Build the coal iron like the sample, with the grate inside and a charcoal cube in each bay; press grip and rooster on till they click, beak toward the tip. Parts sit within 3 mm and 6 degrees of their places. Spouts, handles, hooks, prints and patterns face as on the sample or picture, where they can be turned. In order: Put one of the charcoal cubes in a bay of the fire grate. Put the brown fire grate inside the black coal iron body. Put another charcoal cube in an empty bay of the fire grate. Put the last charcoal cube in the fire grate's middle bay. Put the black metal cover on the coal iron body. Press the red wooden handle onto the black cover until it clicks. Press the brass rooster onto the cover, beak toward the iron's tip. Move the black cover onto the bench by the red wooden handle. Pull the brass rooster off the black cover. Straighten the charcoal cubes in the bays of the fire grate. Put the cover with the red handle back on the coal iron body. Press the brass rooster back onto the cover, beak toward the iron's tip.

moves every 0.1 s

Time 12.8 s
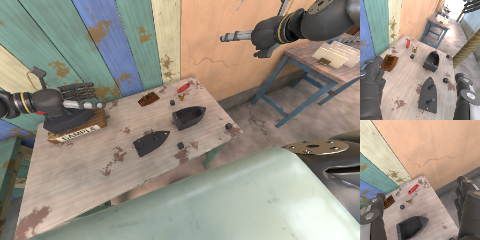C555 R557548369481554582597523508126t500425645i523574647m500574647r477574647e636525281 L423577332574540554565478427126t500576645i523426647m500426647r477426647e364583227

R500499499 L500499499
R501498499 L500498499
R501494498e500495501 L501494499e500495501
R501488498e500489501 L501488498e500489500
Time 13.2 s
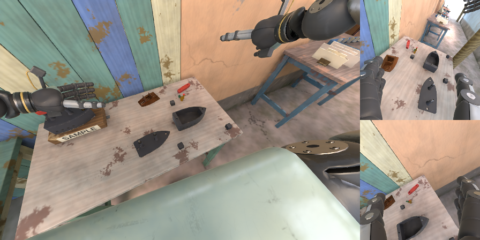C555 R557547369481554582597523508126t500425645i523574647m500574647r477574647e636525281 L423577332574540554565478428126t500576645i523426647m500426647r477426647e364584227

R501482499e500482501 L500482498e500483500
R500478499e499477500 L500478498e500480501
R500474498e499473498 L500474499e500478503
R500475498e499474498 L500475499e500478503
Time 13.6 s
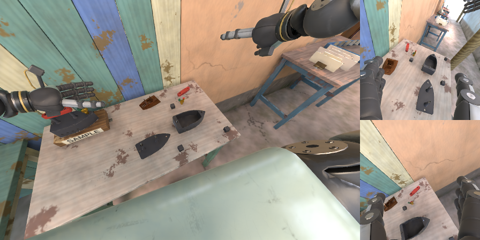C555 R557546369481554582597523508126t500425645i523574647m500574647r477574647e635524281 L423576332574540554565478428126t500576645i523426647m500426647r477426647e364584227

R500477499e499476499 L500476499e500478502
R500478499e500478500 L501478499e500479501
R501478499e500479500 L501479499e500479501
R501480498e500480501 L500480499e500480500
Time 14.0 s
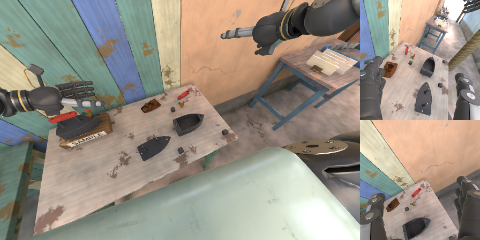C555 R557546369481554582597523508126t500425645i523574647m500574647r477574647e635524280 L423576332574540554565478427126t500576645i523426647m500426647r477426647e364583227

R500480498e500479501 L500479498e500480500
R500478498e500478500 L500479498e500480501
R500479499e500479500 L500480499e500480501
R501481499e500481501 L500481499e500481501
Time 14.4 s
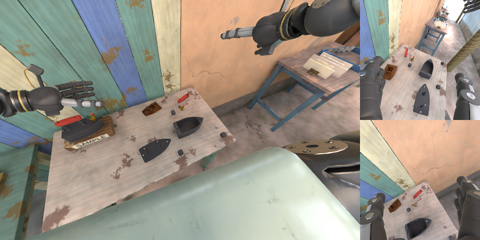C555 R557546369481554582597523508126t500425645i523574647m500574647r477574647e635524280 L423576332574540554565478427126t500576645i523426647m500426647r477426647e364583227

R501481499e500480501 L500480499e500481501
R500479498e500479500 L501479499e500480501
R500479498e500479500 L501479498e500480501
R501479498e500479500 L500479498e500481501
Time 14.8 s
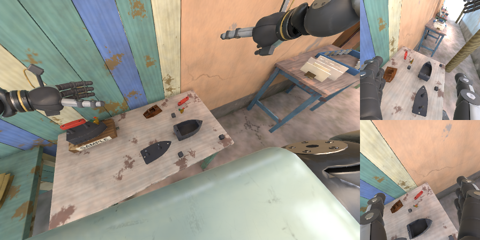C555 R557546369481554582597523508126t500425645i523574647m500574647r477574647e635524280 L423576332574540554565478427126t500576645i523426647m500426647r477426647e364583227

R501480499e500480500 L500480499e501481501
R500480499e500480501 L500480499e500480501
R500481499e500480501 L500481499e500481500
R500483498e500482502 L500482499e501482500
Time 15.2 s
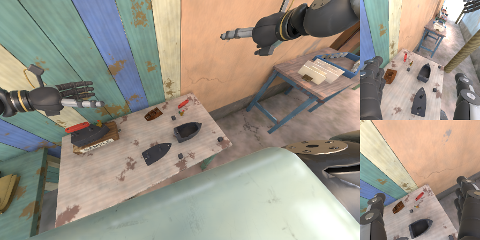C555 R557546369481554582597523508126t500425645i523574647m500574647r477574647e635523280 L423576332574540554565478428126t500576645i523426647m500426647r477426647e364582227

R501486498e501486503 L501486498e501483499
R501491498e501492503 L501492498e501490499
Re500497501
hold
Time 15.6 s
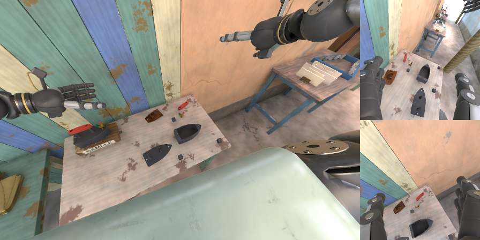C555 R557548369481554582597523508126t500425645i523574647m500574647r477574647e635525281 L423578332574540554565478427126t500576645i523426647m500426647r477426647e364583227

hold
hold
hold
B501499498
B503496489
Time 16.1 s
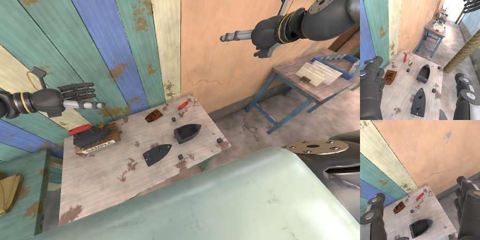C555 R557547369481554582597523508126t500425645i523574647m500574647r477574647e636525281 L423577332574540554565478427126t500576645i523426647m500426647r477426647e364583227

B507491474
B511486460
B515481447
R505502503 B517478438
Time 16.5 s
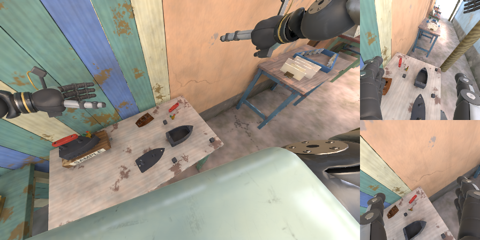C555 R557547370481554582597523507126t500425645i523574647m500574647r477574647e637525282 L423577332574539554565478427126t500576645i523426647m500426647r477426647e365583228

B518475430
B519474428
B519474428
B517476433
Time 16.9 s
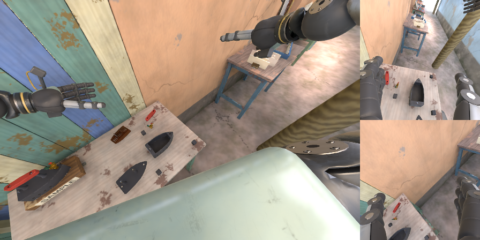C555 R557548369481554582597523508126t500425645i523574647m500574647r477574647e635525280 L423577331574540554565478427126t500576645i523426647m500426647r477426647e364583226

B515478439
B513483450
B511487461
B507492476
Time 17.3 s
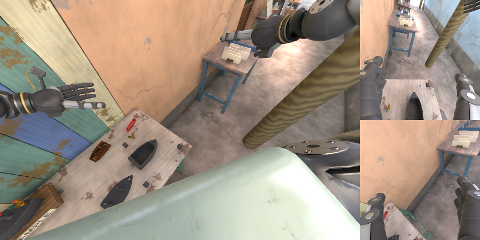C555 R557548369480554582597523508126t500425645i523574647m500574647r477574647e635525280 L423577331574540554565478427126t500576645i523426647m500426647r477426647e363583226

hold
hold
hold
hold
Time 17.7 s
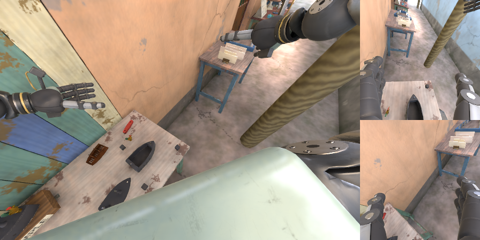C555 R557547369481554582597523508126t500425645i523574647m500574647r477574647e636524281 L423577331574540554565478427126t500576645i523426647m500426647r477426647e364583226

hold
hold
hold
hold
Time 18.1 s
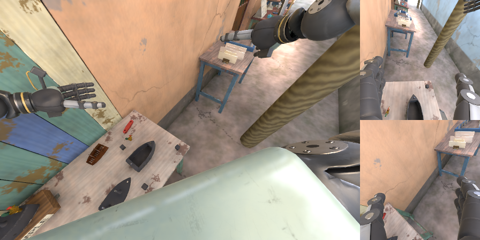C555 R557548369481554582597523508126t500425645i523574647m500574647r477574647e635524281 L423577332574540554565478428126t500576645i523426647m500426647r477426647e364583226

hold
hold
hold
Li500495498r500495498
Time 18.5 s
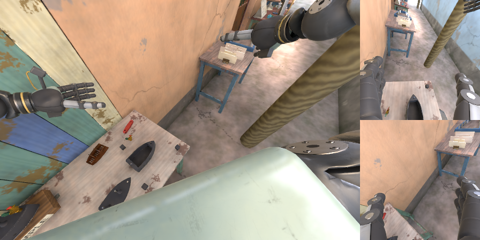C555 R557547369481554582597523508126t500425645i523574647m500574647r477574647e636525281 L423577332574540554565478427126t500576645i523426647m500426647r477426647e364583227

Li500485492r500485492
Li500481490r500481490
Li500478486r500478486
Li500485489r500485489
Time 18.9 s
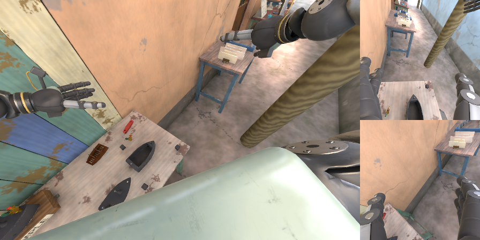C555 R557548369481554582597523508126t500425645i523574647m500574647r477574647e635524281 L423577332574540554565478427126t500576645i523407637m500426647r477407637e364583227

Li500491492r500491492
hold
hold
L499507499t500498500m500502500
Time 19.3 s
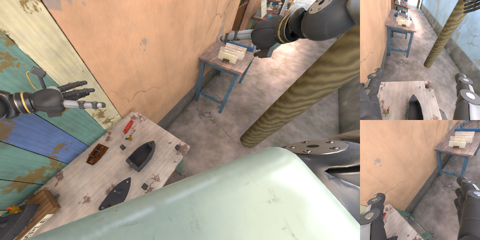C555 R557548369481554582597523508126t500425645i523574647m500574647r477574647e636524281 L423577332574540554565478427126t500576645i523398629m500426647r477398629e364583227

L497516498500500501500t500494500i500499500m500506500r500499500
L493530498498500503500t500491500m500509500
L490542498497500505500t500490500m500510500
L488551498495499508500t500490500m500510500
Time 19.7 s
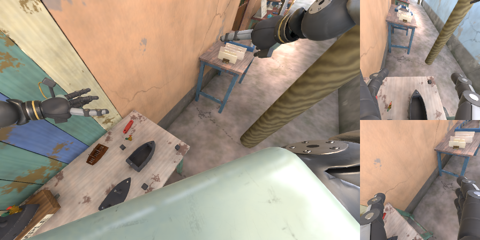C555 R557548369481554582597523508126t500425645i523574647m500574647r477574647e635524281 L420590332572544553566479428114t500567645i523397629m500436647r477397629e365585224

L486555497493499511500t500492500m500510500
L485556498492498513500t500493500m500511500
L486556498491498513500t500494500m500511500
L487556497491499513500t500494499m500511500
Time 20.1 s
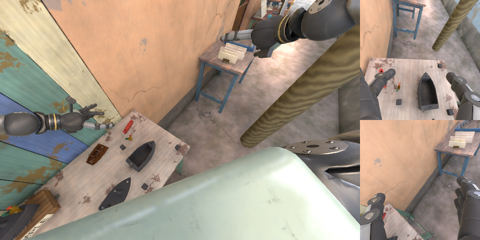C555 R557548369481554582597523508126t500425645i523574647m500574647r477574647e636524281 L414615331562561548571482432092t500558646i523397629m500448647r477397629e365586224

L487556498492499513500t500493499m500511500
L488556498492498513500t500492499m500511500
L488556498492498513500t500492500m500512500
L488556498492499513500t500491500m500512500
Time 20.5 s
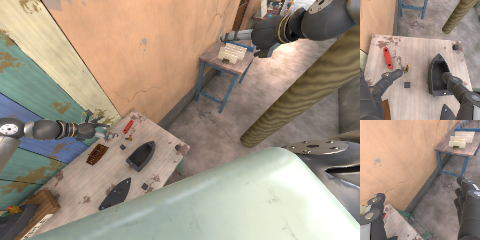C555 R557548369481554582597523508126t500425645i523574647m500574647r477574647e636524281 L409637330550576542574487434074t500551645i523397629m500460647r477397629e367589228

L489556498492499513500t500491500m500510500
L490557499492498514500t500491500m500505500
L491555499492498514500t500491500m500504500
L493552499493498512500t500490500
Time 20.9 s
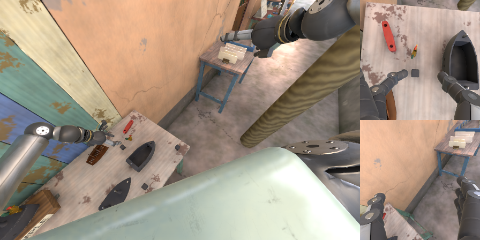C555 R557548369481554582597523508126t500425645i523574647m500574647r477574647e636524281 L403663330534588532577494437054t500542645i523397629m500470647r477397629e372595235

L494546498494499511500t500489500
L496534498495499508500t500494499i500501501m500510497r500501501
L498521498497499505500t500499500i500501500m500500499r500501500
L499509499499499503500t500498500m500498500
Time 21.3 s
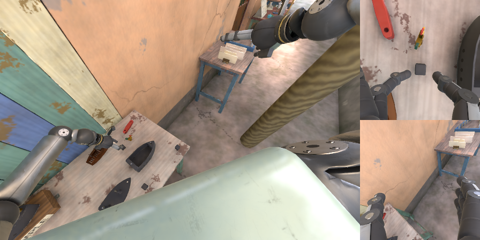C555 R557548369481554582597523508126t500425645i523574647m500574647r477574647e635525281 L401681329520595524579499438038t500533645i523398630m500477645r477398630e376600240

Lt500497500i500499499r500499499
Li500498498r500498498
hold
Li500496496r500496496
Li500497497r500497497
Li500497498r500497498
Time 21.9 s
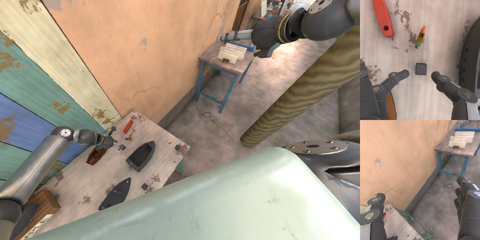C555 R557548369481554582597523508126t500425645i523574647m500574647r477574647e635525281 L401682330519595524579500439040t500530645i523401632m500472646r477401632e377600240

L500498498
Li500496496r500496496
Li500498498r500498498
hold
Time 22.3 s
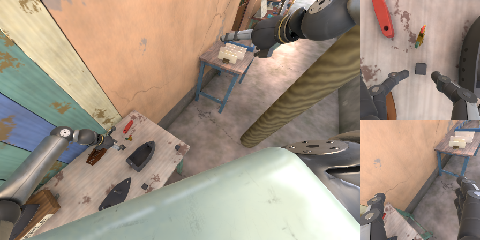C555 R557548369481554582597523508126t500425645i523574647m500574647r477574647e635525281 L401682329519595524579500439040t500530645i523398630m500472646r477398630e377600240

hold
L502505499
L503511499
L503518499
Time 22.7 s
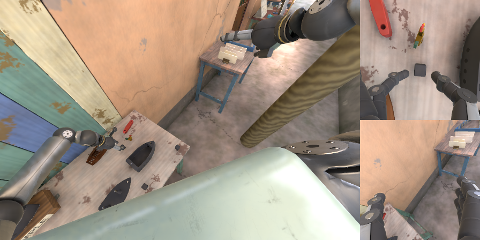C555 R557548369481554582597523508126t500425645i523574647m500574647r477574647e635525281 L401685329519595524579500439040t500530645i523398629m500472646r477398629e377601240

L502522499
L501519499
L500512499t500498500m500501500
L500506499t500495500m500504500
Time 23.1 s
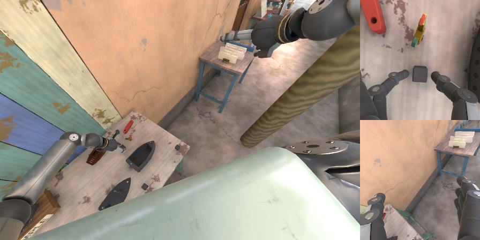C555 R557548369481554582597523508126t500425645i523574647m500574647r477574647e635524281 L402693329519595524579500439039t500529645i523398629m500473646r477398629e380604240

hold
Lt500495500m500504500
Lt500495500m500504500
Lt500495500m500504500
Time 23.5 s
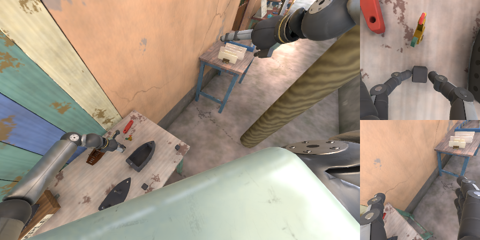C555 R557548369481554582597523508126t500425645i523574647m500574647r477574647e635525281 L402693329519595524579500439028t500523645i523398629m500478646r477398629e380604240

Lt500499500m500501500
Lt500493498i500502502m500511497r500502502
Lt500485494i500506505m500522491r500506505
L500498499t500481493m500528488
L500492499500501500500t500483494i500506505m500524490r500506505
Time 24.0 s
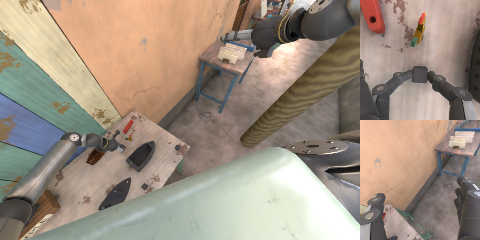C555 R557548369481554582597523508126t500425645i523574647m500574647r477574647e635525281 L402693329519595524579500439022t500521644i523402633m500481646r477402633e380604240

L499485499500503500500t500484494i500506505r500506505
L494479497500510500500t500486495i500507505m500522492r500507505
L489476495500518500500t500487495i500507505m500520492r500507505
L485479493500524500500t500487496m500519493
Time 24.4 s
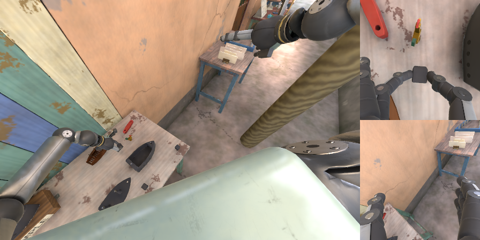C555 R557548369481554582597523508126t500425645i523574647m500574647r477574647e635525281 L400686329521595522572500431022t500520644i523409638m500481646r477409638e377600241

L485484493500528500500t500488496i500505503r500505503
L484488493500529500500t500489496i500503502m500518493r500503502e492479519
L485490493500529499500i500503501m500517494r500503501e491474522
L484491493500529500500i500502501m500516494r500502501e493473524
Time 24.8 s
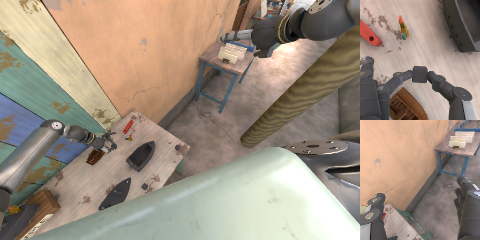C555 R557548369481554582597523508126t500425645i523574647m500574647r477574647e636525281 L393679326530595510532500405022t500521644i523414642m500480646r477414642e373591248

L484492493500529500500t500490496i500502501r500502501e496472526
L484493492499529500500t500490497i500504502r500504502e499472527
L484494492500529500500e501473528
L484495493500529500500e505475528
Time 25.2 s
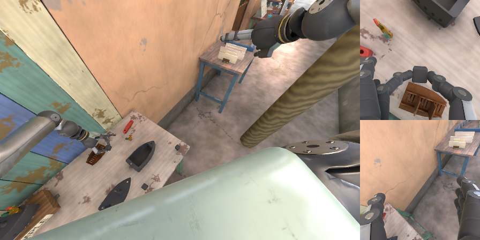C555 R557547369481554582597523508126t500425645i523574647m500574647r477574647e636524281 L386676322531595497489500401023t500521644i523418643m500481646r477418643e372579258

L483496492500529500500i500503501r500503501e508476529
L484497491500529501500e509479528
L484497491500529501500e510482526
L484498491500529500500i500502501m500515495r500502501e512486525
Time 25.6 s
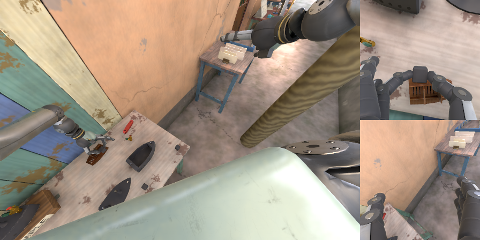C555 R557548369481554582597523508126t500425645i523574647m500574647r477574647e636525281 L378675319527595484448500415023t500521645i523421644m500481646r477421644e374569268

L483499491500529500500
L483499491500529501500
L484500491500529501500t500490497
L484501491500529500500
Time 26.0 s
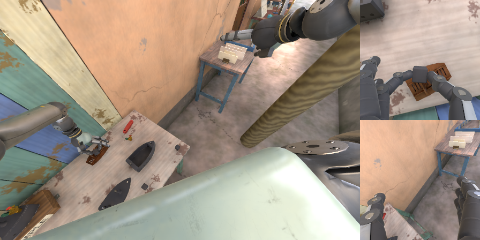C555 R557547369481554582597523508126t500425645i523574647m500574647r477574647e636524280 L371675316517595474417500445023t500521645i523422645m500480646r477422645e379566275

L484501491500530500500
L484502491500530501500t500491497m500514495
L485503491500529501500
L485504491500529500500m500513495
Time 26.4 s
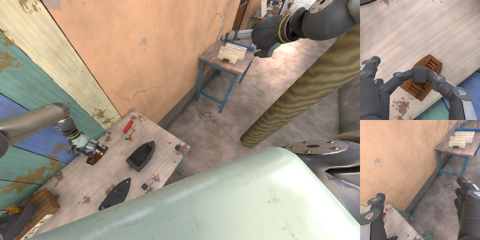C555 R557547369481554582597523508126t500425645i523574647m500574647r477574647e636524280 L363676312505595469401500486023t500521645i523422645m500480646r477422645e380564277

L485505491500528500500
L486506492500527500500e498502496
L489506493500523501500e497503495
L492505494500517501500m500514495e498503496
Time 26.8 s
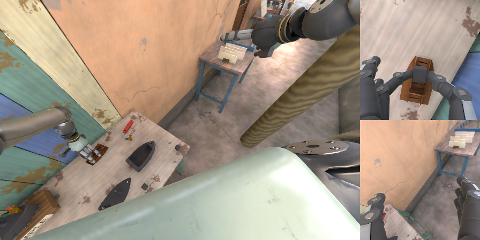C555 R557547369481554582597523508126t500425645i523574647m500574647r477574647e636524281 L357679309492595470403500525023t500521645i523422645m500480646r477422645e378564275

L495503496500511500500e499504497
L498501498500505500500e501503500
hold
hold
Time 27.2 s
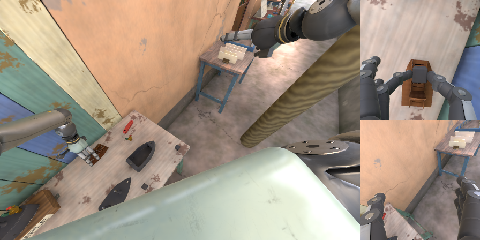C555 R557547369481554582597523508126t500425645i523574647m500574647r477574647e636525281 L355680309489595470406500535023t500521645i523422645m500480646r477422645e378564274

hold
L500504498
L500510498
L500517498
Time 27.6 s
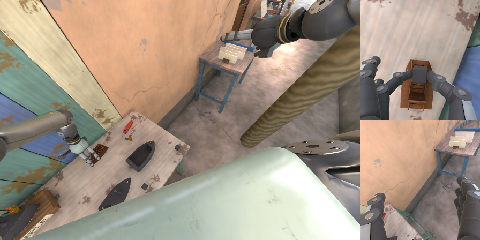C555 R557548369481554582597523508126t500425645i523574647m500574647r477574647e636525281 L355682309489595471406500535023t500521645i523422645m500480646r477422645e379566275

L501520498e511522504
L501518498
L500512498
L500507499
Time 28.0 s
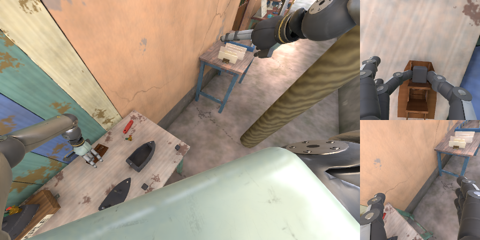C555 R557548369481554582597523508126t500425645i523574647m500574647r477574647e636525281 L355690308489595470406500535023t500521645i523422645m500480646r477422645e382573276

L500505498
hold
L500500499
hold
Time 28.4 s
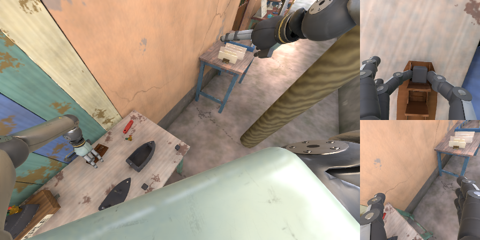C555 R557548369481554582597523508126t500425645i523574647m500574647r477574647e636525281 L355691308489595471406500535023t500521645i523422645m500480646r477422645e383575276

hold
L500500498t500493498m500511497
Lt500497499m500504499
Lt500501500m500499500
hold
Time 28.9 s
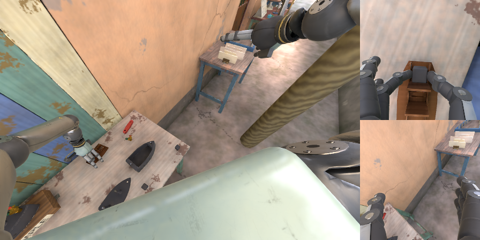C555 R557548369481554582597523508126t500425645i523574647m500574647r477574647e635525281 L355691308489595471406500535025t500522645i523422645m500479646r477422645e383575276

Lt500501500
L500499499t500501500m500499500
L501493499t500503500m500497500
L501486499t500505500m500496500
L500481500501495501500i500495498m500497500r500495498
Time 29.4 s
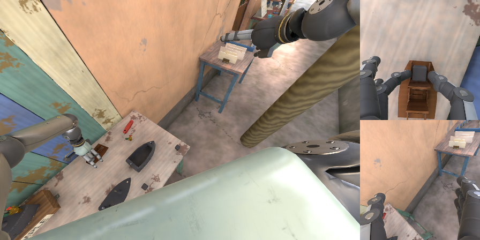C555 R557548369481554582597523508126t500425645i523574647m500574647r477574647e636525281 L356689309489595471406500535031t500525645i523422645m500476646r477422645e382572275

L501480500502489503500t500498500i500475484m500501500r500475484
L502482503504482505500t500495500m500504500
L502486504505477506500
L502488506505474506500t500495500m500504500
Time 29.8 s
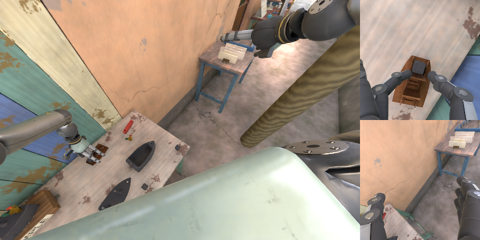C555 R557548369481554582597523508126t500425645i523574647m500574647r477574647e636525281 L356682310490596473401492510027t500523645i523399631m500478646r477399631e377568272

L503490507505474506500t500495500m500504500
L504491507505473506500m500504500
L504491508505473506500t500499500m500501500
L504492509505473505500t500494498i500501501m500509497r500501501
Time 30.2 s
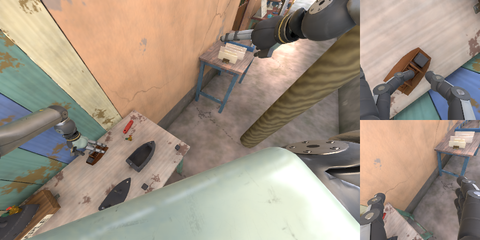C555 R557548369481554582597523508126t500425645i523574647m500574647r477574647e636525281 L358678314491597476406484470019t500519645i523398630m500482646r477398630e376568271

L504493509505474505500t500499500i500500499m500501500r500500499
L504495509505474505500t500499500m500502500
L505497510505473505500t500494498i500501501m500508497r500501501
L505499511505472504500t500500501i500497498m500500501r500497498
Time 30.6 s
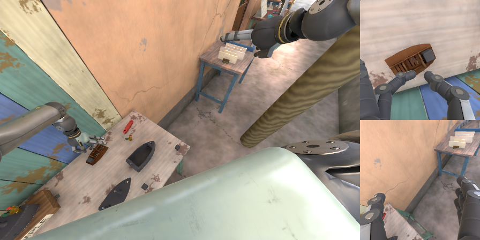C555 R557548369481554582597523508126t500425645i523574647m500574647r477574647e636525281 L359676319492598480427481434012t500516644i523401632m500487645r477401632e376569270

L505500511505473504500t500502501i500497497m500497502r500497497
L504503508504476504500i500497497r500497497
L503505506503479503500i500497497r500497497
L502504504503485502500m500499500
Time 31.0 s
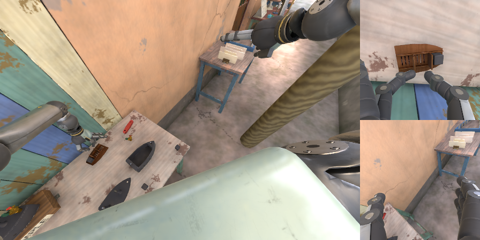C555 R557548369481554582597523508126t500425645i523574647m500574647r477574647e636525281 L361677323494598483457482411015t500517645i523401632m500484647r477401632e378571272

L501502502502491501500
L500501499501495500500
hold
hold
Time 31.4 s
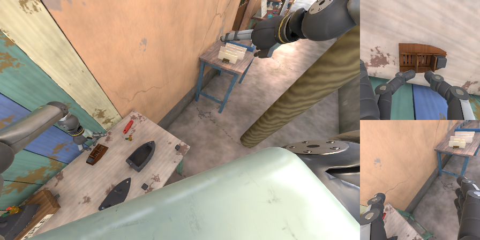C555 R557548369481554582597523508126t500425645i523574647m500574647r477574647e636525281 L361678324494599485466484408016t500517645i523400632m500484647r477400632e378572272

hold
L500504498
L500511497
L501519497
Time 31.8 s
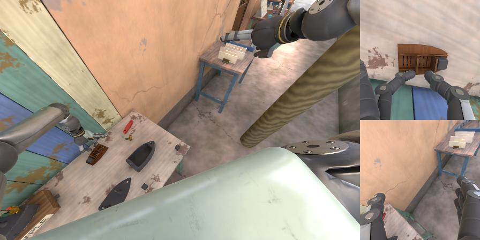C555 R557548369481554582597523508126t500425645i523574647m500574647r477574647e636525281 L361681324494599485465484408016t500517645i523400632m500484647r477400632e379574272

L501523498
L501520498500501501500
L500513498t500498500i500497497m500502500r500497497
L500506499t500495500m500505500
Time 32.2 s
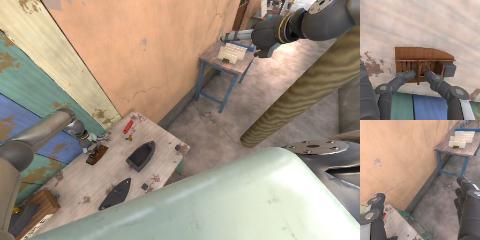C555 R557548369481554582597523508126t500425645i523574647m500574647r477574647e636525281 L361689323493599484465483408014t500517645i523401632m500485647r477401632e384579274

Lm500505500
Lt500495500m500505500
Lt500495500m500505500
Lt500495500m500505500
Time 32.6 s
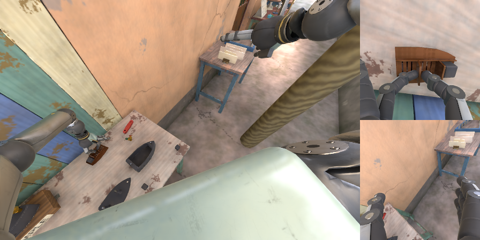C555 R557548369481554582597523508126t500425645i523574647m500574647r477574647e636525281 L361689324493599485465483408003t500511645i523401632m500490647r477401632e384579275

L500500498t500495500m500501500
Lt500496498m500507497
Lt500487493i500499499m500522488r500499499
L500498498t500479487i500502502m500535477r500502502
L500494498t500476485i500505504m500537474r500505504
L500490499i500506504r500506504
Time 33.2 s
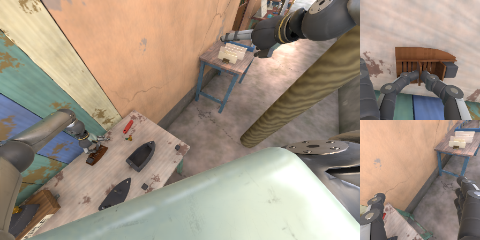C555 R557548369481554582597523508126t500425645i523574647m500574647r477574647e636525281 L361689323493599485465483408000t500508644i523404635m500493646r477404635e384579274

L501490499i500506504m500536475r500506504
Li500506504r500506504
L501496499i500507504r500507504
hold
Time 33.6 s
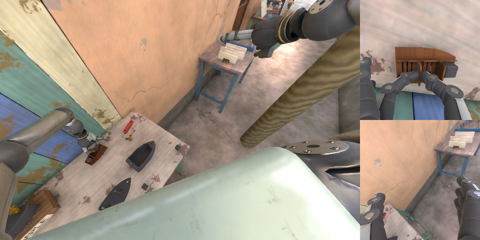C555 R557547369481554582597523508126t500425645i523574647m500574647r477574647e636525281 L362687323494599485465484408000t500508644i523411639m500493646r477410639e382578274

L500496499i500505503r500505503e502496504
L501492499i500506503r500506503
L502485499499502501500
L506478498499507501500
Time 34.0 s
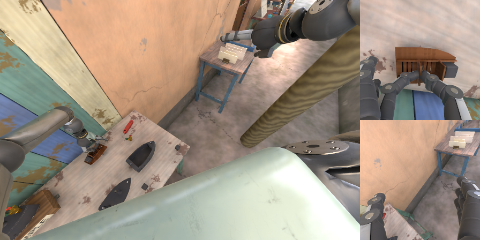C555 R557548369481554582597523508126t500425645i523574647m500574647r477574647e636525280 L362684323493599484464483408000t500508644i523419644m500493646r477419644e381575273

L510472497500512501500i500503501r500503501
L514473495500518500500
L517476495499523500500
L519481495499526500500
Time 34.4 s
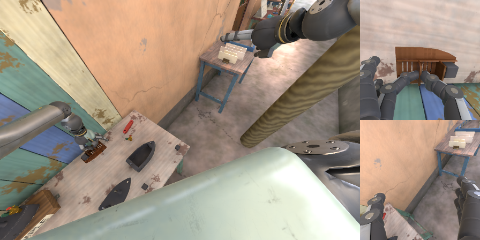C555 R557548369481554582597523508126t500425645i523574647m500574647r477574647e636525281 L367674323489598487442483421000t500508644i523422645m500493646r477422645e374568268

L520485496499526500500
L519488495500526500500e494489496
L520489495500526500500
L519490495500525500500
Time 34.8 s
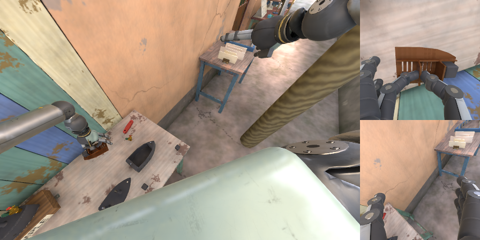C555 R557548369481554582597523508126t500425645i523574647m500574647r477574647e636525280 L375669321484598492416482449000t500508644i523422645m500493646r477422645e370563264

L520491495500526500500
L520492495499526500500
L521492495499526500500
L521493495500526500500
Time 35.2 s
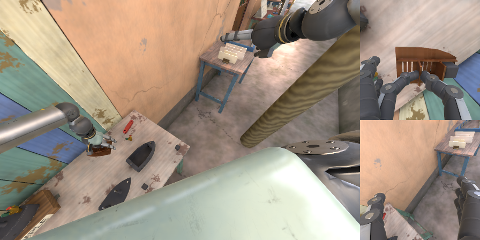C555 R557548369481554582597523508126t500425645i523574647m500574647r477574647e636525281 L384666319483598498403482485000t500508644i523422645m500493646r477422645e369561262

L520494495500526500500
L520495495500525500500e499494500
L520495495500525500500e499494500
L521496494500526500500e499497499
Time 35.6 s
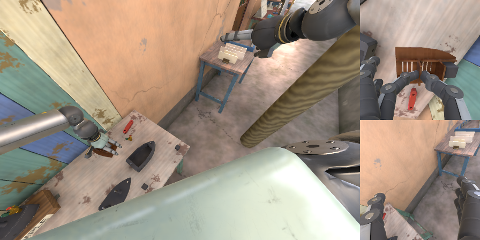C555 R557548369481554582597523508126t500425645i523574647m500574647r477574647e636525281 L393665318483599505404483524000t500508644i523422645m500493646r477422645e368559261

L521496495501526500500e499496499
L521496495501526500500
L521497495500526500500
L521498494500525500500
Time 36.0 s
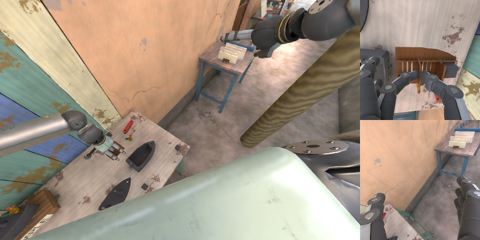C555 R557548369481554582597523508126t500425645i523574647m500574647r477574647e636525281 L401664316487599511421483559000t500508644i523422645m500493646r477422645e367558260

L521497495500526500500
L520498495500526501500
L520498495501525500500
L521499494501526500500
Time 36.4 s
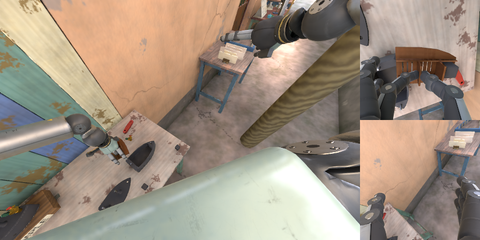C555 R557548369481554582597523508126t500425645i523574647m500574647r477574647e636525281 L411664314492598515449483584000t500508644i523422645m500493646r477422645e367558260

L520499495501526500500e502498503
L520499495500526500500e503496506
L520499495500526500500
L520500495501526500500
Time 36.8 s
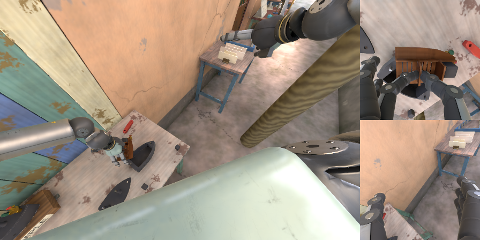C555 R557547369481554582597523508126t500425645i523574647m500574647r477574647e635524281 L418664313497598517481483597000t500508644i523422645m500493646r477422645e368557262

L520501494501526500500
L520501495500526500500
L520501495500526500500
L520501496501525499500
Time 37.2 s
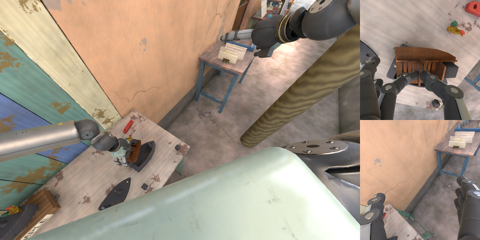C555 R557547369481554582597523508126t500425645i523574647m500574647r477574647e635524281 L428666311505598517524483595000t500508644i523422645m500493646r477422645e370558265

L519502496501525500500e507499510
L516502496500522500500
L513501496500517500500
L509500497501512499500
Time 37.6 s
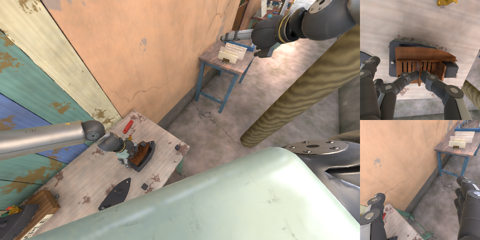C555 R557547369481554582597523508126t500425645i523574647m500574647r477574647e635524281 L436667310510599514553483583000t500508644i523422645m500493646r477422645e372558268

L506500497501508499500
L502499498500504500500
hold
L499498499
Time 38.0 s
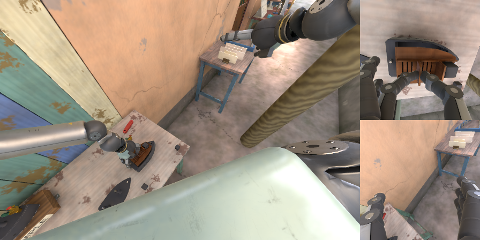C555 R557547369481554582597523508126t500425645i523574647m500574647r477574647e635524281 L437668310511598513560483578000t500508644i523422645m500493646r477422645e373558269

hold
hold
hold
L498503499
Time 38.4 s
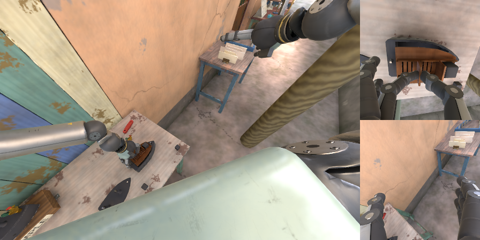C555 R557547369481554582597523508126t500425645i523574647m500574647r477574647e635524281 L437668309511598513560483578000t500508644i523422645m500493646r477422645e373558269

L496508500500499500500
L497511500
L499511499
L500511499
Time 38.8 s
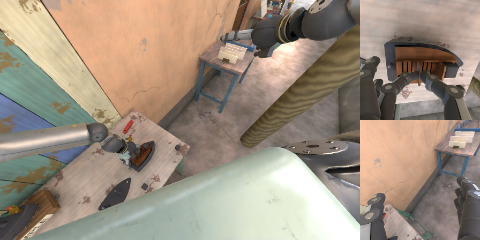C555 R557547369481554582597523508126t500425645i523574647m500574647r477574647e635524281 L436673310511599513559483579000t500508644i523422645m500493646r477422645e373561269

L500510499
L499505499
hold
hold
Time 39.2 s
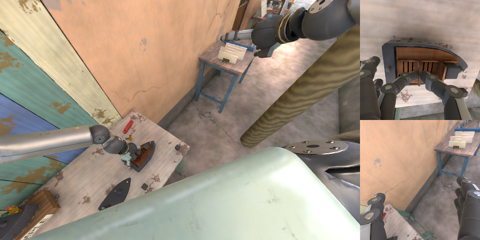C555 R557547369481554582597523508126t500425645i523574647m500574647r477574647e635524281 L436676310511599513559483579000t500508644i523422645m500493646r477422645e374563270

hold
L500495499
L500490499
L500485499
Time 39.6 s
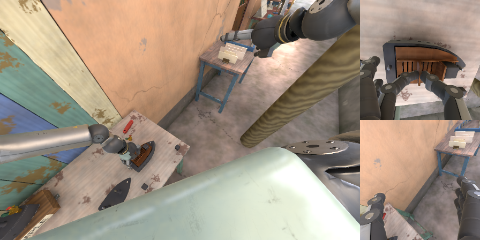C555 R557547369481554582597523508126t500425645i523574647m500574647r477574647e635524281 L436674310511599513559483579000t500508644i523422645m500493646r477422645e373562269

L500483498
L500485498
L500488499500500500500
L500492499
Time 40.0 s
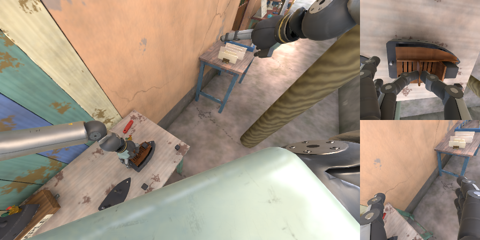C555 R557547369481554582597523508126t500425645i523574647m500574647r477574647e635524281 L436668310511599513559483579000t500508644i523422645m500493646r477422645e373559269

L500496499
hold
hold
hold
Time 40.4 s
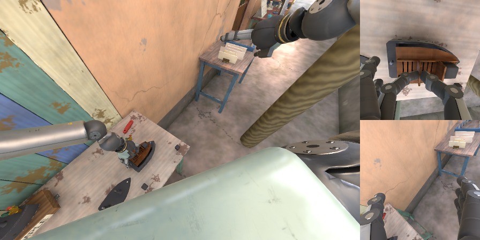C555 R557547369481554582597523508126t500425645i523574647m500574647r477574647e635524281 L436668310511599513559483579000t500508644i523422645m500493646r477422645e373559269

L500502498498501501500
L499506498497502501500e508499510
L499509499498501501500e507502508
L499510499
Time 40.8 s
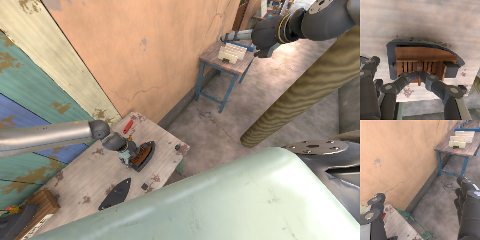C555 R557548369481554582597523508126t500425645i523574647m500574647r477574647e635525281 L436672310509599509560487579000t500508644i523422645m500493646r477422645e375559272

L500511499
L499511498
L499506498t500476485i500501500m500536476r500501500
hold
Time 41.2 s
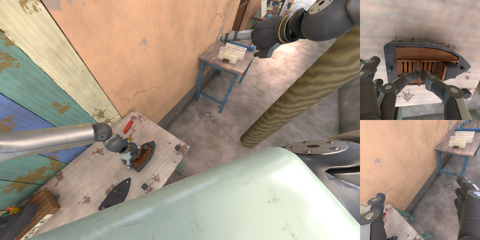C555 R557548369481554582597523508126t500425645i523574647m500574647r477574647e636525281 L436676310509599509560487579000t500508644i523423645m500493646r477423645e376562272

L500498499
hold
L500499499
L500502499
L500507498
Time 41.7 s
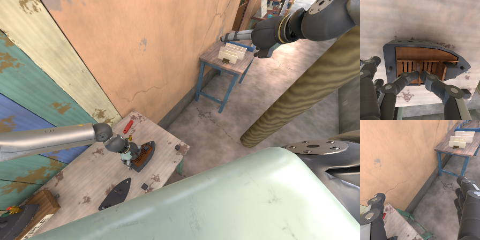C555 R557548369481554582597523508126t500425645i523574647m500574647r477574647e635525281 L436677310509599509560487579000t500508644i523423645m500493646r477423645e376563272

L500513498
L499517499
L499515499
L500510499
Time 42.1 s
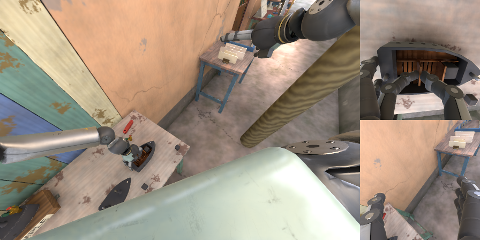C555 R557548369481554582597523508126t500425645i523574647m500574647r477574647e635525281 L436684310509599509560487579000t500508644i523422645m500493646r477423645e377567273

L500506499
L500506499t500481490m500528484
L500503499t500493497m500510496
Lt500501500m500500501
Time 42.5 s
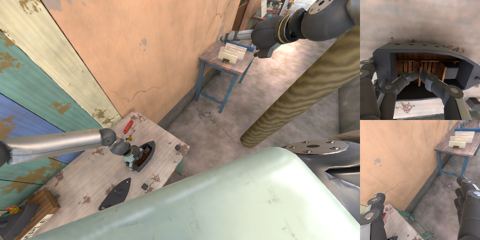C555 R557548369481554582597523508126t500425645i523574647m500574647r477574647e635525281 L436687310509599509560487579000t500508644i523421644m500492646r477422644e378569273

Li500501500m500499500
L499500499500500500500t500500499
Lt500500499m500500499
Lt500502499i500498500m500497499r500497499
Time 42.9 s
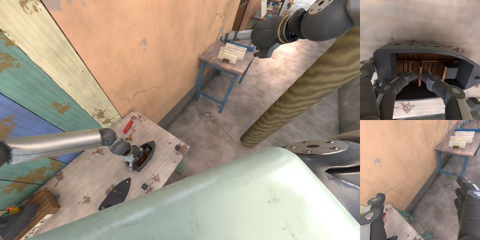C555 R557548369481554582597523508126t500425645i523574647m500574647r477574647e635525281 L436687310509599509560487579003t500511644i523422644m500490646r477422644e378569273

Lt500504500m500496500
L500500498t500504500i500497499m500496500r500497499
Lt500502500i500499499m500498500r500499500
L500500498
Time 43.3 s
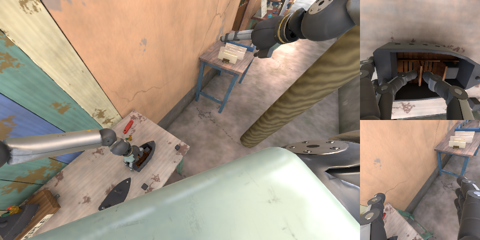C555 R557548369481554582597523508126t500425645i523574647m500574647r477574647e635525281 L436687310509599509560487579010t500514644i523419643m500487646r477419643e378569273

L499500498i500490495r500491495
Lt500501501i500485492r500486492
Li500487492r500487491
Li500489492m500499501r500489492
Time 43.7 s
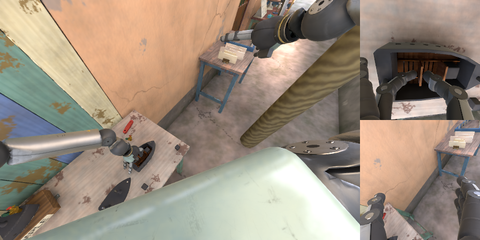C555 R557548369481554582597523508126t500425645i523574647m500574647r477574647e635525281 L436687310509599509560487579010t500515645i523405636m500487646r477405636e378569273

L500496499t500502500i500492494m500498500r500493494
L500491499i500494495m500498500r500492493
L500484499t500504500m500497500
L500479499t500507500i500498498m500494500r500496496
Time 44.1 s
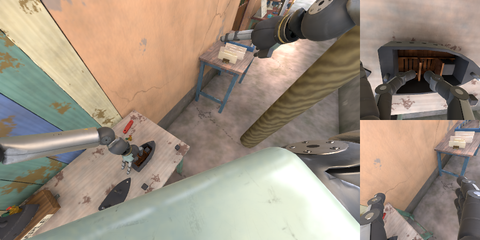C555 R557548369481554582597523508126t500425645i523574647m500574647r477574647e635525281 L436682310509599509560487579016t500518645i523399631m500484646r477401632e377567273

L502477499t500509500m500491500r500496496
L506476501t500511500m500489500r500497498
L519479505499500500500i500497497e512489517
L535485511498501501500r500497497
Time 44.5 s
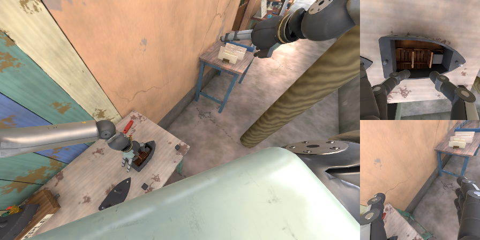C555 R557547369481554582597523508126t500425645i523574647m500574647r477574647e636525281 L442673312509599509560488579037t500528645i523399631m500473646r477399630e378562275

L547492515498501502500
L554498517498501503500
L556503517498501503500
L555506517498502503500
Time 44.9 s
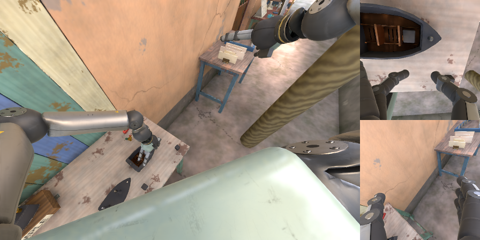C555 R557548369481554582597523507126t500425645i523574647m500574647r477574647e635524280 L465673319505600505562493578039t500529645i523399631m500472646r477398629e397564291

L554509516498502502500
L554511516498501502500
L550512515498501502500
L545512514498501502500
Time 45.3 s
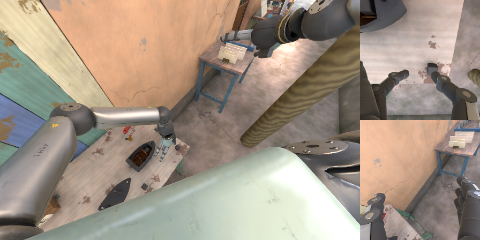C555 R557548369481554582597523507126t500425645i523574647m500574647r477574647e635524280 L487678326502600501564498577039t500529645i523399631m500472646r477398629e423570301

L536511511499501502500
L523508506
L510504503500500500500
L502501500
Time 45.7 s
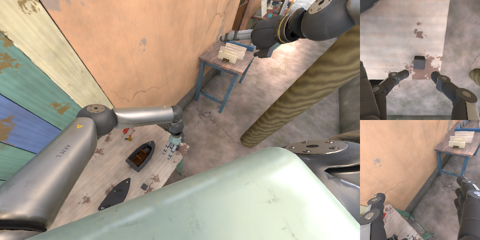C555 R557548369481554582597523508126t500425645i523574647m500574647r477574647e634524280 L496681329500600500565500576039t500529645i523399631m500472646r477398629e437573302

L499499499
hold
hold
hold
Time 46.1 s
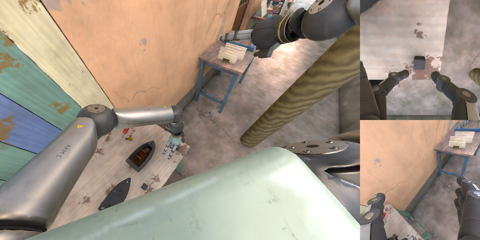C555 R557548369481554582597523508126t500425645i523574647m500574647r477574647e635524280 L496681329500600500565500576039t500529645i523399631m500472646r477398629e437573302

hold
L499499499
hold
hold
hold
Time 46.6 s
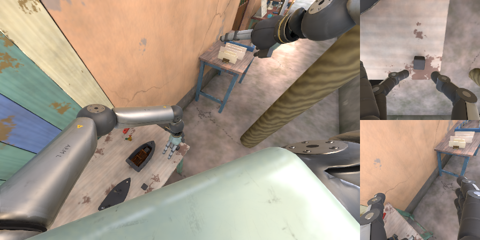C555 R557548369481554582597523508126t500425645i523574647m500574647r477574647e635524280 L496681330500600500565500576039t500529645i523399631m500472646r477398629e437573302

hold
L499504499
L498510498
L498518498
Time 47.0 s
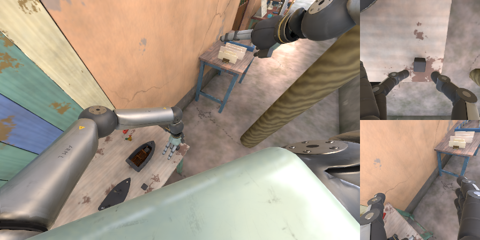C555 R557548369481554582597523508126t500425645i523574647m500574647r477574647e635524280 L496685329500600500565500576039t500529645i523399631m500472646r477398629e438575302

L499521498500499500500
L499518498
L499512498t500498500i500498498m500501500
L499506499t500495500m500505500
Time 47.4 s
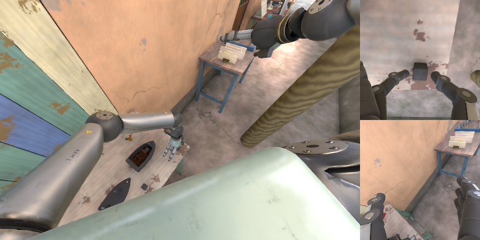C555 R557548369481554582597523508126t500425645i523574647m500574647r477574647e635524280 L495692329500600500564500577038t500529645i523400631m500473646r477398629e440579300

L499502499
Lt500495500m500504500
Lt500495500m500504500
Lt500499500m500501500
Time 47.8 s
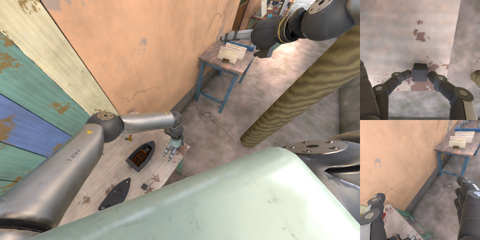C555 R557548369481554582597523508126t500425645i523574647m500574647r477574647e635524280 L496692329500600500564500577027t500523645i523400632m500478646r477398629e440580300

Lt500493498i500499499m500511497r500502502
Lt500485495i500502501m500522492r500506505
Lt500481493i500505504m500528488
Lt500483494i500506504m500524490r500506505
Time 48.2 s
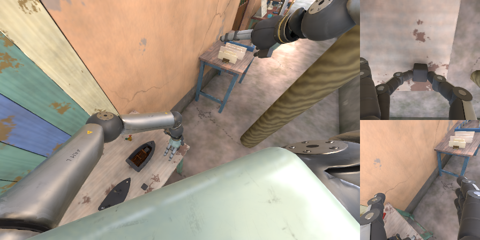C555 R557548369481554582597523508126t500425645i523574647m500574647r477574647e635524280 L495692329500600500564500577022t500521644i523406636m500481646r477403633e440580300

L499493498t500484494i500504503m500522491r500506505
L498485498501499500500t500486495i500503502m500520492r500507505
L493474496500495500500t500487495m500518493r500507505e487484505
L486467493500489500500t500488496m500517494r500507504e479481505
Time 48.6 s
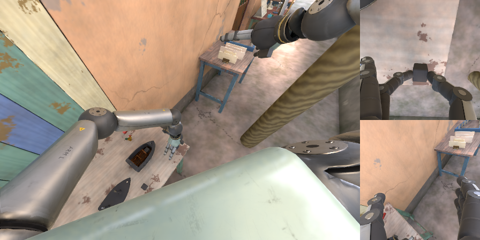C555 R557548369481554582597523508126t500425645i523574647m500574647r477574647e635524280 L493684328500600500560500580022t500521644i523413641m500481646r477410639e437576301

L478468491500482500500r500507504
L472475488500478500500t500489496i500498499m500516494r500506503
L467481487500476500500r500506503
L466486487500475500500t500490497m500515495r500505503
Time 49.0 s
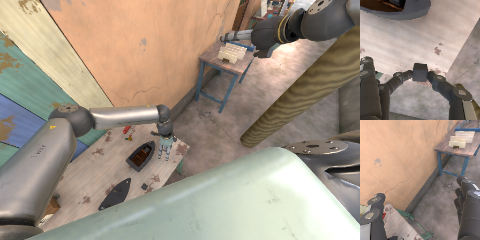C555 R557548369481554582597523508126t500425645i523574647m500574647r477574647e635524280 L481674324500600501530499595022t500521644i523412641m500481646r477418643e421571300

L466490486499475500500r500505502
L466492486499475500500
L466495486500476500500m500514495e469492489
L465496485500475500500t500491497r500501500e470488489
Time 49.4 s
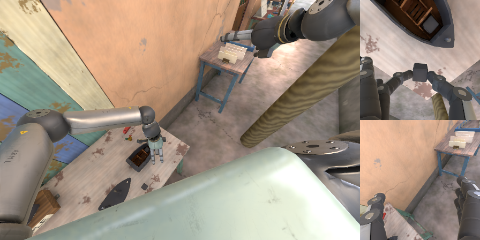C555 R557548369481554582597523508126t500425645i523574647m500574647r477574647e635524281 L469672319500600500498500600023t500521645i523411640m500481646r477422645e406570295

L464497485499475500500
L464499485499475500500
L465501485500475500500
L464501486500475500500m500513495
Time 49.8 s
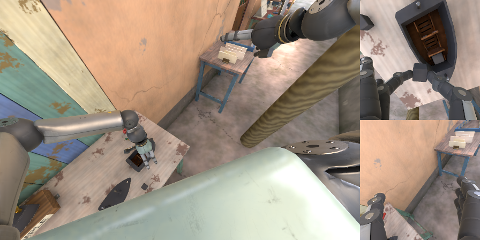C555 R557548369481554582597523508126t500425645i523574647m500574647r477574647e635524281 L452671312500600500456500590023t500521645i523411640m500481646r477423645e392569287

L464502486500475500500
L465504486500476500500
L469505487500478500500
L473505489500481500500
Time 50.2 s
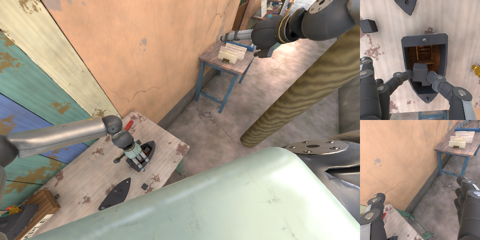C555 R557548369481554582597523508126t500425645i523574647m500574647r477574647e635525281 L438673307500600500428500569023t500521645i523411640m500481646r477423645e381570276

L480504491500486501500t500490497m500515495
L488503494500491501500e493498493
L494501497500496500500
hold
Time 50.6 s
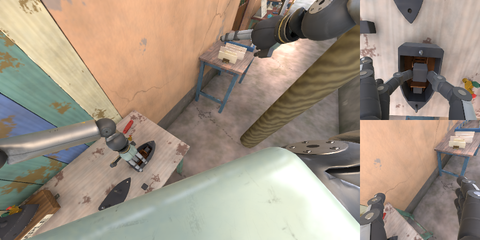C555 R557548369481554582597523508126t500425645i523574647m500574647r477574647e635525281 L433675306500600500420500561023t500521645i523411640m500481646r477423645e377570271

L500499499500500500500m500514495
hold
L500501499
L500506499
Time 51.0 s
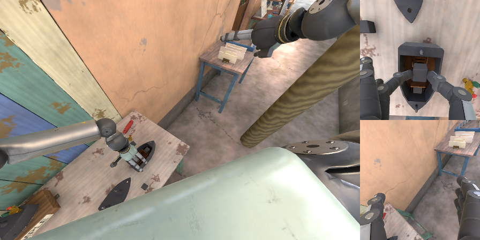C555 R557548369481554582597523508126t500425645i523574647m500574647r477574647e635525281 L433675306500600500420500560023t500521645i523411640m500481646r477423645e377570271

L500512498
L500519498500499500500
L500523499
L501521499
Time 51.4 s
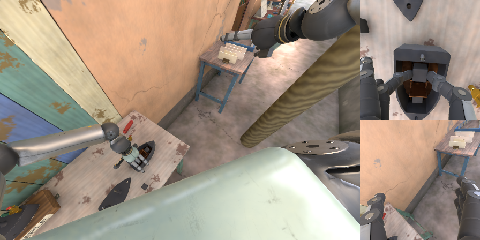C555 R557548369481554582597523508126t500425645i523574647m500574647r477574647e635524281 L433684306500600499420500560023t500521645i523411640m500481646r477423645e379575271

L500516499
L499511499
L499508499
hold
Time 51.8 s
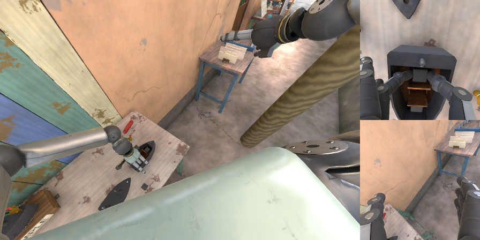C555 R557548369481554582597523508126t500425645i523574647m500574647r477574647e635525281 L433688306500600500420500560023t500521645i523411640m500481646r477423645e380578271

hold
Lt500493498m500510497
Lt500498499m500504499
L500499498t500501500m500499500
hold
Lm500499500
Lt500501500m500498500
L501498498i500499499r500498499
L501495498m500497500
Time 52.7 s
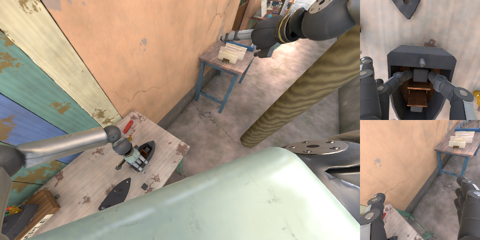C555 R557548369481554582597523508126t500425645i523574647m500574647r477574647e635525281 L433688306500600499420500560026t500524645i523412640m500480646r477422645e380578271

L500490499t500504499i500498499m500493500r500497499
L500484499t500506500i500492495m500490501r500487493
L501479498i500490493m500490501r500484491
L502476494t500503500i500491493m500496500r500484490
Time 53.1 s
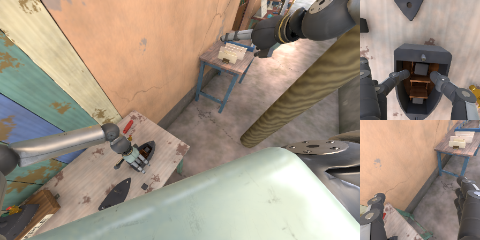C555 R557548369481554582597523508126t500425645i523574647m500574647r477574647e635525281 L434682305500600500420500560039t500528645i523405636m500472647r477411639e378575271

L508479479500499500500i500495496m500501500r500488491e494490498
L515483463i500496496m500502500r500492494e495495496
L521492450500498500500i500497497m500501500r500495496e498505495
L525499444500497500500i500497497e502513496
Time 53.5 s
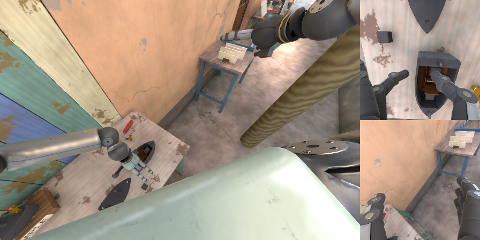C555 R557547369481554582597523508126t500425645i523574647m500574647r477574647e635524281 L440675292500600500419500558040t500530645i523401632m500472646r477398630e376573269

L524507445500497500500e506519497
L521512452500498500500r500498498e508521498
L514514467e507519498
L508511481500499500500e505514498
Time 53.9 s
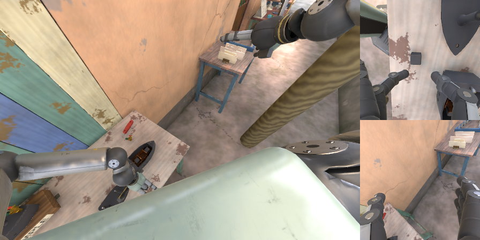C555 R557548369481554582597523508126t500425645i523574647m500574647r477574647e635525281 L448679272500600500417500556040t500530645i523401632m500472646r477399631e379582268

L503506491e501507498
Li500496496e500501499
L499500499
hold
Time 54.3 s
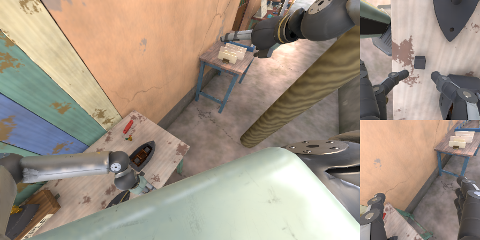C555 R557548369481554582597523508126t500425645i523574647m500574647r477574647e635525281 L449681270500600500417500555040t500530645i523401632m500472646r477399631e380584268

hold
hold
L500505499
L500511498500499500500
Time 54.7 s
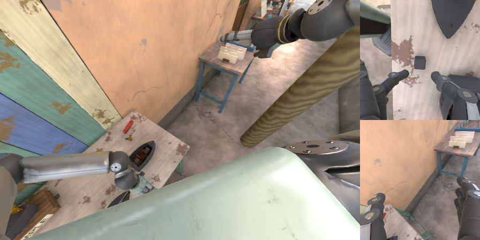C555 R557548369481554582597523508126t500425645i523574647m500574647r477574647e635525281 L449682270500600500417500555040t500530645i523401632m500472646r477399631e380584268

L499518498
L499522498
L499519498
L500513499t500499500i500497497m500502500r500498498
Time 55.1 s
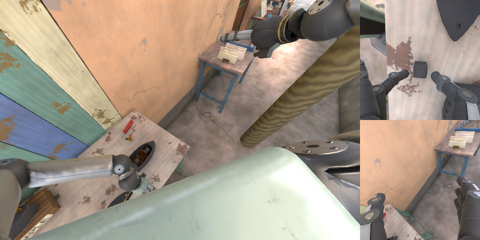C555 R557548369481554582597523508126t500425645i523574647m500574647r477574647e635525281 L449690270499600500416500554040t500530645i523401632m500472646r477399631e381588265

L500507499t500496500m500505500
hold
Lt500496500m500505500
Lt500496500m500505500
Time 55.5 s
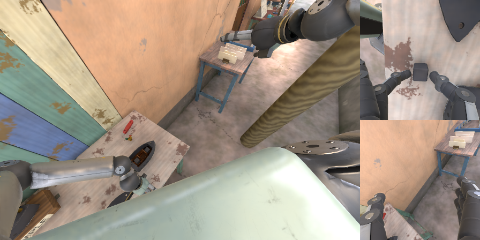C555 R557548369481554582597523508126t500425645i523574647m500574647r477574647e635525281 L449692270500600500416500554032t500526645i523401633m500477646r477400631e381589265

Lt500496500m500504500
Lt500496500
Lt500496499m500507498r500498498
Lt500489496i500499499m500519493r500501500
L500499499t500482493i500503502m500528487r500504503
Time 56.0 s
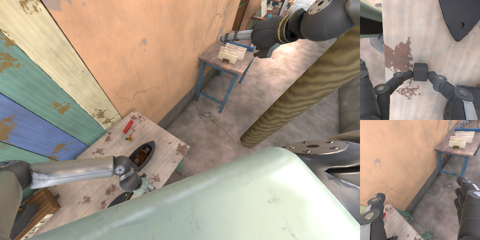C555 R557548369481554582597523508126t500425645i523574647m500574647r477574647e635525281 L449692270500600500416500554023t500523644i523402633m500481646r477401632e381589264

L499493499t500484494i500505504m500524489r500506505
L499484501t500485495i500505504m500523491r500505504
L497472510t500486496i500503502m500521492r500503502e496482511
L495464521500501499500t500487496i500502501m500520492r500503502e496473515
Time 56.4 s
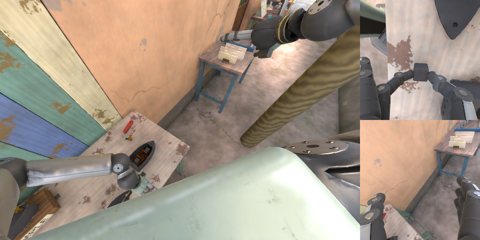C555 R557548369481554582597523508126t500425645i523574647m500574647r477574647e635525281 L449686272500600500416500554022t500522644i523409639m500482646r477409638e380585267

L492466537500502500500t500488496i500502501m500519492
L489473550500503500500t500489496i500503502m500517493r500503502
L488482557500503500500t500490497i500505503m500516494
L488491557500503500500m500515494
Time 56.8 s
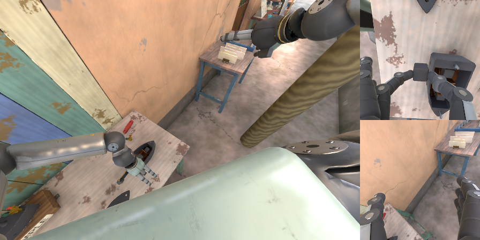C555 R557548369481554582597523508126t500425645i523574647m500574647r477574647e635524281 L445674292500600500418500558022t500522644i523413641m500482646r477412641e379574273

L488498554t500491497m500515495
L489502547500502500500i500502501m500514495
L492503534i500502501
L495502520501501500500t500492497i500502501m500513495
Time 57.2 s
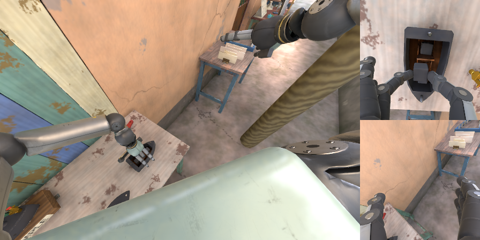C555 R557548369481554582597523508126t500425645i523574647m500574647r477574647e635525281 L441674312500600499420501560023t500522644i523416643m500482646r477413641e383572278

L498501509i500502501
Li500502501
Li500502501
L499500498
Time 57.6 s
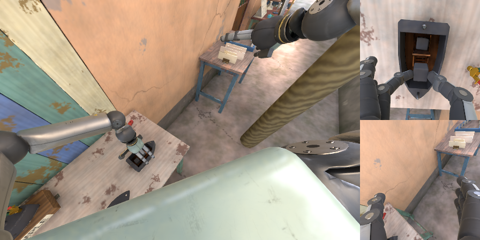C555 R557548369481554582597523508126t500425645i523574647m500574647r477574647e635525281 L440674315500600500420500560023t500522644i523418644m500482646r477413641e384572278

Lt500490497i500502501m500515495
hold
hold
L499500498
Lm500514495
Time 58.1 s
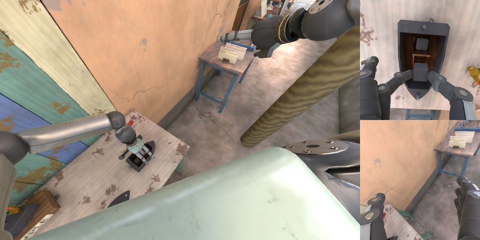C555 R557548369481554582597523508126t500425645i523574647m500574647r477574647e635525281 L440675315500600500420500560023t500522644i523420644m500482646r477413641e384572278

hold
L499499499
Lt500491497m500513495
L499503499
L500509499e504502503
L500516498
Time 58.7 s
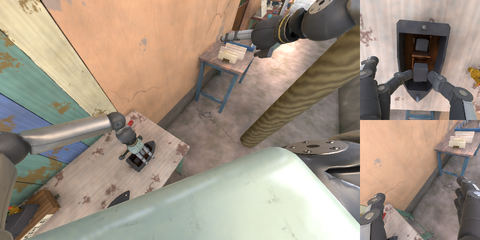C555 R557548369481554582597523508126t500425645i523574647m500574647r477574647e635525281 L440676315500600500420500560023t500522644i523420644m500482646r477413641e384573279

L500521498
L499522498
L500517498
L500513498
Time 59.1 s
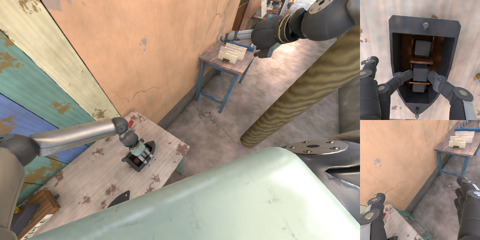C555 R557548369481554582597523508126t500425645i523574647m500574647r477574647e635525281 L440685315500600500420500560023t500522644i523420644m500482646r477413641e386577278

L499509499
L499505499
hold
L500501498
Lm500514495
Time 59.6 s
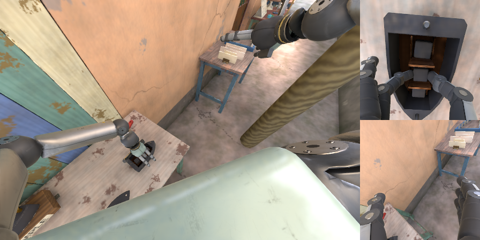C555 R557548369481554582597523508126t500425645i523574647m500574647r477574647e635525281 L440688315500600500420500560023t500522644i523420644m500482646r477413641e387579278

Lt500490497
Lt500495499m500507498
L500500498t500499500m500500501
Lt500501500m500499500
L500500498
Lt500501500m500499500
Lm500498500
L500499498
L500497498
L500493498t500502499m500495500
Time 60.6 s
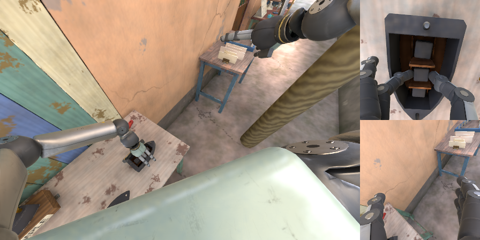C555 R557548369481554582597523508126t500425645i523574647m500574647r477574647e635525281 L440687314500600500420500560026t500525645i523420644m500481646r477413641e387578278

L500488499t500503499m500494500
L500483499m500494500
L499479499t500501500i500494497m500495500r500496497
L499478499i500487492m500498500r500492494
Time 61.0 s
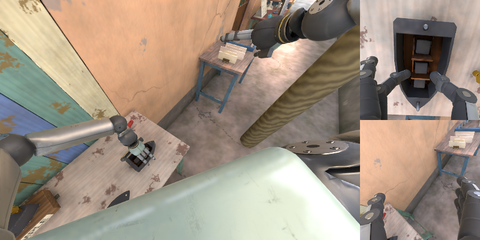C555 R557548369481554582597523508126t500425645i523574647m500574647r477574647e635525281 L440680314500600500420500560035t500527644i523417643m500475646r477411640e385575278

L499481499i500484489r500488491
L499487499t500500501i500486490r500490492
Li500490492r500492494
Li500493495
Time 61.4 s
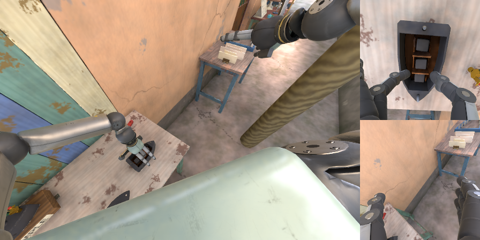C555 R557548369481554582597523508126t500425645i523574647m500574647r477574647e635525281 L440676314500600500420500560035t500528645i523402633m500474646r477400632e384572278

hold
Lr500499499
Lt500497500i500499499m500503500r500499499
Lt500493500m500506500
Lt500490500m500509500
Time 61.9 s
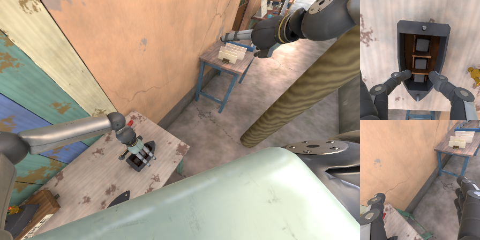C555 R557548369481554582597523508126t500425645i523574647m500574647r477574647e635525281 L440676315500600500420500560028t500524645i523398629m500478646r477398629e384572278

L500499499t500489500m500511500
Lt500496499i500501501m500505499r500501500
Lt500488495i500505504m500517493r500504504
Lt500498500i500499500m500501500r500499500
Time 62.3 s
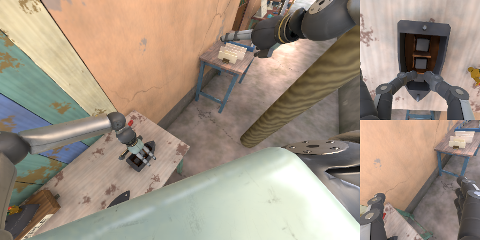C555 R557548369481554582597523508126t500425645i523574647m500574647r477574647e635525281 L440676315500600500420500560004t500514643i523400631m500491643r477399631e384572278

Lt500499500i500499499m500500501
Lt500492497i500501501m500510496r500501501
Lt500502501i500499499m500497502r500499499
Lt500500501m500500501
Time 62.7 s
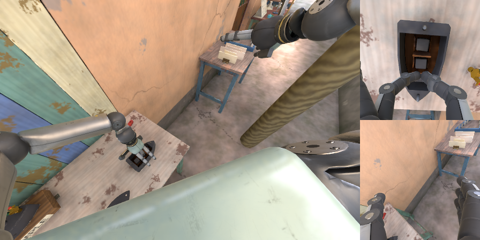C555 R557548369481554582597523508126t500425645i523574647m500574647r477574647e635525281 L440676315500600500420500560002t500512643i523399630m500492644r477398630e384572278

Lt500494498i500503502m500509496r500502502
L501500501t500502501i500499499m500499501r500498498
L504502505m500495502
L508504511t500503502m500493503
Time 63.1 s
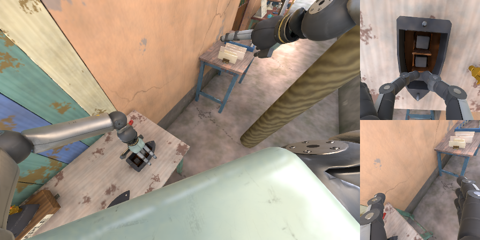C555 R557548369481554582597523508126t500425645i523574647m500574647r477574647e635525281 L441676316500600500420500560004t500513644i523398630m500491645r477400631e385573279

L512507517r500497497
L513510518
L509514512
L504515504
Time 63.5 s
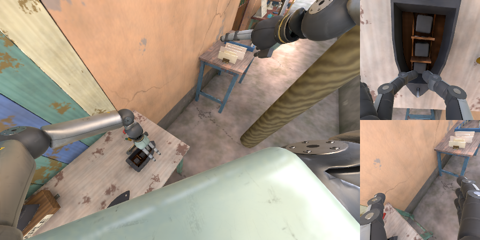C555 R557548369481554582597523508126t500425645i523574647m500574647r477574647e635525280 L446682323500600500420500560007t500514645i523398629m500488646r477400631e392576284

L500512500
L499508498
L499505498e503499503
L499503499e503499503
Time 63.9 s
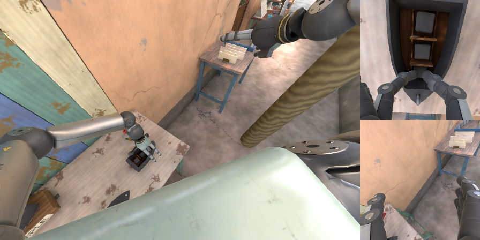C555 R557547369481554582597523508126t500425645i523574647m500574647r477574647e635524281 L446685323500600500420500560007t500513645i523398629m500489646r477400631e394577285

hold
L500501499
Lm500499501
hold
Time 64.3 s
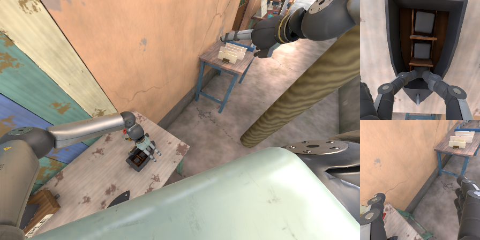C555 R557548369481554582597523508126t500425645i523574647m500574647r477574647e635524281 L446685323500600500420500560007t500514645i523398629m500489646r477400631e393577285

Lm500498501
L499500498
L500499499m500498502
Lm500497502
L501500500
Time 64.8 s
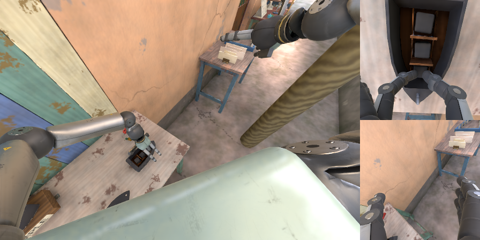C555 R557548369481554582597523508126t500425645i523574647m500574647r477574647e635524281 L446685323500600500420500560007t500514645i523398629m500489647r477400631e394577285

L501500500
L501500500
hold
L500498499
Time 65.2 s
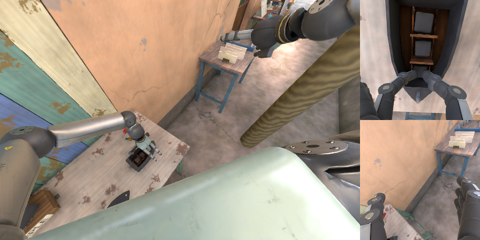C555 R557548369481554582597523508126t500425645i523574647m500574647r477574647e635524281 L446685324500600500420500560008t500514645i523398629m500488647r477400631e394577285

L500494499m500497501
L498488498m500499500
L496483495m500501499
L492482489
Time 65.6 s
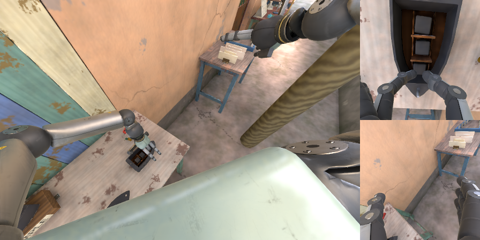C555 R557548369481554582597523508126t500425645i523574647m500574647r477574647e635524280 L446680323500600500420500560009t500514645i523398629m500487647r477400631e392575284

L486488481
L484493478
L488496483
L493498490
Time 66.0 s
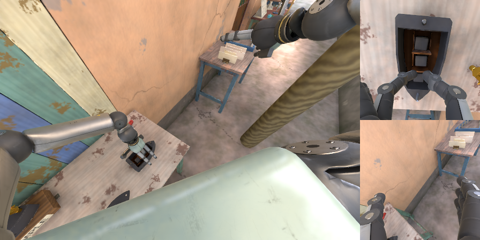C555 R557547369481554582597523508126t500425645i523574647m500574647r477574647e635524281 L441677316500600500420500560008t500514645i523398629m500488647r477400631e385573279

hold
hold
hold
hold
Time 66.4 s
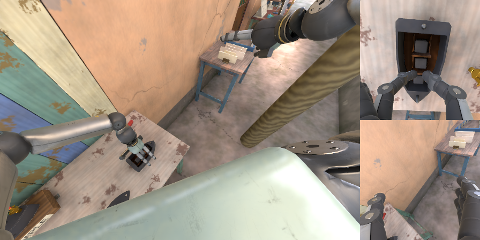C555 R557548369481554582597523508126t500425645i523574647m500574647r477574647e635525281 L440677315500600500420500560008t500514645i523398629m500488647r477400631e384573279

L495499492500501500500t500503500m500497500
L492498484500503501500t500507500m500494500
L488497475501508502500t500510500m500491500
L485496469501513503500t500511500m500489500
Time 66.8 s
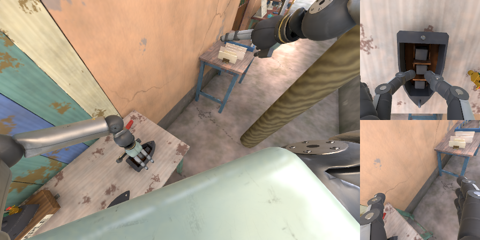C555 R557548369481554582597523508126t500425645i523574647m500574647r477574647e635524280 L437676309499600500424499565018t500519645i523398629m500483647r477400631e381572275

L484496468501517503500t500512500m500488500
L485495470502519504500t500512500m500488500
L486495470501520505500t500513500m500488500e488491489
L486495470500521505500t500513500m500488500
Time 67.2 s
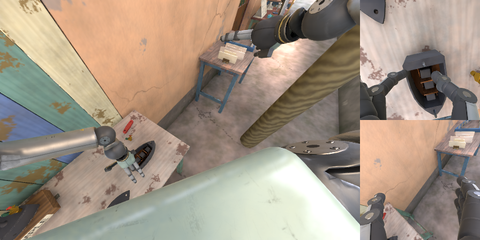C555 R557548369481554582597523508126t500425645i523574647m500574647r477574647e635525281 L431674296493600504445493583046t500532645i523398629m500469647r477400631e375569269

L486495471500521505500t500513500m500488500
L486495471500520505500t500513500m500488500
L486495471500520505500t500513500m500488500
L485495470500521506500t500512500m500488500
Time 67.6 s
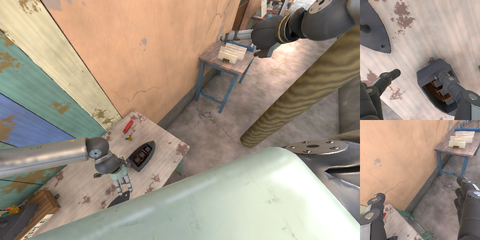C555 R557548369481554582597523508126t500425645i523574647m500574647r477574647e635525281 L424672284488599507474490596074t500546645i523398629m500454647r477400631e370567262

L486496470499520506500t500512500m500489500
L487497471499519506500t500513500m500489500
L486498470499520506500t500513499m500489499
L486499470498520506500t500511499m500491499e492498485
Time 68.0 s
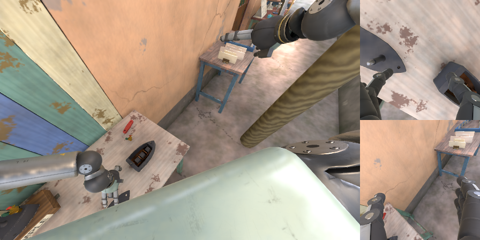C555 R557548369481554582597523508126t500425645i523574647m500574647r477574647e635525281 L418671272482598510505490599102t500561646i523398629m500441647r477400631e366567256

L486501470498520507500e492500486
L486503471498520507500m500497500
L487507472497519507500t500501500e492510472
L487509474497518506500e491512461
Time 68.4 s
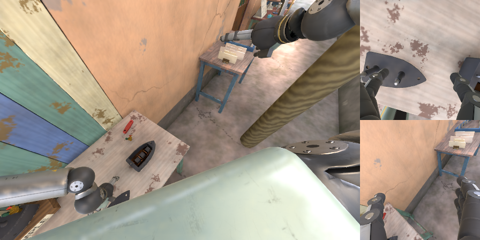C555 R557548369481554582597523508126t500425645i523574647m500574647r477574647e635525281 L412673260476596513535496594114t500567645i523398629m500435646r477400631e363569247

L490508481498513505500e491510465
L494506488499509503500e495505475
L497503494e499500488
Le500499496
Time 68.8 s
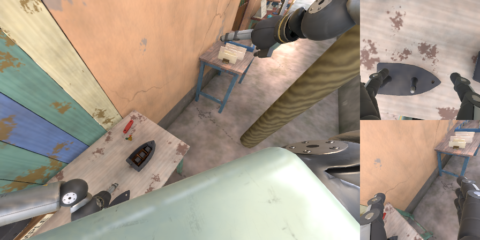C555 R557547369481554582597523508126t500425645i523574647m500574647r477574647e635524281 L409675255473595515548500588114t500567645i523398629m500435646r477400631e361571236

L501499500500500500500
hold
hold
hold
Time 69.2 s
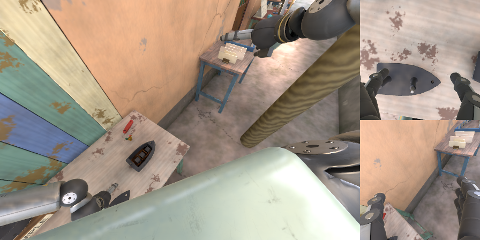C555 R557547369481554582597523508126t500425645i523574647m500574647r477574647e635524281 L409675255473595515548500588114t500567645i523398629m500435646r477400631e361571236

hold
hold
L501500499
hold
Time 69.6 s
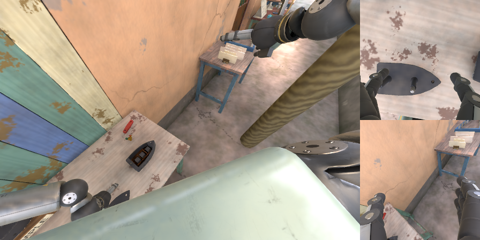C555 R557547369481554582597523508126t500425645i523574647m500574647r477574647e635524281 L410675255473595515548500588114t500567645i523398629m500435646r477400631e361571237

hold
hold
hold
Le500503493
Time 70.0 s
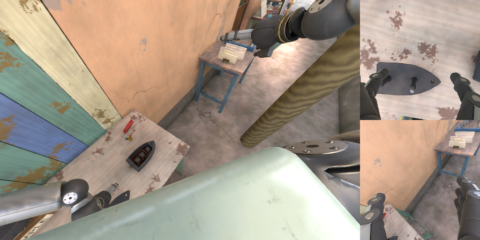C555 R557547369481554582597523508126t500425645i523574647m500574647r477574647e635524281 L410675255473595515548500588114t500567645i523398629m500435646r477400631e361571237

Le499507484
Le500509480
Le500510480
Le501510481
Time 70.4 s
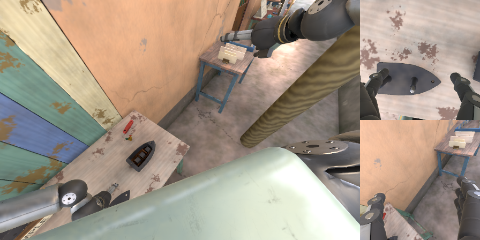C555 R557548369481554582597523508126t500425645i523574647m500574647r477574647e635525281 L410675255473595514548500588114t500567645i523398629m500435646r477400631e361575229

Le501509483
L499499499e502509483
Le502508483
Le503508485
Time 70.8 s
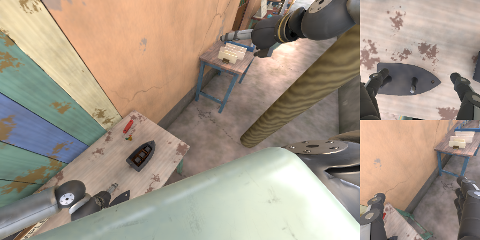C555 R557547369481554582597523508126t500425645i523574647m500574647r477574647e635524281 L410675255473595514548500588114t500567645i523398629m500435646r477400631e362579222

Le504509486
Le504509486
Le504509486
Le505509487
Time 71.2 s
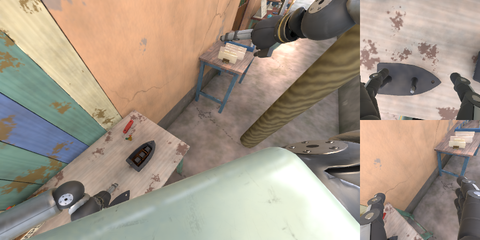C555 R557547369481554582597523508126t500425645i523574647m500574647r477574647e635524281 L410675255473595515548500588114t500567645i523398629m500435646r477400631e363582215

Le505509487
L500500497501500501500
L501500492e503501491
L503499486502500503500e504505489
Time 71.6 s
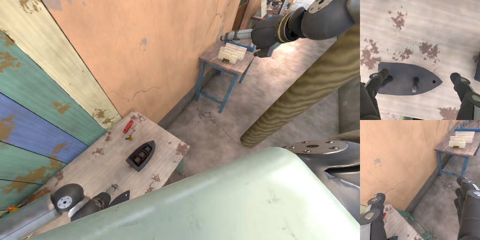C555 R557547369481554582597523508126t500425645i523574647m500574647r477574647e635524281 L410675253472595515548500588114t500567645i523398629m500435646r477400631e365584211

L505499479503501506500e508509481
L505498475504500508500e505507483
L506499470505500509500e506507492
L506500472505500509500e506512497
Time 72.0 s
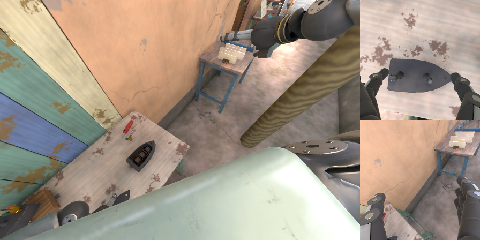C555 R557548369481554582597523508126t500425645i523574647m500574647r477574647e635524282 L412675242461590521548500588114t500567645i523398629m500435646r477400631e367588205

L504501480504500507500
L502502487503500505500
L501502493501500502500
hold
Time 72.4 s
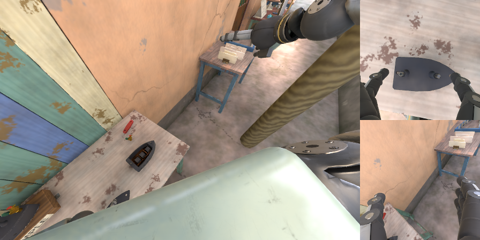C555 R557548369481554582597523508126t500425645i523574647m500574647r477574647e635524281 L413675238456587524548500588114t500567645i523398629m500435646r477400631e370592204

hold
hold
L501503499
L502508499e502506509
L502517499500500499500e504511519
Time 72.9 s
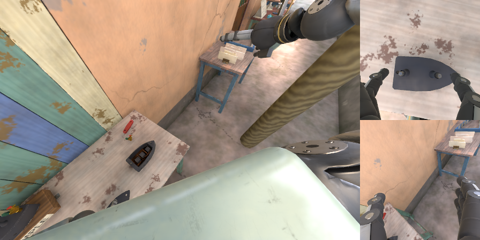C555 R557548369481554582597523508126t500425645i523574647m500574647r477574647e635524282 L413677237456587524548500588114t500567645i523398629m500435646r477400631e370593206

L501524499e506516527
L500524499e506515528
L500521499e506512527
L500516499e505508523
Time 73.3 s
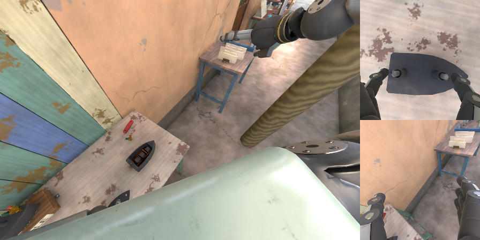C555 R557548369481554582597523508126t500425645i523574647m500574647r477574647e635524281 L413687237457587524548500588114t500567645i523398629m500435646r477400631e373599217

L499510499t500497500m500502500r500498498e503504517
L499505498t500494500m500505500e501501511
L500502498t500495500m500505500e500499507
L500501499m500505500e500499504
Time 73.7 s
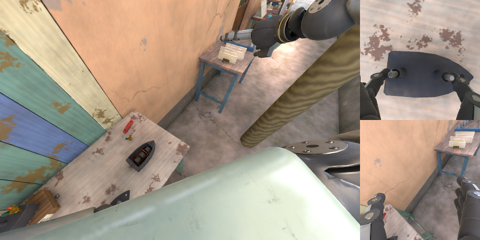C555 R557547369481554582597523508126t500425645i523574647m500574647r477574647e635524281 L413690237457587524548500588106t500562645i523398629m500439646r477400632e373600223

Lt500498500m500505500e500500501
Lm500505500
Lt500498500m500505500
Lt500497500m500506500
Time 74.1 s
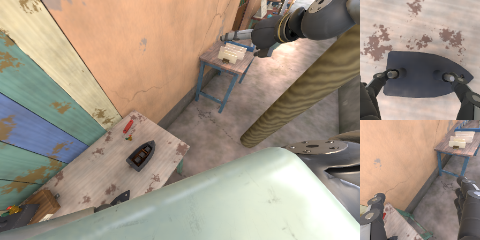C555 R557547369481554582597523508126t500425645i523574647m500574647r477574647e635524281 L413690237457587524548500588098t500560645i523398629m500444646r477400632e373600223

Lt500497500m500506500
Lt500496500m500501500
Lt500496500
Lt500491501i500502502m500518501r500498498
Lt500480501i500504504m500536497r500501501
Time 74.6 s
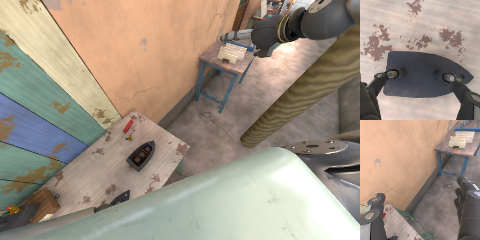C555 R557547369481554582597523508126t500425645i523574647m500574647r477574647e635524281 L413690237457587524548500588092t500557645i523398630m500447647r477401632e373600223

L500499499t500470499i500506505m500549491r500504504
L500494499i500506505r500506505e496495496
L501487500t500468498i500506505m500548490r500507505e492489489
L503473503i500507505r500506504e488481475
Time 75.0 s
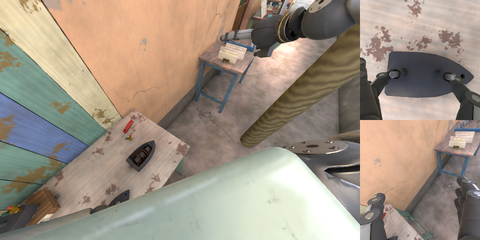C555 R557547369481554582597523508126t500425645i523574647m500574647r477574647e636524281 L414687237457587523548501588090t500557646i523405636m500449647r477408638e372598221

L505461506t500467497i500507505m500546490r500505503e485474465
L512453515501501500500i500506504r500505503
L519454525501503500500i500506504r500506504
L516466523
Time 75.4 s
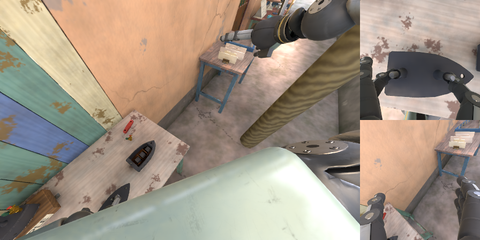C555 R557547369481554582597523508126t500425645i523574647m500574647r477574647e636524282 L419670246457587524550501587090t500557645i523413641m500449647r477414642e368589207

L510483513
L506491508
L506493507501501500500r500499499
L506493506
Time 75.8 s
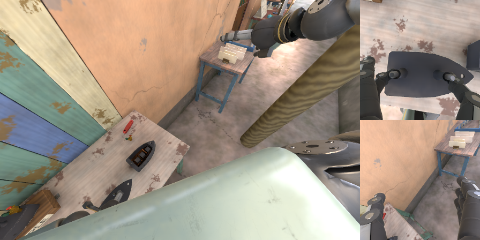C555 R557548369481554582597523508126t500425645i523574647m500574647r477574647e636524281 L421667249457587524551501586090t500556645i523415642m500449647r477416643e368589205

L506493505501501500500
L506494506r500502501
L506495506
L506494506501501500500
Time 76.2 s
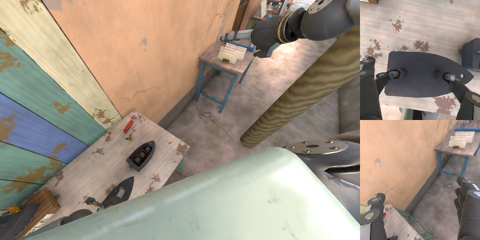C555 R557548369481554582597523508126t500425645i523574647m500574647r477574647e635524281 L423666252457587525551500586090t500557645i523415642m500449647r477417643e369591205

L505493506
L506493506r500502501
L511494508502501499500e514517487
L511493508502502499500e526526469
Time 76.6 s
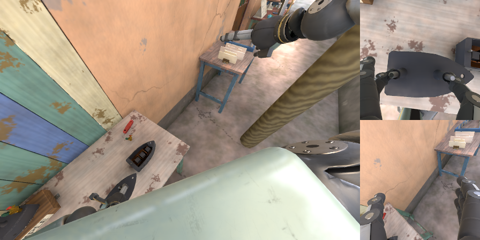C555 R557548369481554582597523508126t500425645i523574647m500574647r477574647e636524281 L426665256458587527552499585090t500556645i523415642m500449647r477418644e373595203

L506492508500501500500e533527462
L513489522500501501500e539535479
L525488540501502501500
L533489552501503500500
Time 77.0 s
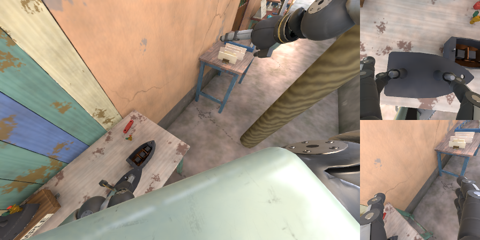C555 R557547369481554582597523508126t500425645i523574647m500574647r477574647e636524282 L434662269459587527555500584090t500556645i523415642m500449647r477419644e389611196

L534492554501503500500
L534496552501503500500
L533499549501503500500
L529502541501503500500
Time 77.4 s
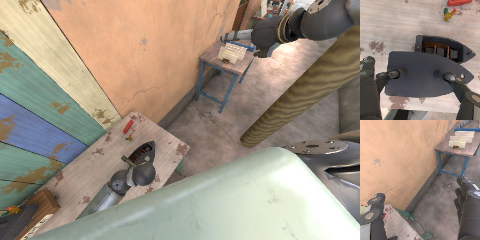C555 R557548369481555582597523507126t500425645i523574647m500574647r477574647e635524281 L447662291459587528558501581090t500557645i523415642m500449647r477419644e408627212

L522503531502503500500
L515502521
L508500512501501499500
hold
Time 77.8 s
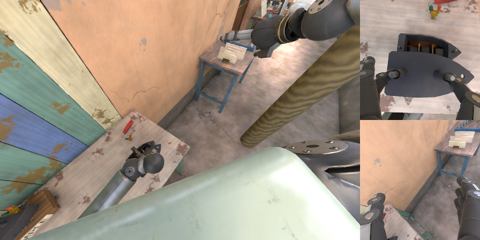C555 R557548369481554582597523508126t500425645i523574647m500574647r477574647e635524281 L453664300460587530560500580090t500557645i523415642m500449647r477419644e414630222

L501497499
hold
hold
L496497502
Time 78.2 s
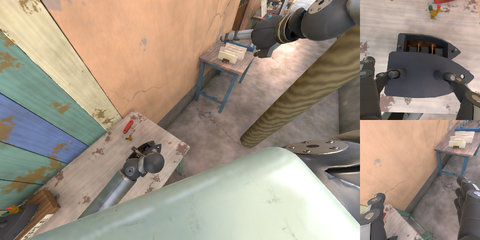C555 R557548369481554582597523508126t500425645i523574647m500574647r477574647e635524281 L453664300460587530561500580090t500556645i523415642m500449647r477419644e414630223

L491498506
L483501512
L476502517500500501500
L473502519
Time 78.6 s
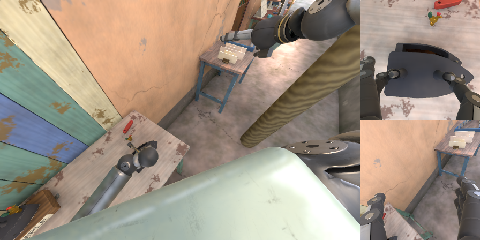C555 R557548369481554582597523508126t500425645i523574647m500574647r477574647e635524281 L445666307459587530560501580090t500556645i523415642m500449647r477419644e412629224

L475503518
L483508511
L493511503
L500511498
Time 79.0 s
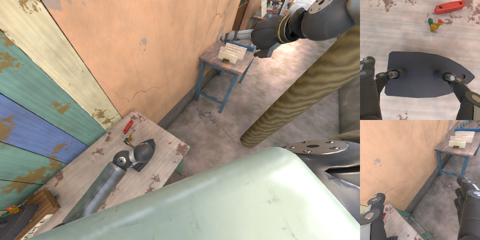C555 R557548369481554582597523508126t500425645i523574647m500574647r477574647e635525281 L439671311460586530560501580090t500556645i523415642m500449647r477419644e409627226

L501511497
L500507499
L500503499
hold
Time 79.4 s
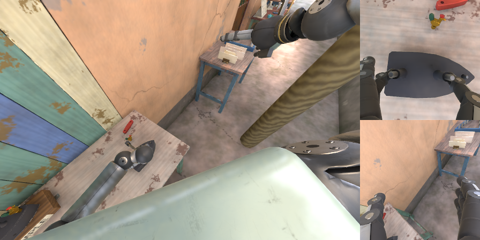C555 R557548369481554582597523508126t500425645i523574647m500574647r477574647e635524281 L439675311459586530561501580090t500556645i523415642m500449647r477419644e406626227

L501498498
hold
hold
L500501499t500476500m500536495r500501500
L500502499t500492501m500513500
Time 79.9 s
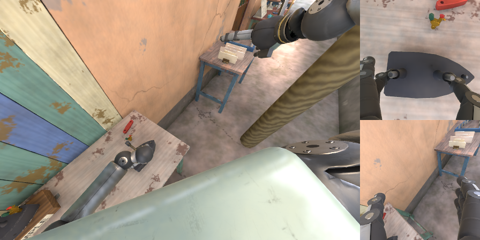C555 R557548369481554582597523508126t500425645i523574647m500574647r477574647e635525281 L439675312460586530561500580090t500556645i523415642m500448647r477420644e406626228

Lt500501500m500500501r500499500
Lr500499500
Lt500501500m500500501
L499499498t500502500m500499500
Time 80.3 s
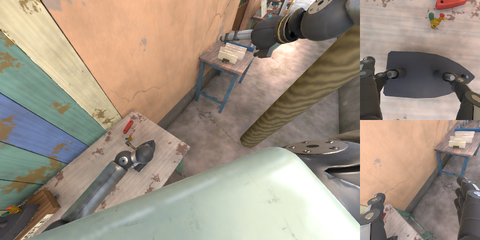C555 R557548369481554582597523508126t500425645i523574647m500574647r477574647e635524281 L439675312459586530561501580095t500558645i523415642m500445647r477418644e406626228

L499492498t500504501m500498500
L499484498t500507500i500492495m500492499r500491494
L500473499t500506500i500488491r500485490
L500465500i500488491r500484489
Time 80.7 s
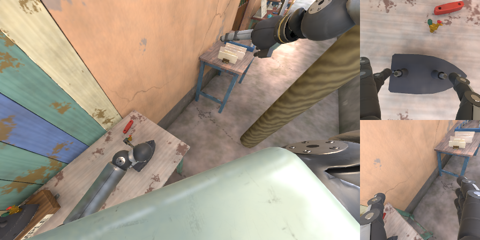C555 R557548369481554582597523508126t500425645i523574647m500574647r477574647e635524281 L439667312460586530561501580108t500564645i523407637m500438647r477408638e409628225

L495463505501497499500r500488491
L490467513503493496500t500502500i500491492m500502500r500491493
L484478523505487492500t500498500m500506500
L478488530507482489500t500494499m500509500
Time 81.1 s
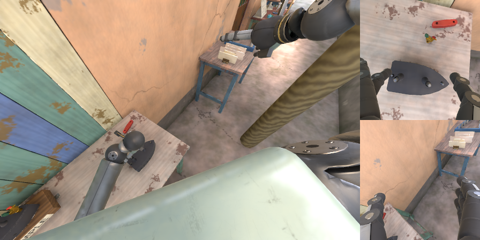C555 R557548369481554582597523508126t500425645i523574647m500574647r477574647e635524281 L434655320463588529548492587106t500565645i523403634m500441646r477397629e419631226

L476497533508478487500t500490499m500511500
L478503531507477486500t500489500m500511500
L479506530507476486500t500491500m500511500
L480507529507476486500t500493500m500511500
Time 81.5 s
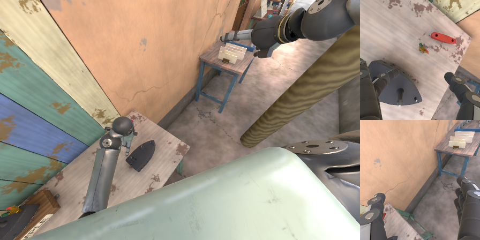C555 R557548369481554582597523508126t500425645i523574647m500574647r477574647e635524281 L425657334473593527512476596082t500554645i523402634m500454646r477397629e425632234

L480510529506476486500t500493500m500512500
L480511529505475487500t500492500m500512500
L479513529505475487500t500491500m500511500
L480514528504475487500t500490500m500505500
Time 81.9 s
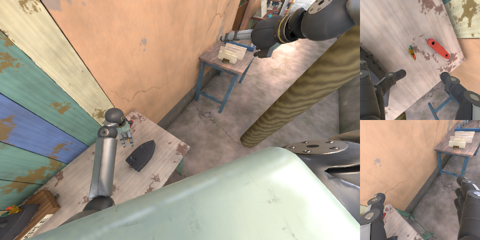C555 R557548369481554582597523508126t500425645i523574647m500574647r477574647e635524281 L417662347483595524470471591061t500546645i523402634m500468647r477397629e429630244

L481515527503475487500t500491500m500504500
L481516527503475487500t500491500m500502500
L481518526502474487500t500490500
L481518525501475488500t500497499m500506499r500501501
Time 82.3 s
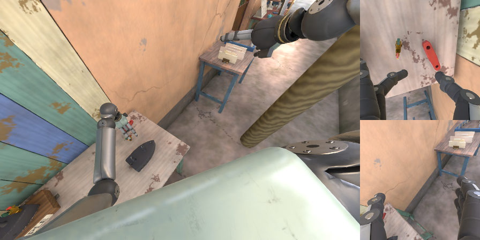C555 R557548369481554582597523508126t500425645i523574647m500574647r477574647e635524281 L409670359493597522433479572048t500536645i523402634m500470647r477397629e432626256

L481520525501475488500t500489498i500498498m500518495r500503503
L482521524500474488500t500498500i500495496m500499500r500501500
L485521522499476488500t500497500r500499499
L487520518499479490500t500500501r500498498
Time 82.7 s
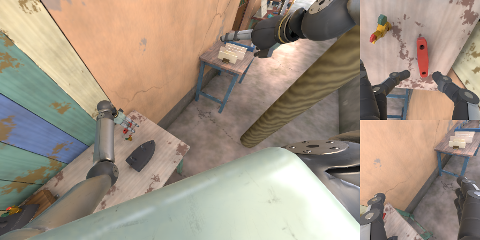C555 R557548369481554582597523508126t500425645i523574647m500574647r477574647e635524280 L402680369504598520410495542041t500532644i523400631m500473646r477398630e430617271

L491516512499485493500e496479524
L495509506499491496500i500498498
L498503501500495498500
L499500498
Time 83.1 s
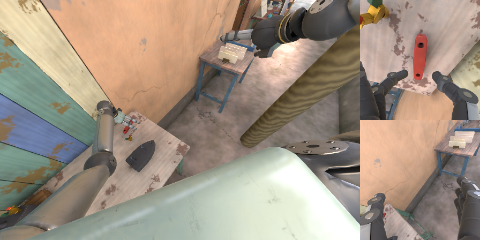C555 R557548369481554582597523508126t500425645i523574647m500574647r477574647e635524280 L400684372507598519405500530044t500532645i523399631m500470646r477397629e429611278

Li500498498
hold
L499500499i500497497
L500505498
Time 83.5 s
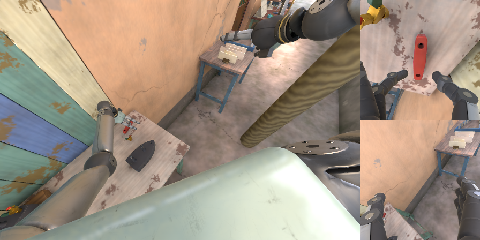C555 R557547369481554582597523508126t500425645i523574647m500574647r477574647e635524281 L400684372506598520405500531044t500532645i523399631m500470646r477397629e429611278

L501510498500501500500
L501517497
L501520498
L500518498
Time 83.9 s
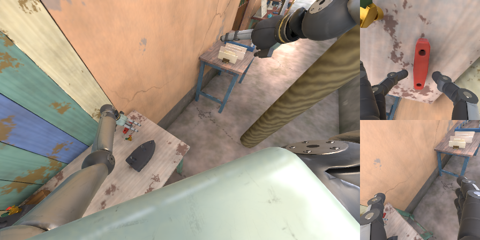C555 R557547369481554582597523508126t500425645i523574647m500574647r477574647e635524280 L401692372507598519405500531044t500532645i523399631m500470646r477397629e428609279

L500512499t500498500i500498498m500501500
L500506498t500495500m500504500
Lt500495500
Lt500495500m500504500
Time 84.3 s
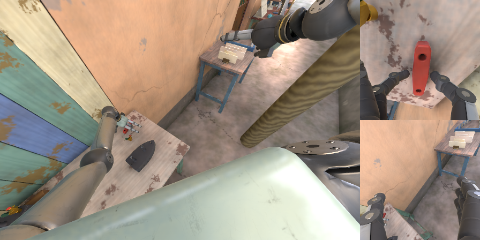C555 R557548369481554582597523508126t500425645i523574647m500574647r477574647e635524280 L401694372507598519405500531036t500528645i523400632m500474646r477397629e427608280

Lt500495500m500504500
Lt500495500m500504500
Lt500495500m500504500
Lt500495500m500504500
Lt500499500m500500501
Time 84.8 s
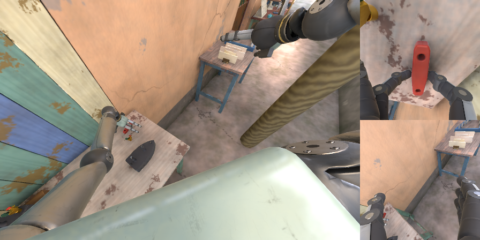C555 R557548369481554582597523508126t500425645i523574647m500574647r477574647e635524280 L401694372507598519405500531027t500523645i523400632m500477647r477397629e427608280

Lt500490496i500499499m500515495r500503502
Lt500481492i500502501m500530487r500506505
L499498499t500474487i500505504m500539478r500506505
L499492499t500475488i500506504m500538479r500506505
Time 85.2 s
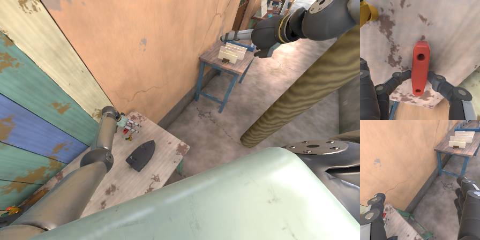C555 R557548369481554582597523508126t500425645i523574647m500574647r477574647e635524280 L401694372507598519405500531023t500520644i523405636m500479646r477402633e427608280

L500483498500501500500t500474488i500504503m500538479r500506505
L502470494500502500500i500502502r500507505
L504458489500503500500r500507504
L509451480500505500500i500501500r500507504
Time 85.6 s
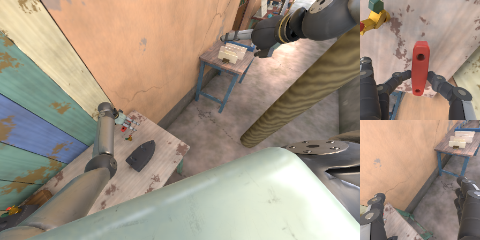C555 R557548369481554582597523508126t500425645i523574647m500574647r477574647e635524280 L402685371507598519406500533023t500520644i523411640m500479646r477409638e430613275

L514450471500507500500r500507504
L518457463500508500500i500503502m500539479r500507504
L521464457500508500500i500505503r500507504
L524472452499508500500
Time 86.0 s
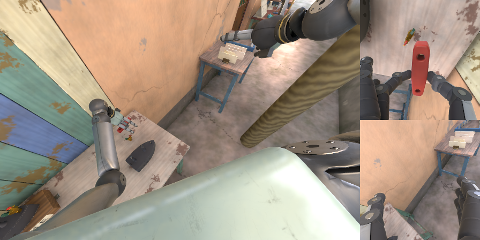C555 R557547369481554582597523508126t500425645i523574647m500574647r477574647e635524281 L409664356508598519410499544023t500520644i523413641m500479646r477418643e439623262

L526478450499508500500i500502501r500504502e520517465
L527484447499508499500i500502501e520516461
L527490446499508499500
L525496450499507500500
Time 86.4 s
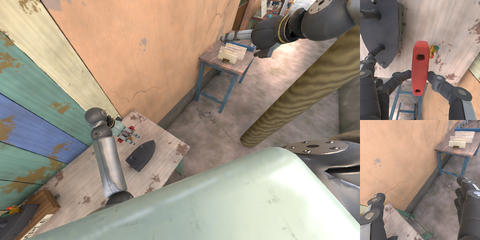C555 R557548369481554582597523508126t500425645i523574647m500574647r477574647e635524281 L421656334511598518416499554023t500520644i523417643m500479646r477422645e448631245

L522501456500507500500e515509462
L516503467500505499500e507506470
L509503480499503499500
L503502491
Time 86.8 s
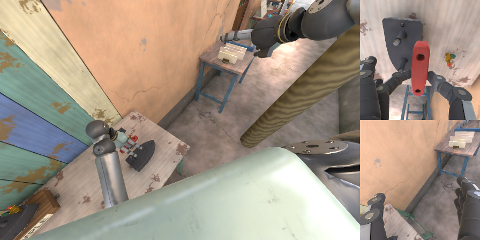C555 R557547369481554582597523508126t500425645i523574647m500574647r477574647e635524281 L428657321512598517420499559023t500520644i523417643m500479646r477422645e452633232

hold
hold
L500500499
L501500498
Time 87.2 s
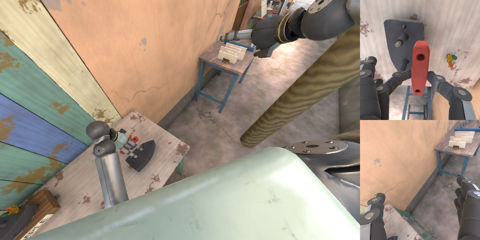C555 R557548369481554582597523508126t500425645i523574647m500574647r477574647e635524281 L429657319512598516420500560023t500520644i523417643m500479646r477422645e453633232

L504500495
L508501492
L514503488
L519505485501501500500
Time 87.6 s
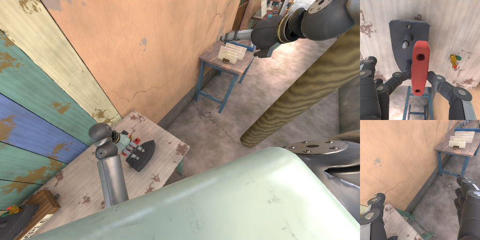C555 R557548369481554582597523508126t500425645i523574647m500574647r477574647e635524281 L432658317512598516420500560023t500520644i523417643m500479646r477422645e454634228

L517508487
L511510491
L505512495
L501512498
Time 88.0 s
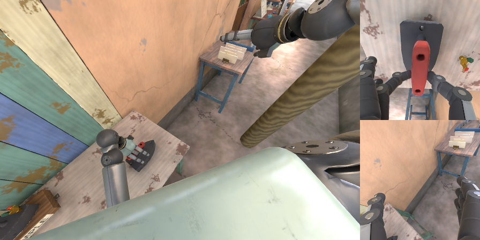C555 R557548369481554582597523508126t500425645i523574647m500574647r477574647e635524281 L438662313512598517420500561023t500520644i523417643m500479646r477422645e456634221

L499510499
L499506499
hold
L500501499
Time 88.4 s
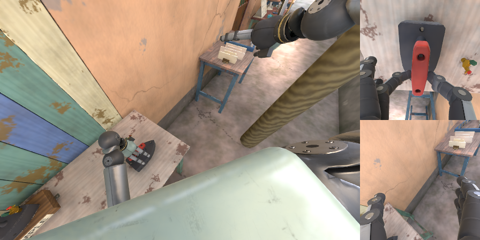C555 R557548369481554582597523508126t500425645i523574647m500574647r477574647e635524281 L438665313513598517420500561023t500520644i523417643m500479646r477422645e457634220

hold
hold
L499503499
L499506499
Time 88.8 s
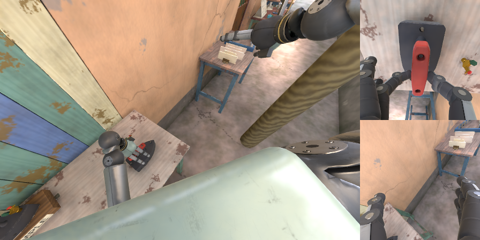C555 R557548369481554582597523508126t500425645i523574647m500574647r477574647e635524281 L438666313513598517420500561023t500520644i523417643m500479646r477422645e457634221

L500508499
L500510499
L500513499
L500514499i500501500m500538480r500501500
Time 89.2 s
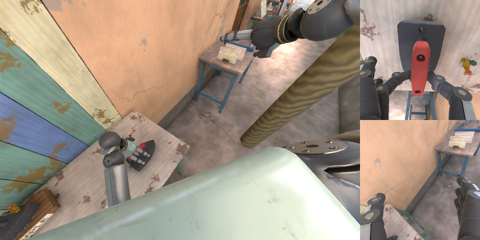C555 R557548369481554582597523508126t500425645i523574647m500574647r477574647e634524282 L437667314512598518420499561023t500520644i523417643m500479645r477422645e457634221

L500514499
Li500502501m500538481
Li500503501
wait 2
L500509498
L500505498
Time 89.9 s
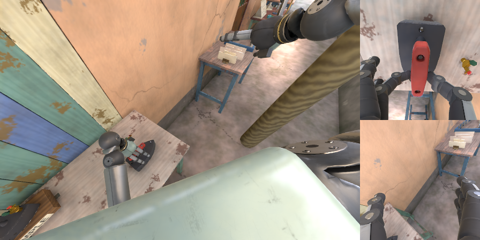C555 R557548369481554582597523508126t500425645i523574647m500574647r477574647e634524282 L437666314512598518420499561023t500519643i523421645m500479645r477423645e457634221

L500501499
L500497499
L500497499
hold
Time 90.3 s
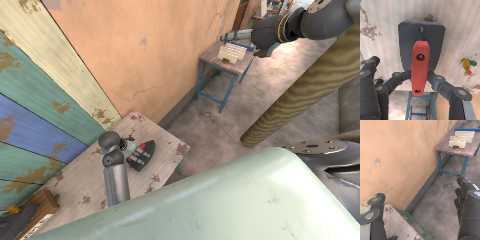C555 R557548369481554582597523508126t500425645i523574647m500574647r477574647e635524281 L438666313513598516420500561023t500520644i523421645m500479645r477423645e457634221

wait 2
L500499499t500480492i500501500m500530487
L500500499t500493498m500511497
Lt500501500i500499500m500500501
Li500499500m500499500
hold
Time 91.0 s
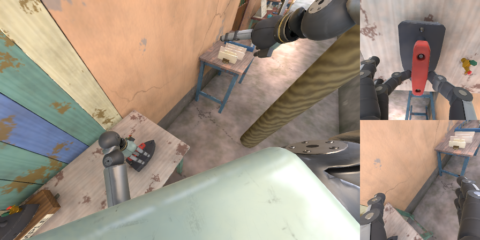C555 R557547369481554582597523508126t500425645i523574647m500574647r477574647e635524281 L438666313513598517420500561026t500522644i523421645m500478646r477423645e457634221

L499499499m500501499
L499493499t500500499m500500499
L499486499t500505500i500499499m500496500r500498499
L496477502t500509500i500488493m500493500r500488494
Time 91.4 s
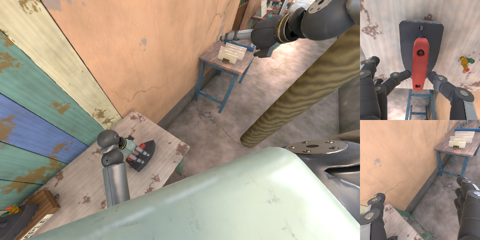C555 R557548369481554582597523508126t500425645i523574647m500574647r477574647e635524281 L438662313512598517420500561032t500524644i523421644m500475646r477422645e457634221

L491471508500502500500t500501501i500476484m500499501r500475484
L481478521500505500500t500498501i500479486m500503501
L471490533500507500500m500504501e482496544
L464504540499509500500t500497500m500505500e479493546
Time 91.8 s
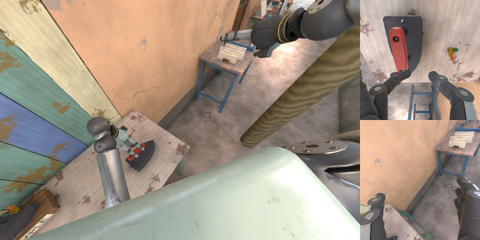C555 R557548369481554582597523508126t500425645i523574647m500574647r477574647e635524281 L430654322514598516425500566032t500525645i523399630m500475647r477399631e452633236

L462515540500510500500t500497499i500499499m500505499r500499499e482490544
L465524538500511500500t500492498i500504503m500512497r500504503
L468531534500511501500t500499500i500499500m500502500r500499500
L474535527501510501500t500501501m500498501
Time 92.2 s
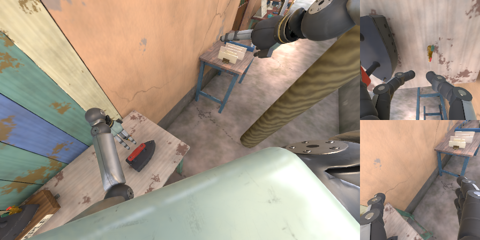C555 R557548369481554582597523508126t500425645i523574647m500574647r477574647e635524281 L414666341516598512438501578020t500521644i523399630m500483646r477399630e445628253

L481536519501509500500t500503501
L488529511501506500500
L494519505501503501500
L498510500m500499500
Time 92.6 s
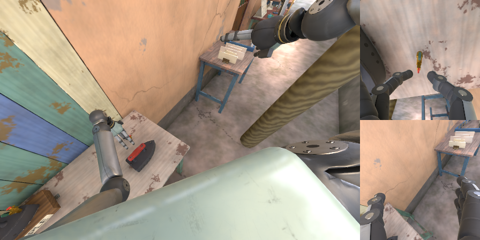C555 R557548369481554582597523508126t500425645i523574647m500574647r477574647e635524281 L410677345517598511444500583026t500523645i523397629m500479647r477397629e441625258

hold
L500499498501500500500
hold
L499500499
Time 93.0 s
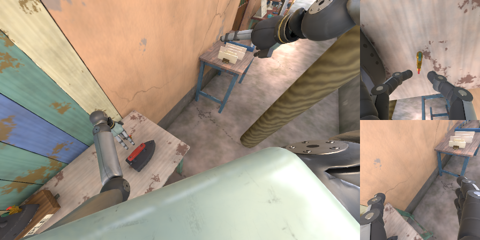C555 R557548369481554582597523508126t500425645i523574647m500574647r477574647e635524281 L410677345517598512444500583026t500523645i523397629m500479647r477397629e441626258

hold
L501503499
L502507499500501500500
L502516498
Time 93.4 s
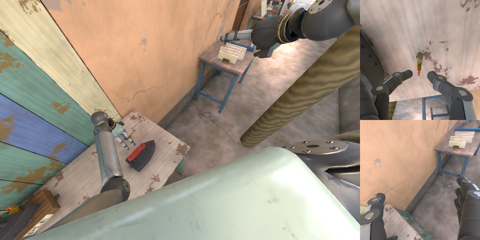C555 R557548369481554582597523508126t500425645i523574647m500574647r477574647e635524281 L410680346517598512445500584026t500523645i523397629m500479647r477397629e441626258

L500523498
L499525498
L499520499e492499501
L499514499
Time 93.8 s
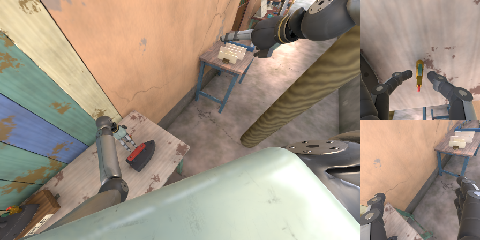C555 R557548369481554582597523508126t500425645i523574647m500574647r477574647e635524281 L410690345517598511445500584026t500523645i523397629m500479647r477397629e440626258

L499509498t500498500m500502500
L500505499t500495500m500505500
L500502499
Lt500495500m500505500
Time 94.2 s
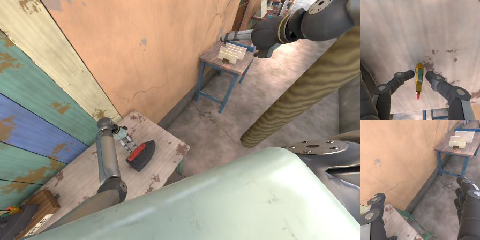C555 R557548369481554582597523508126t500425645i523574647m500574647r477574647e635525281 L411692346517598512445500584018t500519645i523397629m500483647r477397629e439626258

Lt500495500m500505500
Lt500495500m500505500
Lt500495500m500505500
Lt500495500m500505500
Lt500491496i500502502m500514494r500502502
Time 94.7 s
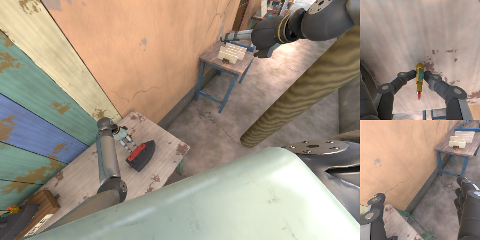C555 R557548369481554582597523508126t500425645i523574647m500574647r477574647e635525281 L411692345517598512445500584010t500514645i523397629m500487647r477397629e439626258

Lt500482491i500506505m500528484r500506505
Lt500475485m500538474
Lt500476486i500506505m500537475r500506505
Lt500475486i500506505m500538475r500506505e493499502
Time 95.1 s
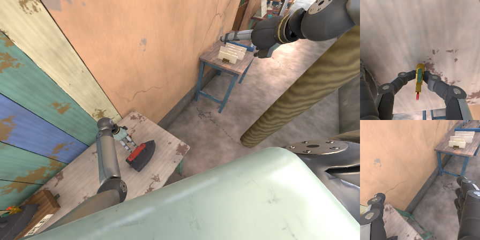C555 R557548369481554582597523508126t500425645i523574647m500574647r477574647e635525281 L411692345517598512445500584006t500512644i523403634m500488646r477403634e439626257

Lt500476487i500506505r500506505e489498503
Li500507505r500507505e488497504
Le488497504
Le488497505
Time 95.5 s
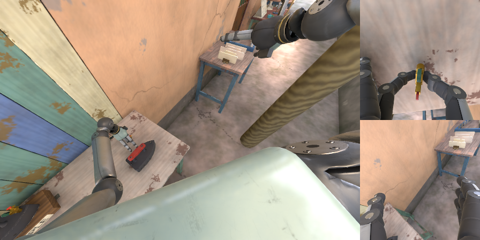C555 R557548369481554582597523508126t500425645i523574647m500574647r477574647e635524281 L411692345517598511445500584006t500512644i523410640m500488646r477410640e434625258

Li500502501r500503501e487496505
Li500503501r500503502e485495505
Li500503502r500504502e483494506
L499499499i500504502r500505502e482493506
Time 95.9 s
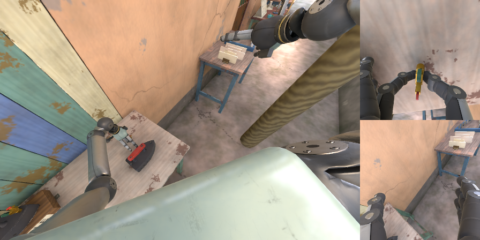C555 R557548369481554582597523508126t500425645i523574647m500574647r477574647e635524281 L411692345517598512445500584006t500512644i523414641m500488646r477414642e428624259

Li500505502r500502501e481492506
Li500502501r500503502e480492506
L500499499i500503501r500504502e479491505
Li500504502r500503501e479490505
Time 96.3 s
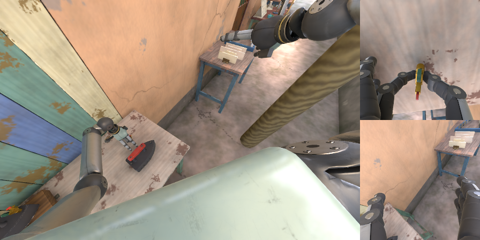C555 R557548369481554582597523508126t500425645i523574647m500574647r477574647e635525281 L411692346517598512445500584006t500512644i523418643m500488646r477418644e420621261

Le479489505
Li500503501r500501500e479489504
Le479489504
Le480488504
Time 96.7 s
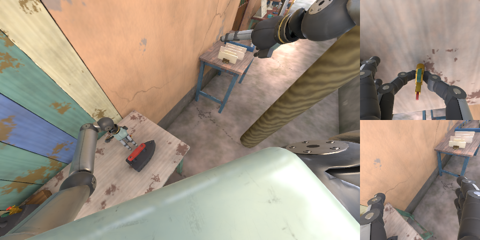C555 R557548369481554582597523508126t500425645i523574647m500574647r477574647e635525281 L411692345517598511445500584006t500512644i523422645m500488646r477421644e411617262

Le481487505
Le481486505
L499499499e482487505
Le484486505
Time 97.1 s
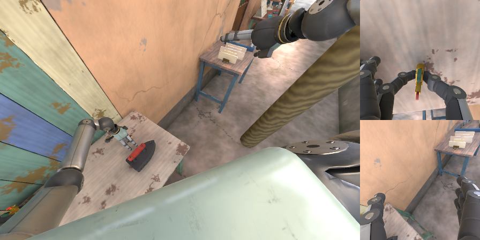C555 R557548369481554582597523508126t500425645i523574647m500574647r477574647e635525281 L411692345517598511445500584006t500512644i523422645m500488646r477421645e403611263

L500498499e485486505
Le485485506
Le486485506
Le487484506
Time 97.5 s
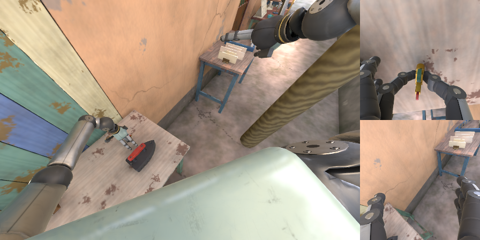C555 R557547369481554582597523508126t500425645i523574647m500574647r477574647e635525281 L411692345517598511445500584006t500512644i523422645m500488646r477421645e396605265

Le488484507
Le490484507
L500496499e491485506
L500488499
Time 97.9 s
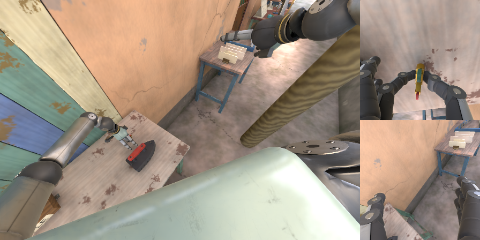C555 R557548369481554582597523508126t500425645i523574647m500574647r477574647e635525281 L411692345517598511445500584006t500512644i523422645m500488646r477421645e391599267

L500477500
L502462502500499500500
L504450506500497500500e490482506
L509444512500495499500e494478514
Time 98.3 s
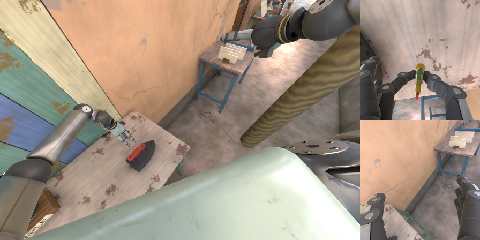C555 R557547369481554582597523508126t500425645i523574647m500574647r477574647e636525281 L412676347517598512443500582006t500512644i523422645m500488646r477421645e387594267

L514443518500494499500e502477522
L520445525500494500500e507469530
L525450530500494500500e511461536
L530456532500494500500e517459538
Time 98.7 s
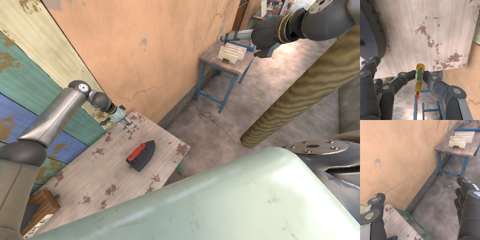C555 R557548369481554582597523508126t500425645i523574647m500574647r477574647e636525281 L420654358516598514436500577006t500512644i523422645m500488646r477421645e389581278

L535464527499494500500e522465533
L537475514500495500500e519478523
L535489496500495500500e509492509
L530503474501495499500e492499495
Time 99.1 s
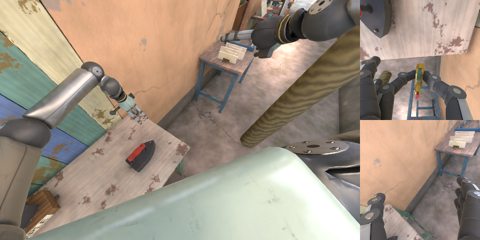C555 R557548369481555582597523507126t500425645i523574647m500574647r477574647e635525280 L433643365514598514430500572006t500512644i523422645m500488646r477421645e395571287

L524517458501494499500e480500485
L518528449500494499500e477498482
L512535452499494499500e482501484
L508542461500494500500e489512485
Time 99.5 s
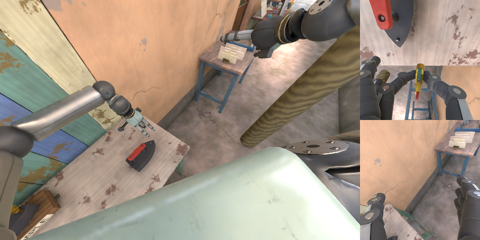C555 R557548369481554582597523508126t500425645i523574647m500574647r477574647e635525281 L444654346513598516423500564006t500512644i523422645m500488646r477421645e386571281

L505540474500495500500
L503529486500497499500
L500518494500498499500t500477488m500539474r500501501
hold
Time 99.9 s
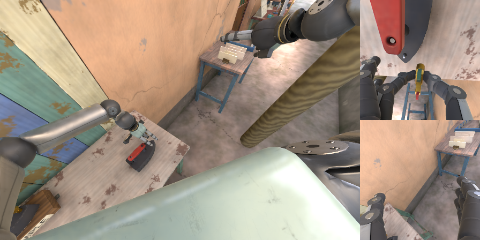C555 R557548369481554582597523508126t500425645i523574647m500574647r477574647e635525281 L445668338513598517420500560006t500512644i523422645m500488646r477421645e385578276

L499501498
hold
hold
L504500495499500500500
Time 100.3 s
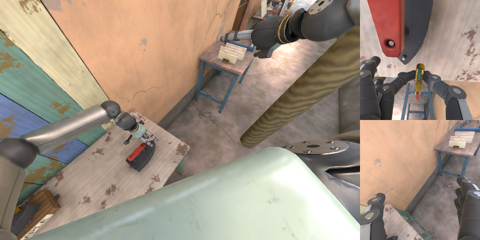C555 R557548369481554582597523508126t500425645i523574647m500574647r477574647e635525281 L445668338513598517420500560006t500512644i523422645m500488646r477422645e385578277

L508502491498501499500
L514504485498501497500
L517506481497501497500
L512510486498501498500
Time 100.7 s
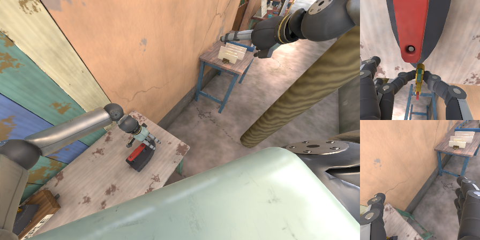C555 R557548369481554582597523508126t500425645i523574647m500574647r477574647e635525281 L451670333516598513420505560006t500512644i523422645m500488646r477422646e386580276

L505513494
L501512498
L499508499
L499504498
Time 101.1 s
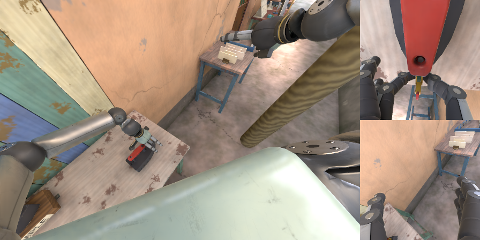C555 R557548369481554582597523508126t500425645i523574647m500574647r477574647e635525281 L452675332516598512421506561006t500512644i523422645m500488646r477422646e387583276

hold
hold
L499501498
L499504499
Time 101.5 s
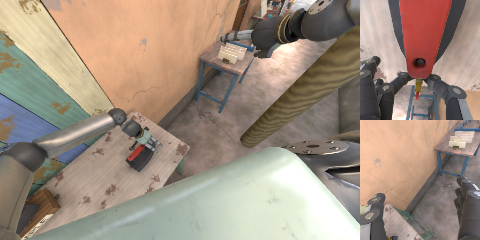C555 R557548369481554582597523508126t500425645i523574647m500574647r477574647e635525281 L452676332516598513421505561006t500512644i523422645m500488646r477422646e387583276

L499507498
L499509498
L499511498
L499513497t500476487m500538476
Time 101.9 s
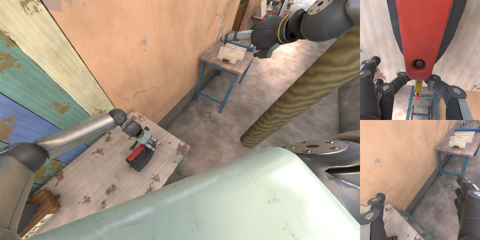C555 R557548369481554582597523508126t500425645i523574647m500574647r477574647e635525282 L452677333517598513421505561006t500512644i523422645m500488646r477422646e387584276

hold
hold
L499508497
L499504497
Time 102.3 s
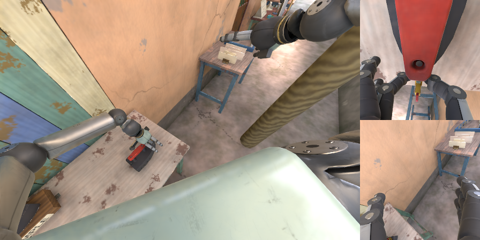C555 R557548369481554582597523508126t500425645i523574647m500574647r477574647e635525282 L452677333517598513421505561006t500511643i523422645m500488646r477422646e387584277

L499500498
L499497498
L499497498
L499497498
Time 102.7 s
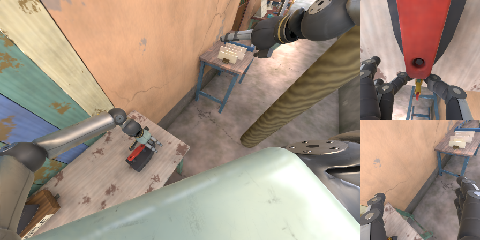C555 R557548369481554582597523508126t500425645i523574647m500574647r477574647e635525280 L452676332517598512421506561006t500512644i523422645m500488646r477422646e387584275

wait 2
L499498499t500481490m500530483
L499499499t500493497m500511496
Lt500501500m500500501
Lm500499500
Lt500501500
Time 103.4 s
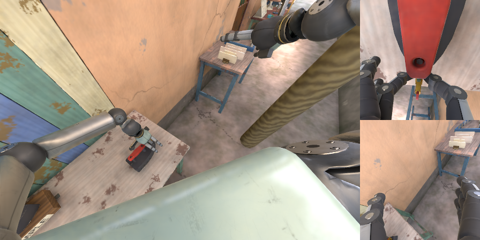C555 R557548369481554582597523508126t500425645i523574647m500574647r477574647e635525281 L452676332516598512421506561011t500514644i523422645m500486647r477422646e387584276

Lt500499500m500502499
L500494498t500500499m500501499
L500487498t500501499m500500499
L500478499t500505499i500497499m500496499r500497498
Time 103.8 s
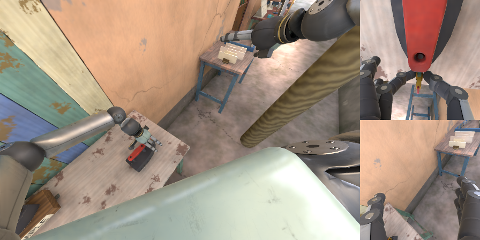C555 R557548369481554582597523508126t500425645i523574647m500574647r477574647e635525281 L452673332516598512421506561012t500515644i523422645m500485646r477422645e387583276

L500471498t500510500i500487493m500491499r500487493
L499465497t500512501i500486492m500489500r500483490e494481505
L499463493t500503501i500486492m500498500r500484489e491475504
L498462481t500503501i500488492m500498501r500489492e487470500
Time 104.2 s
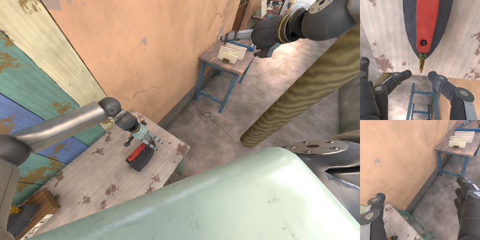C555 R557548369481554582597523508126t500425645i523574647m500574647r477574647e635525281 L452657330516598513421505561028t500523645i523406636m500478646r477405635e384575277

L497465469t500505501i500490492m500496501r500491493e483463496
L496475462t500509500m500492500e482468491
L497486462t500511500m500490500e485482488
L498495471t500512500i500498498m500489500r500499499e490497489
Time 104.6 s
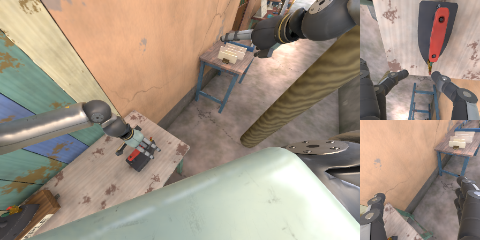C555 R557548369481554582597523508126t500425645i523574647m500574647r477574647e635525281 L451648315516598513421505561045t500532645i523403634m500469647r477398630e376562273

L498499482t500512500m500488500e495502493
L499501492t500513500m500488500e499501498
Lt500513500m500488500
Lt500513500m500488500
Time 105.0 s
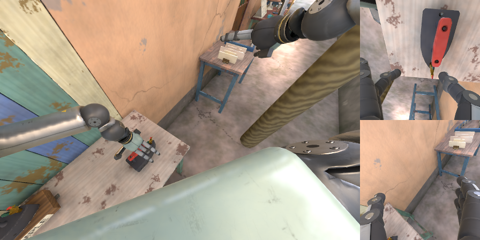C555 R557548369481554582597523508126t500425645i523574647m500574647r477574647e635524281 L451649312516598512421505561073t500546645i523404635m500455647r477398629e375563271

Lt500513500m500488500
L499499498t500512500m500488500
Lt500512500m500489500
Lt500512500m500489500
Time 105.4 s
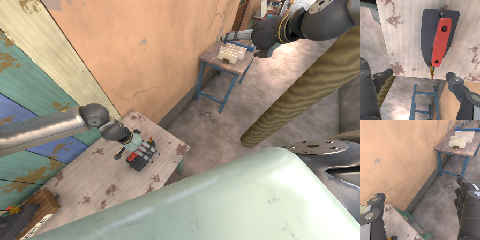C555 R557548369481554582597523508126t500425645i523574647m500574647r477574647e635525281 L451648312516598512421506561101t500560645i523404635m500441647r477398629e375563271

Lt500513499m500489499
Lt500511500m500489499
Lt500509500m500490499
Lt500505501m500494500
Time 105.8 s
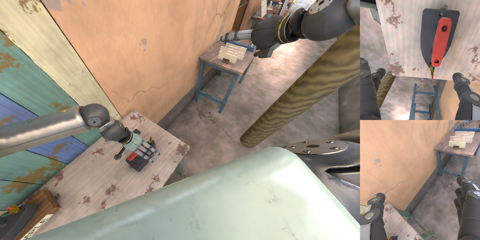C555 R557548369481554582597523508126t500425645i523574647m500574647r477574647e635525281 L451648312516598512421506561126t500572645i523404635m500427646r477398629e375563271

Lt500504499
hold
Lt500500499i500493494m500502500
L495502499t500496500m500505500
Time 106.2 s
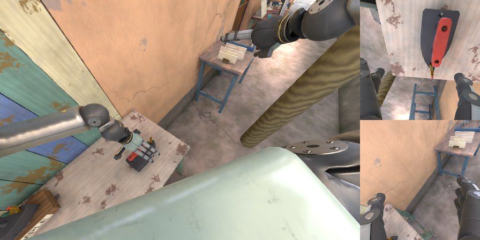C555 R557548369481554582597523508126t500425645i523574647m500574647r477574647e635525281 L451649312516598512421506561126t500574645i523402634m500428647r477398629e375563271

L489505500501500500500t500493500m500508500
L480510501502499501500t500491500m500510500
L473513501503499503500t500490500m500510500
L476514500t500491500m500511500
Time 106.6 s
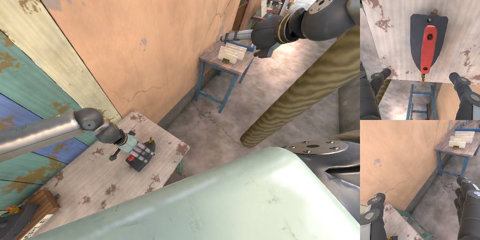C555 R557548369481554582597523508126t500425645i523574647m500574647r477574647e635525281 L442653313514598515420502560106t500563645i523399631m500440647r477398629e371564266

L484511500502500502500t500493500m500511500
L492506500t500494500m500511500
L498502499t500494500m500511500
L500500499t500493500m500511500
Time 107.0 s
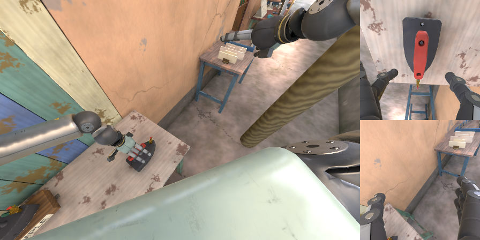C555 R557548369481554582597523508126t500425645i523574647m500574647r477574647e635525281 L439656313512598516420500560088t500557646i523399631m500451647r477398629e370565263

Lt500492499m500511500
Lt500491500m500512500
Lt500491500m500512500
Lt500491500m500505500
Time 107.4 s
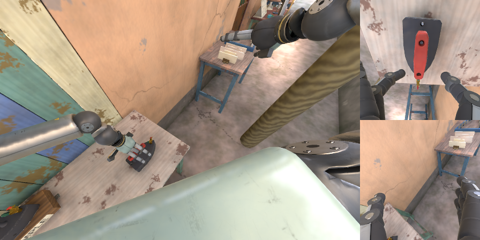C555 R557548369481554582597523508126t500425645i523574647m500574647r477574647e635525281 L439656313512598516420500560063t500547645i523399631m500467647r477398629e370565263

Lt500491500m500505500
Lt500491500
Lt500491500
Lt500497500m500502500
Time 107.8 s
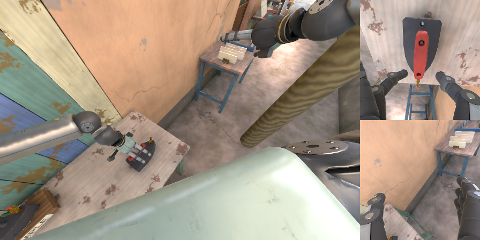C555 R557548369481554582597523508126t500425645i523574647m500574647r477574647e635525281 L439656313512598516420500560050t500538645i523399631m500470647r477398629e370565263

Lt500492499i500500499m500514497r500502502
Lt500498500i500498498m500501500r500500499
Lt500495499m500497500
Lt500497500i500497498
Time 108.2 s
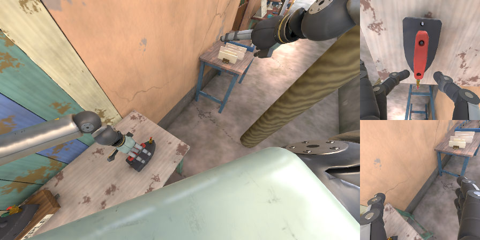C555 R557548369481554582597523508126t500425645i523574647m500574647r477574647e635525281 L439656313512598516420500560044t500534645i523400632m500472646r477400632e370565263

Li500496496
Li500497497r500498498
hold
Lr500498498
L500503499
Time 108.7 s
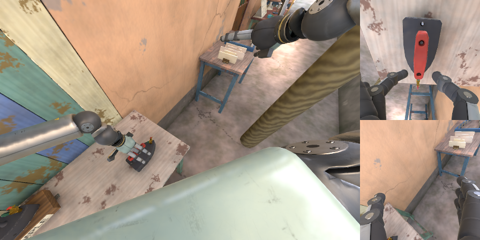C555 R557548369481554582597523508126t500425645i523574647m500574647r477574647e635525281 L439656313512598516420500560044t500532645i523397629m500470646r477403634e370565263

L501508499r500498498
L502516498
L502521499
L501520499
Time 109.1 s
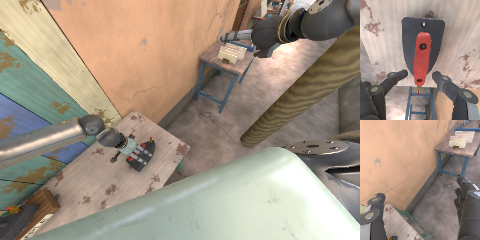C555 R557548369481554582597523508126t500425645i523574647m500574647r477574647e635525281 L440662313512598516420500560044t500532645i523397629m500470646r477404635e371569264

L500514499t500499500r500493494
L499508498t500496500m500504500
Lt500495500
Lt500495500m500504500
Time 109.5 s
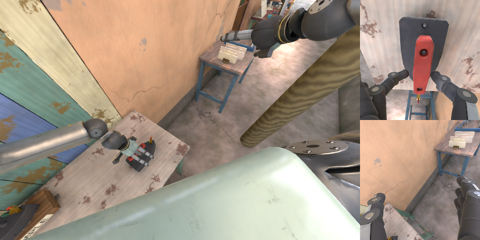C555 R557548369481554582597523508126t500425645i523574647m500574647r477574647e635525281 L440667313512598516420500560039t500529645i523397629m500473646r477400632e372571263

L500500499t500495500m500504500
Lt500495500m500504500
Lt500495500m500504500
Lt500501500m500504500
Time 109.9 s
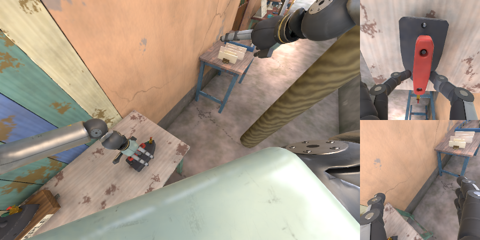C555 R557548369481554582597523508126t500425645i523574647m500574647r477574647e635525281 L440667313512598516420500560031t500525645i523397629m500476646r477399631e372571263

Lt500501500m500504500
L500499498m500504501
Lm500504501
Lm500505500
Ri500503499r500503499 Lt500497500i500501501m500503499
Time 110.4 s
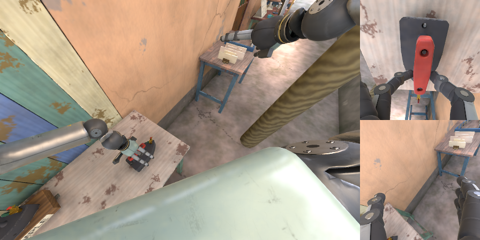C555 R557548369481554582597523508126t500425645i523574647m500574647r477574647e635525281 L440667313513598516420500560027t500526645i523397629m500482647r477399631e372571263

Ri500512495r500512495 Lt500495499i500504504m500505498r500501500
Ri500518491r500518491 Li500506505r500502502
Ri500518490r500518490 Lt500495499i500506505m500506498r500503502
Ri500518487r500518487 Lr500501501
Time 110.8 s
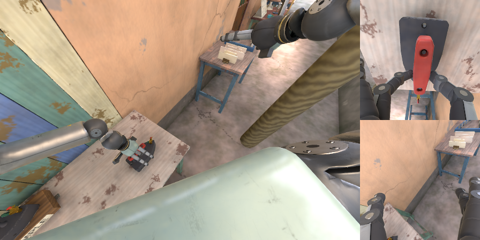C555 R557548369481554582597523508126t500425645i523590639m500574647r477590639e635525281 L440667313512598516420500560025t500525645i523403633m500482647r477403634e372571263

Li500505503
Li500504503r500499499
Li500504503
Rt500501500i500503497r500503497 Lt500495498m500508497
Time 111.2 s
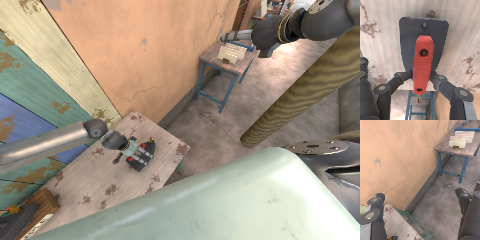C555 R557548369481554582597523508126t500424645i523600632m500574647r477600632e635525281 L440667313512598516420500560025t500524645i523407637m500482647r477404635e372571263

Rt500504500m500496500 Lt500485495m500523490r500502501
R499500498t500507500m500493500e499493496 Lt500475489i500503502m500536480r500505503
Rt500510500m500490500e499492495 Lt500472488i500505503m500539477r500507505
Rt500511500m500490500 Li500506504r500507504
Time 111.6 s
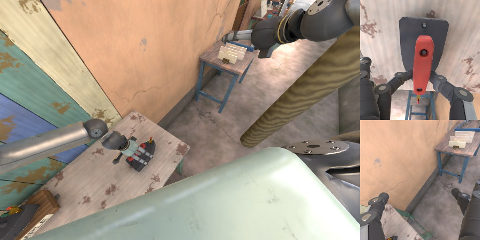C555 R557548369481554582597523508114t500433645i523599632m500564647r477599632e635523279 L440667313513598516420500560022t500523645i523411640m500483646r477409638e372571263

Rt500509500m500490500 Li500506504r500507504
Rt500508499m500489499 Li500505503r500507504
Rt500506499m500489499 Lr500507504
Rt500506500m500489500 Lr500507503
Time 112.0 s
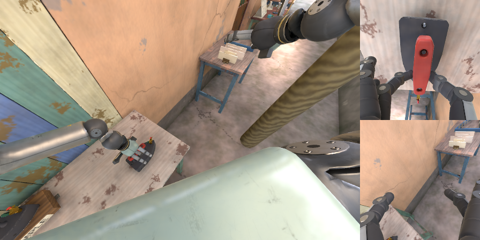C555 R557548369481554582597523508091t500442645i523599632m500551646r477599632e635523279 L440667313513598516420500560022t500523645i523417643m500483646r477418643e372571263

R500499497t500507500m500490500
R500498496t500508500m500489500 Li500502501r500503501
Rt500509500m500489500
Rt500509500m500488500
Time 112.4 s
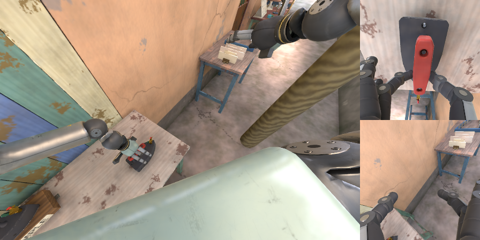C555 R557548368481554582597523508071t500450645i523599632m500539646r477599632e635523279 L440667313513598516420500560022t500523645i523418644m500483646r477422645e372571263

Rt500509500m500488500
Rt500509500m500488500
Rt500508500m500488500
R499500498t500509500m500495500
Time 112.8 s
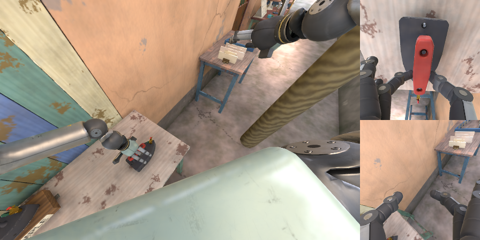C555 R557548368481554582597523508047t500459645i523599632m500525647r477599632e635523279 L440667313513598516420500560022t500523645i523419644m500483646r477422645e372571263

R499502499499500502500t500510500m500495500
R500506501497501505500t500511500
R500510503495502508500t500512499m500498500
R498514505493502510500t500503499m500496499e500512508
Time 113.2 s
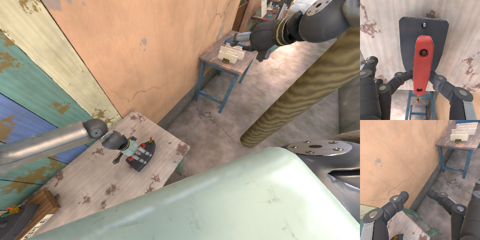C555 R556551370477557579595532504033t500471645i523599632m500522646r477599632e636527281 L440667313513598516420500560022t500523645i523419644m500483646r477422645e372571263

R496519507491502512500t500510497i500501499m500484495r500501499
R494522508489503514500t500502500i500503497m500501500r500503497
R490527508487503515500t500504500
R486532509485503517500t500502501e496529521
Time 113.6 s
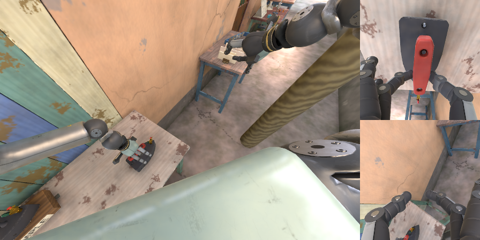C555 R553563374467565569586551493027t500475644i523598633m500520646r477598633e636536287 L440667313513598516420500560022t500523645i523419644m500483646r477422645e372572263

R480536509484502518500
R474540508482501518500e491539527
R468542505480501517500e485540533
R459545502478500516500e479540536
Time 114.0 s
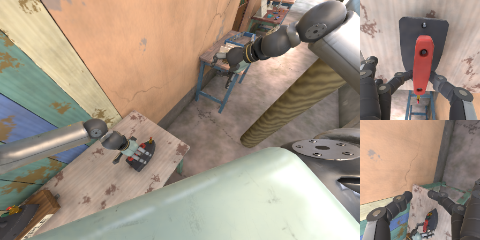C555 R542579378452570553571566476027t500477645i523598633m500522646r477598633e632551297 L440667313512598516420500560022t500523645i523419644m500483646r477422645e372571263

R451545500478499515500e475536536
R445547495477499513500e470536536
R440547490477498511500e465534536
R436545484477497509500e460529536
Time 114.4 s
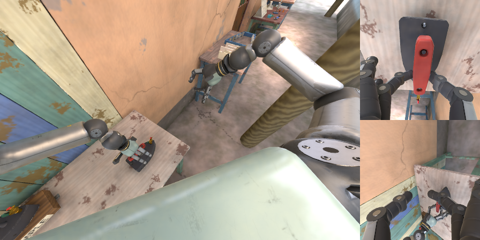C555 R515602375436573523557566451027t500477645i523598633m500522646r477598633e620566312 L440667313513598516420500560022t500523645i523419644m500483646r477422645e372571263

R434545479477496506500e457524535
R434543474478495503500e453517535
R436541469480494499500e450514532
R440539466482494497500e448508530
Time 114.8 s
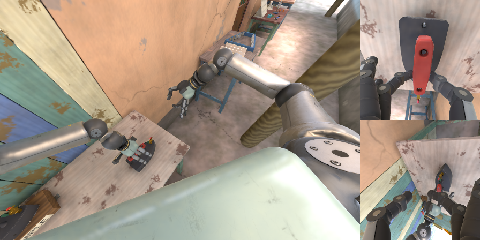C555 R487621363433574494560549437027t500477645i523598633m500522646r477598633e600574327 L440667313513598516420500560022t500523645i523419644m500483646r477422645e372571263

R445538464484494495500e448504526
R451537464486494492500e446502523
R459535464489494490500e446498520
R466533468492495489500e449494516
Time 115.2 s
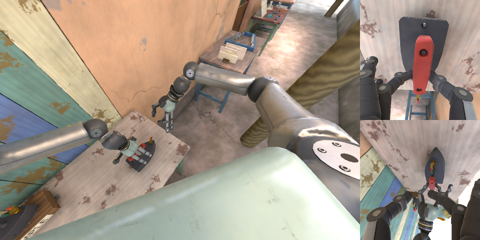C555 R467638348444578473571528435027t500477645i523598633m500522646r477598633e578575337 L440667313513598516420500560022t500522645i523419644m500483646r477422645e372571263

R472531471494496489500e450492513
R479527476496496489500e454491509
R485524480498497489500e457490507
R489522485499497489500e460490504
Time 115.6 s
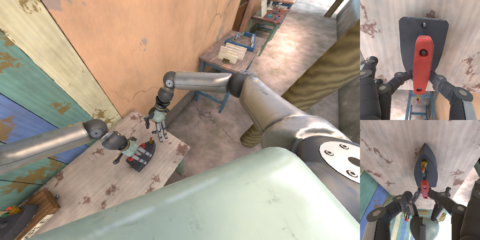C555 R459650338460585465577511438027t500477645i523598633m500522646r477598633e559571341 L440667313513598516420500560022t500522645i523419644m500483646r477422645e372571263

R493519489500498490500e463490503
R495516492501498491500e468490501
R497513495502499492500e473491500
R498510497503499494500e479493499
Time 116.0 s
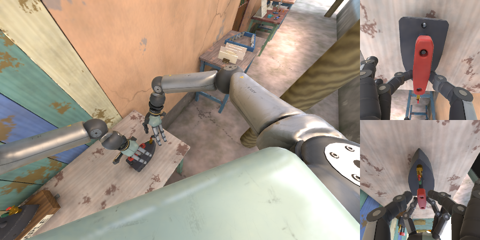C555 R457657336471589465580503440027t500477645i523598633m500522646r477598633e546567342 L440667313513598516420500560022t500522645i523419644m500483646r477422645e372571263

R499506499502499496500e483494499
R500503499501499497500
R501501499501500498500
R501500498
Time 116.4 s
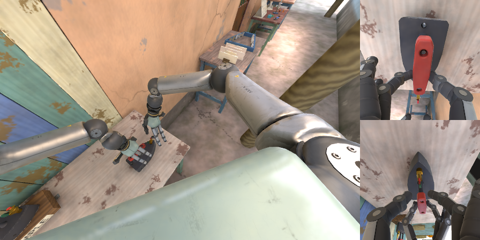C555 R457659336476591467580500440027t500477645i523598633m500522646r477598633e541565341 L440667313513598516420500560022t500522645i523419644m500483646r477422645e372571263

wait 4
R501499499
R502499500
hold
hold
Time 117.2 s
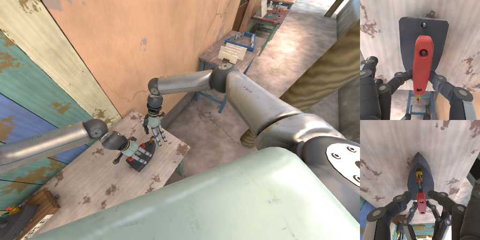C555 R457659336476591467580500440027t500477645i523598633m500522646r477598633e541565341 L440667313513598516420500560022t500522645i523419644m500483646r477422645e372571263

hold
R498503497
R496509494
R495519493
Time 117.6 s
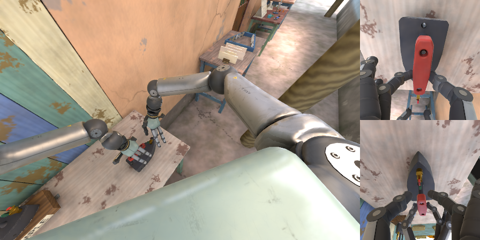C555 R455662335476591467580500440027t500477645i523598633m500522646r477598633e540566341 L440667313513598516420500560022t500522645i523419644m500483646r477422645e372571263

R495527494
R497529496
R499525498
R501518499
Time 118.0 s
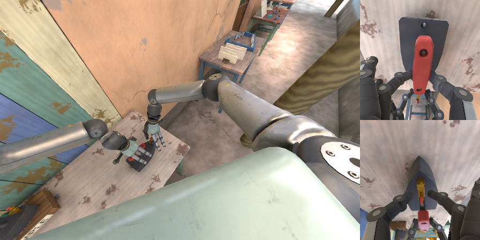C555 R454674334476591467580500440027t500477645i523598633m500522646r477598633e536573338 L440667313513598516420500560022t500522645i523419644m500483646r477422645e372571263

R502511499t500501500i500504496m500499500r500504496
R502506499t500504500m500496500
hold
Rt500504500m500496500
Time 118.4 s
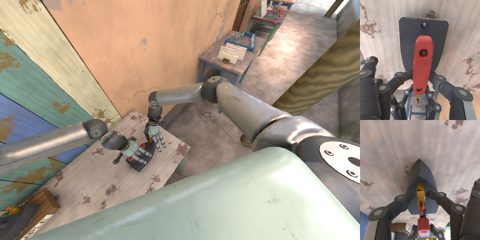C555 R454676334476591467580500440021t500480645i523598633m500519646r477598633e535575337 L440667313513598516420500560022t500522645i523419644m500483646r477422645e372571263

Rt500504500m500496500
Rt500504500m500496500
R501499499500499500500t500504500m500496500
Rt500504500m500496500
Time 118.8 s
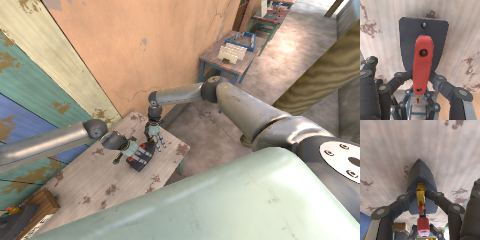C555 R454676334476591467581500441013t500484645i523598633m500515647r477598633e535575337 L440667313513598516420500560022t500522645i523419644m500483646r477422645e372571263

Rt500504500m500501500
Rt500504500
Rt500504500
Rt500501500m500498500
Rt500509496i500503498m500483494r500503497
Rt500518490i500499500m500469484r500499500
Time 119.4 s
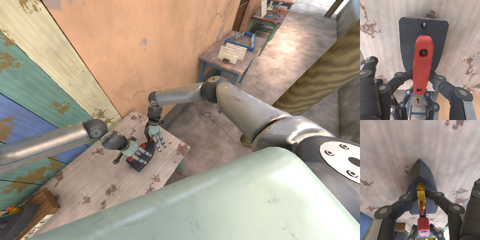C555 R454676334476591467581500441009t500488645i523598633m500515647r477598633e534575337 L440667313513598516420500560022t500522645i523419644m500483646r477422645e372571263

Rt500525486i500496503m500462477r500497502 L500500499
Rt500524486i500494505m500464477r500496503 L500502499
R500498499t500524486i500493505m500464477r500497502 L500503499
R500497499i500493505r500499501 L500505499
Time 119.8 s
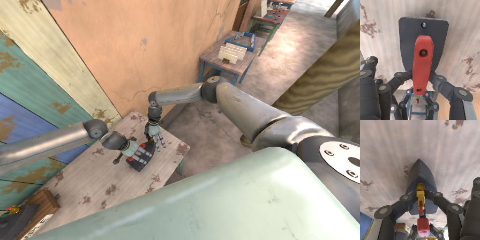C555 R454677334476591467581500441006t500489644i523593637m500513646r477590639e534575337 L440667313513598517420500560022t500522644i523419644m500483646r477422645e372572263

R501496499i500494504 L500506499
R501494499i500494504r500501499 L500507498
R500493499 L500508498
R500491499
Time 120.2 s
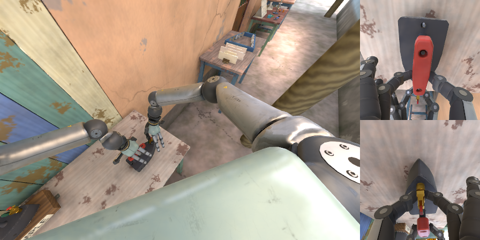C555 R454676334476591467581500441006t500489644i523587641m500513646r477589640e534575338 L440667313513598517420500560022t500522644i523419644m500482646r477422645e372572263

R500490499r500497502 L501508498
R500489500m500464477r500495503
hold
R501499500
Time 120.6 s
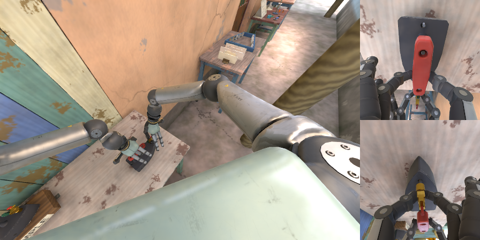C555 R454673334476591467581500441006t500489644i523585642m500513646r477586642e535573339 L440668314513598517420500560022t500522644i523419644m500482646r477422645e372572263

hold
hold
hold
hold
R501500501
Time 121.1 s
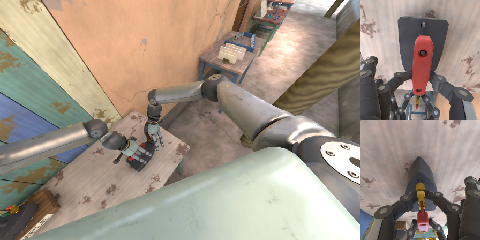C555 R454674334476591467581500441006t500489644i523585642m500513646r477584643e535573339 L440668314513598517420500560022t500522644i523419644m500482646r477422645e372572263

hold
hold
hold
R501494500 L501506498
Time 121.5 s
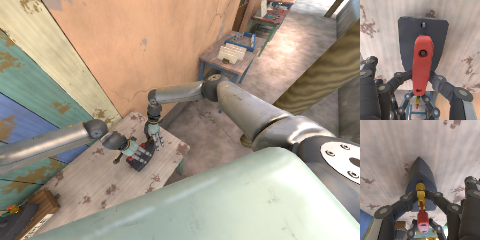C555 R454674335476591467581500441006t500489644i523585642m500513646r477584643e535573339 L440667314513598517420500560022t500522644i523419644m500482646r477422645e372572263

R501488500 L501505498
R502483501 L501503498
R504480504 L501501498
R511482513 L501500498
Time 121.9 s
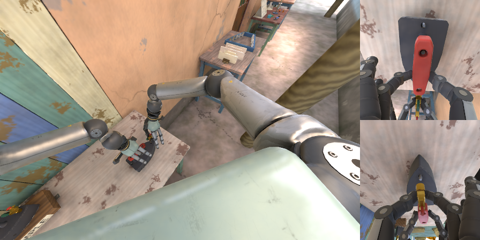C555 R455666336476591467581500441006t500489644i523585642m500513646r477584643e537570340 L440667313513598517420500560022t500522644i523419644m500482646r477422645e372572263

R518486522 L501498498
R524489529 L501496498
R526490532 L501495498
R526489533 L501493499
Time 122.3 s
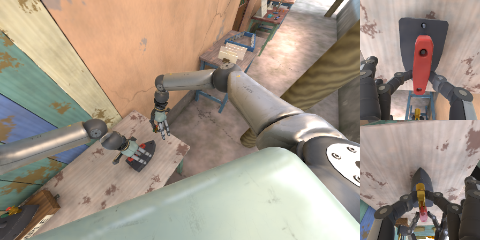C555 R465662349476591467581500441006t500489644i523585642m500513646r477584643e543565341 L440667312513598516420500560022t500522644i523419644m500482646r477422645e372571262

R527489533 L501492499
R525491530 L501491500
R523492527 L502490500e499493503
R517494519 L502489500e499492503
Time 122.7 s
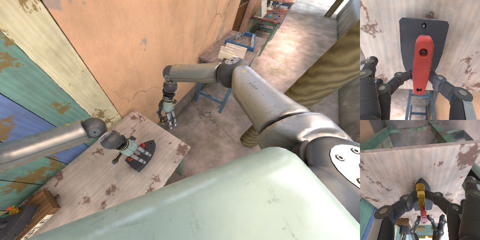C555 R475658362476591467581500441006t500489644i523585642m500513646r477584643e547561343 L440665313513598516420500560022t500522644i523419644m500482646r477422645e372570263

R511496511 L501489499
R505497503 L501485498
R502499499501500500500 L501484498
R501499498 L501484499
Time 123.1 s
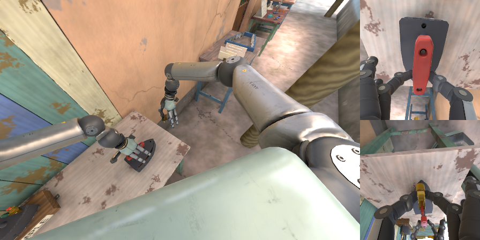C555 R477658364476591467581500441006t500489644i523585642m500513646r477584643e547560343 L440661312513598516420500560022t500522644i523419644m500482646r477422645e372568263

L501487499
L501488499
L500490499
hold
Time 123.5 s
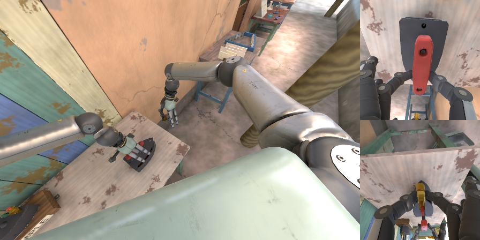C555 R477658364476591467581500441006t500489644i523585642m500513646r477584643e547560343 L440657313513598516420500560022t500522644i523419644m500482646r477422645e371566263

L501495499
hold
hold
hold
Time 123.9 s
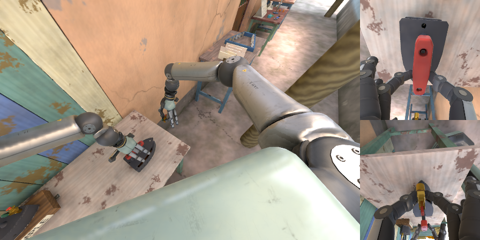C555 R477658364476591467581500441006t500489644i523585642m500513646r477584643e547560343 L440657313513598516420500560022t500522644i523419644m500482646r477422645e371566263

Rt500523487m500463476r500498501
R502499497 L502495499
hold
hold
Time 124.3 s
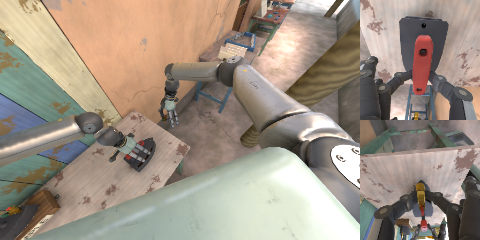C555 R477658364476591467581500441006t500489644i523585642m500513646r477583643e547560343 L440657313513598516420500560022t500522644i523419644m500482646r477422645e371566263

hold
hold
L498496494
L493496488
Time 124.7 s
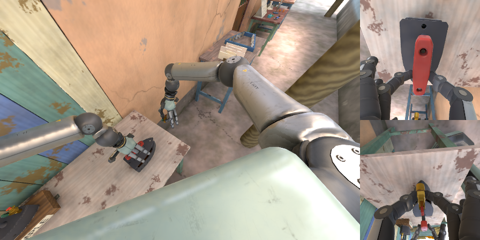C556 R477658364476591467581500441006t500489644i523585642m500513646r477583643e547560343 L440657311513598516420500560022t500522644i523419644m500482646r477422645e371566262

L485496478
L478496469
L472496461
L469496457
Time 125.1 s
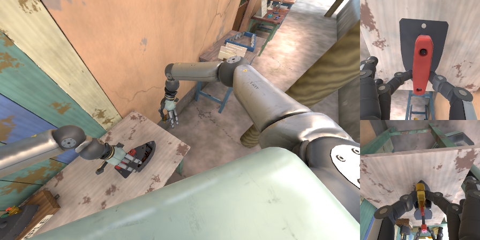C555 R477658364476591467581500441006t500489644i523585642m500513646r477583643e548560343 L429657298513598516420500560022t500522644i523419644m500482646r477422645e364565248

L468497456
L468497457
L469497457
L470497458
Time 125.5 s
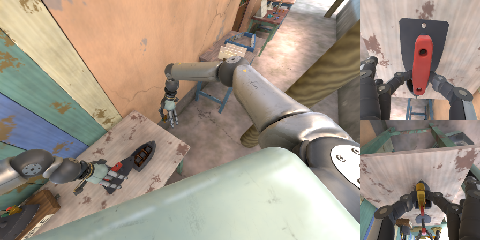C555 R477658364476591467581500441006t500489644i523585642m500513646r477583643e548560343 L415658280513598517420500560022t500522644i523419644m500482646r477422645e358560222

L473505461
L477514467
L485525477
L492532488
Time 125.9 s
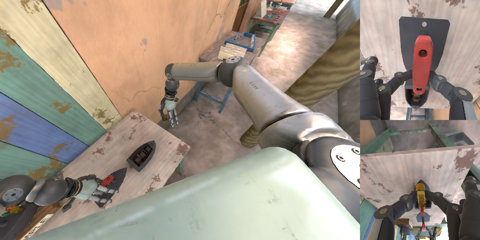C555 R477658364476591468581500441006t500489644i523585642m500513646r477583643e547560344 L406667269513598516420500560022t500522644i523419644m500482646r477422645e359556205

L497533495
L499529497
L500520497e499506510
L501510497
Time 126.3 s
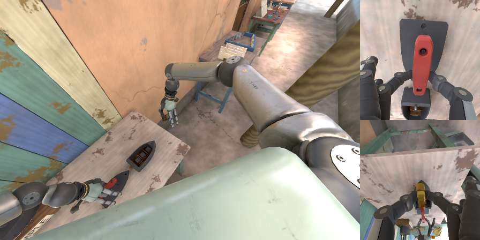C555 R477658364476591467581500441006t500489644i523585642m500513646r477583643e548560343 L405679267513598516420501560022t500522644i523419644m500482646r477422645e359561208

L501504498
L502502498
L502499499
hold
hold
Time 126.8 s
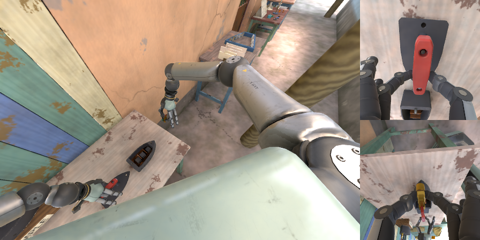C555 R477658364476591467581500441006t500489644i523585642m500513646r477583643e547560343 L405682267513598516420501560022t500522644i523419644m500482646r477422645e359562210

L501498499
L502502500t500480492m500531485
L502503500t500493498m500511496
Lt500501500m500500501
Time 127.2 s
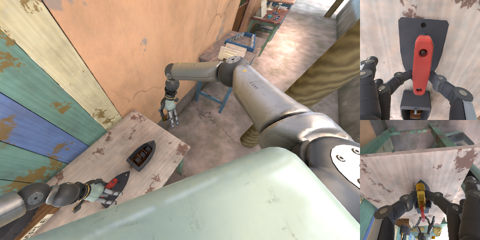C555 R477658364476591468581500441006t500489644i523585642m500513646r477583643e547560344 L405682268513598517420500560023t500523644i523419644m500481646r477422645e358562211

hold
Lt500501500m500499500
Lt500501500
L501499498t500503500i500499499m500498499r500498499
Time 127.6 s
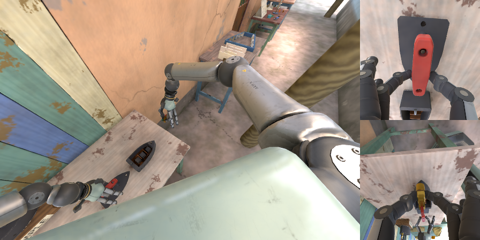C555 R477658364476591467581500441006t500489644i523585642m500513646r477583643e547560343 L405683268513598517420500560027t500524645i523419644m500479647r477422645e359562210

L501494497t500508500i500492495m500492499r500491496
L501487498t500507500i500487492m500491499r500487493
L503479501t500504500i500487491m500494500r500486492
L506474506t500498500i500485489m500502500r500483488
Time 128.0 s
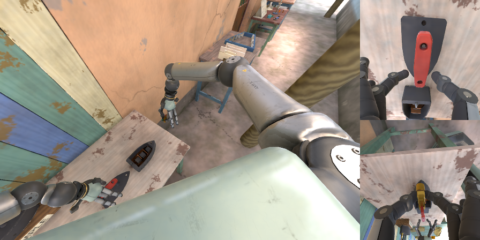C555 R477657364476591468581500441006t500489644i523585642m500513646r477583643e547560344 L406676268513598517420500560041t500530645i523406636m500472646r477408637e358560209

L515477518499500501500t500495500
L524483531497500502500m500504500
L531490540496500503500t500496500m500504500
L535496545495499504500t500500501m500500501
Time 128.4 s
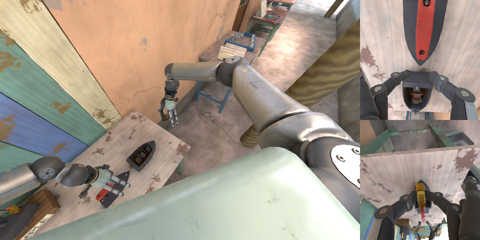C555 R477658364476591467581500441006t500489644i523585642m500513646r477583643e547560344 L416670282510599513420500560031t500526645i523397629m500477646r477398630e359564224

L536501545495499504500t500493498i500501501m500510497r500501501e519518582
L537504545495500504500t500499500i500501500m500501500r500499499e526514580
L536506544495500504500t500497499m500503499e532512573
L536507543496500504500t500491497i500502501m500513496r500503503
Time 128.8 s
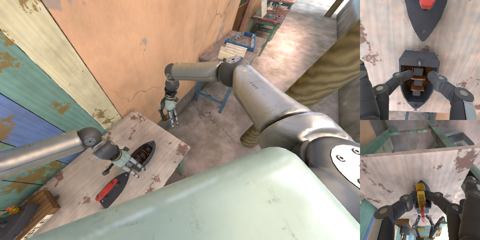C555 R477658364476591467581500441006t500489644i523585642m500513646r477583643e547560343 L431673301504600505420500560025t500523644i523401632m500481645r477398629e369571257

L532508538496500503500t500500501i500497497m500499501r500499500
L527508532496500502500t500498500i500496496m500502500r500501500
L519506523498500502500t500503502i500496497m500492503r500499499
L511504513499500501500t500502501i500496496r500498498
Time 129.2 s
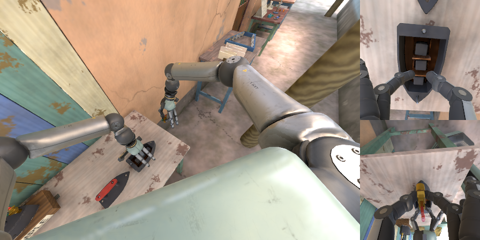C556 R477658364476591467581500441006t500489644i523585642m500513646r477583643e547560343 L440676314500600500420500560022t500521644i523401633m500482646r477400632e383575275

L505502505m500496501
Li500497497
hold
L500499499
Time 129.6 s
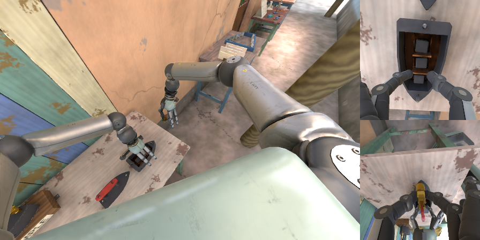C555 R477658364476591467581500441006t500489644i523585642m500513646r477583643e547560343 L441677315501600500420501560025t500522645i523398629m500479646r477399631e385575277

hold
hold
L500499499
L499499499
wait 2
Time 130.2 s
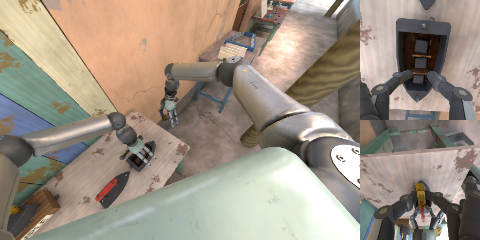C555 R477658364476591467581500441006t500489644i523585642m500513646r477583643e547560343 L441677315501600500420501560025t500522645i523398629m500479646r477399631e385575277

hold
Lt500497500m500503500r500498498
Lt500495500m500505500
hold
Lt500495500m500505500
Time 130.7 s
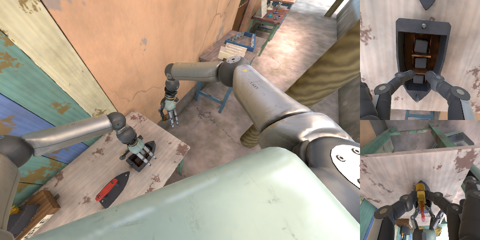C555 R477658364476591467581500441006t500489644i523585642m500513646r477583643e547560343 L441677315501600500420501560017t500518645i523398629m500484646r477400632e385575277

Lt500495500m500505500
Lt500497499m500505499
Lt500489496i500504504m500516493r500500499
Lt500499500i500499500m500501500r500497497
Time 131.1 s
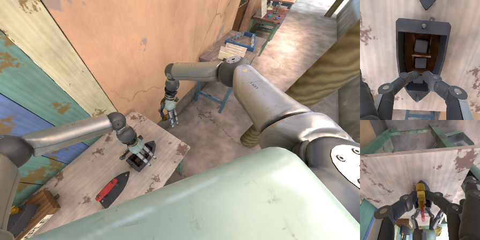C555 R477658364476591467581500441006t500489644i523585642m500513646r477583643e547560343 L441677315501600500420501560000t500511643i523399630m500494643r477402633e385575277

L499500496t500495498i500502502m500507497r500498498
L496501492500500501500t500503502i500499499m500494503r500497498
L491502485
L486503478i500498498r500496496
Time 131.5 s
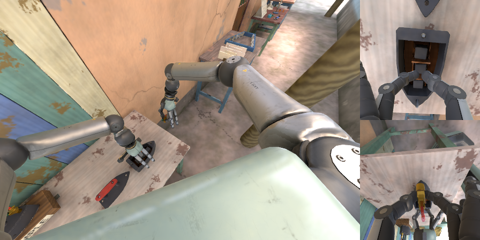C555 R477658364476591467581500441006t500489644i523585642m500513646r477583643e547560343 L438677310500600500420500560005t500513644i523399631m500490646r477400632e383576274

L485508479i500498498
L491514487
L497515494i500497497
L500511498
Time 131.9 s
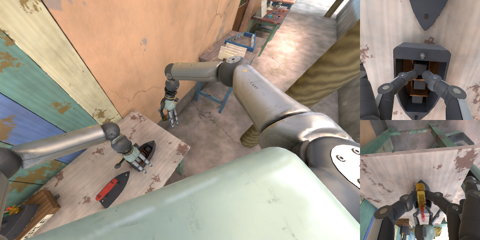C555 R477658364476591468581500441006t500489644i523585642m500513646r477583643e547560343 L435683306500600500420500560007t500513645i523400631m500489646r477398629e380578270

L501506500
L501504500
L501502499
hold
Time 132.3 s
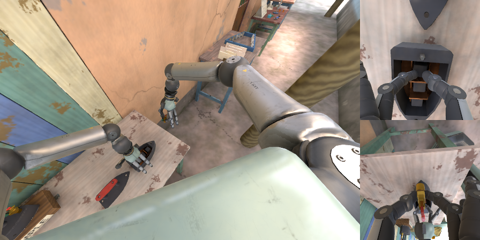C555 R477658364476591467581500441006t500489644i523585642m500513646r477583643e547560343 L435685306500600500420500560007t500513645i523399631m500489646r477398629e380579269

hold
hold
L500500499
hold
Rt500523488m500462475r500499500
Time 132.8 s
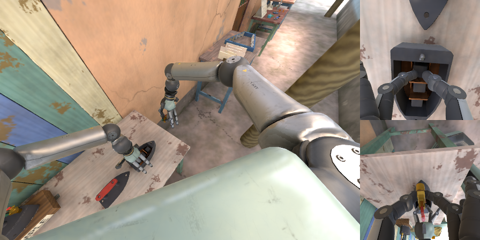C555 R477658364476591467581500441006t500489644i523585642m500513646r477582644e547560343 L434685306500600500420500560007t500513645i523399631m500489646r477398629e380579269

hold
Rr500498501
Rr500497501
hold
L501500499
hold
Lm500499501
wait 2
L500500499500499500500m500498501
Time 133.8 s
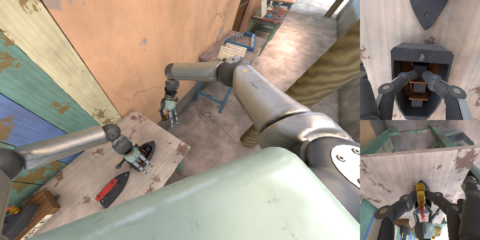C555 R477658364476591467581500441006t500489644i523585642m500513646r477578645e547560343 L435685306500600500420500560006t500513645i523399631m500489646r477398629e380579269

L499500498500498500500
L499500498500498500500
L499500498500498500500m500497501
L500500498500497500500
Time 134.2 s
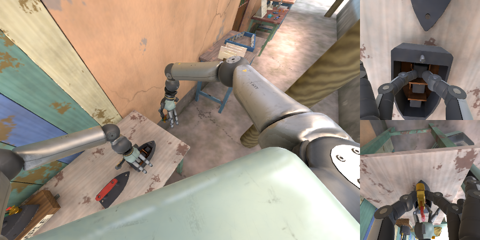C555 R477658364476591467581500441006t500489644i523585642m500513646r477578645e547560343 L434685306500600500418500557007t500513645i523399631m500489646r477398629e380579269

L500500498500497500500
hold
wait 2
L500499499
L500496499
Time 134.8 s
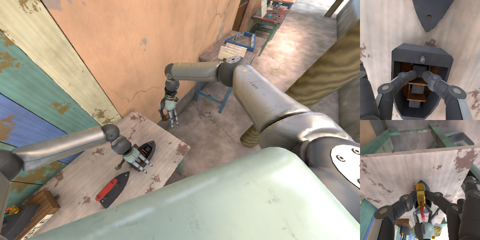C555 R477658364476591467581500441006t500489644i523585642m500513646r477578645e547560343 L434685305500600500417500555008t500513645i523399631m500488646r477398629e379579268

L501491499e500493504
L502487501m500501500
L506486506501501500500
L510487512500502500500
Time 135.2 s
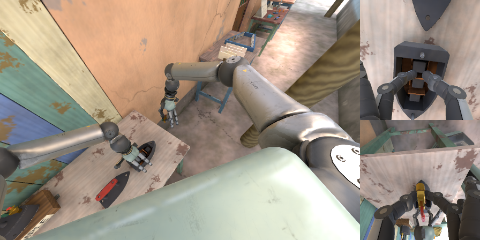C555 R477658364476591467581500441006t500489644i523585642m500513646r477578645e547560343 L435681307500600500417500556008t500513645i523399631m500487647r477398629e379576270

L514493517500504501500
L516500520500504501500
L511508514500503500500
L505514505
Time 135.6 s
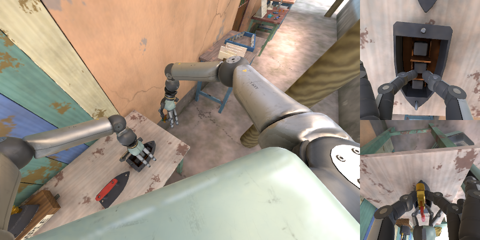C555 R477658364476591467581500441006t500489644i523585642m500513646r477578645e547560343 L440681314500600500420500560008t500513645i523399631m500488647r477398629e385577276

L501512499
L500507498
L500504499
L500503499
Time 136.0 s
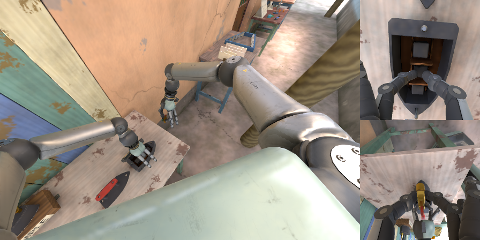C555 R477658364476591468581500441006t500489644i523585642m500513646r477578645e547560343 L440685314500600500420500560008t500513645i523399631m500488647r477398629e386579276

hold
hold
hold
L501500499
hold
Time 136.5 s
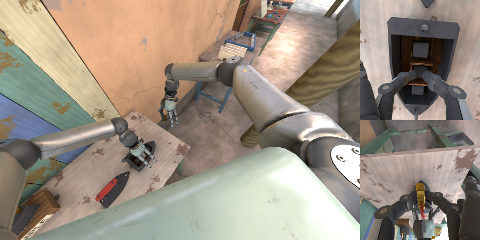C555 R477658364476591467581500441006t500489644i523585642m500513646r477578645e547560343 L440685314500600500420500560008t500514645i523399631m500488647r477398629e386579276

L502500500
hold
L502500499
hold
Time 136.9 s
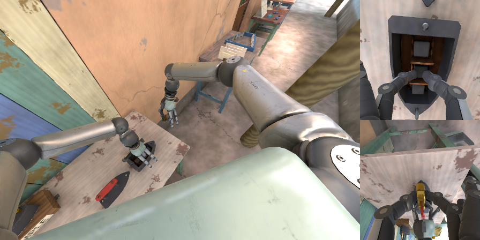C555 R477658364476591467581500441006t500489644i523585642m500513646r477578645e547560343 L441685314500600500420500560008t500514645i523399631m500488647r477398629e387580276

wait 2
L500499499
L500497499m500499500
L500493499
L500489499
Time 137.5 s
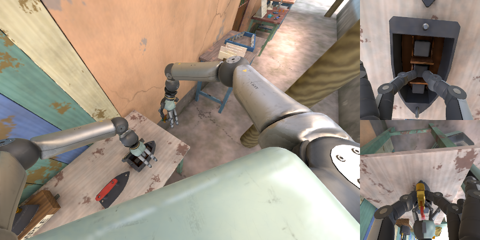C555 R477658364476591467581500441006t500489644i523585642m500513646r477578645e547560343 L441684314500600500420500560008t500514645i523399631m500488647r477398629e386579276

L500484499
L500481499t500502500m500499500
L499483498t500505500m500495500
L498488498t500508500m500492500
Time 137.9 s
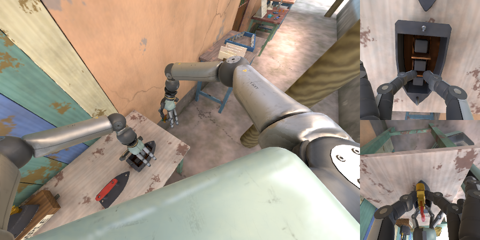C555 R477658364476591467581500441006t500489644i523585642m500513646r477578645e547560343 L440677314500600500420500560011t500515645i523399631m500486647r477398629e384576276

L499494498t500511500m500489500
Lt500512500m500489500
Lt500511500m500490500
Lm500493500
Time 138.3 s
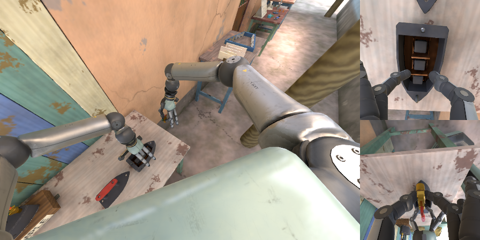C555 R477658364476591467581500441006t500489644i523585642m500513646r477578645e547560343 L440676314500600500420500560033t500526645i523399631m500475647r477398629e384575276

Lt500498500i500498498m500501500
Lt500492500m500507500
Lt500489500m500510500
Lt500488500m500511500
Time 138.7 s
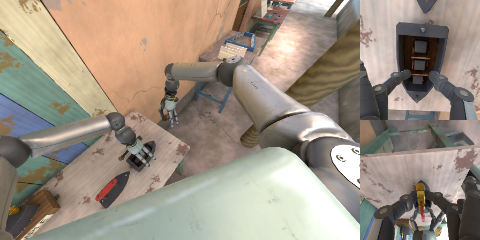C555 R477658364476591467581500441006t500489644i523585642m500513646r477578645e547560343 L440676314500600500420500560029t500524645i523400632m500477647r477398629e384575276

Lt500497500m500506500
Lt500490497i500499499m500513496r500502502
Lt500497500i500497497m500502500r500499500
Lt500496500i500497497m500503501
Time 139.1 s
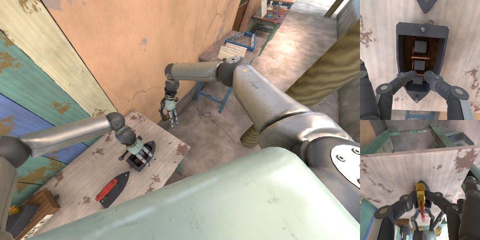C555 R477658364476591467581500441006t500489644i523585642m500513646r477578645e547560343 L440676314500600500420500560009t500515644i523401632m500488645r477398629e384575276

Lt500493498i500498498m500509497r500502502
Lt500500501i500497497m500499500r500501501
Lt500500501i500496496m500498501r500499499
L503500502t500502501i500496496m500496502
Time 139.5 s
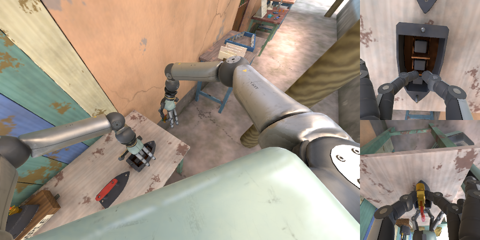C555 R477658364476591467581500441006t500489644i523585642m500513646r477578645e547560343 L440676314500600500420500560006t500513645i523402633m500489646r477398630e384575276

L507502507
L514504515
L520506522
L519511520i500496496
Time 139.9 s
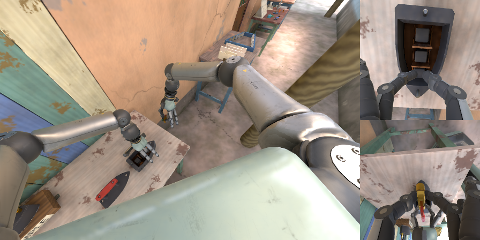C555 R477658364476591467581500441006t500489644i523585642m500513646r477578645e547560343 L444677319500600500420500560008t500514645i523402633m500488646r477399630e390577281

L511515511
L504515503
L501511500i500494494
L500507498
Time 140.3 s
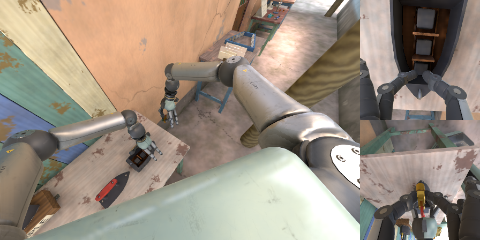C555 R477658364476591467581500441006t500489644i523585642m500513646r477578645e547560343 L448684323500600500420500560008t500514645i523402633m500488646r477399630e395580283

L500504499
Li500496496
hold
L500500499
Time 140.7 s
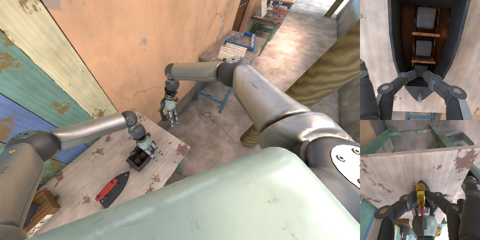C555 R477658364476591467581500441006t500489644i523585642m500513646r477578645e547560343 L448685324500600500420500560008t500514645i523401632m500488646r477399630e395581283

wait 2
Li500496496
L499500499
Lm500500501
L499500499
Li500496496m500499501
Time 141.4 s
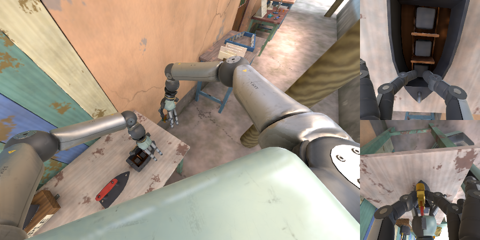C555 R477658364476591467581500441006t500489644i523585642m500513646r477578645e547560343 L448685324500600500420500560008t500514645i523402633m500489646r477399630e395581283

Lt500499500
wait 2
L500498499i500496496
L500495499e501495503
L500490499
L500485498
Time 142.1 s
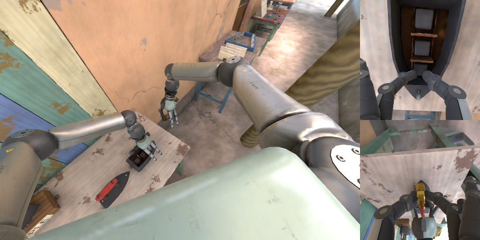C555 R477658364476591467581500441006t500489644i523585642m500513646r477578645e547560343 L448683324500600500420500560008t500514645i523402633m500488647r477399630e395579283

L497482493i500496496
L492482487t500501500
L485486480t500505500m500496500
L480490474t500508500m500492500
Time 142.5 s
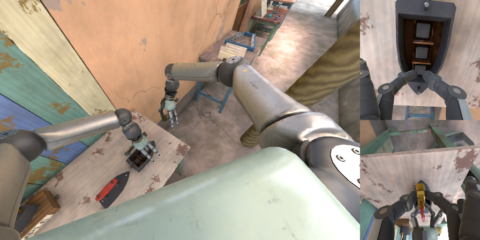C555 R477658364476591467581500441006t500489644i523585642m500513646r477578645e547560343 L445677320500600500420500560009t500514645i523403634m500488647r477399630e388576280

L483494477t500511500m500490500
L490496486t500512500i500496496m500488500
L496498493t500512500m500489500
hold
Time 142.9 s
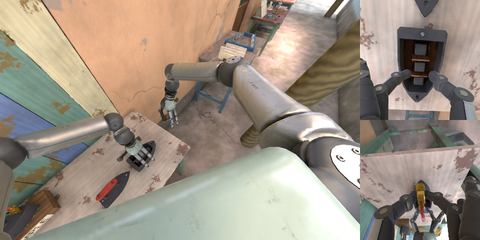C555 R477658364476591467581500441006t500489644i523585642m500513646r477578645e547560343 L439675312500600500420500560035t500527645i523403634m500474647r477399630e383574275

hold
Li500496497
L500499498
L496499493
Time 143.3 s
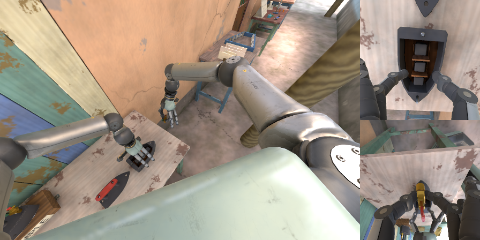C555 R477658364476591467581500441006t500489644i523585642m500513646r477578645e547560343 L439675312500600500420500560043t500532645i523402633m500470647r477399630e382574275

L490498486i500496496
L481495474502500499500
L472493463504500497500i500496497
L465491454505500496500i500497498e460487440
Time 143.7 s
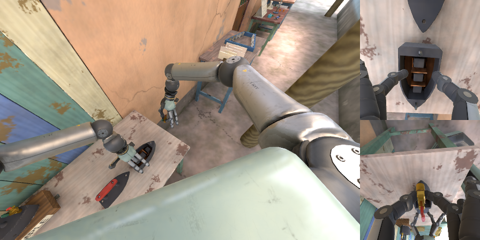C556 R477658364476591467581500441006t500489644i523585642m500513646r477578645e547560342 L431673302502600503420500560044t500532645i523400632m500470647r477399630e373573262

L462490450505500496500i500497497e462483430
L463490449506500496500e468480421
L464492450506500496500i500498498
L466496454505500496500
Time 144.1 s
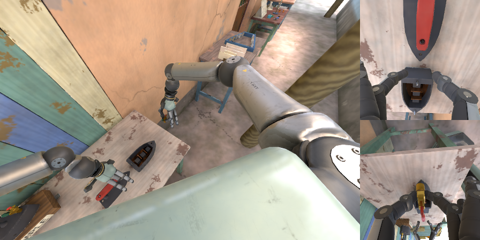C555 R477658364476591467581500441006t500489644i523585642m500513646r477578645e547560343 L415669281508599511420500560044t500532645i523400632m500470647r477399630e359564229

L469500459504500497500
L477502469503500498500
L487503482502500499500
L495502492501500499500
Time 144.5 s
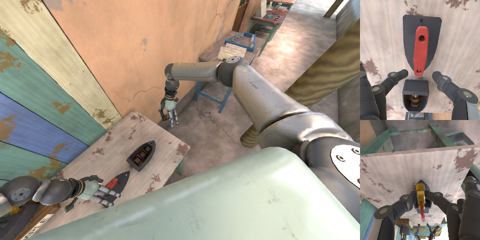C555 R477658365476591468581500441006t500489644i523585642m500513646r477578645e547560344 L405670269512598516420500560044t500532645i523399631m500470647r477399630e358558206

L499500498
hold
hold
hold
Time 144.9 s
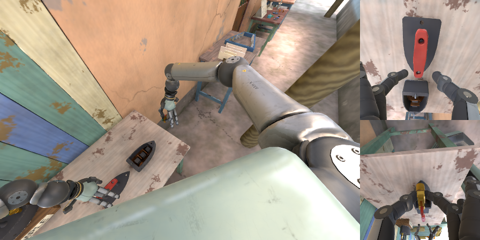C555 R477658364476591467581500441006t500489644i523585642m500513646r477578645e547560343 L404670268512598516420500560044t500532645i523399631m500470647r477399630e359557204

hold
hold
L502499499
hold
hold
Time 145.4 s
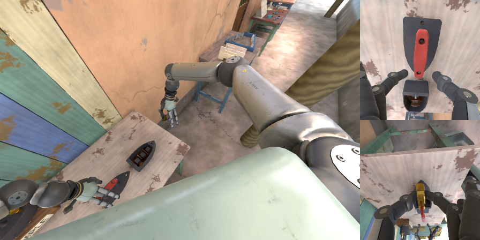C555 R477658364476591467581500441006t500489644i523585642m500513646r477578645e547560343 L404670268512598516420500560044t500532645i523399631m500470647r477399630e359557205

hold
L501505498
L502512498
L502519498
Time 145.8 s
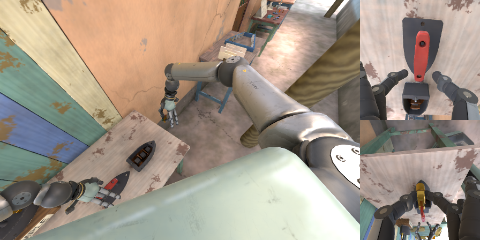C555 R477658364476591468581500441006t500489644i523585642m500513646r477578645e547560344 L405674267512598516420500560044t500532645i523399631m500470647r477399630e358558206

L502522498
L502519498
L502512499501500501500t500497500i500498498m500503500
L501506499t500494500m500506500
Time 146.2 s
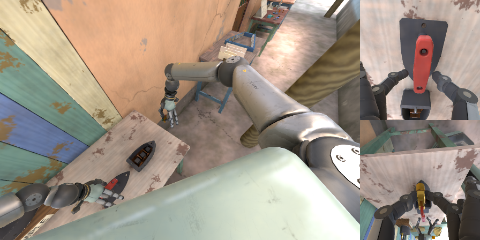C555 R477658364476591467581500441006t500489644i523585642m500513646r477578645e547560343 L405681267512598517420499560041t500531645i523399631m500472647r477399630e359562209

hold
Lt500494500i500498498m500506500
Lt500494500m500506500
Lt500494500m500506500
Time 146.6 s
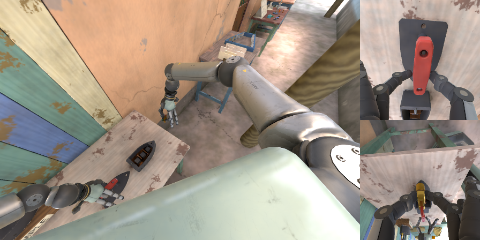C555 R477658364476591467581500441006t500489644i523585642m500513646r477578645e547560343 L405682267512598517420499560028t500525645i523400631m500479647r477399630e359562209

Lt500499500m500506500
Lt500498499m500502499
Lt500488496i500499499m500517493r500501500
Lt500478491i500502501m500530485r500503503
Lt500471486i500505504m500539477r500506505
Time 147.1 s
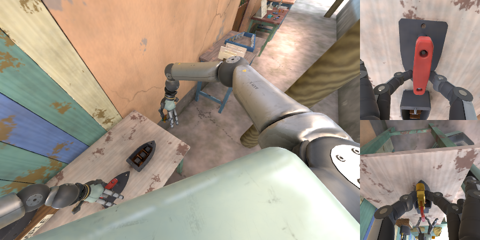C555 R477658364476591467581500441006t500489644i523585642m500513646r477578645e547560343 L405682267512598517420499560023t500523645i523402633m500482646r477401633e359562209

Lt500472487i500506505m500538478r500506505
Li500504503r500506505
Li500503502r500506504
Li500503502
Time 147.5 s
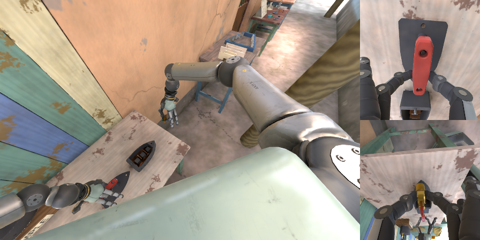C555 R477658364476591467581500441006t500489644i523585642m500513646r477578645e547560343 L405682267512598517420499560022t500522644i523408638m500482646r477407638e359562209

L502496499r500503502
L502491499i500503502r500505503
L502481500
L502468501
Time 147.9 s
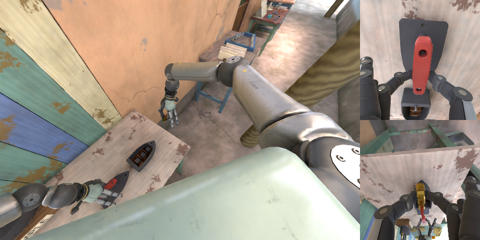C555 R477658364476591467581500441006t500489644i523585642m500513646r477578645e548560343 L405678266512598517420499560022t500522644i523412641m500482646r477414642e359561208

L507453503r500503501
L514445507
L523448514500500500500r500503501
L531456521r500504502
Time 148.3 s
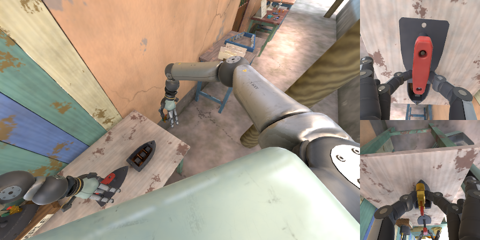C555 R477658364476591468581500441006t500489644i523585642m500513646r477578645e547560344 L412657271512598517420499560022t500522644i523413641m500482646r477418643e358556206

L539466527r500505502e496505554
L545477531e500507571
L549486533e507512580
L550493532500500499500e518514579
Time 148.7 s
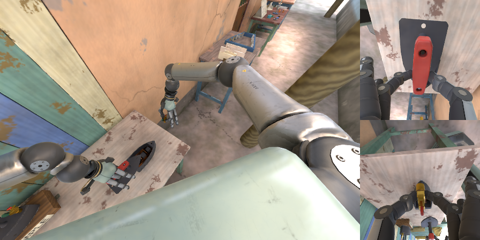C555 R477658364476591467581500441006t500489644i523585642m500513646r477578645e547560343 L431650284512598517420500560022t500522644i523413641m500482646r477422645e359560233

L549498531e525513574
L547502530e531512567
L543505527e531511556
L537506522e529510544
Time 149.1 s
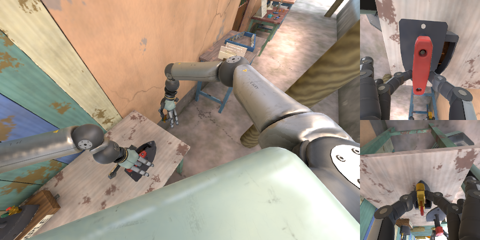C555 R477658364476591467581500441006t500489644i523585642m500513646r477578645e547560343 L449653297512598516420500560022t500522644i523413641m500482646r477422645e371566262

L526504516e522506529
L517501510e514504517
L509499504e507502508
L503497500e503499503
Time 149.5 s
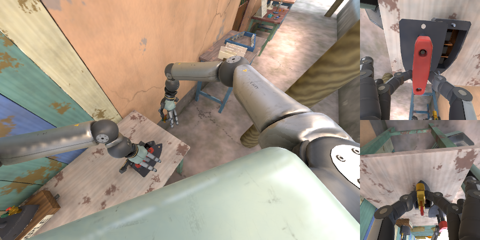C556 R477658364476591467581500441006t500489644i523585642m500513646r477578645e547560343 L455655301512598517420500560022t500522644i523413641m500482646r477422645e378569271

Le500498500
hold
hold
L496497502
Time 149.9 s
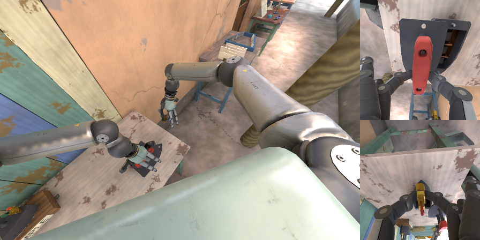C555 R477658364476591467581500441006t500489644i523585642m500513646r477578645e547560343 L455655302512598517420500560022t500522644i523413641m500482646r477422645e378569271

L490498506500501500500
L480500512499501500500
L473501517
L470502520
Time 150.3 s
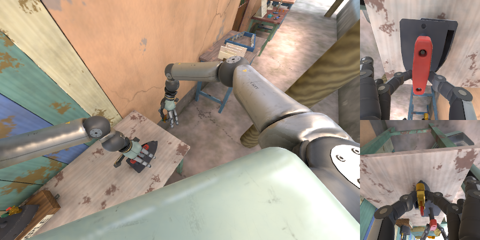C555 R477658364476591467581500441006t500489644i523585642m500513646r477578645e547560343 L446657308513598515420501560022t500522644i523413641m500482646r477422645e374568266

L473503518500500499500e492494489
L483505511e496499493
L494508503500500500500e501503499
L501508499t500474488m500539477e504506502
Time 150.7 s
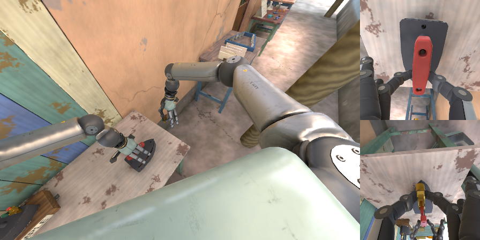C555 R477658364476591467581500441006t500489644i523585642m500513646r477578645e548560343 L440662312513598514420502561022t500521644i523413641m500481647r477422645e372568263

L502505499e503504502
Le501501501
L501497498
hold
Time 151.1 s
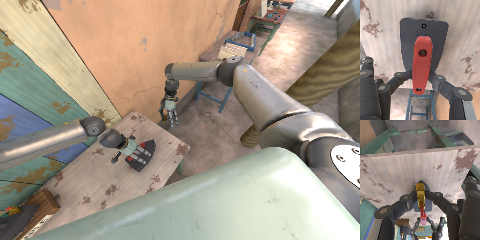C555 R477658364476591467581500441006t500489644i523585642m500513646r477578645e547560343 L440664313513598515420502561022t500522644i523413641m500482647r477422645e372569263

hold
hold
L501499498
L501503498
L501503499
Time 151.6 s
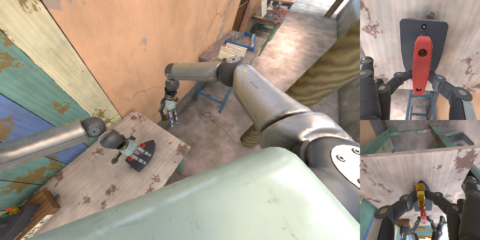C555 R477658364476591467581500441006t500489644i523585642m500513646r477578645e547560343 L440665312513598515420502560022t500522644i523413641m500482647r477422645e372570262

L501501499
L500499499
hold
hold
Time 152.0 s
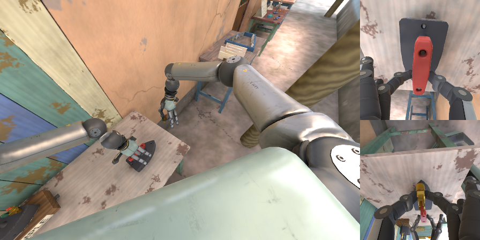C555 R477658364476591467581500441006t500489644i523585642m500513646r477578645e547560343 L440667313514598515420502561022t500521644i523413641m500482647r477422645e372571262

hold
L501503499t500480492m500531484
L501504499t500493498m500511496
Lt500501500m500500501
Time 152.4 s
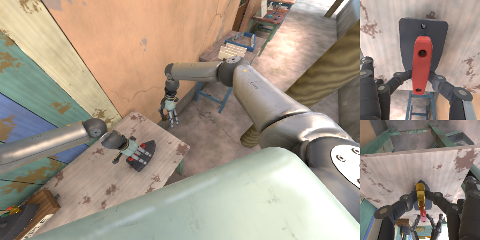C555 R477658364476591468581500441006t500489644i523585642m500513646r477578645e547560343 L440667313513598515420501561024t500522644i523413641m500480647r477422645e372571263

Lt500501500
Lt500501500m500500499
Lt500501500m500500499
Lt500503500m500498499
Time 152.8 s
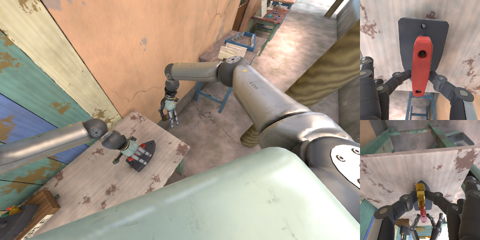C555 R477658364476591467581500441006t500489644i523585642m500513646r477578645e547560343 L440668313513598515420502561027t500524644i523413641m500478647r477422645e372572263

Lt500508500i500495497m500493500r500492496
Lt500508500i500492494m500492500r500486493
Lt500505500i500492494m500495500r500486492
Lt500501500i500492494r500487491
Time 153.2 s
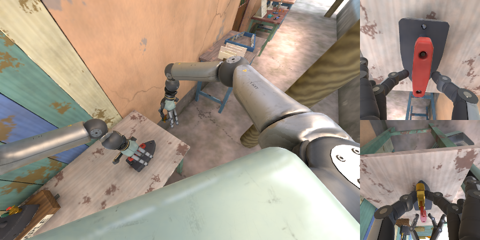C555 R477658364476591467581500441006t500489644i523585642m500513646r477578645e547560343 L440668313513598515420502561041t500531645i523405636m500472647r477409638e372572263

Li500492493r500488491
Li500494495
Li500497497r500494496
L501498499t500502500i500496496m500498500r500497498
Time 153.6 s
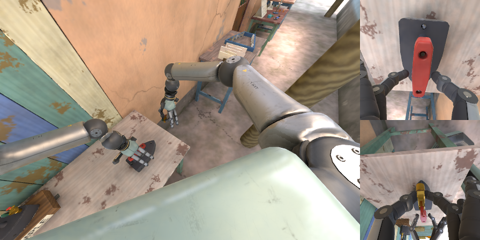C555 R477658364476591467581500441006t500489644i523585642m500513646r477578645e547560343 L440668313513598515420502560041t500530645i523401632m500472647r477398630e372572263

L501494499t500504500m500496500
R500499498 L500488499
R497500493 L500480498
R493501487 L499474496
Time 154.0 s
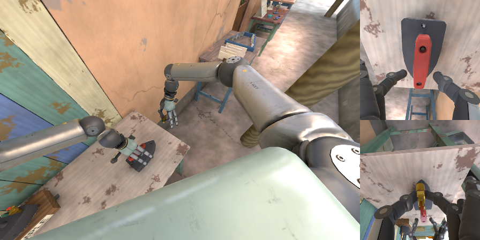C555 R476658362476591467581500441006t500489644i523585642m500513646r477578645e547560343 L440662312513598515420502560047t500533645i523401632m500468647r477398630e372569262

R486503478 L495472486e491484492
R480505470 L490473476e486482483
R476506465 L487474469
R475506464 L485474466t500502500m500498500
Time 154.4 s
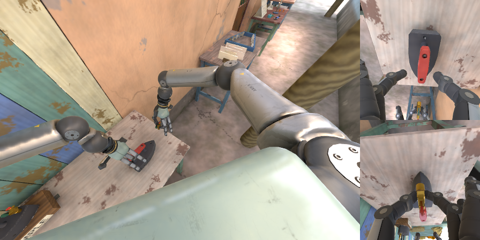C555 R466660350476591468581500441006t500489644i523585642m500513646r477578645e545563342 L435650302513598515420501560048t500534645i523401632m500468647r477398630e366562255

R476507465 L484473465t500506500m500494500
R477508468 L484474465t500509500m500491500
R481510472 L486476469t500511500m500489500
R487512479 L489479473t500512500m500489500
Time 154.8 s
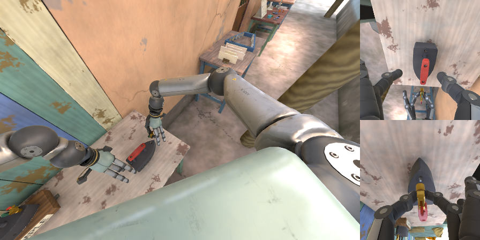C555 R457665337476592468581500441006t500489644i523585642m500513646r477578645e540568341 L428639288514598515420501560067t500543645i523401632m500458647r477398630e360556239

R492512486 L493485481t500512500m500489500
R495509491 L497491489t500513500m500488500
R498505495 L499495495t500513500m500488500
Lt500512500m500488500
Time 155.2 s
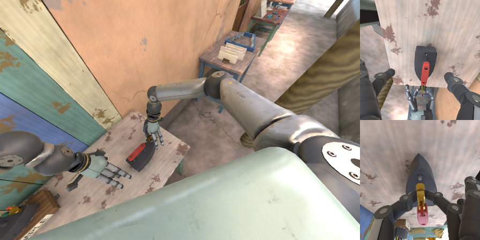C555 R455669334476592468581500441006t500489644i523585642m500513646r477578645e537571340 L426636284514598515420502560095t500557645i523401632m500444647r477398630e358553232

Lt500511500m500489499
Lt500510501m500489500
Lt500513500m500489500
Lt500511500m500491500
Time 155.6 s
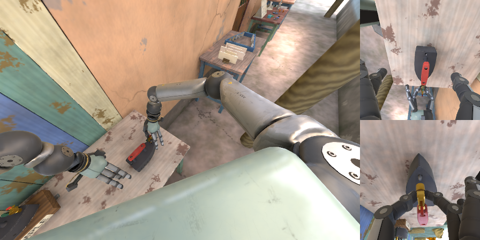C555 R454669334476592468581500441006t500489644i523585642m500513646r477578645e537571339 L426636284513598515420502560123t500570645i523401632m500429647r477398630e358553232

hold
R501498500
hold
R501499500
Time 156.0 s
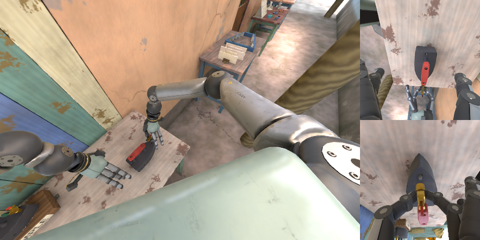C555 R454668334476592468581500441006t500489644i523585642m500513646r477578645e537571339 L426636284513598515420502560126t500575645i523401632m500426647r477398630e358553232

hold
hold
R502502498499500499500
R502506498498499498500
R501510499
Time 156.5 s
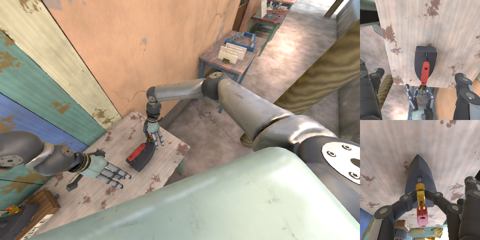C555 R455670334478591466581498441006t500489644i523585642m500513646r477578645e535572339 L426636284513598515420502560126t500576645i523401632m500426647r477398630e358553232

R501511500499499499500
R502510499
R502508499
R502506499
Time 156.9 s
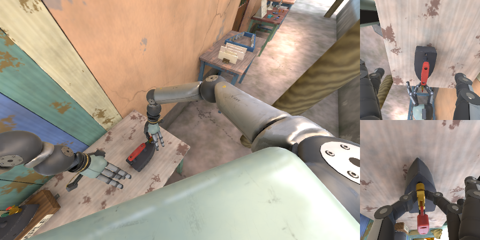C555 R455674334479591465582497442006t500489644i523585642m500513646r477578645e533574337 L426636284513598515420502560126t500576645i523401632m500426647r477398630e358553232

R501504499
R501502500
hold
R502499499
hold
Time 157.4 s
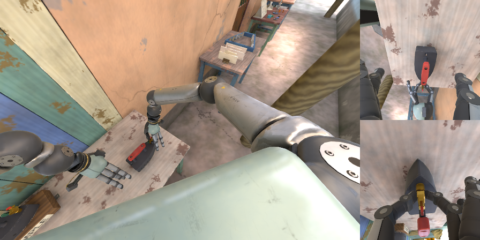C555 R455676334479591465582497442006t500489644i523585642m500513646r477578645e532575337 L426636284513598515420502560126t500576645i523401632m500426647r477398630e358553232

hold
R501501499
R501504499
R502507499
R502509499
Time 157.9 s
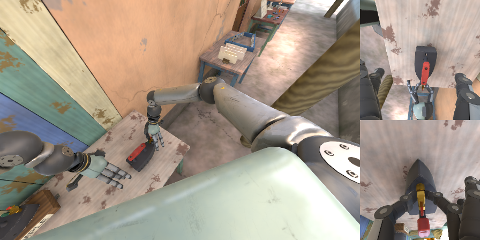C555 R454677334478591465582497442006t500489644i523585642m500513646r477578645e532575337 L426636284513598515420502560126t500576645i523401632m500426647r477398630e358553233

R502511499
R502513499t500524487m500463478r500499500
hold
hold
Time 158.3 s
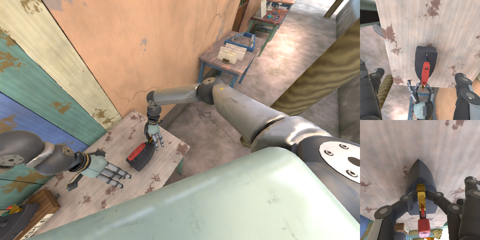C555 R453677335478591465582497442006t500490643i523585642m500513645r477577645e530575338 L425636285513598515420502560126t500576645i523401632m500426647r477398630e357553233

R503508499
R503504499
R503500499
R502496499
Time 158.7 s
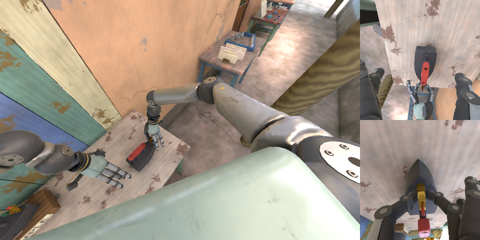C555 R454676335479591465582497442006t500490643i523585642m500513646r477577645e532575337 L426636284514598515420502560126t500576645i523401632m500426647r477398630e358553233

R502496499
hold
hold
hold
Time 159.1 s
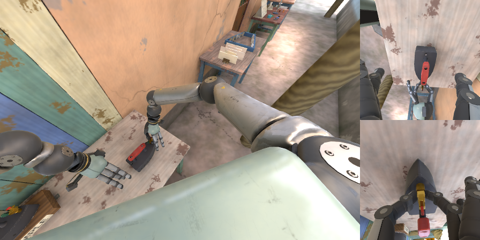C555 R455676334479591465582497442006t500489644i523585642m500513646r477577645e532575337 L426636284513598515420502560126t500576645i523401632m500426647r477398630e358553232

R501498499t500519490m500471484
R501499499t500507497m500489496
Rt500499500m500500501
Rm500501500
Rt500499500
Rt500502500m500498499
R502494499t500499499i500502499m500500499r500503499
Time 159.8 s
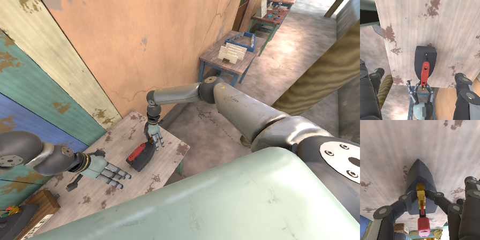C555 R454676334479591465582497442011t500487645i523585642m500515647r477577645e532575337 L426636284513598515420502560126t500576645i523401632m500426647r477398630e358553232

R502486499t500498499
R502476499t500494499i500503498m500504499r500504498e503485506
R503469499t500490500i500506496m500509499r500512493
R505463499t500488501m500511500r500514492
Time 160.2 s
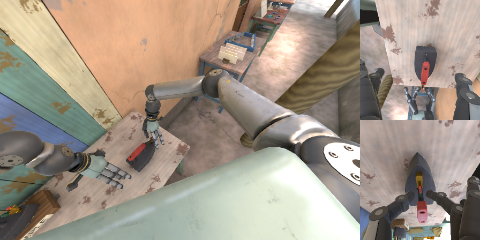C555 R455665334479591465581497442023t500480644i523590639m500521646r477586641e535569339 L426636284513598515420502560126t500576645i523401632m500426647r477398630e358553232

R511461499t500496501i500507495m500502501r500513492
R524462498t500496501i500505496m500502501r500510493
R538467496t500495500i500504497m500504500r500509493
R544477496t500491500i500504497m500508500
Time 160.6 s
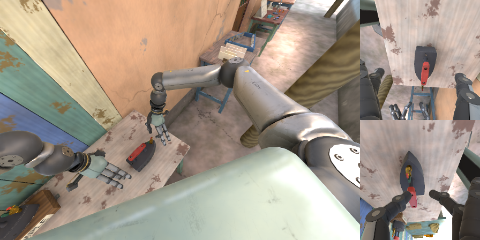C555 R466650333479591466581497442034t500474645i523594636m500526646r477599632e548561343 L426636284514598515420502560126t500576645i523401632m500426647r477398630e358553232

R543488495t500489500m500510500r500505496
R532496496t500488500i500504496m500511500
R519501498t500488500i500504496m500512500
R509502499t500487500m500512500
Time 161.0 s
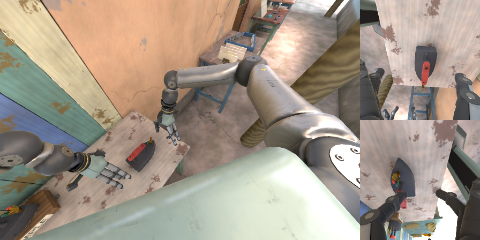C555 R477649332478591465581497442060t500461645i523596635m500539647r477603629e561560344 L426636284513598515420502560126t500576645i523401632m500426647r477398630e357553232

Rt500487500i500503497m500512500
Rt500487500m500512500
Rt500487500m500512500
Rt500488500m500512500
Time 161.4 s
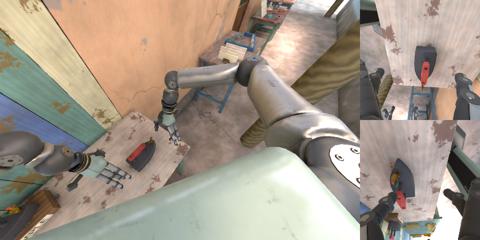C555 R478649332479591465582497442085t500449645i523595635m500551647r477603629e562560343 L426636284514598515420502560126t500576645i523401632m500426647r477398630e358553232

R501499499t500488500m500512500 L502499499
Rt500488500i500505496m500511500
Rt500489500m500511500
Rt500487500i500504497m500511500
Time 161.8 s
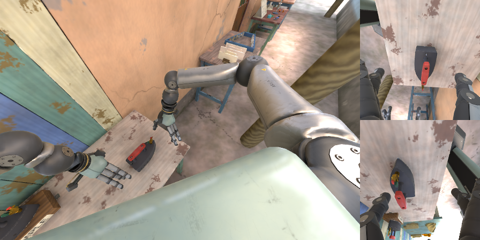C555 R478649332479591465582497442117t500433645i523598633m500568647r477603629e562560344 L426636284513598515420502560126t500576645i523401632m500426647r477398630e358553232

Rt500489500i500504496
Ri500504497m500504500
hold
hold
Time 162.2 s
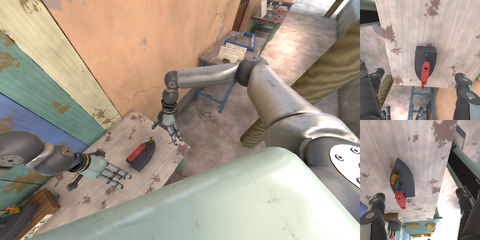C555 R478649332479591465582497442126t500424645i523602630m500574647r477603629e562560344 L426636284513598515420502560126t500576645i523401632m500426647r477398630e358553232

hold
hold
hold
hold
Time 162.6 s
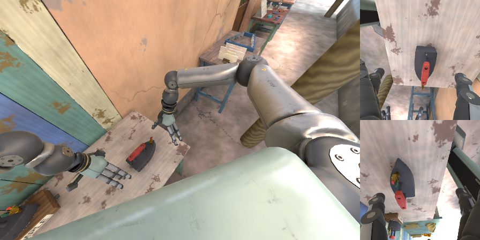C555 R478649332479591465582497442126t500424645i523602629m500574647r477603629e562560344 L426636284513598515420502560126t500576645i523401632m500426647r477398630e358553232

hold
hold
hold
hold
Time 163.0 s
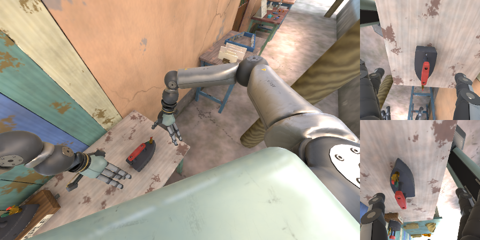C555 R478649332479591465582497442126t500424645i523602629m500574647r477603629e562560344 L426636284513598515420502560126t500576645i523401632m500426647r477398630e358553232

done
